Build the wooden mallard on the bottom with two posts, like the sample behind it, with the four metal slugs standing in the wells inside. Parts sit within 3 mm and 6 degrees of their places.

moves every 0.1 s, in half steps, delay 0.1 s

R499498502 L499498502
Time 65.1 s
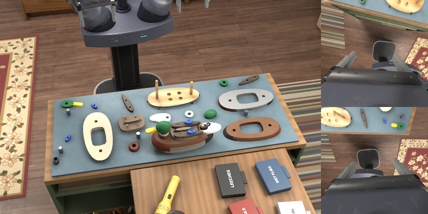C548 R442713553500600500404500474110e390654612 L535721587500600500404500473110e535654665

B504501500
B513504500
B527509499
B540513498
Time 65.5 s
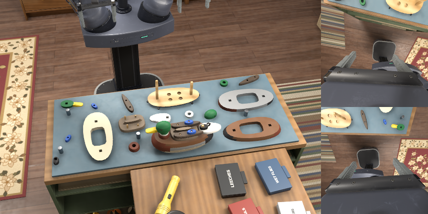C548 R443713550500600500404500474110e391655610 L537721585500600500404500473110e536654663

B549516498
B557518498
B561519498
B560519498
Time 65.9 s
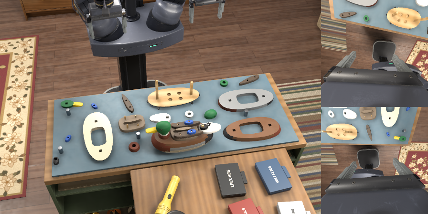C548 R455713531500600500403500474110e402655593 L549721565500600500403500474110e547654646

B558518498
B550516498
B540513499
B529509499
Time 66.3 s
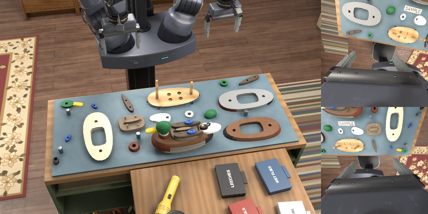C548 R468713510500600500403500475110e415654573 L562721544500600500403500474110e561654624

B515504500
hold
hold
hold
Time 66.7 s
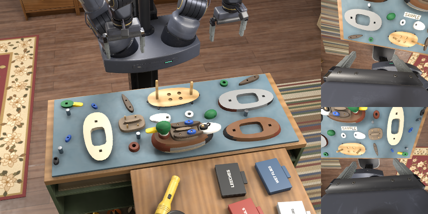C548 R471713506500600500403500475110e420654566 L565721539500600500403500474110e565654618

hold
hold
hold
hold
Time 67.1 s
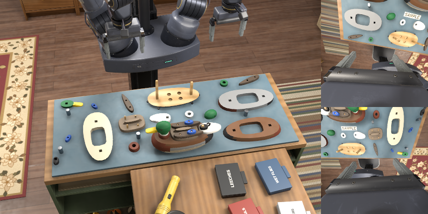C548 R471713506500600500403500475110e420655566 L565721539500600500403500474110e565654617

R496500502500500500460
R487508501500500500460
R474520499500500500460
R452536498
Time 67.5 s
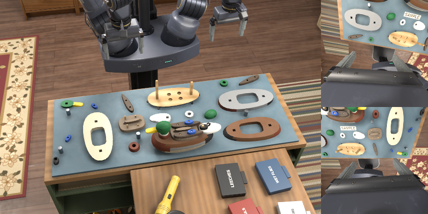C548 R469714506500600500403500475108e419654566 L565721539500600500403500474110e565654617

R433550497500500500460
R423560498500500500460
R420568495500500500460
R420572495500500500473
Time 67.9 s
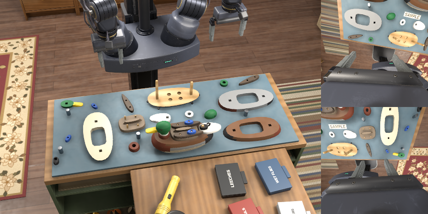C548 R455726505500600500403500475050e416654570 L565721539500600500403500474110e565654617

R420574495
R420572495
R420574495
R425574496
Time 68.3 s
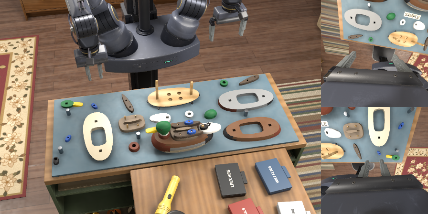C548 R438741503500600500403500475030e414655572 L565721539500600500403500474110e565654617

R426574497
R425578496
R425578496
R427578495
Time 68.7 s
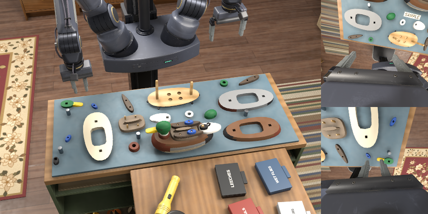C548 R425756502500600501403500475030e413656568 L565721539500600500403500474110e565654617

R432576496
R443568497
R455556498
R471538499
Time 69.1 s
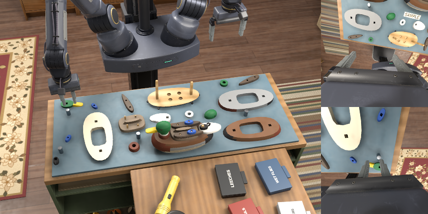C548 R409773501500600501403500475030e410660559 L564721539500600500403500474110e565654617

R483524500
R494512501
R499504502
hold
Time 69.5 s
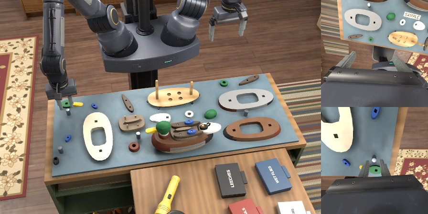C548 R406778501500600500403500475030e409662554 L564721539500600500403500474110e565654617

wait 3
R500498503
hold
R500498503
hold
R500498503
R500496503
R503490500
R504488498498500499500
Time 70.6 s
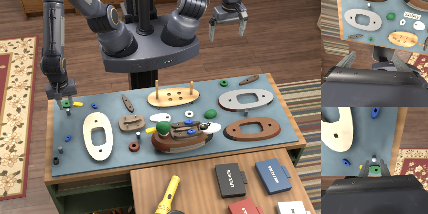C548 R406778501500600500403500475030e409662555 L564721539500600500403500474110e565654617

R502500497
R500516500
R499528502
R500530503
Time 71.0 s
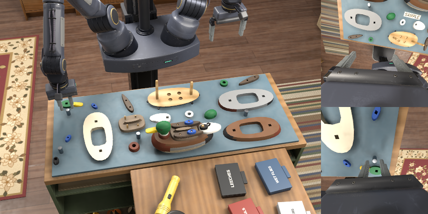C548 R407779500500600500403500475030e409663554 L564721539500600500403500474110e565654617

R500526503
R500520503
R499512502
hold
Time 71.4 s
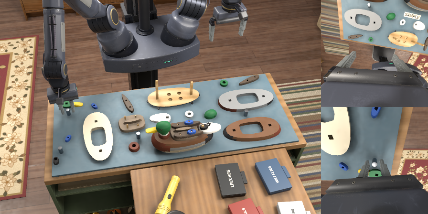C548 R407784500500600500403500475030e409665550 L564721539500600500403500474110e565654617

hold
hold
R502498501500500500481
hold
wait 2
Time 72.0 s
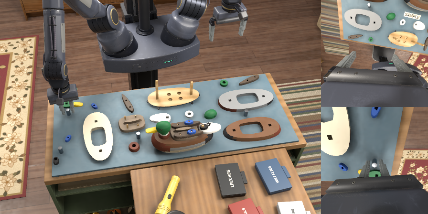C548 R407785500500600500403500475019e409665550 L564721539500600500403500474110e565654617

hold
hold
R502490501
R504478501
R521466498
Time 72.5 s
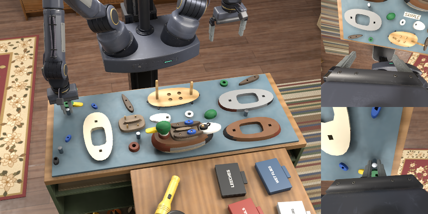C548 R407784500500600500403500475015e409665550 L564721539500600500403500474110e565654617

R549464493
R577466491
R597472487
R606480489
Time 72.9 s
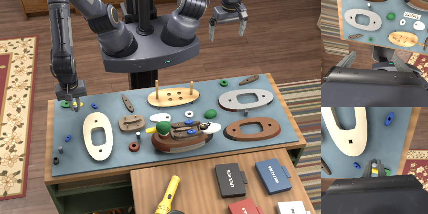C548 R416777499500600500403500475015e412662553 L564721539500600500403500474110e565654617

R611486492
R609490498500500500500
R608492500
R611494505
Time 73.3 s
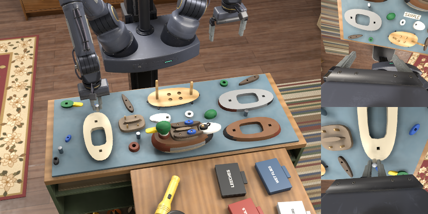C548 R438774496500600500403500475015e419661550 L565721539500600500403500474110e565654617

R609496508
R606498513
R608498517
R609500523
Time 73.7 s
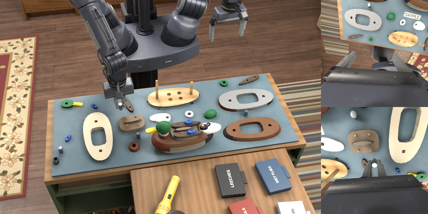C548 R464774498500600500403500475015e429662545 L565721539500600500403500474110e565654617

R608500527
R606502530
R605504535
R601506537
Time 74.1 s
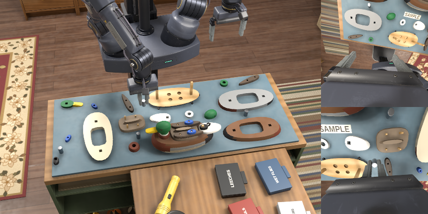C548 R487774503500600500403500475015e441663542 L565721539500600500403500474110e565654617

R601506541e562514492
R598506545
R594508547
R585510545
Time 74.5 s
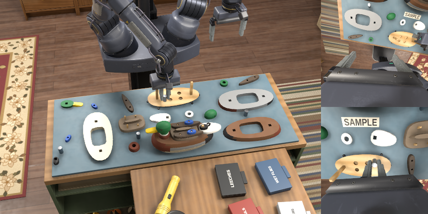C548 R508776511500600500403500475015e455666541 L565721539500600500403500474110e565654617

R568512538
R546510528
R526510518
R510508510
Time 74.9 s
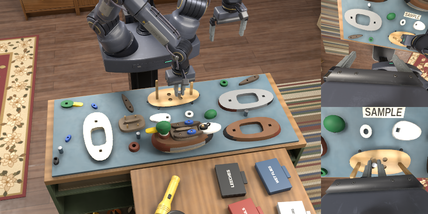C548 R521778518500600500403500475015e466668542 L565721539500600500403500474110e565654617

R502504504
R499502502
hold
hold
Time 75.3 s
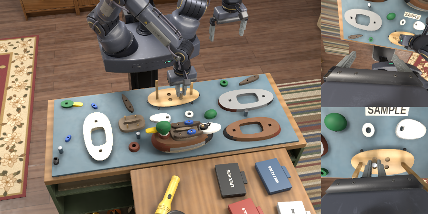C548 R523780519500600500403500475015e468669542 L565721539500600500403500474110e565654617

hold
hold
hold
R494498501
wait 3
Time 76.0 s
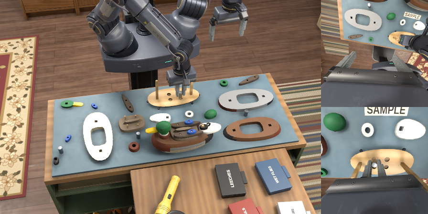C548 R522780519500600500403500475015e467669542 L565721539500600500403500474110e565654617

R499504502499498502500
R500510500
R500512500500498500500
R499510502
R498510503
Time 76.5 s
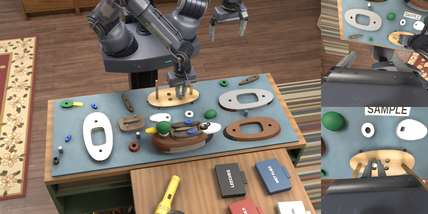C548 R522782519500600500404500474015e469670541 L565721539500600500403500474110e565654617

R499510502
hold
hold
hold
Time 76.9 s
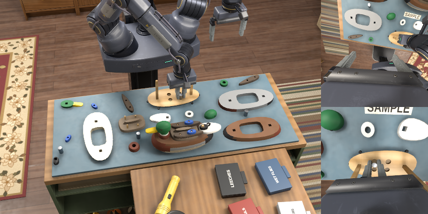C548 R522783519500600500404500473015e470671541 L565721539500600500403500474110e565654617

R497500500500500500515 L497498500500500500460
L497498500500500500460
L499500502500500500460
hold
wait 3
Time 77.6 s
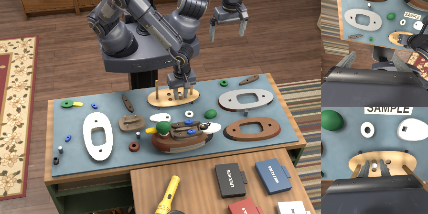C548 R522784519500600500404500473030e469671540 L565721539500600500403500474110e565654617

L496498502500500500460
L496498502500500500460
L497498500500500500460
L499498502500500500466
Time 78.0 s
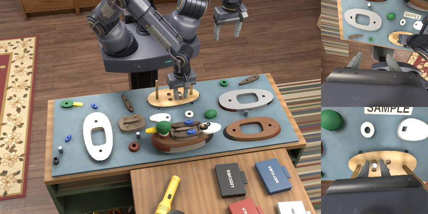C548 R522784519500600500404500473030e470671540 L565721539500600500403500474064e565654617

hold
hold
hold
R499490502
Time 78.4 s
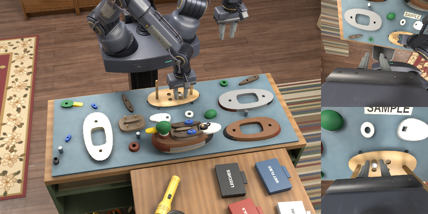C548 R522784519500600500404500473030e470671540 L565721539500600500403500474030e565654617

R498476503
R496466502
R491462499
R476468488 L492500497498498499500
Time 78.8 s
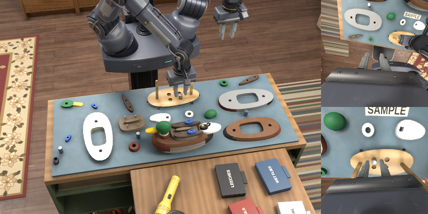C548 R522780519500600500404500473030e468669542 L565721539500600500403500474030e565654617

R454478475 L481506489498494499500
R432488462 L464514475500486500500
R416492453 L449520462500478500500
R406492446 L434526448500472500500
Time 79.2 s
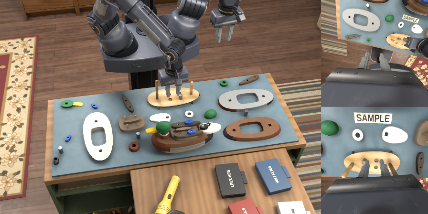C548 R511775513500600500404500473030e460666542 L560723535500600500405500468030e565654614

R405494448 L425528443500468500500
R405496448 L420526436500466500500
R403498447 L418526435500464500500
R403498447 L418526435500464500500
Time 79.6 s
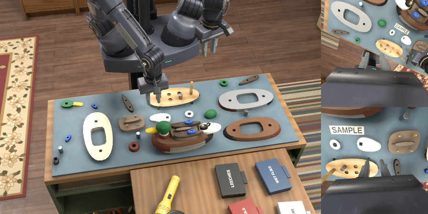C548 R492774501500600500404500473030e447665540 L545729523500600501415500447030e563654599

R403496447 L417526434498464499500
R405498448 L417524434497464500500
R406498446 L418526435499464502500
R408500447 L420526436499464502500
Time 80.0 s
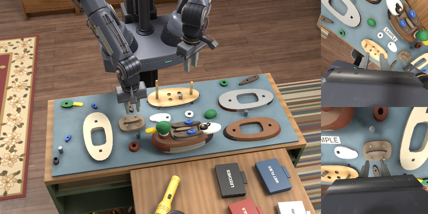C548 R471774490500600500404500473030e436665539 L527735509500600500432500426030e555657582

R408500447 L420528436498464499500
R405500448 L418528435498464499500
R404500445 L418532435499464502500
R408502447 L422534438499466502500
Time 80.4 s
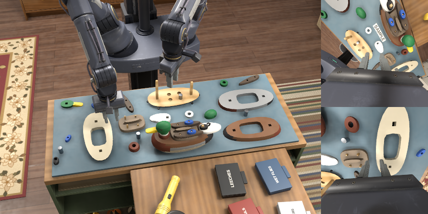C548 R451774479500600500404500473030e428668537 L510741495500600501454501411030e542664567

R406502449 L426536438497466500500
R406502449 L425540440497466500500
R408502447e461536475 L427548441500466500500
R409504448e462540474 L433556443500470500500
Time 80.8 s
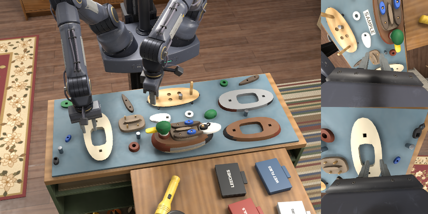C548 R431775467500600500404500473030e421673533 L494749482500600500477500403030e528676554

R409506448498500499500e468542473 L436566448497472500500
R420506454 L449574457497476500500
R433506463 L465580470499482502500
R452506474 L480576483499490502500
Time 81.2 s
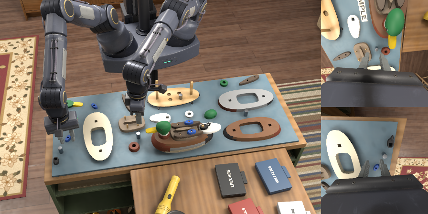C548 R413776457501600500404501473030e414681528 L481764471500600501496501400030e514695543

R468506483 L492566494
R484504491 L498544499
R494502498 L500530503
R499500502 L502512504
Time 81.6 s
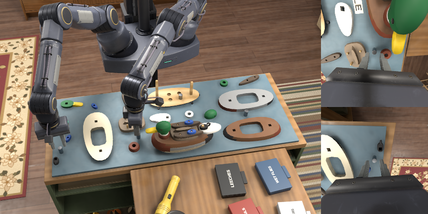C548 R407778453501600500404500473030e411686525 L479777469500600500499500400030e512704540

L502504504
hold
hold
L502500504
hold
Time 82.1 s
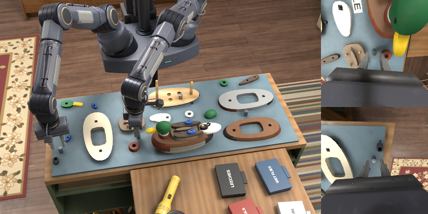C548 R407778453500600500404500473030e411686525 L479778469500600500499500400030e512704540

hold
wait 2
R505498503 L502496504
hold
L502496504
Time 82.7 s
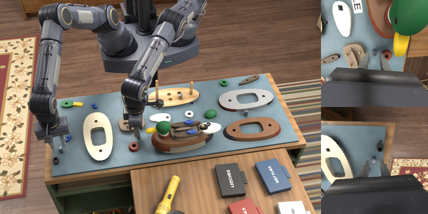C548 R407778453500600500404500473030e411686525 L479778469500600500499500400030e512704540

hold
hold
L502506504500498500500
L505514503
L505522503
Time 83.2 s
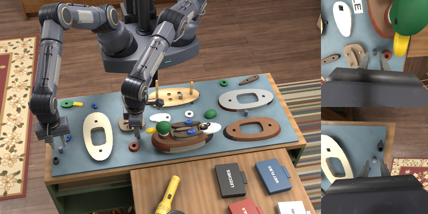C548 R407778453500600500404500473030e411686525 L479778470500600500500500400030e512704540

L503524502
L502522504
L502514504
L500506503
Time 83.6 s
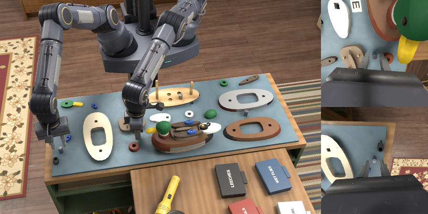C548 R407778453500600500404500473030e411686525 L480783470500600500500500400030e512706539

hold
hold
hold
L502498504500500500480
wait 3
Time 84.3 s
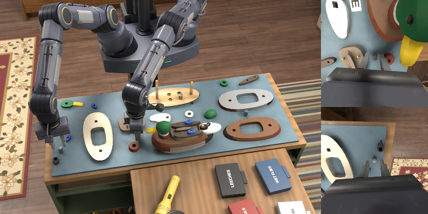C548 R407778453500600500404500473030e411686525 L479785470500600500500500400030e512706539

hold
hold
L502490504
L504478505
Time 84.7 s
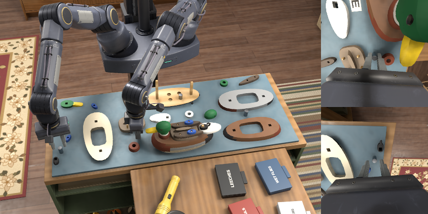C548 R407778453500600500404500473030e411686525 L480784470500600500500500400015e512706539

L512468518
L524462539
L541464560
L551472577
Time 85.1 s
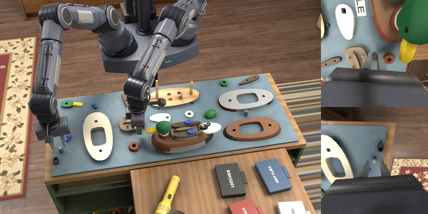C548 R407778453500600500404500473030e411686525 L482779473500600500500500400015e514698542

L558482587e553412547
L559490590e551424548
L560494591e547434548
L559498590e543444547
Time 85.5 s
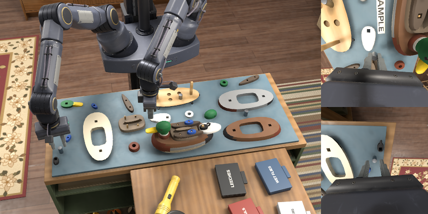C548 R407778453500600500404500473030e411686525 L493775490500600499500499400015e525679552

L557502589e541452546
L556508588e538460544
L549510576e531468536
L540512562e523480526
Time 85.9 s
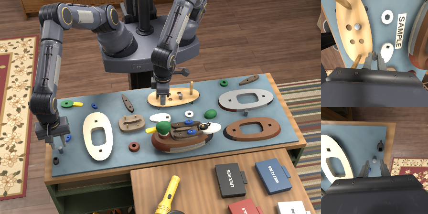C548 R407778453500600500404500473030e411686525 L505776508500600500500500400015e534668562

L528512544e516488516
L516512526e507498505
L509510511e501502498
L504506505e499504494
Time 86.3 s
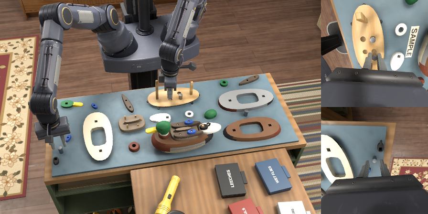C548 R407778453500600500404500473030e411686525 L511778517500600500500500400015e537664566

L500502503e501502496
L500500503
hold
hold
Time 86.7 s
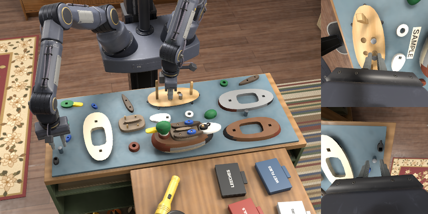C548 R407778453500600500404500473030e411686525 L511780517500600500500500400015e537665566

hold
R502504501 L502504501498498499500
R502514501500500503500 L502508501
R500522503 L500510503
R502522504 L500510503
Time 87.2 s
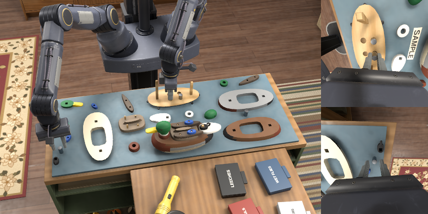C548 R407780453499600500404499473030e412687524 L511781517501600500501500400015e536665565

R500520503 L502510504
R502514501 L503510502
L502506501
R500500503
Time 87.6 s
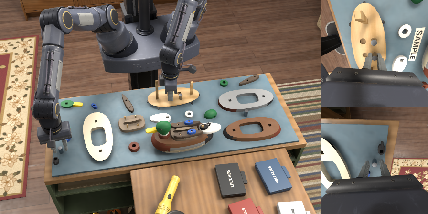C548 R407784453499600500404499473030e412689523 L511783517501600500501500400015e536666564

R500498503
hold
R502498501500500500481 L500500503499500502515
hold
L500500503500500500500
hold
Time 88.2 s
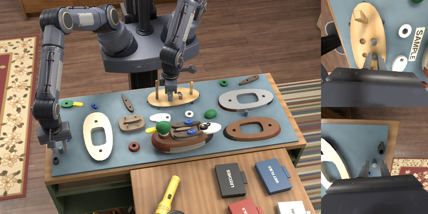C548 R407785453499600500404499473030e412689523 L511783517500600499501499400015e536666564

L502498501
R502496504
R502494504 L503496502
R503484507 L502484504
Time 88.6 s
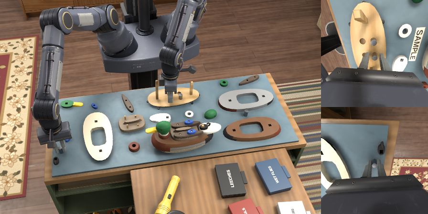C548 R407785453499600500404499473015e412689523 L511783517500600500501500400030e536666564

R504472515 L502472504
R516464540 L504464501500502500500
R526462567 L511464498500506500500
R536468589 L530472496500518500500
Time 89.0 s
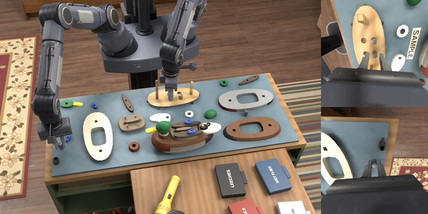C548 R408780457499600500404499473015e412684526 L512779517500600500500500400030e537664566

R543476599 L551482490500530500500
R551482604 L575490484500542500500
R555484602 L591492478500552500500
R560486599 L598494476500558500500
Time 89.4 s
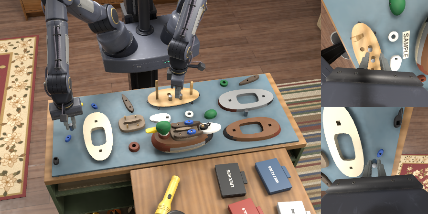C548 R417775476499600499404499473015e413670540 L521774515501600500480500402030e545663568

R564490596 L603494475500562500500
R570492591 L605498476500562500500
R574492586 L604500478500560500500
R581494584 L605500476500562500500
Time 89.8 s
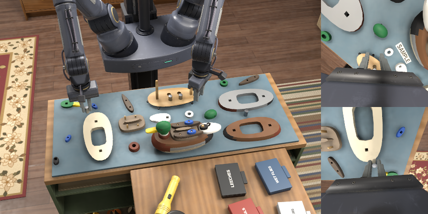C548 R430773495499600500404499473015e416662551 L542774509500600500441500419030e559666568

R584496579 L602500476500562500500
R590498571 L603504475500562500500
R593498563 L600506475498560499500
R601500559 L597506477498558499500e554538496
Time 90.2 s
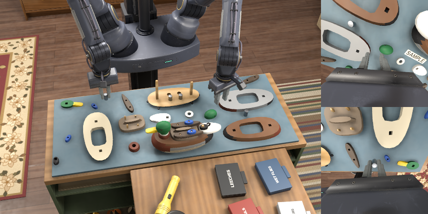C548 R448773511499600500404499473015e419658557 L564774503500600500412500452030e571671568

R604500551 L585506479500552500500
R607502543 L572510485500544500500
R606504538 L555510488498534499500
R609504530 L535508493500522497500
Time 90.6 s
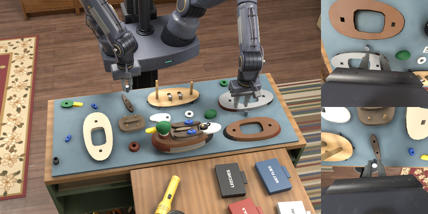C548 R470773522499600500404499473015e428657555 L582776499499600500401499488030e580679567

R610504524500500497500 L520506497501512498500
R611506517e574518464 L508504499500506500500
R608508513 L503502500
R610510507
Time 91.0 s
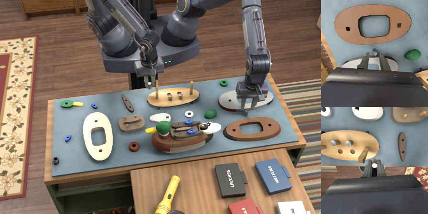C548 R493774527500600500404500473015e443659548 L588778497500600500400500499030e583682566

R605512503
R589512499
R572512499
R546512498
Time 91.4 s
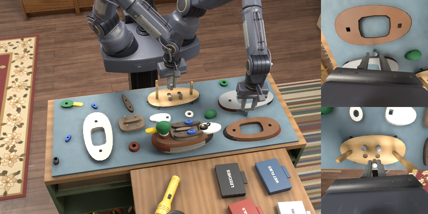C548 R515777527500600500404500473015e460665543 L588778497500600500400500499030e583682566

R523510499
R506508499
hold
hold
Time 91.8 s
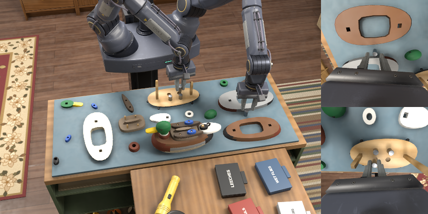C548 R522779527500600500404500473015e465668542 L588778497500600500400500499030e583682566

R497500500
hold
hold
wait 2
R496498502 L494498501
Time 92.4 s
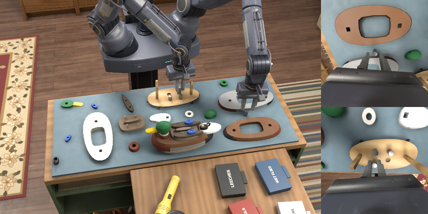C548 R522780526500600500404500473015e466668542 L588778497500600500400500499030e583682566

R494498501
L494498501
hold
hold
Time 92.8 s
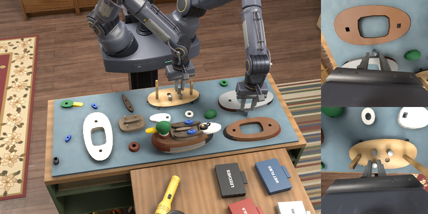C548 R521780526500600500404500473015e465668542 L587778497500600500400500499030e583682566

hold
R499504502 L499506502
R499510502 L499516502500502500500
R497512500 L499524502
R496510502 L499524502
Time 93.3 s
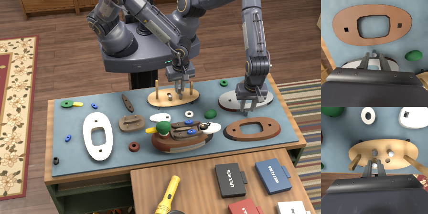C548 R521781526500600500404500473015e466669541 L588780497500600500400500500030e583682566

R496510502 L497520500
R499508502 L497514500
R499504502
L498502503
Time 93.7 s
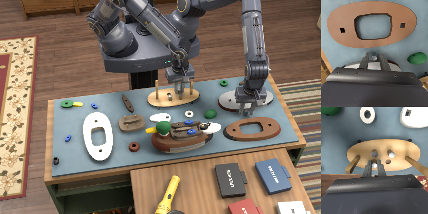C548 R521783526500600500404500473015e467669541 L588784497500600500400500500030e583684564

hold
L499498502
R499500502500498500526 L499498502500500500481
L497498500
hold
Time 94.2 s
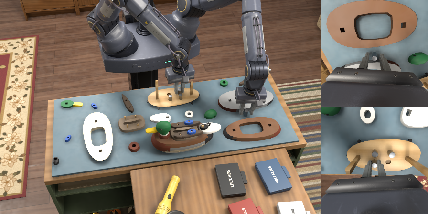C548 R521783527500600500404500473015e467670541 L588785497500600500400500500030e583685564

hold
hold
R497498500
hold
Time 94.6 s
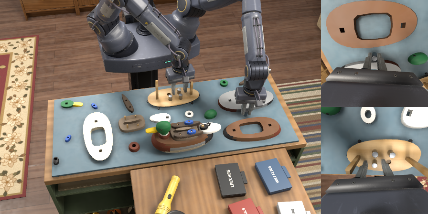C548 R521784527500600500404500472041e467670541 L587785497500600500400500500015e583685564

hold
R499496502 L499496502
R499484502 L499484502
R499466502 L496472502
R496438502 L485466507498502499500
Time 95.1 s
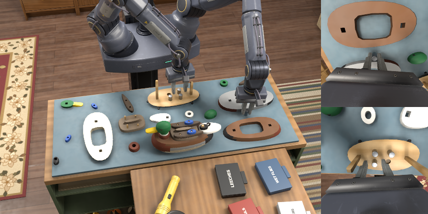C548 R521783526500600500404500472041e467669541 L588784497500600500400500500015e583684564

R494416498 L470466511498506499500
R479406488 L446468518500510500500
R464408475500502500500 L423470526501514498500
R444430458 L411476533501516498500
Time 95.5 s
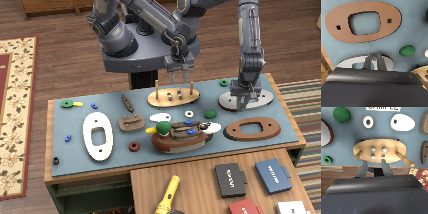C548 R519765525500600500404500472041e458663546 L580777500500600500400500505015e581679567

R429452445 L404478535500518500500
R417478437500502500500 L403482534502518501500
R412494433 L401484536502520501500
R412508433 L399488536500520500500
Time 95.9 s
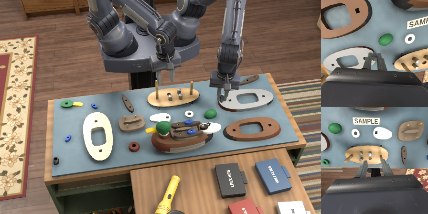C548 R504756513501600500403501474041e445660548 L560773507501600500402501518015e575672571

R412516433499502502500e459512481 L399490536500520500500
R416524436 L401494536502518501500
R415530433500502500500 L399496536502518501500e476492493
R417534434500502500500 L399500536499518502500
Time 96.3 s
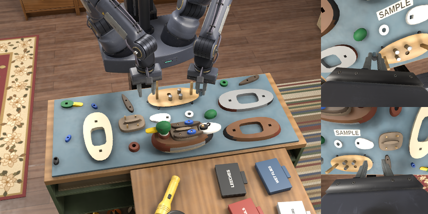C548 R486760499500600500403500475041e436661545 L539771514501600500405500531015e568668572

R417538437 L401504536499520502500
R421540439499502502500 L405510534500520500500
R422542438 L411516533500518500500
R424544441498502499500 L430526527500514500500
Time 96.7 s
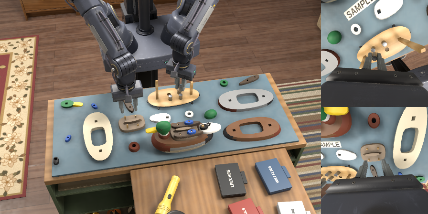C548 R469768485500600500403500476041e431666539 L519773521501600500410501544015e561667569

R427546444498502499500 L449530520502510501500
R437544451 L472528512
R453536462 L491520506
R467526477499502502500 L499512504
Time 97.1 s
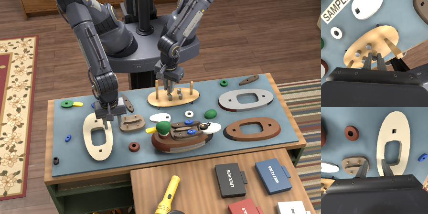C548 R454778474500600500403500477041e427672532 L510779525500600500413500550015e555668564

R484518488 L500504503
R493510495 L502500501
hold
hold
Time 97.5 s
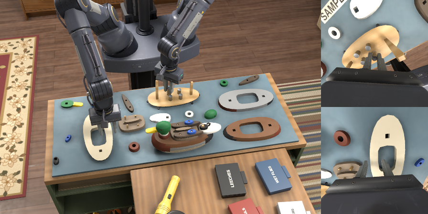C548 R451782471500600500403500478041e426676529 L510780525500600500413500550015e554669563

R500498503
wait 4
R503498502 L502500504
hold
R503498502 L503498502
hold
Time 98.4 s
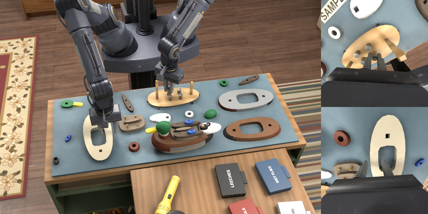C548 R451782471500600500403500478041e426676529 L510780525500600500413500550015e554669563

hold
R502510501 L500504500497500500500
R502522501501500498500 L500508500
R500528503 L502510501
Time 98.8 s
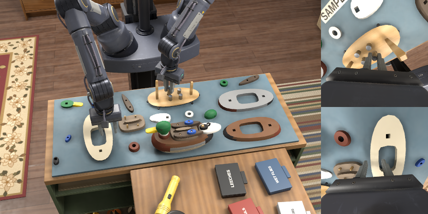C548 R451782471500600500403500478041e426676528 L510780525500600500413500549015e554669563

R500522503 L500510503
R500514503 L500510503
L500510503
hold
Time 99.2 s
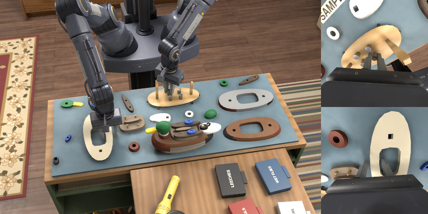C548 R451787471500600500403501478041e426678526 L510783525500600499413500550015e554670562

hold
hold
R500498503500498500460 L502500501500500500525
hold
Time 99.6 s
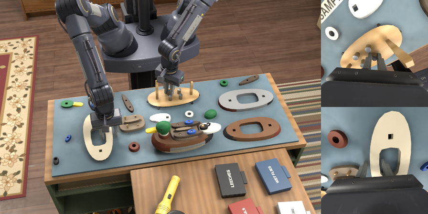C548 R451787471500600500403501478041e426678526 L510783525500600499413500550015e554670561

hold
hold
hold
hold
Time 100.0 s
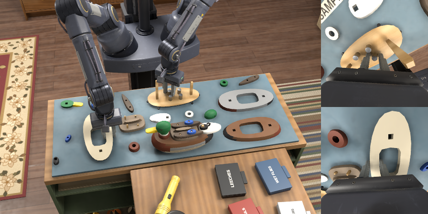C548 R451787471500600500403501477026e426678526 L510784524500600500413500550033e554670561

hold
hold
R500488503 L500490503
R502474504 L500474503
R512456514498494499500 L504454501500502500500
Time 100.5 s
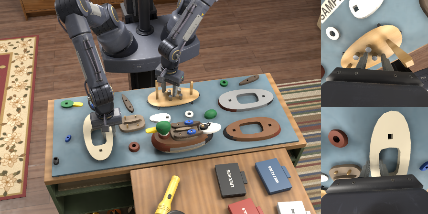C548 R451786471501600500403501477026e426678526 L510782524500600500413500550040e554670561

R528440527499482502500 L513432499500504500500
R543430543499470502500 L534424497500510500500
R557432557500462500500 L562432492500518500500
R568440567500456500500 L585450487500526500500
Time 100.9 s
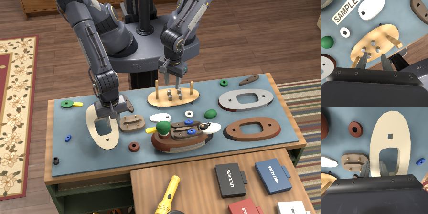C548 R458774477500600500407500462026e426672533 L515769524500600499416500554040e558666569

R571448569502452501500 L599470481500530500500
R573452573502450501500 L607486480500532500500
R573458573500450500500 L609498481500534500500
R576462576500448500500 L610504479500534500500
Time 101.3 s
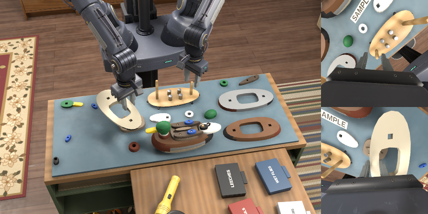C548 R473764492500600500426500433026e428665541 L535763519499600500429500571040e569665577

R576464576500448500500 L609512481500534497500e547522509
R575468575500448500500 L604518480500532497500
R574470576500448500500 L604522480500532500500
R577474579500448500500e523498499 L604526480500532500500
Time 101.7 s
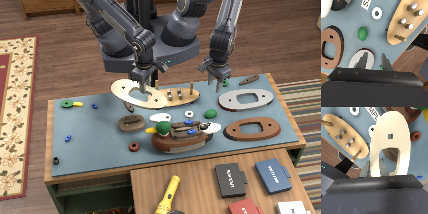C548 R489757507500600500456500410026e431661545 L558766515500600500448500585040e578669580

R580478578500446500500 L604530480498532499500
R575482575500448500500 L601532481500532497500
R570488571500450500500 L596536482498530499500
R561496563500458500500 L586536485500526500500
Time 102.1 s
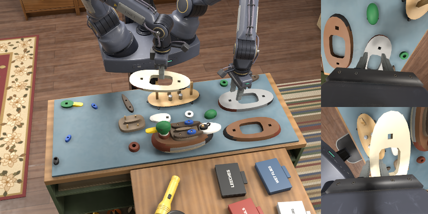C548 R505753523500600500493500400026e436661545 L580773510500600500469500595040e587675579

R550506550501466498500 L570534488500522500500
R534512536501476498500 L549528490500516497500
R515514520500488500500 L526522494500510497500
R504510508500496500500 L511512498
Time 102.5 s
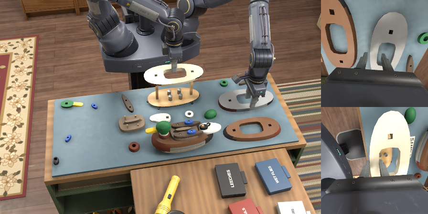C548 R515755532500600500515500401026e444662543 L593780507500600500483500598040e593683576

R500506503 L503506500
R497502500
hold
L496498502
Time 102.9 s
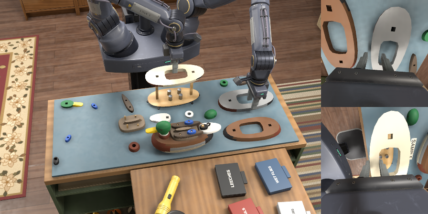C548 R515756532500600500516500401026e445663542 L594782507500600500484500599040e594685576

hold
hold
R499498502 L499498502
hold
R496498502 L497498500
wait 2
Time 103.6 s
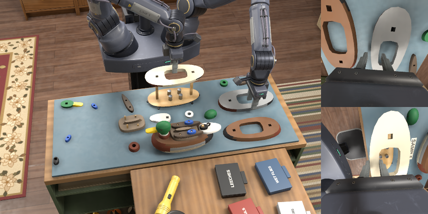C548 R515756532500600500516500401026e445663543 L594782507500600500484500599040e594684576

hold
R497504500497500500500 L496510502499502502500
R497510500 L496522502
R497512500497500500500 L496526502
R497510500 L497522500
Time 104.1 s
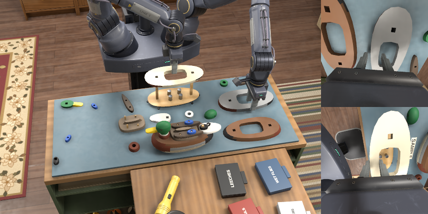C548 R515757532500600499516499401026e446663542 L594784507499600500484500599040e594686575

R496510502 L499512502
R498510503
R499506502
hold
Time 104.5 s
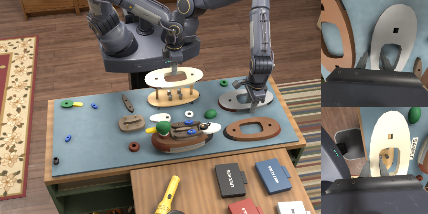C548 R515760532499600499516499401026e447663542 L594787507499600500484500599040e595687574

hold
hold
R499510502
R499524502
R499526502
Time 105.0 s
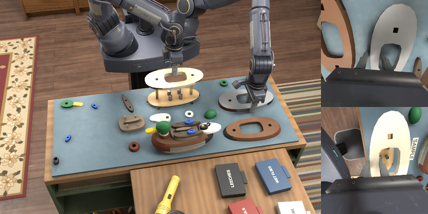C548 R515761532499600499516499401026e447664541 L594787507499600500484500599040e595687574

R499522502
R499516502500500500500
R499512502
R499518502
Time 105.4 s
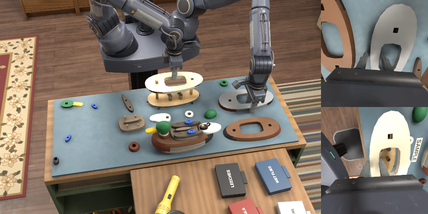C548 R515766532499600499515499401026e449665540 L594787507499600500484500599040e595687574

R499528502
R499542502
R499550502
R499554502
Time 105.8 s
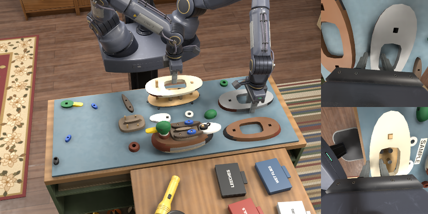C548 R515772532499600499515499401026e452667538 L594787507500600500484500599040e595687574

R497550500
R497540500
R499528502
R499512502
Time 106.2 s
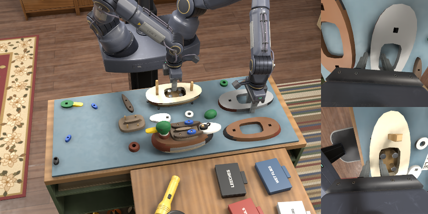C548 R515783532499600499516499401026e457671534 L594787507499600500484500599040e595687574

hold
hold
R497500500501500498540 L497500500500500500460
hold
hold
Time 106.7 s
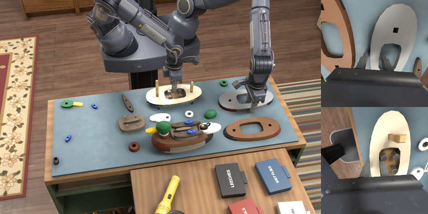C548 R515785532499600499515499401026e458672534 L594787507499600500484500599040e595687574

R497500500500500500500
hold
hold
hold
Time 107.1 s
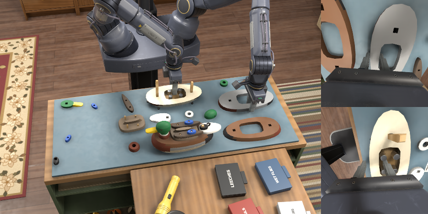C548 R515785532499600499515499401057e458672534 L594788507499600500484500599026e595687574

hold
R499490502
R499476502
R497450500500502500500
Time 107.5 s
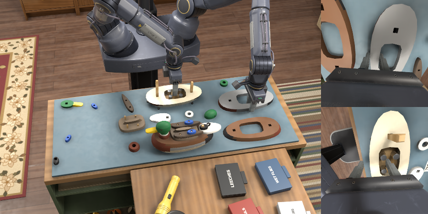C548 R515783532499600499515499401066e458672534 L594788507499600500484500599026e595687574

R494426498500506500500
R487408491500516500500
R472406480500534500500
R461414468500552500500 L499488502
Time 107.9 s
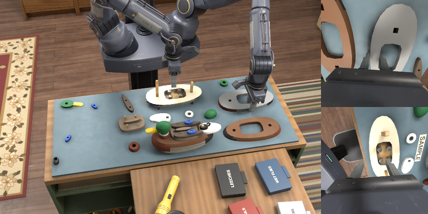C548 R513768530499600499507499400066e451666539 L594788507499600500484500599026e595687574

R450436460500566500500 L499474502
R446458455500574500500 L489452502
R445474454500574500500 L473430503
R446484452500574500500 L451420504
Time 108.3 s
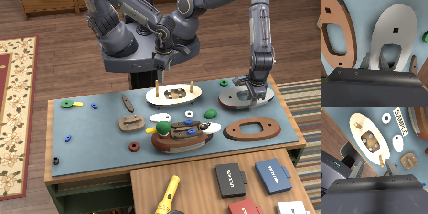C548 R503756522500600500460499408066e440660546 L593781507499600500484500599026e594685575

R445494454500574500500e475498507 L429422504
R445500454500576500500e479500502 L412434507
R446504452500576500500 L405444506
R446506452500576500500 L399450507
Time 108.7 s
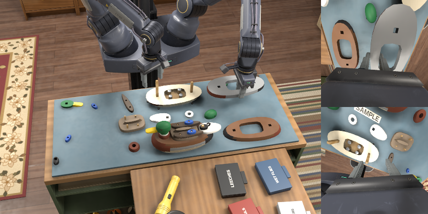C548 R492755512500600500418500443066e434659549 L578766508500600499484501599026e587676579

R447510453500574500500 L398458506e470482494
R446512452497576500500 L392462507e471486489
R447512453497574500500 L392468507
R446512455500574500500 L392472507500500500500
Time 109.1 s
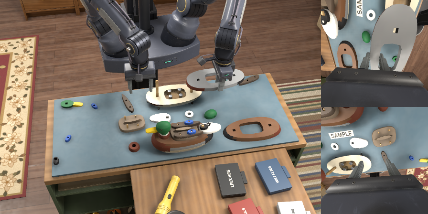C548 R481757501500600500400500494066e432659549 L556758509500600500484500599026e581671579

R445516454500576500500 L392476507
R447518453500574500500 L395482507
R447518453499576502500 L394488508
R449516454499574502500 L404494508
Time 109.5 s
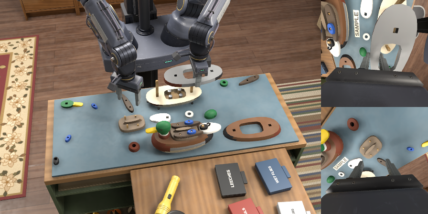C548 R471760492500600501409500541066e432660547 L536754510500600499484501599026e573668575

R449516454498574499500 L421502505
R451514455498572499500 L443506504
R454512461500564500500 L468510504
R463508469499552502500 L488508504
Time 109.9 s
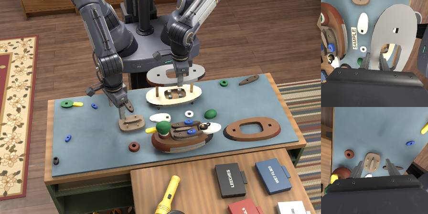C548 R459764481500600500448500585066e433663543 L519755511500600500484500599026e566669569

R473506479499538502500 L496506502
R483502486497526500500
R489502492500516500500
R495500497500508500500
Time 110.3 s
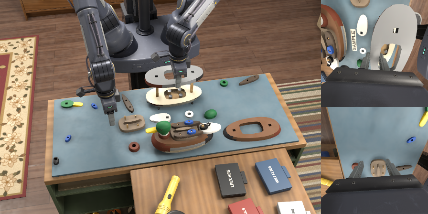C548 R454765477500600500472500596066e434664540 L518756511500600500484500599026e565669568

R498498499500504500500
R500498500
hold
hold
hold
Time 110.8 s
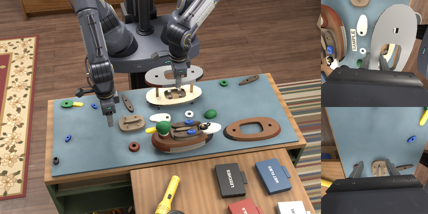C548 R453766476500600500474500597066e434665540 L518756511500600500484500599026e565669568

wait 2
R502498504
hold
R500498503
hold
L500500503
L500504503
L500510503
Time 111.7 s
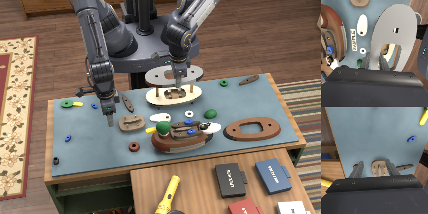C548 R453766476500600500474500597066e434665540 L518756511500600500484500599026e565669568

L502512501
L502510501499500502500
L500510503
L500510503
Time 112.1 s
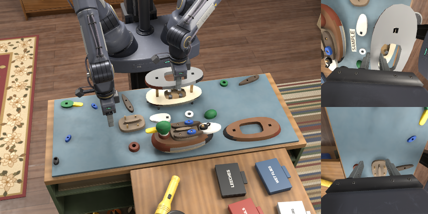C548 R453766476500600500474500597066e434665540 L518758511500600499484500599026e565670567

hold
hold
hold
L499512502
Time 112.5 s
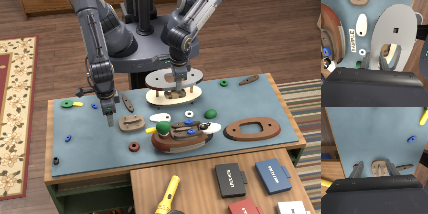C548 R453766476500600500474500597066e434665540 L518760511499600499484501599026e565670567

L499524502
L500528503501500498500
L500522503
L499516502
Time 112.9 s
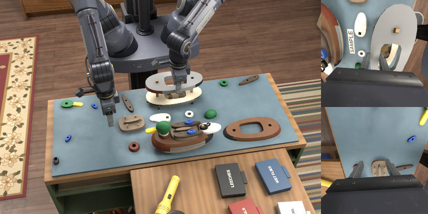C548 R453766476500600500474500597066e434665540 L518765511500600500484500599026e565671565

L499514502
L500522503
L500536503
L500548503e504524476
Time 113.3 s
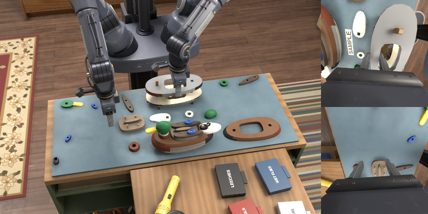C548 R453766476500600500474500597066e434665540 L518768511500600499484500599026e564673563

L500552503
L502542501
L499530502
L500514503
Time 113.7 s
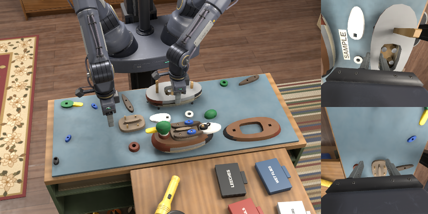C548 R453766476500600500474500597066e434665540 L518779511500600500484500599026e564677558

hold
hold
L500500503500500500513
hold
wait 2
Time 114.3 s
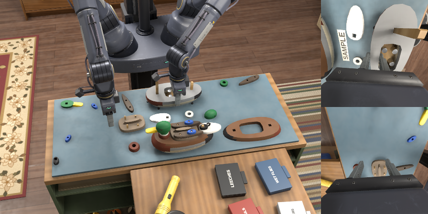C548 R453766476500600500474500597066e434665540 L518781511500600499484501599029e564678557

hold
hold
L500490500
L500476500
L502466501
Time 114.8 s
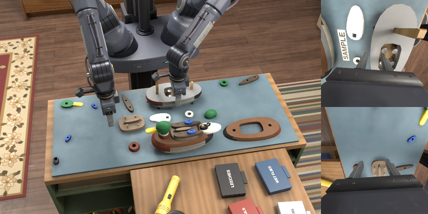C548 R453766476500600500474500597066e434665540 L518780511500600500484500599039e564678557

L507464500
L526470494
L549480486
L575492477
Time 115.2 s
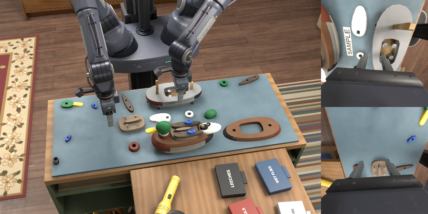C548 R453766476500600500474500597066e434665540 L521773510500600499484501599039e566675561

L593498472
L602502469
L601506471
L602508469
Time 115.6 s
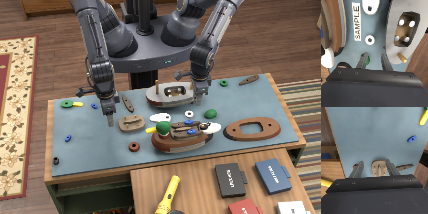C548 R453766476500600500474500597066e434665540 L540773504500600500484500599039e574677564

L602510469
L602510469
L600510470
L601512468
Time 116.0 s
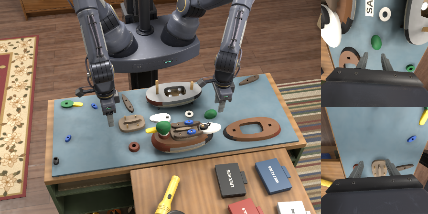C548 R453766476500600500474500597066e434665540 L562775497500600500484500599039e581681565

L601516468e532544489
L590518473e529546486
L574518479
L553514484
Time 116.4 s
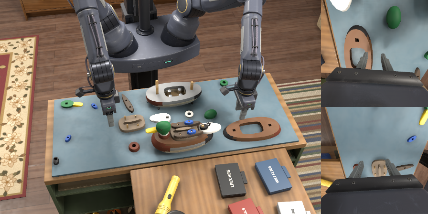C548 R453766476500600500474500597066e434665540 L582779490500600500484500599039e587690563

L533510491
L518508495
L506506499
L500502500
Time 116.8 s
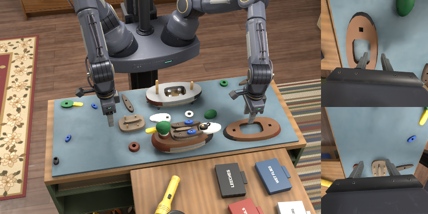C548 R453766476500600500474500597066e434665540 L588782488500600500484500599039e589694562

hold
hold
L499510502501498498500
L499522502
L499528502
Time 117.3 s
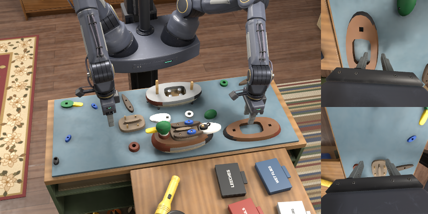C548 R453765476500600500474500597066e434665540 L588782488500600500484500599039e589695561

L500522503
L500512503
hold
hold
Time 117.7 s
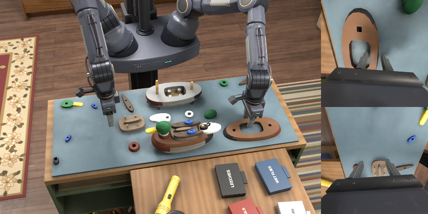C548 R453766476500600500474500597066e434665540 L588787488501600500483500599039e590697560

L499498502500500500461
hold
hold
hold
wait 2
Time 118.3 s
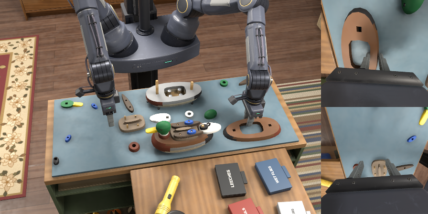C548 R453766476500600500474500597066e434665540 L588787488501600500483500599024e590697560

L499496502
L499484502
L499466502
L493440503500494500500
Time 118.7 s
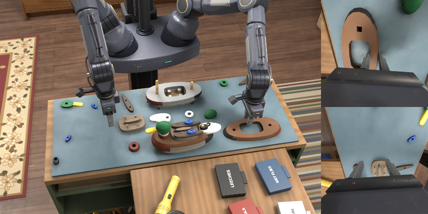C548 R453766476500600500474500597066e434665540 L588787488501600501483500599024e589697560

L487422505500486500500
L473420510500466500500
L457432516500446500500
L445444520500432500500
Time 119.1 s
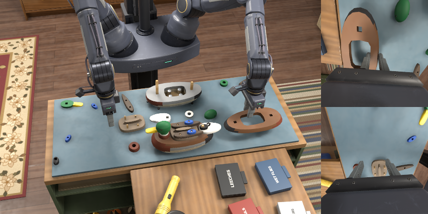C548 R453766476500600500474500597066e434665540 L586773489500600500472500596024e587689563

L442456520500430500500
L442464520500426500500
L442470520500426500500
L442474520500426500500e475470512
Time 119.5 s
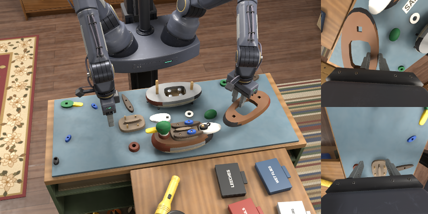C548 R453766476500600500474500597066e434665540 L574763493500600500429500570024e580679567

L442476520500426500500
L442480520500428500500
L441482522500426500500
L443484521498428499500
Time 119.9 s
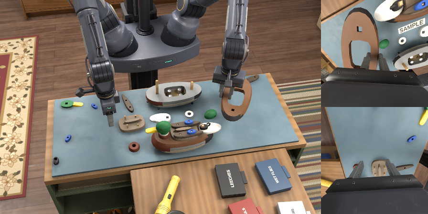C548 R453766476500600500474500597066e434665540 L562759497500600501403500524024e574672569

L442486520498426499500
L442488520500426500500
L443488521500426500500
L443488521500426500500
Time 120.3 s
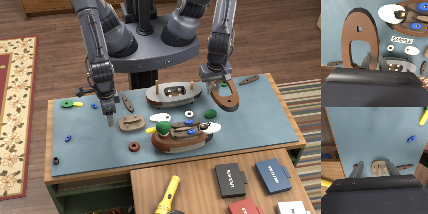C548 R453766476500600500474500597066e434665540 L550756501500600500404500472024e567667571

L442490520499428502500
L442492520500428500500
L445494520500428500500
L443494521500426500500
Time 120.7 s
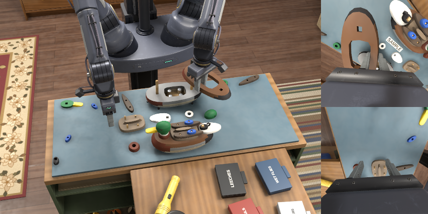C548 R453766476500600500474500597066e434665540 L538754505500600500431500427024e559663573

L443496521500426500500e469492503
L443498521500428500500
L447500519500434500500
L454502517500442500500
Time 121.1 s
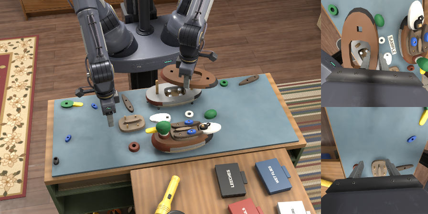C548 R453766476500600500474500597066e434665540 L526754509500600500477500403024e552661574

L464504514500452500500
L479506509500468500500
L488508506500484500500
L495506504500494500500
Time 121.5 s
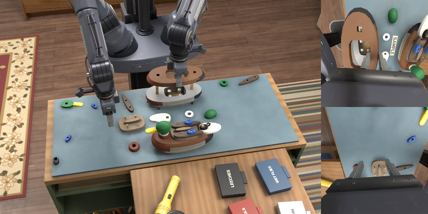C548 R453766476500600500474500597066e434665540 L518755511500600500512500401024e546660575

hold
L500500503
hold
hold
hold
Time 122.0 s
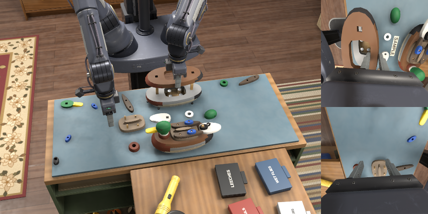C548 R453766476500600500474500597066e434665540 L517756511501600500515500401024e546660574

hold
hold
L502498504
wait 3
L503500502496496502500
L502500504493494503500
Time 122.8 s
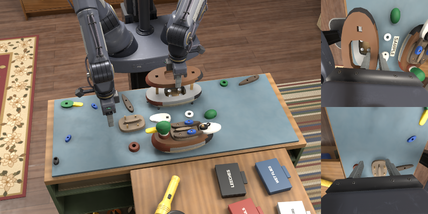C548 R453766476500600500474500597066e434665540 L518756511500600500515500401024e546660574

L502504504493496503500
L500508503
L500510500
L500508503
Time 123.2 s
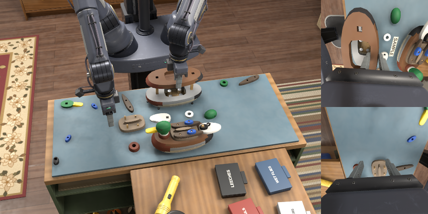C548 R453766476500600500474500597066e434665540 L518758512499600496517496402024e546659576

L500510503
L500510503
hold
hold
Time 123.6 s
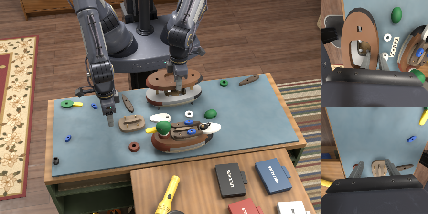C548 R453766476500600500474500597066e434665540 L518760512499600496517496402024e546660575

hold
L500510503500500497500
L500522503
L500526503500502497500
L502522501
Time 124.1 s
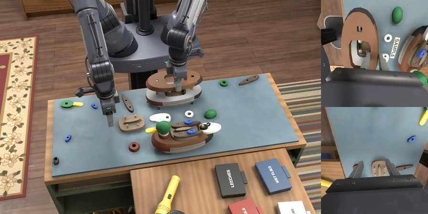C548 R453766476500600500474500597066e434665540 L518763512500600496517496402024e545660573

L502516501
L502512501
L500514503
L500522503
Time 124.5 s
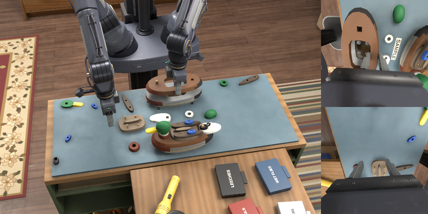C548 R453766476500600500474500597066e434665540 L518766512501600496517496401024e544661571

L502534501
L502540501
L502536501
L500526503
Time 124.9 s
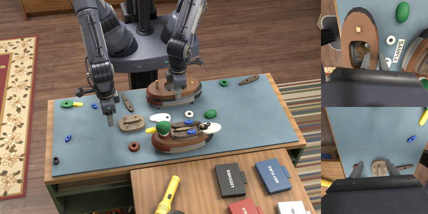C548 R453766476500600500474500597066e434665540 L518772512501600496517496402024e543663568

hold
L500504503
hold
L500502503
L500502503500500500539
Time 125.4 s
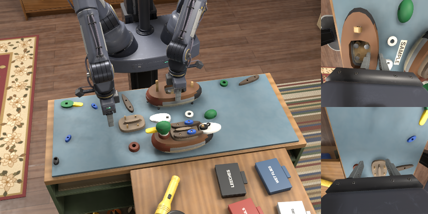C548 R453766476500600500474500597066e434665540 L518776512501600496517495402024e542664566

hold
hold
hold
L500500503
hold
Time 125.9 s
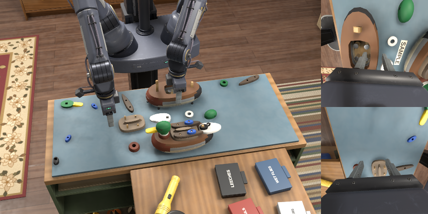C548 R453766476500600500474500597066e434665540 L518777511501600496517496402052e542664566

R502500504 L500496503
R511506508 L502484501500502500500
R523512516 L504470501500508500500
R539522525 L515456503500524500500
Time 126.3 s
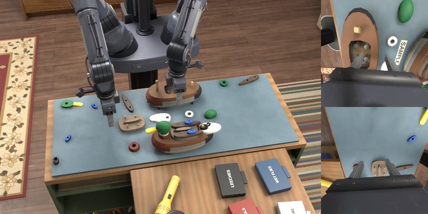C548 R454766477500600500474500597066e435665540 L518776512501600496516496401063e542664567

R550528533 L525450506500542500500
R553534535 L534454504500560500500
R544534528 L538466505502570501500
R526530518 L541478504503572500500e552504512
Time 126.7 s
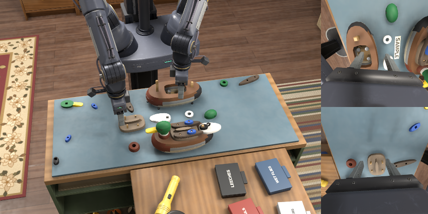C548 R463772482500600500474500597066e439665539 L523767512500600496489496401063e549661572

R513520509 L543484506501572498500
R505512506 L543488506500574500500
L540490506500574500500
L540492506501574498500
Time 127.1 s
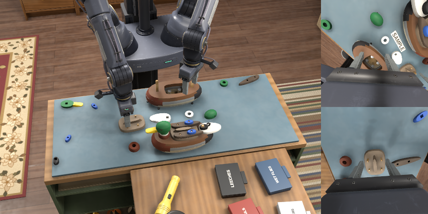C548 R467777484500600500474500597066e442666538 L531763512498600497440496420063e559662575

L541494504501574498500
L543496506501572498500
R499498502 L541498507501572498500
L541500507500574500500
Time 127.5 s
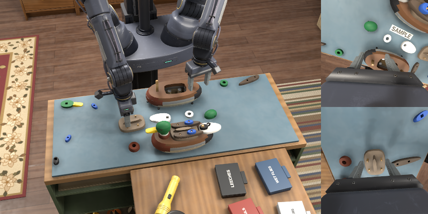C548 R467777485500600500474500597066e442666538 L540762513498600499408497461063e566664577

L540500506500574500500
L541500504498574499500
L541502504500574497500
L543502506500574497500
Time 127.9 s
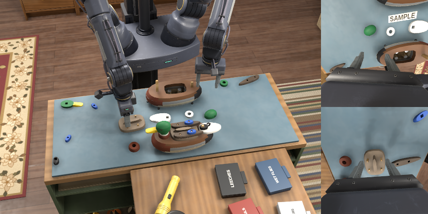C548 R467777485500600500474500597066e442666538 L549762514498600500401498513063e572665579

L543504506500574500500
L541504504500572500500e533516509
L543504506498574499500
L541504504498574499500
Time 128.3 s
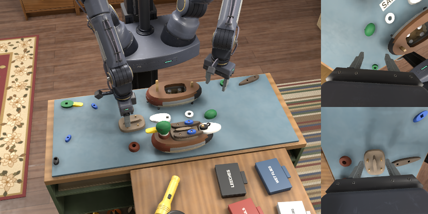C548 R467777485500600500474500597066e442666538 L557763515499600501417498556063e578668581

L540504506498572499500
L541506504498574499500
L540506506498572499500
L534506504500562500500
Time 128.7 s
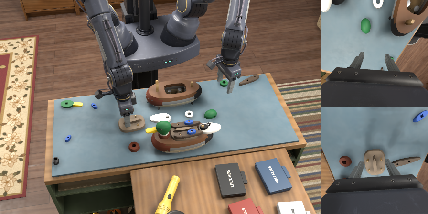C548 R467777485500600500474500597066e442666538 L565764515499600500457500590063e583670583

L529504504500552500500
L520502502498536499500
L512502504498522499500
L503500502500512500500
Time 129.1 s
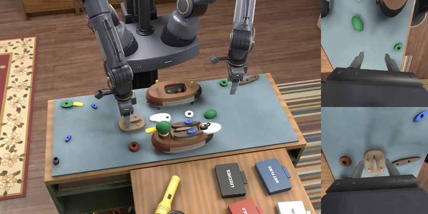C548 R467777485500600500474500597066e442666538 L573765516500600500501500600063e587672585

L502500501500506500500
hold
hold
hold
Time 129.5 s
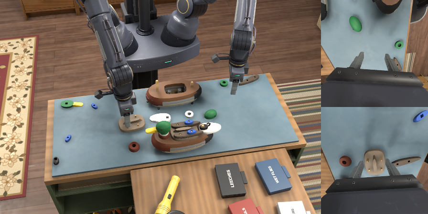C548 R467777485500600500474500597066e442666538 L574766516500600500506500600063e587673585

hold
hold
R497498500 L497498500
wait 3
R499512502
R499526502500502500500
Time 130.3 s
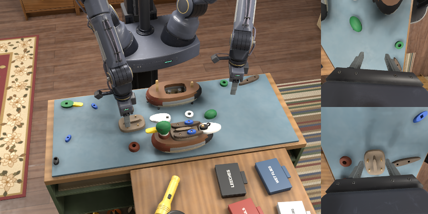C548 R467777484500600500474500597066e442666538 L573766515500600500506500600063e587673585

R499530502
R499524502
R499514502 L498498503
hold
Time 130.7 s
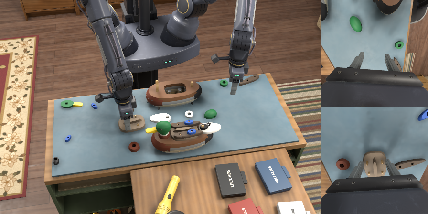C548 R467782484500600500475500597066e443669535 L573766515500600500506500600063e587673585

hold
hold
R499498502500500500480
hold
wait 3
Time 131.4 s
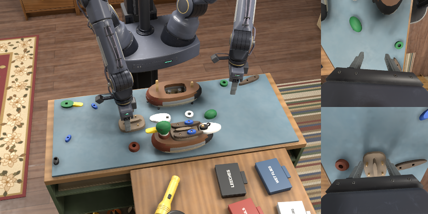C548 R467783484500600500475500597059e444669535 L573766516500600500506500600063e587672585

hold
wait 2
R499492502
R502476501500496500500
R512458501498486499500
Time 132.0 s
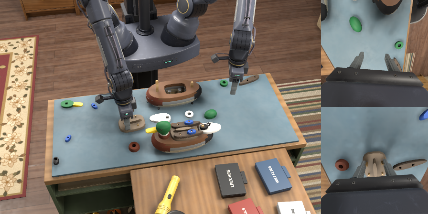C548 R467783484500600500475500597051e443669535 L573766516500600500506500600063e587672585

R529442501498468499500e487486515
R546438501500450500500
R559442503500436500500
R566450507501428498500
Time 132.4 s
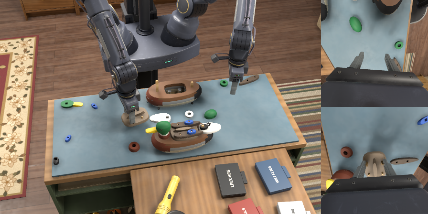C548 R473772484500600500455500589051e441666538 L573765516500600500506500600063e587672585

R565454512501424498500
R561460514501424498500
R559464517501426498500
R557468520503426500500
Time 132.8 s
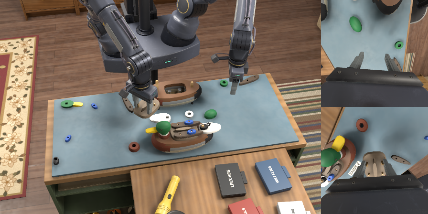C548 R486763486501600501416500554051e443665539 L573766516500600500506500600063e587672585

R554470524502424501500
R550474526500424500500
R550476530501424498500
R546478535501426498500 L499498502
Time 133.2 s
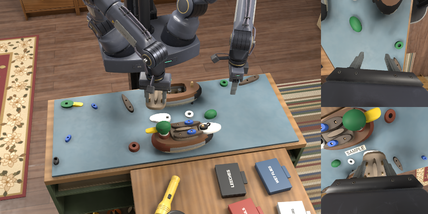C548 R497757489500600502400500508051e445666538 L573766516500600500506500600063e587672585

R542480537502426501500
R540482540502424501500
R539484545502424501500
R535486547502424501500
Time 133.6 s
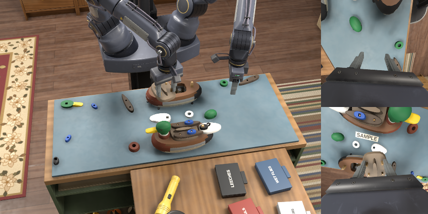C548 R508753497498600502414500449051e448667538 L573766516500600500506500600063e587672585

R535488551502424501500e506506495
R532492555500424500500
R529498557500424500500
R526504557502426501500
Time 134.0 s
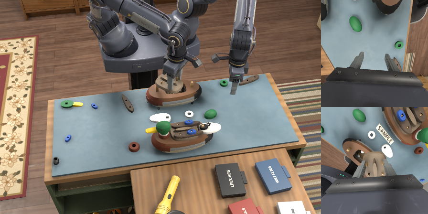C548 R515751507496600501454499411051e449667537 L573766516500600500506500600063e587672585

R523512561502428501500
R518524554502438501500
R513538544500452500500
R506550526500472500500
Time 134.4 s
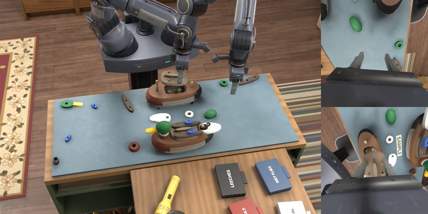C548 R521753519495600500503500400051e452668537 L573766516500600500506500600063e587672585

R501556513
R498550503
R497530500
R499514502
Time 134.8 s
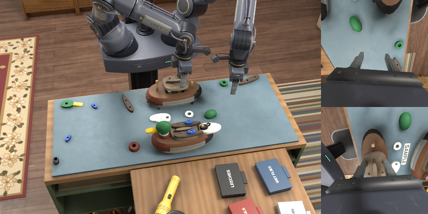C548 R522764522495600499516500401051e455671534 L574766515500600500506500600063e587672585

R499506502
hold
hold
hold
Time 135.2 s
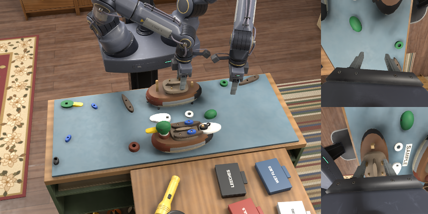C548 R522767522495600499516500401051e456672534 L574766516500600500506500600063e587672585

R497502500498500499500
R497508500
R499510502
R499510502
R499506502
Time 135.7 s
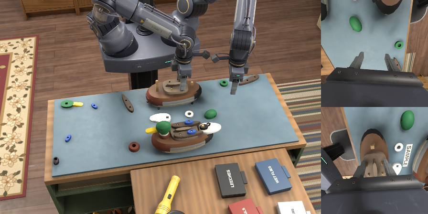C548 R522768522495600499516499401051e457672534 L573766516500600500506500600063e587672585

R499502502
R502500501
R502500501498500499500
R499500502499500494500
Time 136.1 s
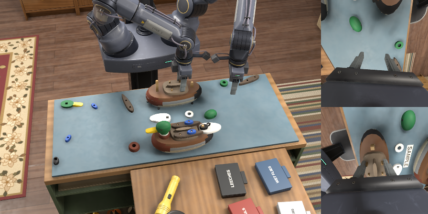C548 R522769522495600499516499401051e457672533 L573766516500600500506500600063e587672585

R496500502501500491500
R496502502503500492500
R497502500501500496500
hold
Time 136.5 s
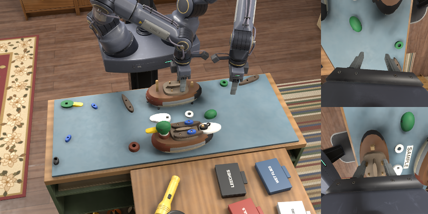C548 R522770522500600499515499401051e455672533 L573766516500600500506500600063e587672585

hold
R497502500500500500510
hold
hold
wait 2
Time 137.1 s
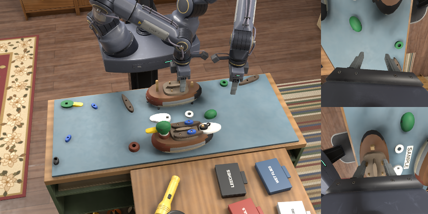C548 R522770522500600499515499401053e455672533 L574766516500600500506500600063e587672585

hold
R499496502
R499482502
R499466502 L496498502
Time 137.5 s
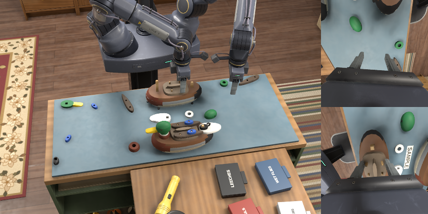C548 R522770522500600499515499401061e455672533 L573766516500600500506500600063e587672585

R494448501 L485502497
R486436495498504499500 L467506491
R466440479500512500500 L441510483
R442452464500520500500 L420512475
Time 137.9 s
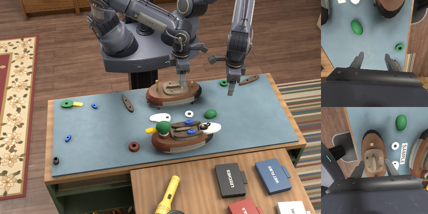C548 R521759521501600499513498401061e451669536 L569767514500600500506500600063e587673583

R422470450500528500500 L406510470e479518443
R409482441500532500500 L395508468
R406494439500534500500 L393504468
R406498439500534500500e444498507 L393502468500502500500
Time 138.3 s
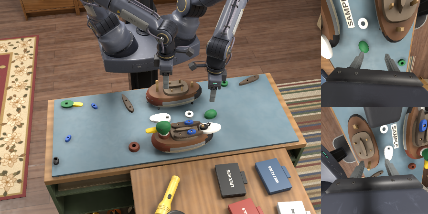C548 R505753510501600499493499400061e439665540 L550769508500600500506500600063e582676573

R408502440500534500500 L394500470
R408506440500532500500 L394500470
R409510438500532500500 L395502468
R408512440500534500500 L397504469
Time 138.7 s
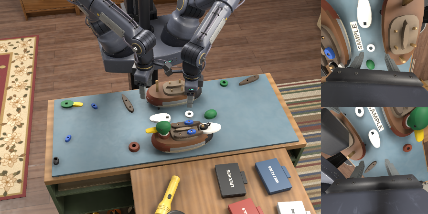C548 R485754498501600499470499405061e429664542 L527769501500600500507500600063e571679561

R407514437500534500500 L397508469
R409516441500532500500 L407514472
R411516439499532502500 L430526478
R411518439499534502500 L453536487
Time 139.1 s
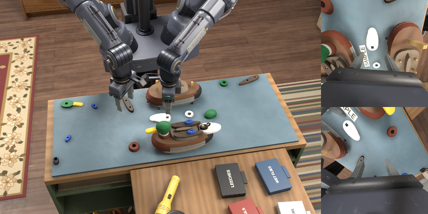C548 R466758485501600499448500415061e422666542 L507772495500600500507500600063e558684550

R412520441500534500500 L477544494e486530475
R411520442500534500500 L493546500e497528480
R409522441500532500500 L500538503e499520487
R414522442499532502500 L502522504e500512493
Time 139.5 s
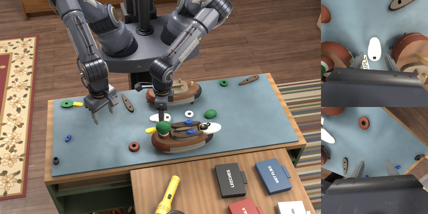C548 R447762472501600500428500430061e418669538 L503781493500600500507500600063e553689544

R414522442499532502500 L500510503
R414524442500532500500
R414526442500532500500
R415528443500532500500 L503498502
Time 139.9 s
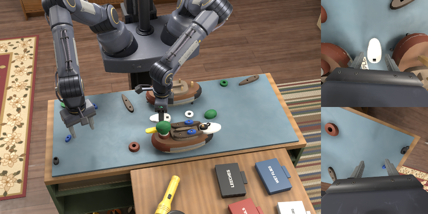C548 R428767459501600500414501449061e415677531 L502783493500600500507500600063e553691544

R419528445499530502500
R421530449499530502500
R433528456499526502500
R448526466498520499500
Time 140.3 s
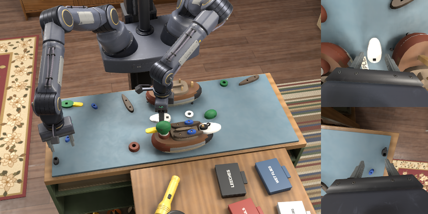C548 R412773448500600500406500467061e412689523 L503783493500600500507500600063e553691544

R466520479498512499500
R481514489499508502500
R493506495
R498502499
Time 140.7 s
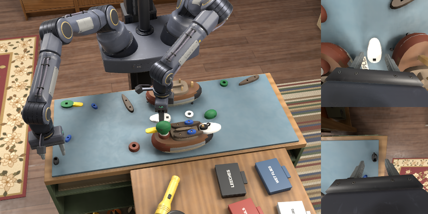C548 R404778443500600500403500478061e410697518 L503783493500600500507500600063e553691544

hold
hold
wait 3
R503496502
R505496503 L503500502
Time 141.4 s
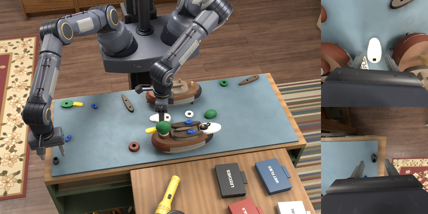C548 R404779442500600500403500478061e411698518 L503783493500600500507500600063e553691544

hold
hold
hold
L500504503500490500500
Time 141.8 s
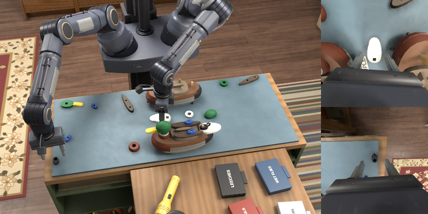C548 R404778443500600500403500477061e411698518 L503784493500600500507500600063e553691544

L502512501498482499500
L502518501498486499500
L500518503500494500500
L500512503
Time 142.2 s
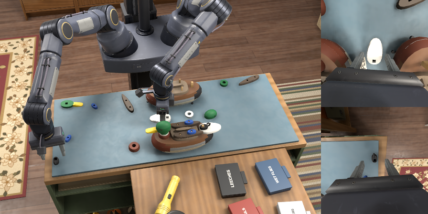C548 R404778442500600500403500477061e411698518 L503787493500600500498500600063e552691543

hold
hold
hold
L500498503500500500480
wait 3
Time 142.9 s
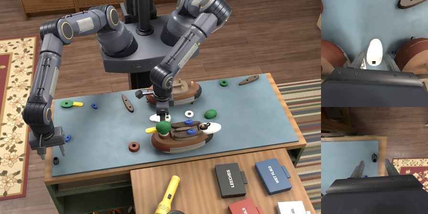C548 R404778443500600500403500477061e411698518 L503788493500600500498500600063e552692543

hold
hold
L503490502
L503476502
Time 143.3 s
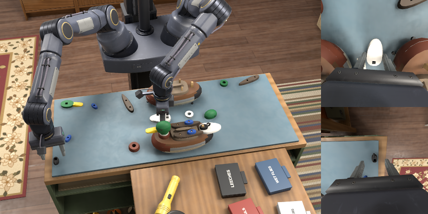C548 R404778442500600500403500477061e411698518 L503788493500600500498500600048e552692543

L502452504500496500500
L504430505500488500500
L511424512500472500500
L519434521499448502500
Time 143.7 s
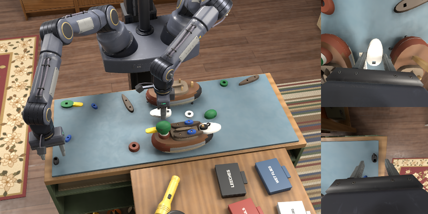C548 R404778442500600500403500477061e411697518 L504777494500600500492500600048e553688545

L528452527500432500500
L529466528500426500500
L529474528500426500500e511470532
L529478528500426500500
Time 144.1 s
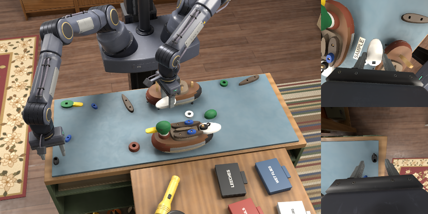C548 R404778443500600500403500477061e411698518 L509768499500600500446500584048e554678553

L532482527500426500500
L529484528500424500500
L529486528500424500500
L529486528500424500500
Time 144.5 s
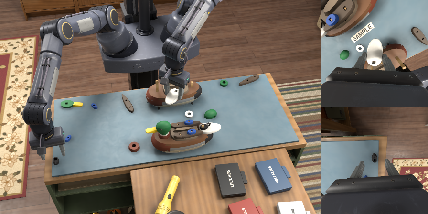C548 R404778443500600500403500477061e411698518 L515764504500600500410500544048e556672561

L531488529500424500500
L531490529500426500500
L529492528500424500500
L529494528500424500500
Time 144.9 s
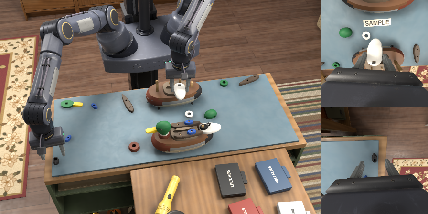C548 R404778443500600500403500477061e411698518 L521762509500600500400500491048e556666568

L529494528500426500500
L529494528500426500500
L529496528500426500500
L529496528500424500500
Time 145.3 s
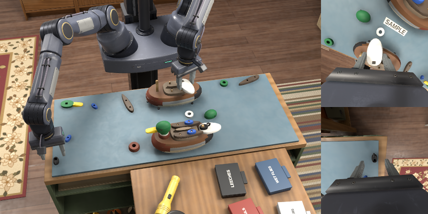C548 R404778443500600500403500477061e411698518 L527761515500600500419500441048e555662574

L529498528500424500500
L529500528500426500500e506488523
L531502529500424500500
L531504529500424500500
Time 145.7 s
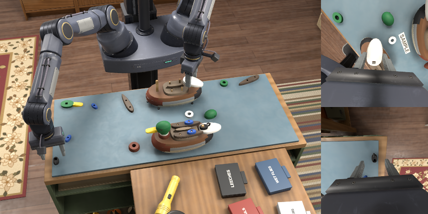C548 R404778443500600500403500477061e411698518 L532761519500600500455500411048e555659580

L528504527500430500500
L524506522498440499500
L517508517500458500500
L509512511500476500500
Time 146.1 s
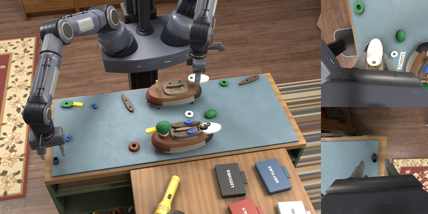C548 R404778443500600500403500477061e411698518 L538762525500600500508500400048e555656585

L504510505500488500500
L502506504
L500502503
hold
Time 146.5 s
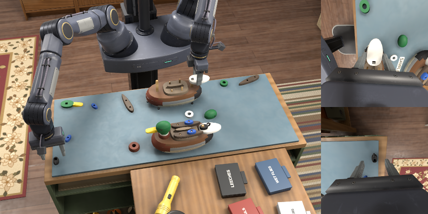C548 R404778442500600500403500477061e411698518 L539764525500600500516500401048e555656585

L502500501
hold
hold
R500508503500500500473 L500500503497500500500
R500520503 L500502500497502500500
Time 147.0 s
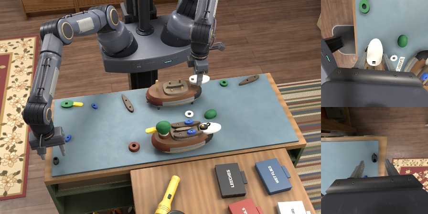C548 R404778442500600500403500477061e411698518 L539765525500600500516500401048e555657584

R502530504 L502506501499502502500
R502534504 L502510501
R500528503 L500510503
R500520503 L500512503
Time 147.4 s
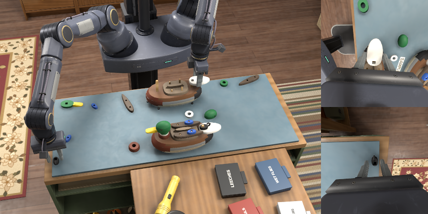C548 R404785443500600500403500477034e411700517 L539766525499600499515500401048e555657584

R500510503 L500518503
L500526503
L500526503
L502522504
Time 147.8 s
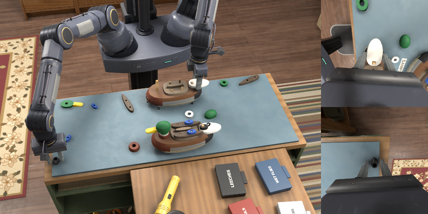C548 R404787443500600500403500477034e410702516 L539771525499600499515500401048e554658581

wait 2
L502500501
hold
R502498501500500500466 L502500501500500500510
L500500503500500500506
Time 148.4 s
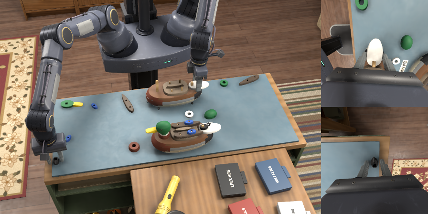C548 R404787443500600500403500477034e410701516 L539773525499600499515500401048e554659579

hold
hold
hold
hold
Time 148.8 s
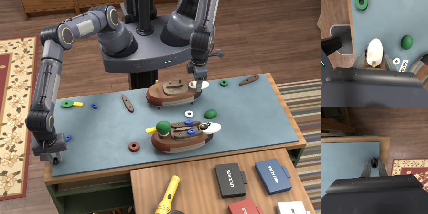C548 R404787443500600500403500477020e410702516 L539773525499600500515500401054e554659579

R500496503 L502496501
R502484504 L502484501
R505472506 L503470502500504500500
R523468516500494500500 L513464506500518500500
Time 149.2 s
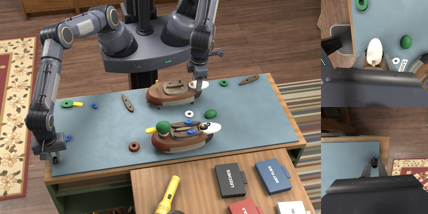C548 R404786443500600500403500478019e410701517 L539771525499600500515500401054e554658580

R544470528500486500500e501462520 L525466510500536500500
R566470542500478500500e505446528 L538476515500554500500
R581470555500474500500 L546486518500568500500
R591472559500470500500 L549496520500572500500
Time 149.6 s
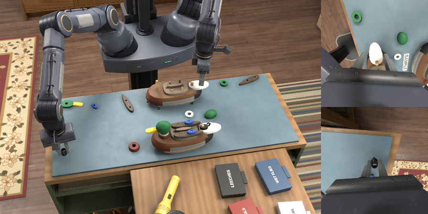C548 R414780449500600500406500467019e411692521 L544765527500600500485500401054e558657586

R594474561500468500500 L549504520500574500500
R596476562501468498500 L549508520500574500500
R594478561501470498500 L548510519500574500500
R596480562500470500500 L549510517500574500500
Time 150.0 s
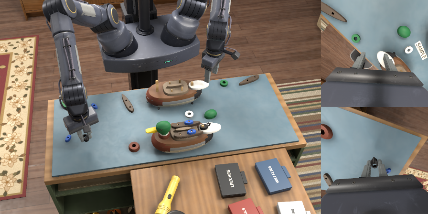C548 R434775461500600500416500446019e415680528 L555766531499600500437500422054e565657590

R596478562500468500500 L549512517500576500500
R593480563500468500500 L548514519500574500500
R594482561500468500500 L548516519498574499500
R594482561500470500500 L548516519498574499500
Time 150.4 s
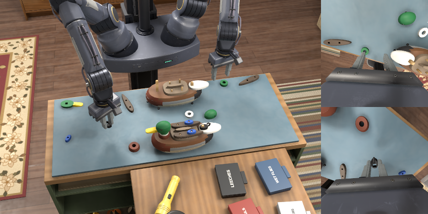C548 R454771474500600499430499428019e420673533 L565769534499600500406499465054e570659593

R596482562501470498500 L549516517500576500500
R596482562501468498500 L549518517500574500500
R594484561500468500500e529496501 L547520516498574499500
R594484564500468500500 L548522519498574499500
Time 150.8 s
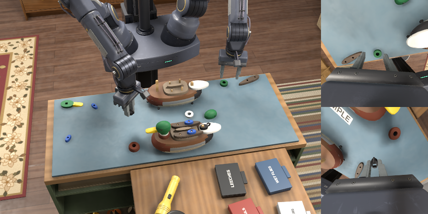C548 R474768486500600500448500414019e427669535 L575773537499600500402499518054e575660595

R593486563500470500500 L546522518500574500500
R594486561500468500500 L546522518500574500500
R592486560500468500500 L545524517498570499500
R592486560501470498500 L538524515498560499500
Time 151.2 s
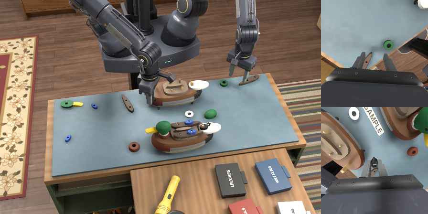C548 R494765499500600499469499405019e434668535 L585778541499600500425499566054e580663596

R596488562501468498500 L532522513501552498500
R594490561500468500500 L520516509501534498500
R593490563500468500500 L511512505500520500500
R589492561500470500500 L504506505498510499500
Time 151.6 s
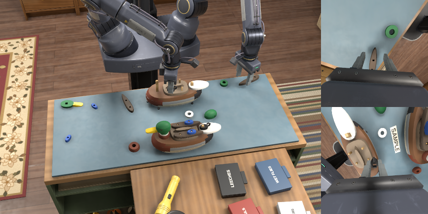C548 R514763511500600500492499400019e446669534 L591782543500600500449500586054e584666596

R585496557500472500500 L500502503
R571500548501476498500
R554502538501480498500
R536506525500486497500
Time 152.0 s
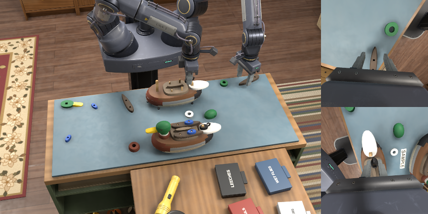C548 R531762522500600500511500401019e459672534 L592783543500600500452500588054e585666596

R520508514498494499500
R505506506
R500504503
hold
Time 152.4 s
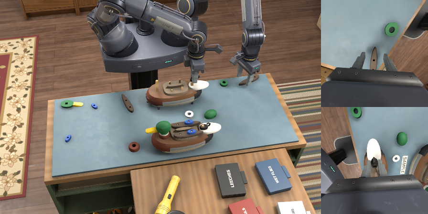C548 R535764525500600499515500401019e464674535 L592783543500600500452500588054e585666596

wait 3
R496498502
R493498500 L496498499
R493500500
hold
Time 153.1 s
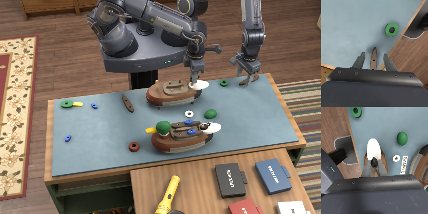C548 R535764525500600500515500401019e464674534 L592783543500600500452500588054e585666596

hold
hold
R499502502501496498500 L496508502500500500479
R499508502503494500500 L496516502
R497510500 L496520502
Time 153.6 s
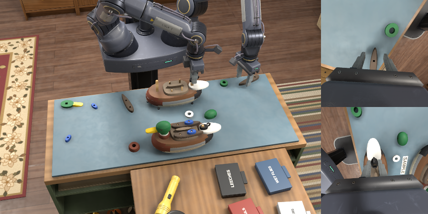C548 R535765525500600500517500401019e464674534 L591784543500600500452500588054e585667595

R497510500 L499516502
R497512500 L499508502500500500500
R497514500
R497518500
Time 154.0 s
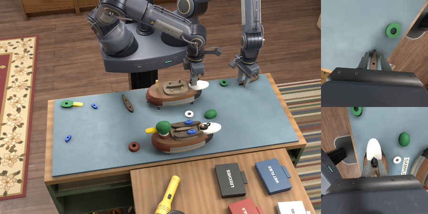C548 R535767525500600501518501402019e464675533 L591787543500600500452500588033e586668593

R497516500e504512491
R497510500
R497502500
hold
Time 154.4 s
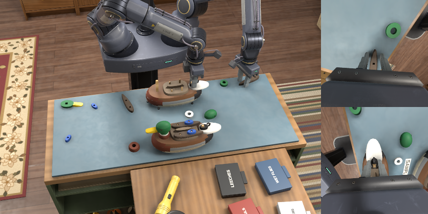C548 R535770525500600501518501402019e465677532 L592787543500600500452500588033e586668593

hold
R497500500500500500536 L497498500500500500480
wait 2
R497498500
hold
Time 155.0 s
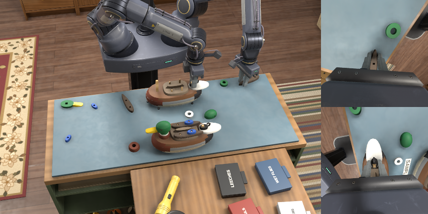C548 R535770524500600501518501402019e465677532 L591787543500600500452500588019e586668593

hold
hold
hold
R496492502 L496490502
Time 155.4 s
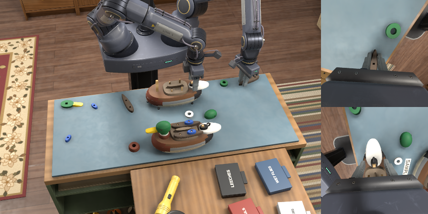C548 R535770524500600501518501402055e465677532 L591787543500600500452500588018e586668593

R493478500 L494478501500496500500
R479466492500506500500 L485464497500482500500
R456464479500512500500 L471456489500462500500
R435470464498518499500 L454452482500446500500
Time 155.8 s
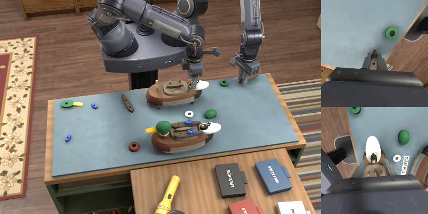C548 R532765523500600501515501401055e462675533 L590782542500600500444500583018e584666595

R419482452500522500500 L443454480500434500500
R411494442500526500500 L440458477500428500500
R412504438500526500500 L442462479500426500500
R416510436499526502500 L442466479500424500500
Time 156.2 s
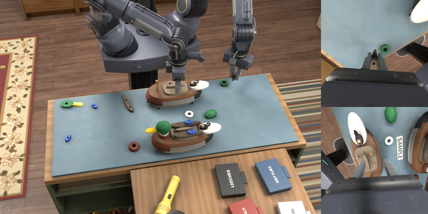C548 R516763513501600501499501400055e450670534 L579773538500600500412500548018e578662596

R418514432499526502500 L440468477500424500500
R425518430500526500500 L442470479500426500500
R426522424500526500500 L440470477500424500500
R433524421500526500500 L442474479500426500500e483496486
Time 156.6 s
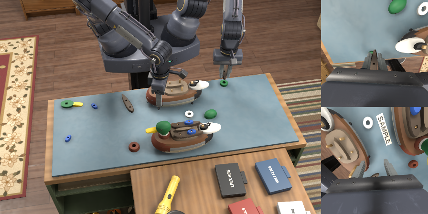C548 R501765500500600501482501402055e440670533 L568768533500600500400500503018e572659594

R435526418497526500500 L441476476499424502500
R439528416497526500500 L442478479499424502500
R447528416500526500500e486538464 L443478480500426500500
R451530414500526500500e492546460 L442480479500426500500
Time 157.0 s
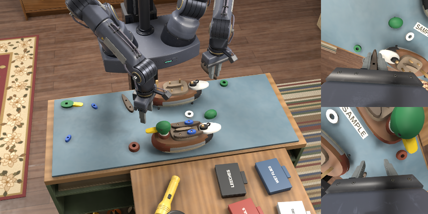C548 R486772481500600500462500408055e435675528 L554762528500600500416500446018e567658592

R455532415499524502500 L441482476500424500500
R464530426497520500500 L442484479500426500500
R473526437498516499500 L443486480499426502500
R479522453498512499500 L442492479499424502500
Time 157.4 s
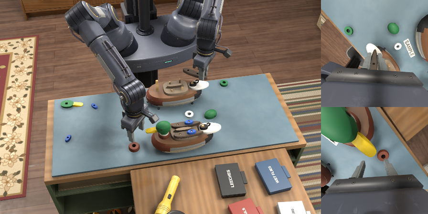C548 R478778465500600500449500414055e435684521 L544759524501600500450500414018e561657587

R488516472499508502500 L446498479500428500500
R495510487 L451506483500436500500
R500504497 L459514486499448502500
R499502502 L474520492499464502500
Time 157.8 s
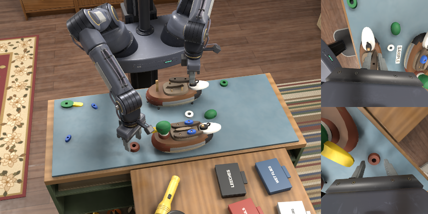C548 R475782458500600500443500418055e436690517 L531759519500600500504500400018e553657582

R500500503 L488520496500482500500
L497516500
L499508502
L500502503
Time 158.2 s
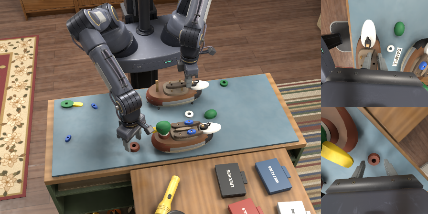C548 R475782458500600500443500418055e436690517 L529763517500600500516500401018e550658578

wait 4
R502498501
R503498502 L502500504
hold
hold
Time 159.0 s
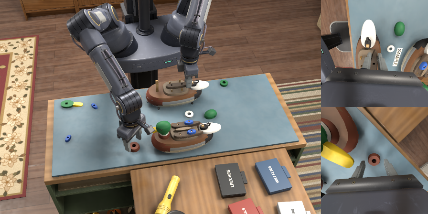C548 R476782458500600500443500418055e436690517 L529763518500600500515500401018e550659578

hold
R500510503 L500498503498498499500
R500520503501502498500 L500500503
R500526503 L500506503498498499500
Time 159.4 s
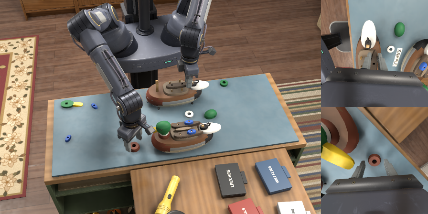C548 R476784458500600500443500418055e436690517 L529763518500600500516500401018e550658578

R500520500 L500510500
R500512500 L500510500
L500510503
R500498503 L500510503
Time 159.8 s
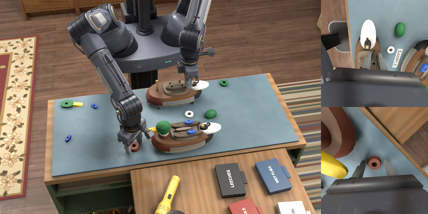C548 R476788458500600500443501418055e436692515 L529765518501600499517499401018e549659577

L500510503
L500510500
L500510503
L500512503
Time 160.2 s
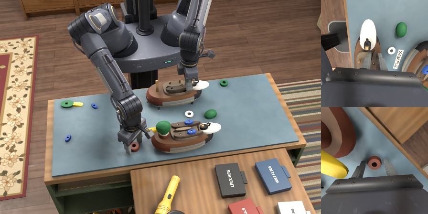C548 R476787458500600500443501418055e436692515 L529768518501600499517499401018e549659576

L500512503
hold
L500502503
hold
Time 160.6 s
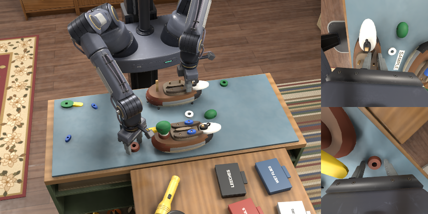C548 R476787458500600500443501418055e436692515 L529770518501600499517499401018e549660575

hold
R500498503500500500460 L500500503500500500510
R500498503498500499460 L500500503500500500507
R500498503498500499460
R499498502
hold
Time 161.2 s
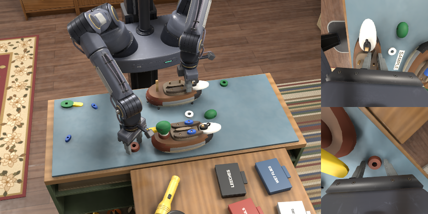C548 R476787458501600500443500418047e436692515 L529770518501600499517499401025e549660575

R500498500499500502460
R502498501499500502490
R500498503500500500490
R499490502500500500490 L499490502
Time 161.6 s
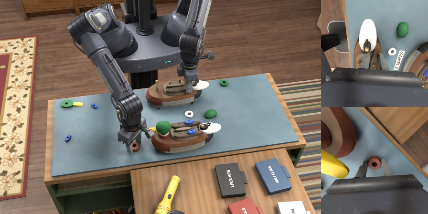C548 R476787458500600499443500418041e436692515 L529770518501600499517499401025e549660575

R499474502 L499476502
R500450503 L507462505499502502500
R500424503 L519452508500506500500
R502412504 L537458516500516500500
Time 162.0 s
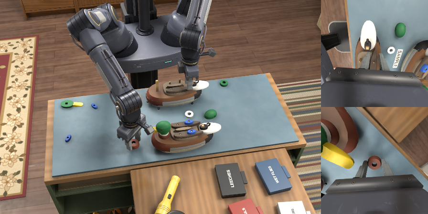C548 R476781458500600499443500418041e436690517 L530765518500600499516499401025e550659577

R503414507 L562472524500526500500
R509426526502496501500 L583490531500532500500
R518436554502492501500 L592504536500536500500
R527446580500490500500 L596514538500538500500
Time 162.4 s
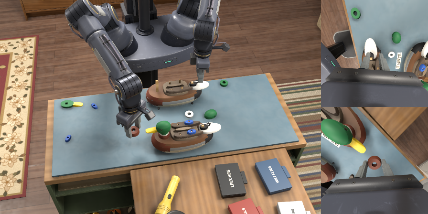C548 R477764461500600500444500417041e435682522 L544760523500600499497499400025e557657586

R533456596500490500500 L597518539500540500500
R536468606500488500500e485456546 L597518539501540498500
R537476607500486500500 L595516535501540498500
R534482607502486501500 L591512534501538498500
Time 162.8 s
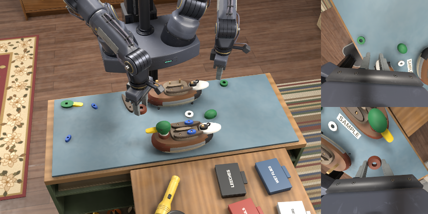C548 R484756481500600499451499413041e432671532 L564764530500600499469499405025e565657592

R536486609503488500500 L585508533500534500500
R536492606501488498500 L571504528500528500500
R536496606500488500500 L555500522501524498500
R533500596500488500500 L537496516501516498500
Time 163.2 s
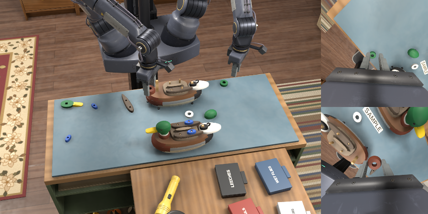C548 R492754503500600499459500409041e431664541 L581766536499600500448499415025e570658597

R526504582500490500500 L522496511500510500500
R517508556503492500500 L509496504500504500500
R510510534 L503498502
R504510515500498500500
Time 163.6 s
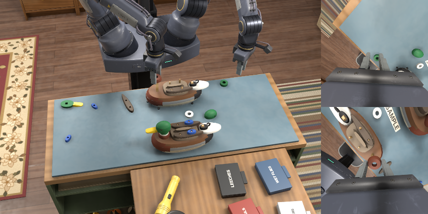C548 R497755518500600500466500406041e433661546 L585765538500600500443500418025e571658598

R501506506
hold
L499498502500502500500
hold
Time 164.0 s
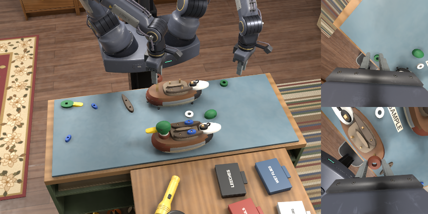C548 R498756519500600500466500406041e434661546 L585765538500600500443500418025e571658598

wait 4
R496500502 L497498500
hold
L496498502
hold
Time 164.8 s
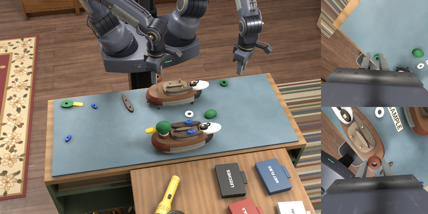C548 R497756519500600500466500406041e434661546 L585765538500600500442500419025e571658598

hold
R499504502
R499512502503500500500
R499514502
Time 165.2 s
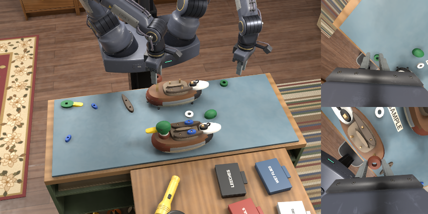C548 R497757519500600500466500406041e434661546 L585765538500600500442500419025e571658598

R500514500
R499524502
R499536502
R499548502
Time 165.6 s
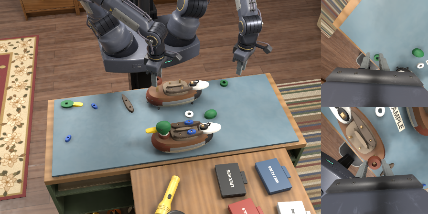C548 R498761519500600501466501406041e435662544 L585765538500600500442500419025e571658598

R497552500
R498544503
R499530502
R499516502
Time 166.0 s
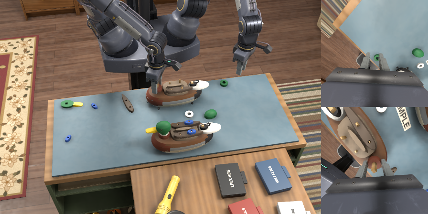C548 R497770519500600501466501406041e438665539 L585765538500600500442500419025e571658598

hold
hold
R499502502500500500510
R499502502500500500507
hold
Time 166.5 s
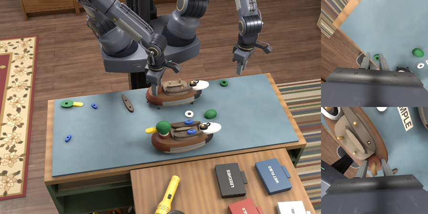C548 R498773519500600501466501406041e439666538 L585765538500600500442500419025e571658598

hold
hold
hold
R499490502
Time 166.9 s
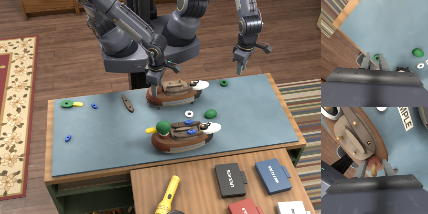C548 R498773519500600501466501406048e439666538 L585765538500600500442500419025e571658598

R499478502
R494468501500492500500
R486464502500480500500
R478472504500464500500
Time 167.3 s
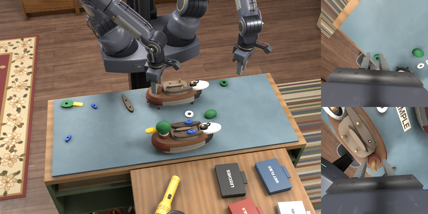C548 R497768519500600501470501405048e438665540 L585765538500600500442500419025e571658598

R470486504498446499500
R465498505498434499500
R462504505500430500500
R462506505500430500500
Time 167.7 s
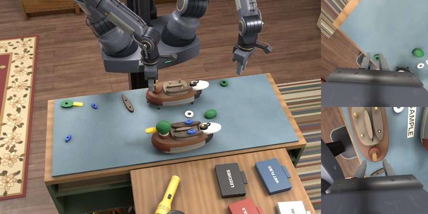C548 R491766519500600500510500400048e431663542 L585765538500600500442500419025e571658598

R463510504500430500500
R463512504500430500500
R462514505500430500500e466510496
R462514505500428500500
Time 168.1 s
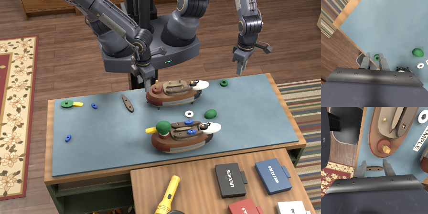C548 R483768520500600500557500418048e424664543 L585765538500600500442500419025e571658598

R462516505500428500500
R462518505500428500500
R461520504500428500500
R462522505500428500500
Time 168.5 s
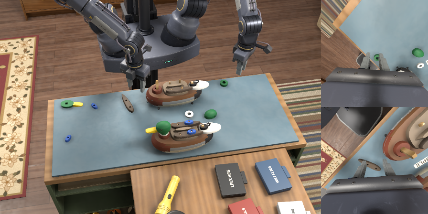C548 R477772521500600500587500451048e418666543 L585765538500600500442500419025e571658598

R463522504498430499500
R462524505500428500500
R462524505500430500500
R468524504500436500500
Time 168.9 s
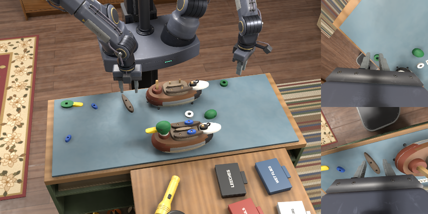C548 R468777521500600500600500507048e412668543 L585765538500600500442500419025e571658598

R472522505500446500500
R478520504500458500500
R486516502500474500500
R493510503500488500500
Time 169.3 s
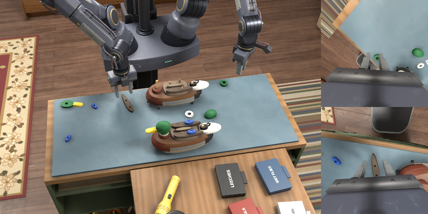C548 R463782522500600500591500541048e407671542 L585765538500600500442500419025e571658598

R496506502
R499502502
R499500502500500500500
hold
hold
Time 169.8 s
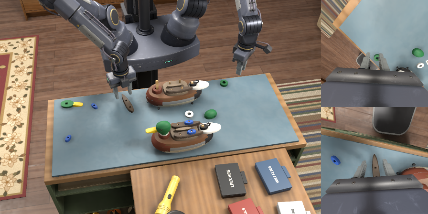C548 R462783522500600500590500544048e407672541 L585765538500600500442500419025e571658598

hold
R500508503500500500485
R500516503500498500500
R502520501
R502516501
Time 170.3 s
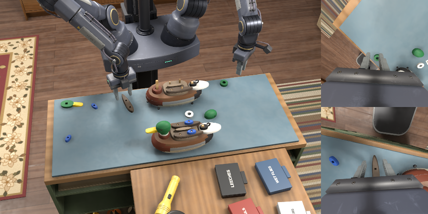C548 R462785522500600500589500545047e407673539 L585765538500600500442500419025e571658598

R499508502
hold
R499500502
hold
hold
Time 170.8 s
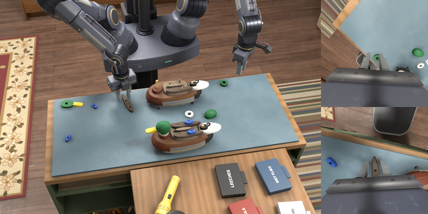C548 R462787522500600500589500545033e408674538 L585765538500600500442500419025e571658598

hold
R499498502498500499480
hold
R499500502500500500500
hold
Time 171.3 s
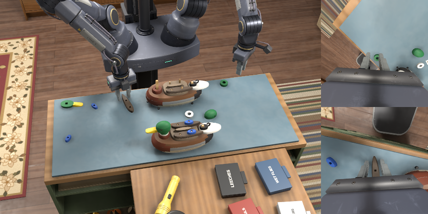C548 R462787522500600500589500545028e408674538 L585765538500600500442500419025e571658598

hold
hold
R500490503
R502476501
R506456502500506500500
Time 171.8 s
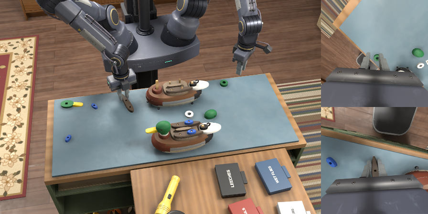C548 R462787522500600500589500545018e408674538 L585765538500600500442500419025e571658598

R515434503500514500500e494472540
R530422506500526500500
R549416507500540500500
R566420510500554500500
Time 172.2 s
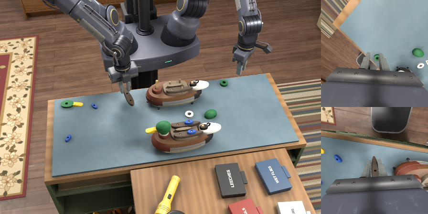C548 R465775522500600500593500536018e407668546 L585765538500600500442500419025e571658598

R578432511500564500500 L500500500
R585444511500572500500
R585456511500572500500
R585462511500572500500
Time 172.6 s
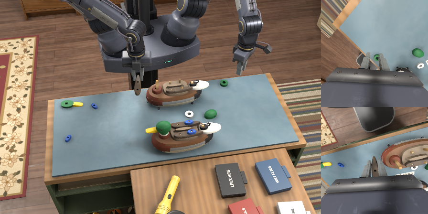C548 R481760524500600500600500493018e416664547 L585765538500600500442500419025e571658598

R586470514501574498500
R587478512500574500500
R585486511498572499500
R585492511498574499500
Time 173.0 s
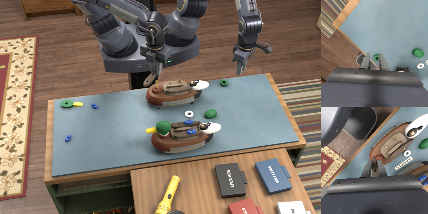C548 R499754526500600500583500444018e429664542 L585765538500600500442500419025e571658598

R584500513498574499500
R580510512500568500500
R574520510500562500500
R556530508500550497500
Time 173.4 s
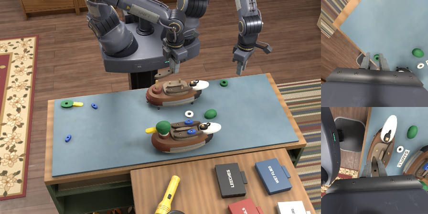C548 R515753528500600500549500413018e446665539 L585765538500600500442500419025e571658598

R540538506500538497500
R522534503498522499500
R510526502500510500500
R502514501
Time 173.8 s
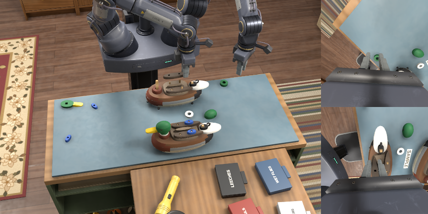C548 R527761529500600500517500401018e456668538 L585765538500600500442500419025e571658598

R497506500
R496502502
hold
hold
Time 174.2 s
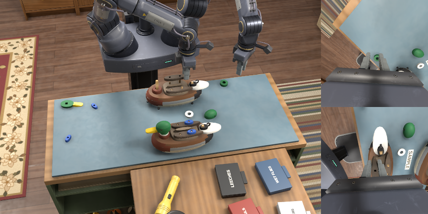C548 R527763529500600500516500401018e458669537 L585765538500600500442500419025e571658598

R499500502498502499500
R499502502
R499506502
R497510500
R497512500
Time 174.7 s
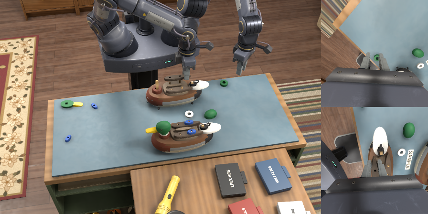C548 R527764529500600499515499401018e458669537 L585765538500600500442500419025e571658598

R497510500
R499510502
R499510502
R496510502
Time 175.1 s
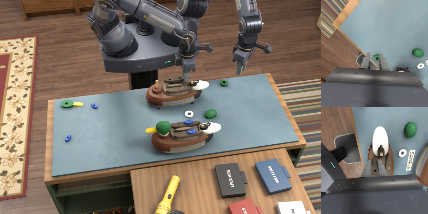C548 R527766529500600499515499401018e459670537 L585765538500600500442500419025e571658598

R496510502
R499512502
R499512502
R499508502
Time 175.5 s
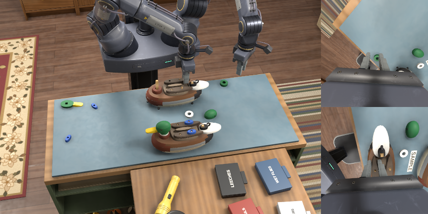C548 R527769529500600499515499401018e460671536 L585765538500600500442500419025e571658598

hold
hold
R497502500501500498510 L499498502500500500523
R497502500501500498506
hold
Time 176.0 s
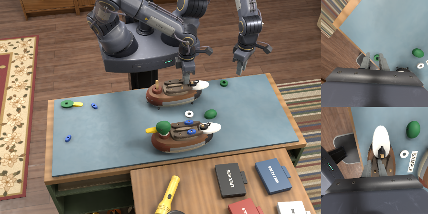C548 R527770529501600500515499401018e460671536 L585765538500600500442500419025e571658598

hold
hold
hold
R498488503 L490500498
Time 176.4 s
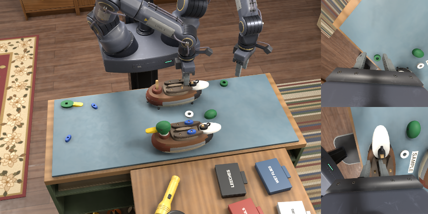C548 R527770529501600500515500401024e460671535 L585765538500600500442500419048e571658598

R498472503e490496500 L479506488
R488456499500504500500 L460512474
R470442494500508500500 L441518459
R444442490500514500500 L425522447
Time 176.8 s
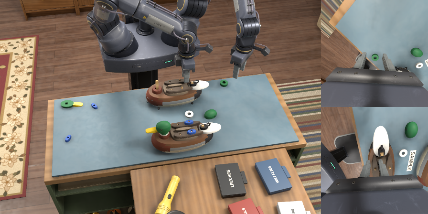C548 R527766529501600500514500401024e457670536 L581767535499600500442500419048e571658595

R415454485500522500500 L415524440
R396470481500530500500 L410524437e482520431
R387486479500532500500 L410522437498500499500
R387498479499532502500 L412522438
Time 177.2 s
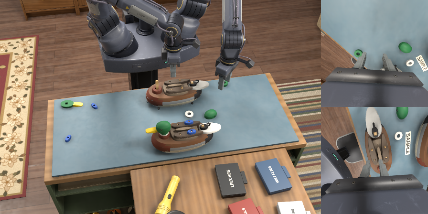C548 R511756526501600500499500400024e442663543 L565772523500600501442500419048e567662582

R386506478500530503500 L410522437
R386510478502530501500 L410524437
R387516479500532500500 L413524439
R390520479500532500500 L421524445
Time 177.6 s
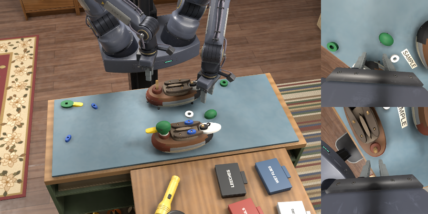C548 R487757521501600500477500403024e427659552 L546777510500600500442500419048e559667568

R392524480500530500500 L435522454
R393528478499530502500 L453520467
R393532481500530503500 L471516482
R396536481502528501500 L486512492
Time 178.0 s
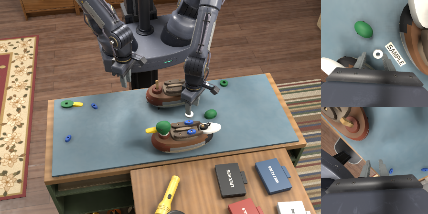C548 R464762516501600499455500410024e418657560 L532782499500600500442500419048e551673557

R399542480500528500500 L497506498
R403548481499528502500 L500502500
R415552485499524502500 L502500501
R435552488499518502500
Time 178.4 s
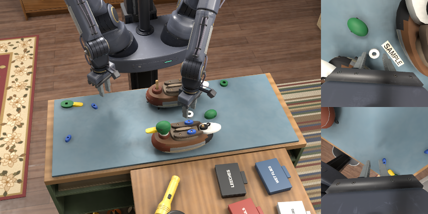C548 R443771512501600500438500422024e413658561 L530784498500600500442500419048e549675555

R454550492499514502500
R476538496
R488524499500504500500
R497512500 L500498503
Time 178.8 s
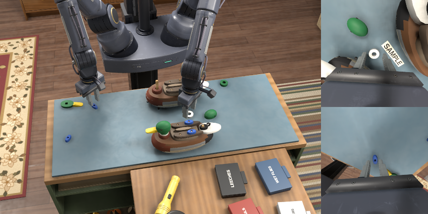C548 R432782510500600500430500428024e412661555 L530784498500600500442500419048e549675555

R500504503
hold
hold
hold
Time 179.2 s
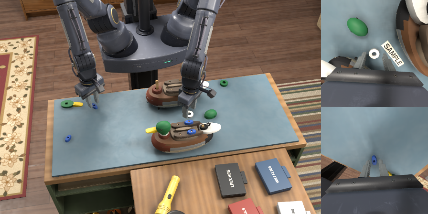C548 R432783510500600500430500429024e412662553 L530784498500600500442500419048e549675555

hold
hold
R503498502 L503498502
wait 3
L500508503
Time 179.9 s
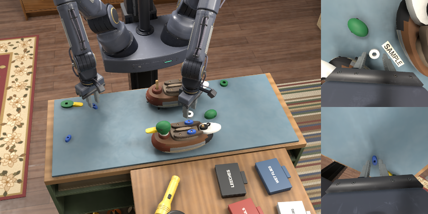C548 R432783510500600500430500429024e412662553 L530784498500600500442500419048e550675555

L500516503500498500500
L502518501
L502514501
hold
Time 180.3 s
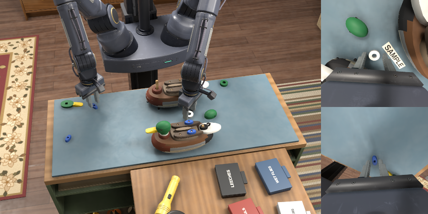C548 R432783510500600500430500429024e412662553 L530787498500600500443500418048e549676554

hold
hold
L500500503500500500460
L500500503500500500460
L500498503500500500460
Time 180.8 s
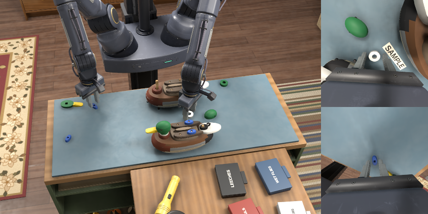C548 R432783510500600500430500429024e412662553 L530788498500600500443500418048e549676554

hold
hold
L502500501499500502464
hold
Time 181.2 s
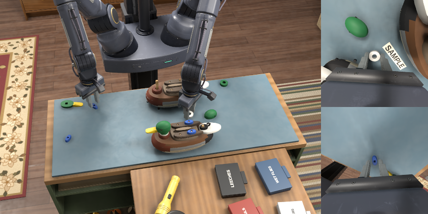C548 R432783510500600500430500429024e412662553 L530787498500600500443500418033e549676554

hold
L500492503
L500476503
L494452505
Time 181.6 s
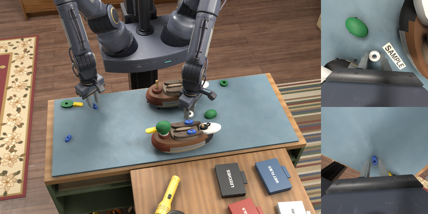C548 R432783510500600500430500429024e412662553 L530786498500600500443500418033e550676554

L484428513
L467416523
L450414533e491460545
L437420541
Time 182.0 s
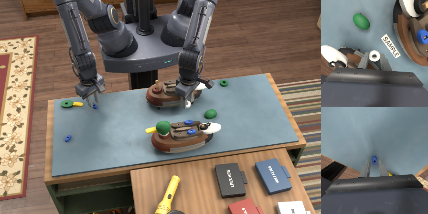C548 R432783510500600500430500429024e412662553 L526772501499600500443499418033e549669561

L431428547
L424440549
L420450551
L427466549
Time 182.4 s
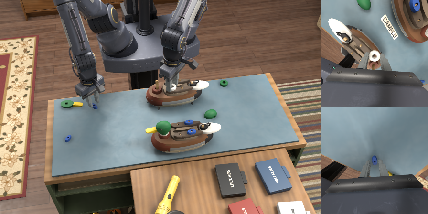C548 R432783510500600500430500429024e412662553 L510758511500600499443499418033e545662570

L436480543
L454496531
L476508517
L491510509500500500500
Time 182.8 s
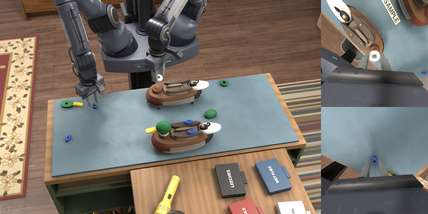C548 R432783510500600500430500429024e412662553 L499755518500600500443500418033e540659574

L499506504
hold
L502502501
L502500501
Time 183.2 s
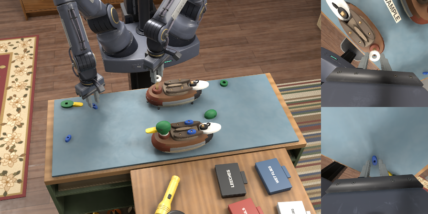C548 R432783510500600500430500429024e412662553 L498756519500600500443500418033e539659574

hold
hold
R502498501500500500506 L500504503500502500500
L500510503
L500512503
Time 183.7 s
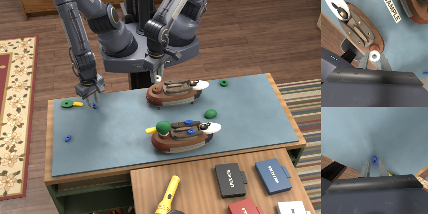C548 R432783510500600500430500429024e412662553 L498756519500600500443500418033e539660574

L502512501
L500518503
R500500503 L500524503
R500508503 L500534503
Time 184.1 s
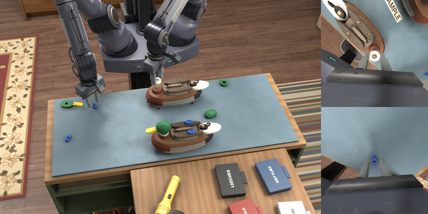C548 R432783510500600500430500429030e412662553 L498760519500600500442500419033e538660572

R500516503499498502500 L502542501
R500518503 L502538501
R500514503 L500524503
R500508503 L502512504
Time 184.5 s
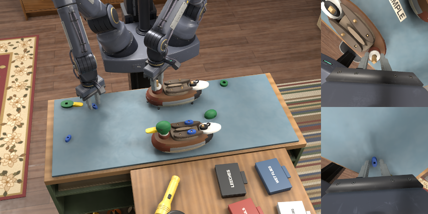C548 R432786510500600500430500428030e412663550 L498768518500600500442500419033e536663569

hold
hold
R502498501
R502498501500500500480 L502502501500500500515
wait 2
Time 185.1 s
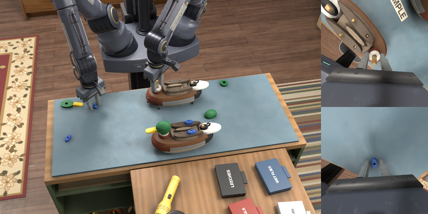C548 R432787510500600500430500428030e412664549 L498769519500600500442500419033e536663568

hold
hold
hold
R502496504 L502494504
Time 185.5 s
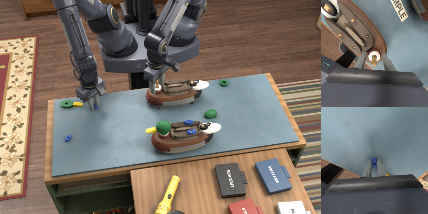C548 R432788510500600500430500428016e412664549 L498770518500600500442500419048e536663568

R505482503 L500480503
R512466504500498500500 L500464503
R533448509500490500500 L505446503
R557436513500482500500 L514434508
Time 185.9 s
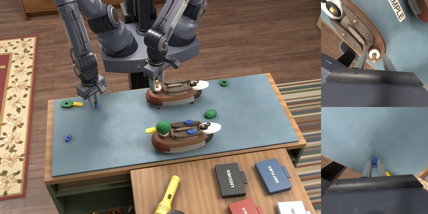C548 R434783510500600500431500427016e412662552 L498765519500600500442500419048e537662570

R579434519500476500500 L540440516
R593440521500472500500 L566454524
R600446524500470500500 L592476533
R603450524500470500500 L604494536
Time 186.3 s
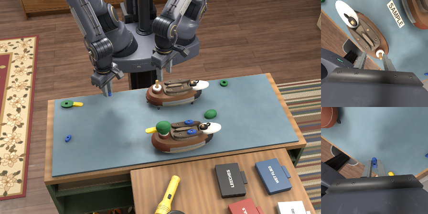C548 R450770514500600500446499416016e415658559 L507754522500600500442500419048e544657578

R603454524500470500500 L608508537
R603458524501470498500 L607516536
R606462523501468498500 L607524536
R608464524501468498500e535508464 L604530536
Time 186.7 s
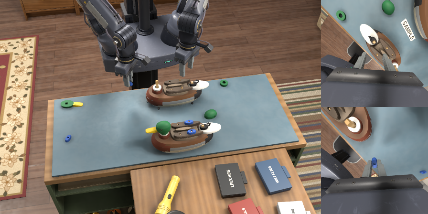C548 R472761518500600500465500406016e420657558 L530756529500600500442500419048e555655589

R610468524500468500500 L602536535
R608474524500468500500 L600538536
R608482524500466500500 L595544535
R610488524500466497500 L593552534
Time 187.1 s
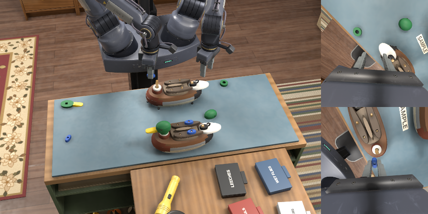C548 R495755523499600500488500401016e429659550 L551764536500600500442500419048e562655595

R606500523500468497500 L583558529
R597512522500470500500 L570560525
R576530517500476500500 L551558521
R552542512498484499500 L532548513
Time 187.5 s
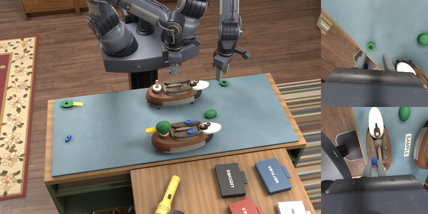C548 R517756527499600500511500401016e445663542 L568776541500600500442500419048e567657593

R523538506 L513530506
R505526503 L503518502
R499514502501500498500 L497508500
R497506500 L497502500
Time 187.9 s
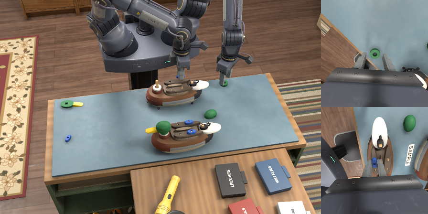C548 R522763528500600499516499401016e453667538 L571783542500600500442500419048e569660588

hold
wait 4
R496498502 L496498502
R494498501
L497498500
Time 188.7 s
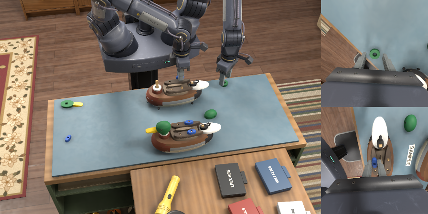C548 R521763528500600500516500401016e453668537 L571783542500600500442500419048e569660588

hold
R499500502 L497500500
hold
R499504502500498500500 L497510500
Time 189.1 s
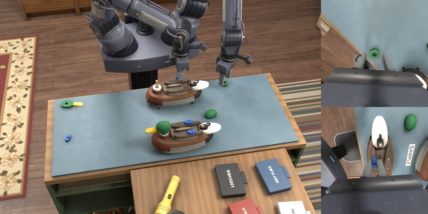C548 R521763528500600500516500401016e453668537 L571783542500600500442500419048e569660587

R499508502497496500500 L499518502e509512484
R499512502 L499522502
R499512502 L499518502
R498512503
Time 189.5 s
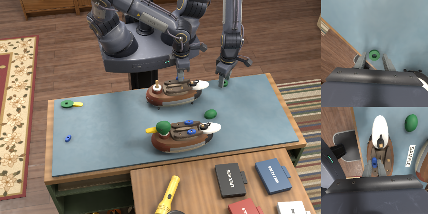C548 R521765528500600499518499402016e453668537 L571786542500600500442500419048e570662585

R499510502 L499502502
R499506502
hold
hold
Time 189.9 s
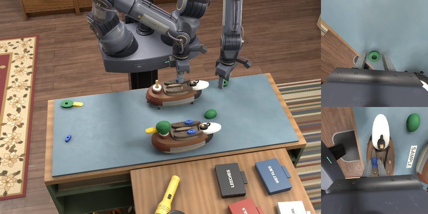C548 R521767528500600499518499402016e454669537 L571788542500600500442500419048e570662584

R497500500500500500510 L499498502500500500460
R497500500500500500507 L499498502500500500460
L497498500500500500460
L497498500500500500460
L497498500500500500466
hold
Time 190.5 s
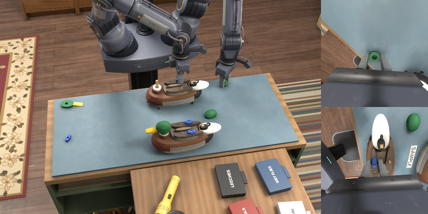C548 R521767528500600499518499402023e454669537 L571788542500600500442500419033e570662583

R499490502 L499490502
R499476502 L499476502
R489462502 L487454498
R471452499 L469434493
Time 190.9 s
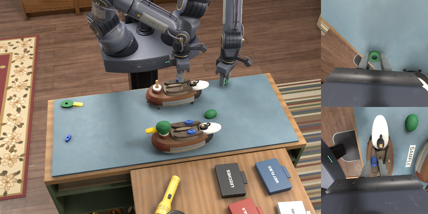C548 R521764528500600499518499402023e454668537 L571784542500600500442500419033e570661585

R445452495500502500500 L449422486
R416462490 L430424478
R399476487500504500500 L416432473
R392490487 L406442470
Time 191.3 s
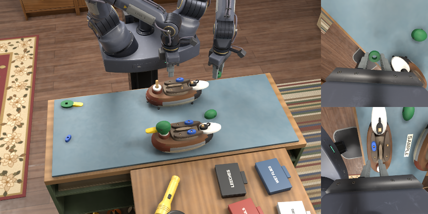C548 R508756526500600499516499401023e442663542 L559769538500600500442500419033e566657594

R394500487500504500500 L405450472
R392506487502506501500 L401456470
R392510487 L400460469
R392512487500504500500 L398466467
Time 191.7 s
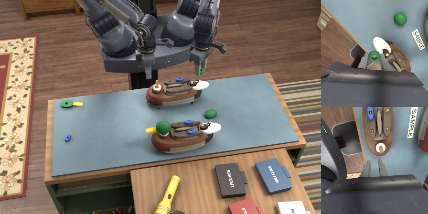C548 R486756523500600499513499401023e426659551 L539759532500600500442500419033e560655593

R396514488500504500500 L398472467
R393518488500504500500 L397476466
R396520488500504500500 L398482467
R396522488499504502500 L399488470
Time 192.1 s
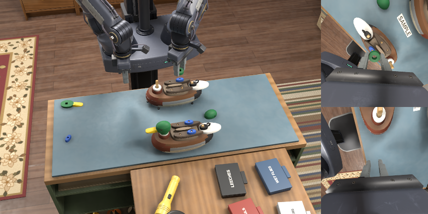C548 R464760521501600500510499401023e416657562 L518753525500600500442500419033e552655586

R399524487499504502500 L409496473
R399526487500504500500 L426506477
R398528489502506501500 L447514485
R396528488 L471518492
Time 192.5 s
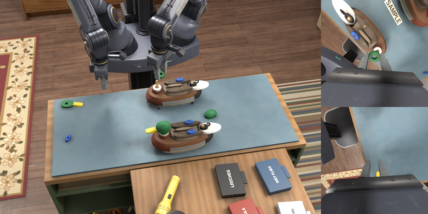C548 R442765518501600500507500400023e412656569 L500754519500600500442500419033e541658577

R400530489499504502500 L491514499
R400534489499504502500 L500508500
R405534489499504502500
R408536489500504500500 L503500502
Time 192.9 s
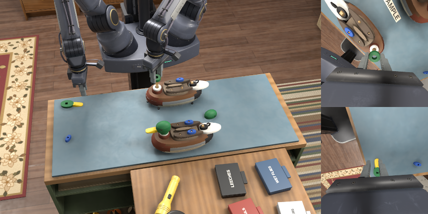C548 R420773515500600500504500400023e409657569 L497756518500600500442500419033e538660574

R421538491500504500500
R439536493
R461528497499502502500
R477520498
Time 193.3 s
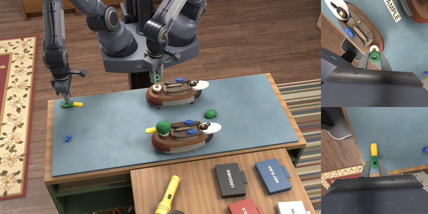C548 R405781513501600500502500400023e405660563 L497756518500600500442500419033e538660574

R493512500
R499506502
hold
hold
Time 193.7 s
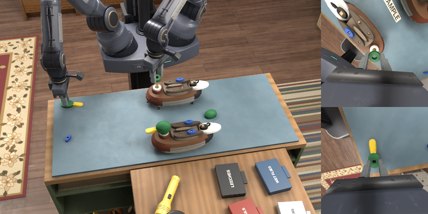C548 R403783513500600500501500400023e404662561 L497756518500600500442500419033e538660574

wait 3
R505498503 L504500505
hold
L503498502
hold
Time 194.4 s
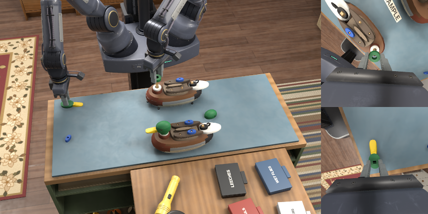C548 R403783513500600500501500400023e404662561 L498756519500600500442500419033e539659574

hold
R502498501500500500529 L500506503
L502510501
L502514501
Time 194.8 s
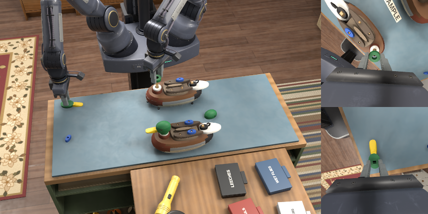C548 R403783513500600500501500400023e404662561 L498757519500600500442500419033e538660574

L502516501
L502526504
R500500503e492504501 L502536504
R500508503 L502536501
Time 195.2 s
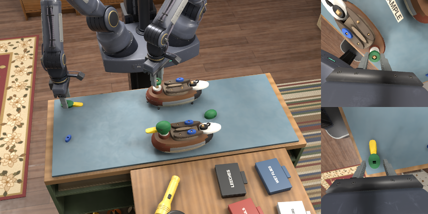C548 R403783513500600500501500400052e404662561 L498762519500600500442500419033e538661572

R499516502 L502530501
R500520503 L502516501
R502516501
R500508503
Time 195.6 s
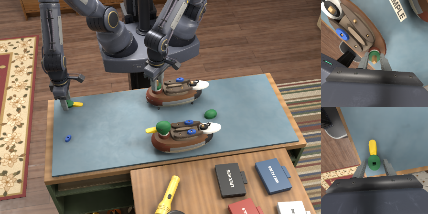C548 R403787513500600500501500400052e402664559 L498767518500600500442500419033e536662569

R502502501
hold
hold
R500498503500500500480 L500500503501502498519
hold
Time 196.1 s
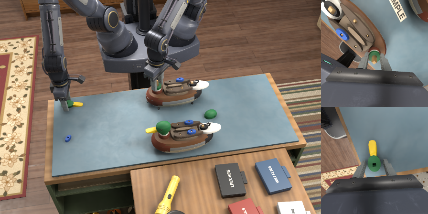C548 R403788513500600500501500400052e402664558 L498767518500600500442500419033e536662569

L500500503500500500500
hold
hold
hold
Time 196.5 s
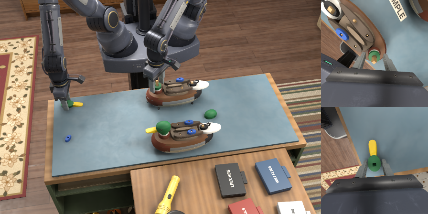C548 R403788513500600500501500400042e402664558 L498767518500600501442501419052e536662569

R502496501 L502496504
R502486501 L502484504e509498504
R506474502500504500500 L503470502e513494509
R519470504500516500500 L517464500498492499500
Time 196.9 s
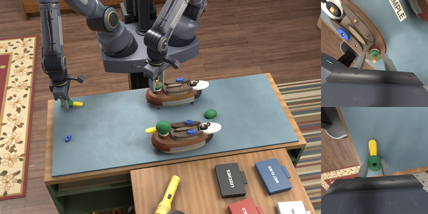C548 R403786513500600500501500400036e402664558 L498765519500600501442501419052e537662569

R535470505500532500500 L534466497500484500500
R556468508500550500500 L555476495500476500500
R569466507500562500500 L572488492500468500500
R579466506500570500500 L582496492500464500500
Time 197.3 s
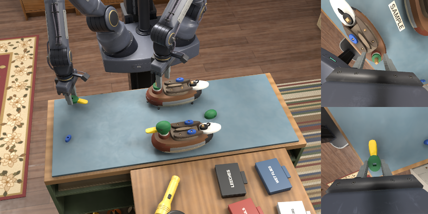C548 R412780513500600500474500403036e406661562 L506760517501600500453501412052e541660573

R582466509500574500500 L583502493500462500500
R582468509500574500500 L579506492500462500500
R582468509500576500500 L582506492498462499500
R582470509500576500500 L582506492498464499500
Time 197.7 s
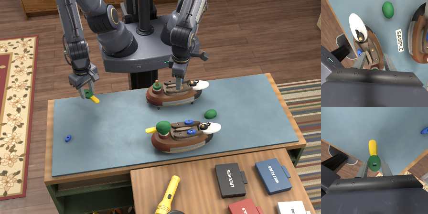C548 R429773514500600500429500430036e411657565 L523760515500600501479501402052e547659576

R581470506500576500500 L581508493500464500500
R581472506500576500500 L579508492500462500500
R581472506501576498500 L580506490500462500500
R580474508500576497500 L580504490498464499500
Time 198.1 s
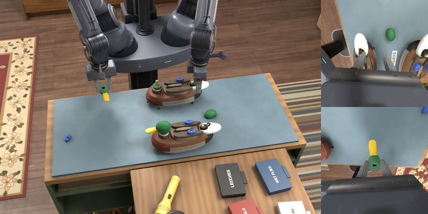C548 R446767515499600500403499477036e414656565 L540762513500600501506501400052e551659577

R582474509498576499500 L580504490498464499500
R582474509500576500500 L576502492498464499500
R582474509500576500500 L571498493500468500500
R580476508500576500500 L557496496500474500500
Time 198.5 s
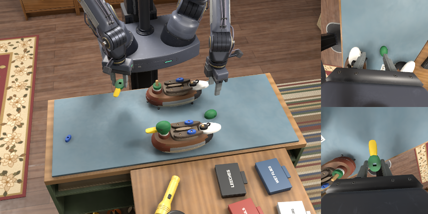C548 R461762516500600500403500524036e419656563 L554763511500600500529500404052e555661576

R580476508498574499500 L541496497500482500500
R581478506498576499500 L524496497500488500500
R580480508501576498500 L513496499
R576484507501572498500 L504498501498498499500
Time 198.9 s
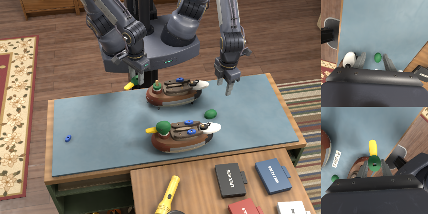C548 R480757518500600500434500575036e427655559 L564762509500600500543500410052e557662575

R573486507500568500500 L503498502498498499500
R560490505498558499500
R547496506498546499500
R529504504500530500500
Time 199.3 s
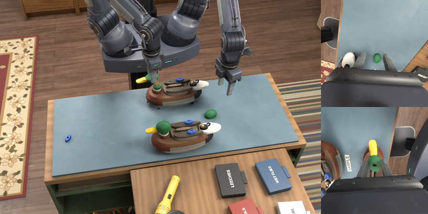C548 R494755518500600500474500597036e437656556 L565762509500600500544500410052e558661576

R516508502500516500500
R506506502
R500502503498502499500
hold
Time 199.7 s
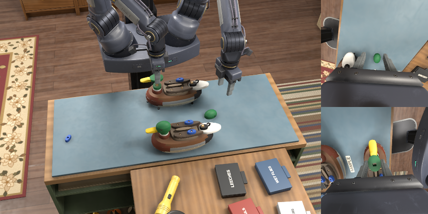C548 R498756519500600500484500599036e441656555 L565762509500600500544500410052e558661576

hold
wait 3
R496500502 L497498500
hold
hold
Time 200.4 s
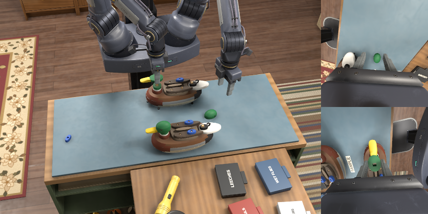C548 R497756519500600500485500599036e441656555 L565762509500600500544500410052e557661575

hold
R499506502502500501500 L499500502
R499510502
R499512502
R499512502
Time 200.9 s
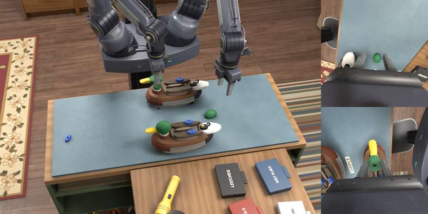C548 R497757518500600500485500599036e442656554 L565762509500600500544500410052e557662575

R499518502
R499524502
R499524502
R499520502
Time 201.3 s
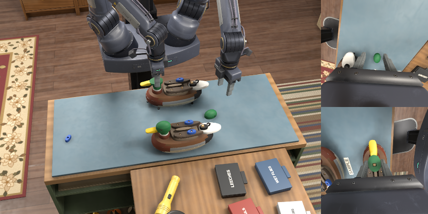C548 R497761519500600500485500599036e444657553 L565762509500600500544500410052e557662575

R499512502
hold
hold
R499500502500500500510
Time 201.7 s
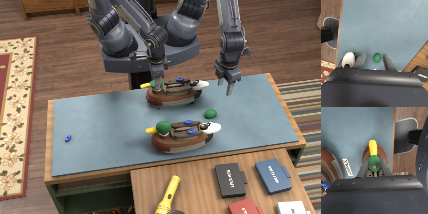C548 R497764518500600500485500599036e445658552 L565762509500600500544500410052e557661575

hold
hold
hold
hold
hold
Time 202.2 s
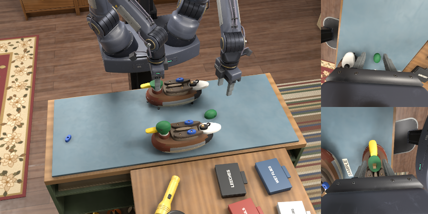C548 R497764518500600500485500599046e445658552 L565762509500600500544500410052e557662575

R499492502 L494504498
R499478502e488498504 L487516491
R497466500e483496507 L473532479
R496462499500498500500e483494510 L459546464
R483470493500494500500e480494508 L452552457
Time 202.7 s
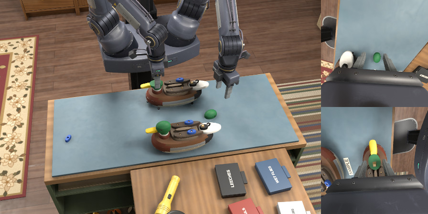C548 R497761518500600500485500599046e443657553 L562766507500600500544500410052e556663572

R465486480500488500500 L456550459
R441502469500480500500 L465542470
R426512460500474500500 L478532482
R416516453500470500500 L490520493
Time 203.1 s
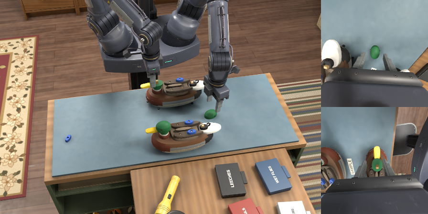C548 R492757516500600500479500598046e437656554 L554775499500600500544500410052e551670561

R412518451500470500500 L497508500
R409522448500468500500
R411524449498468499500
R411524449497468500500
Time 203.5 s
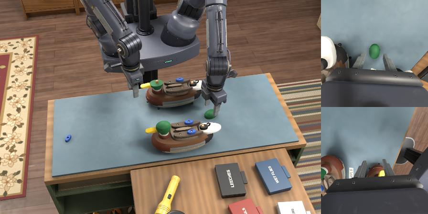C548 R472761504500600501456499590046e430658552 L552779497500600500544500410052e551671559

R412522451499468502500
R411524449500468500500
R409526448500468500500
R412526451500468500500
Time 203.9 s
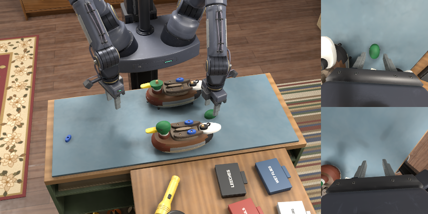C548 R453767493500600500436500577046e423661548 L552779497500600500544500410052e551671559

R415526450499468502500
R412530451499468502500
R415528450498468499500e464536467
R414530452498470499500e461540465
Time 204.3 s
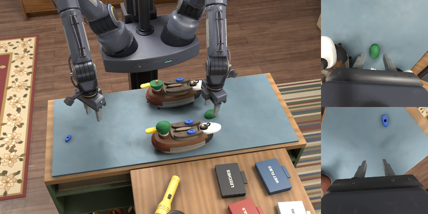C548 R435773482500600500420500561046e418666542 L552779497500600500544500410052e551671559

R417530454500470500500e465542466
R430528461499474502500e473540469
R441526466499478502500
R458520476500484500500
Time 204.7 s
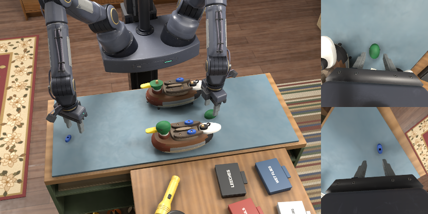C548 R418779473500600500410500543046e410675536 L552779497500600500544500410052e551671559

R473514486500490500500
R487508494
R496504499497498500500
hold
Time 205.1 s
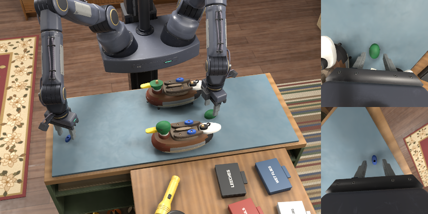C548 R411783469500600500406500535046e407679533 L552779497500600500544500410052e551671559

hold
hold
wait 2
R503496502 L503498502
hold
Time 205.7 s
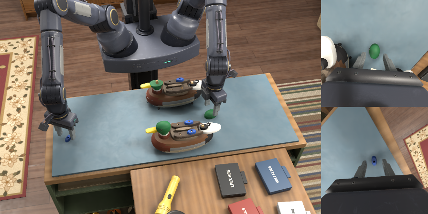C548 R411783468500600499406500535046e407679533 L552779497500600500544500410052e551671559

R503498502
hold
hold
L500510503500498500500
L500520503
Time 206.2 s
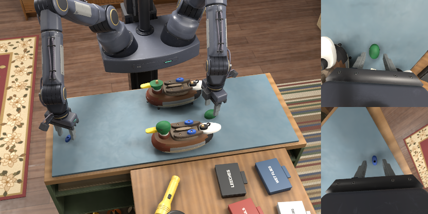C548 R411783468500600499406500535046e407679533 L552779497500600500544500410052e551671559

L500530503e509518484
L500532503e510518482
L500528503e504516483
L500518503e501512488
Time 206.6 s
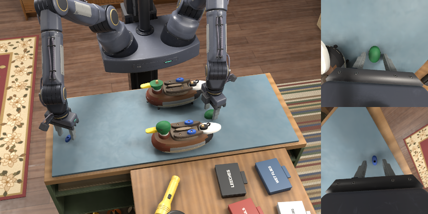C548 R411783468500600499406500535046e407679533 L552785497500600500545500410052e552674557

L500510503e500508493
Le501504496
hold
hold
L503500502500500500460
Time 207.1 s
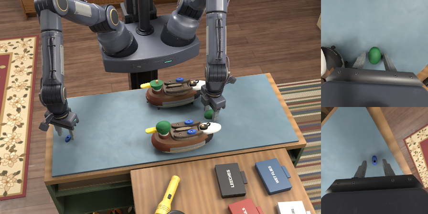C548 R411783468500600499406500535046e407679533 L552787498500600500545500411052e552675555

L502500501500500500460
L502498501500500500460
L500498503
L500498503499500502460
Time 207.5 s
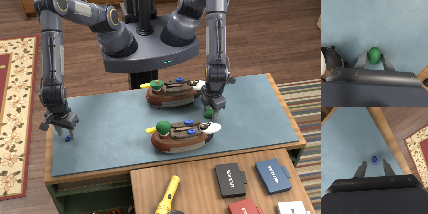C548 R411783468500600499406500535046e407679533 L552787497500600500545500410038e552675555

L500498503499500502490
L500496503500500500490
L500484503500500500490
L498468503500504500500
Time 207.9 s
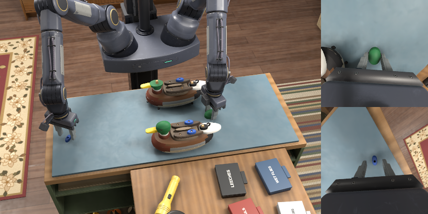C548 R411783468500600499406500535046e407679533 L552787498500600500545500410036e552675555

L488454506500524500500
L475446512500546500500
L465448515500562500500
L461456517500570500500
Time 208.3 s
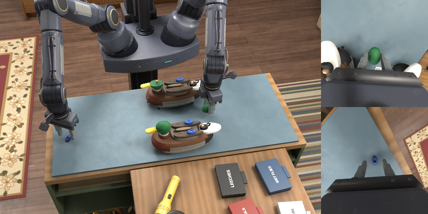C548 R411783468500600499406500535046e407679533 L548777499500600500524500403036e552671560

L460464518500576500500
L459466517500578500500
L460470518500574500500
L459472517500576500500
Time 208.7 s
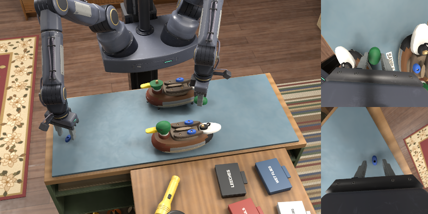C548 R411783468500600499406500535046e407679533 L540770502500600500470500405036e554667565

L460474518502574501500
L460476518502574501500
L460478518500574500500
L459478517500576500500
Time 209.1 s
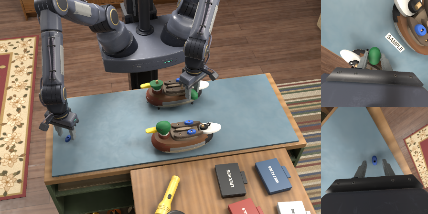C548 R411783468500600499406500535046e407679533 L531765506500600500425500434036e555665568

L459478517500576500500
L460478518500576500500
L460480518500576500500
L460482518500574500500
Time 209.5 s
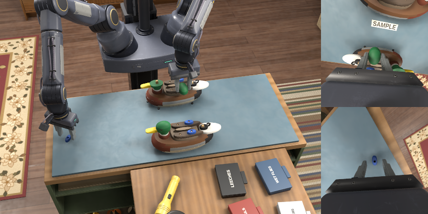C548 R411783468500600499406500535046e407679533 L522760509500600500401500483036e555664570

L459484517500576500500
L459484517500576500500e507508493
L460484518502574501500
L460484518502576501500
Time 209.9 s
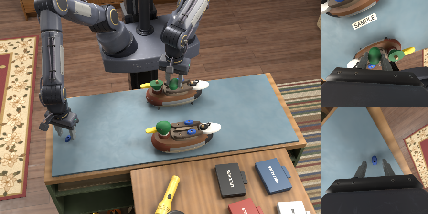C548 R411783468500600499406500535046e407679533 L514757512501600500407501537036e556665569

L460486518499576502500
L460488518499574502500
L460490518500574500500
L461492517500572500500
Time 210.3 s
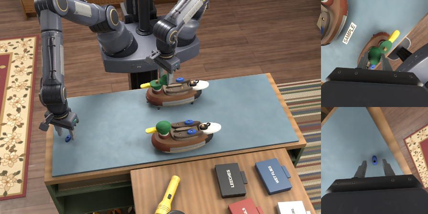C548 R411783468500600499406500535046e407679533 L505755516500600500439500580036e556666568

L464498516500566500500
L471502514500554500500
L481506509500534500500
L491508506500520500500
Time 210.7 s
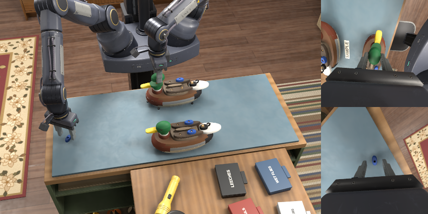C548 R411783468500600499406500535046e407679533 L499754518500600500475500597036e555667565

L497506505
L500504503
hold
hold
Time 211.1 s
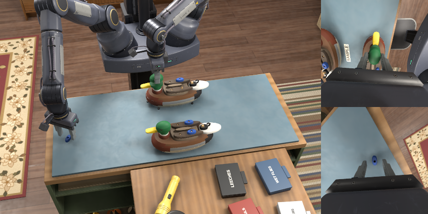C548 R411783468500600499406500535046e407679533 L497756518500600500484500599036e554668564

hold
R500506503502500501484 L500506503499500502500
R500514503 L499512504
R502518504 L500516503
R502516504 L500514503
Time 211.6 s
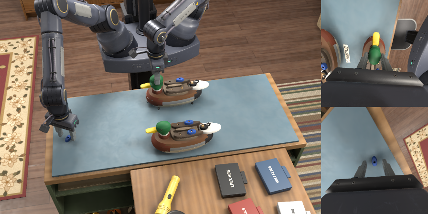C548 R411785468500600500406500535046e408680532 L497758519500600500484500599036e554669563

R500508503 L500516503
L503516502
L503512502
hold
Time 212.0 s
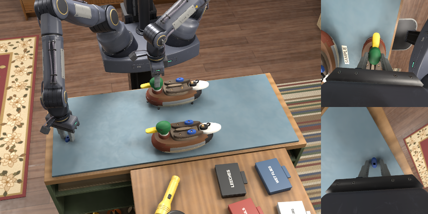C548 R411787469500600500406500535030e408681531 L497761519500600500484500599036e554670562

hold
R502498501500500500480 L502502501500500500511
hold
hold
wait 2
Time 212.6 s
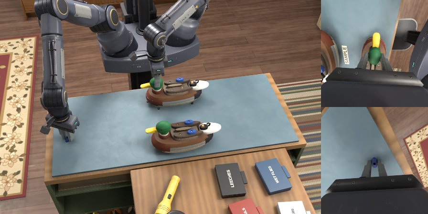C548 R411787469500600500406500535016e408681531 L497761518500600500484500599036e554670562

hold
R502496504 L502496504
R502484504 L502484504
R505472503500498500500 L502470504
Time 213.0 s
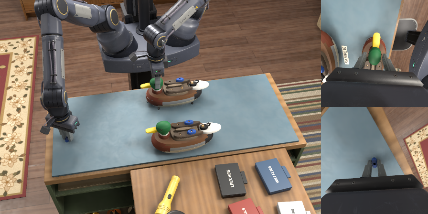C548 R411787469500600500406500535016e408681531 L497762518500600500484500599047e554670562

R520466509500490500500 L509458501
R538466519500480500500 L519456501
R563462529500468500500 L546464498
R580460536500458500500 L574474496
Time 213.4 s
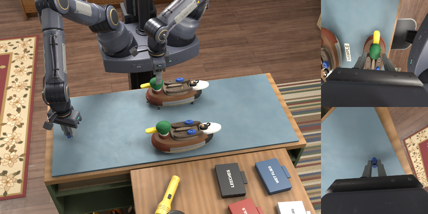C548 R415781470500600500404500528016e409677534 L499754518500600500484500599047e556667565

R591460542500452500500 L594484495
R595462545500448500500 L602492494
R600462546500448500500 L605498493e549502532
R600464546500448500500 L606500492e547504531
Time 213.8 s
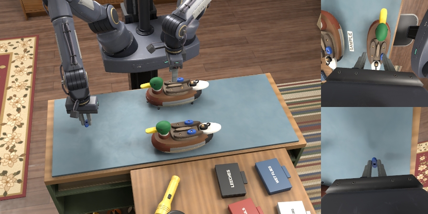C548 R433774478500600500400500495016e413670540 L516751517499600500484500599047e565665573

R600466546500446500500 L608500493
R600470546501446498500 L606502492
R600470546501446498500 L606500492
R598472545500448500500 L603498492
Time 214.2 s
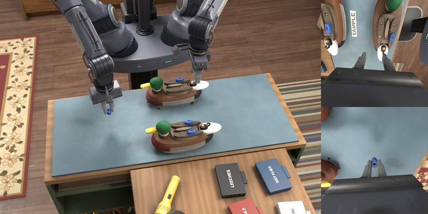C548 R454767487500600500410500457016e418666543 L539751514499600500484500599047e574666580

R601472547500446500500e524500490 L605496493
R600474546500446500500 L601494493
R598476545501448498500 L588490493
R598478545501448498500 L572488495
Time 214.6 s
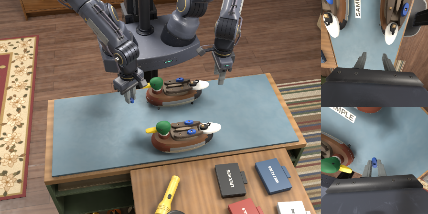C548 R475761496499600500433499426016e423665542 L560750512499600500484500599047e579667584

R600482546500446500500 L554490496
R601484547500444500500 L538492498
R600486546501446498500 L522494501
R600490546501446498500 L510496500
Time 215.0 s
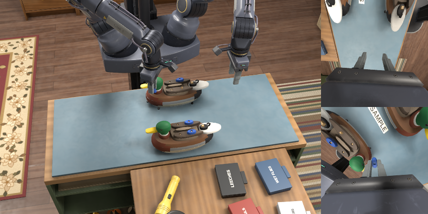C548 R496757505499600500466500406016e432667538 L573749511499600500484500599047e582668586

R594500544498448499500 L504496501
R588508542498452499500
R567518533500464500500
R548526522501474498500
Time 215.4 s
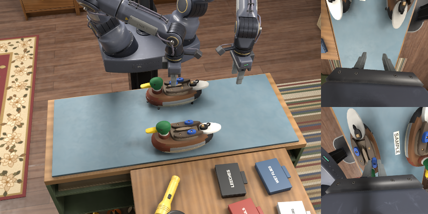C548 R516757514500600500503500400016e445671533 L575748511500600500484500599047e582668586

R525528513501484498500e523522482
R508520506e509516487
R499512502e503508492
R497506500e501504496
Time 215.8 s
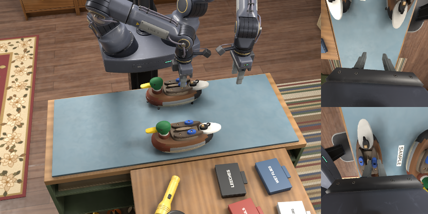C548 R523762517500600500516500401016e451675529 L575748511500600500484500599047e582668586

hold
hold
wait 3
R494498501 L496498502
L494498501
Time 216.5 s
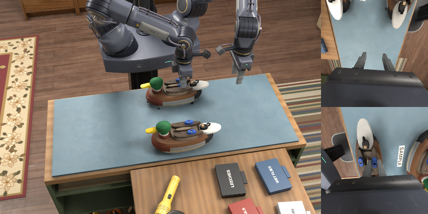C548 R523763517500600500516500401016e452675529 L575748511500600500484500599047e582668586

hold
hold
hold
R499504502497500500500
R499510502497498500500
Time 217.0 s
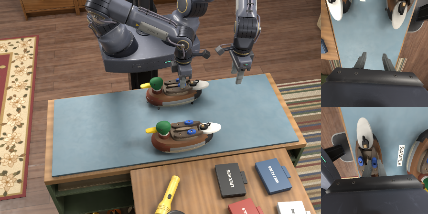C548 R523763517500600500516500401016e451675529 L574748511500600500484500599047e582668586

R499512502
R499510502
R497512500
R497512500
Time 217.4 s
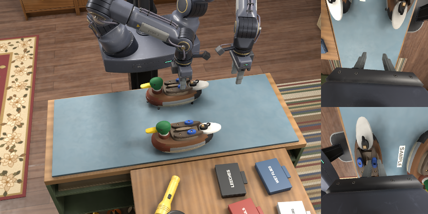C548 R523765517500600499517499401016e452675529 L574748511500600500484500599047e582668586

hold
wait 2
R499498502500500500510
hold
hold
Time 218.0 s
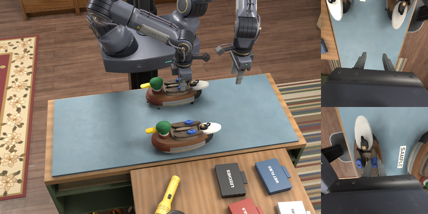C548 R523767517500600499517499401016e452676528 L574748511500600500484500599047e582668586

hold
hold
hold
R498492503
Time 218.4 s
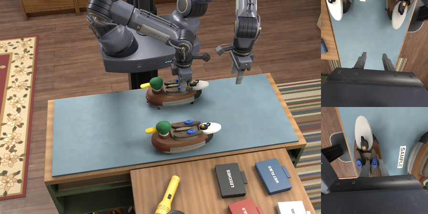C548 R523767517500600499517499401026e452676528 L574748511500600500484500599047e582668586

R498480503
R497470498
R498466489
R500466473
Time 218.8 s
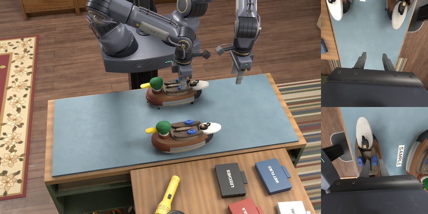C548 R523763516500600499517499401026e452675529 L574748511500600500484500599047e582668586

R500468448
R499470426
R498470413
R499470414
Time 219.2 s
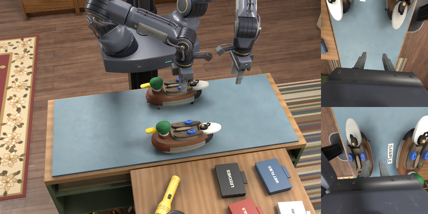C548 R523756504500600499517500401026e451676528 L574748511500600500484500599047e582668586

R500470417500500500500
R499472426
R497476442
R499480463
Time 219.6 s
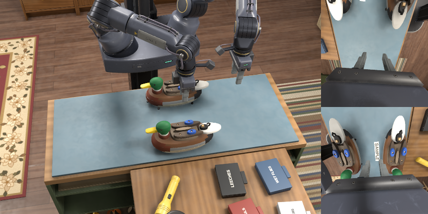C548 R523751487500600500517500401026e454681524 L574748511500600500484500599047e582668586

R499486480
R500492490
R499496494
R498496499
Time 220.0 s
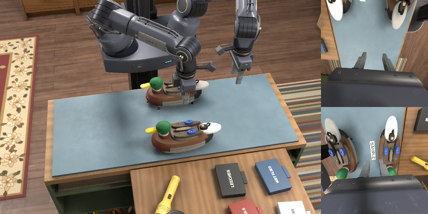C548 R523748482500600500517500401026e456683523 L574748511500600500484500599047e582668586

hold
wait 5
R499498502501500498500
hold
hold
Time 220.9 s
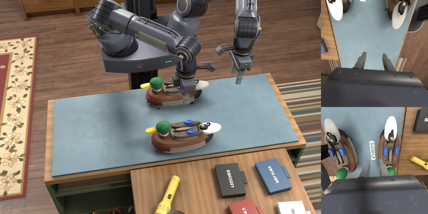C548 R523748482500600500517500401026e456683523 L574748511500600500484500599047e582668586

hold
hold
hold
hold
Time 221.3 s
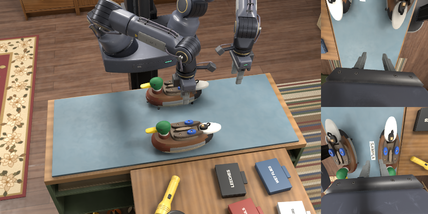C548 R523748482500600500517500401026e456683523 L574748511500600500484500599047e582668586

hold
hold
hold
hold
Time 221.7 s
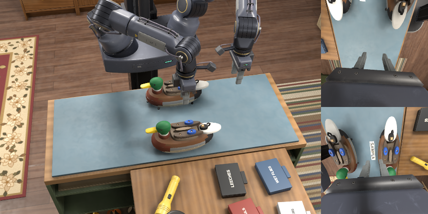C548 R523748482500600500517500401026e456683523 L574748511500600500484500599047e582668586

done
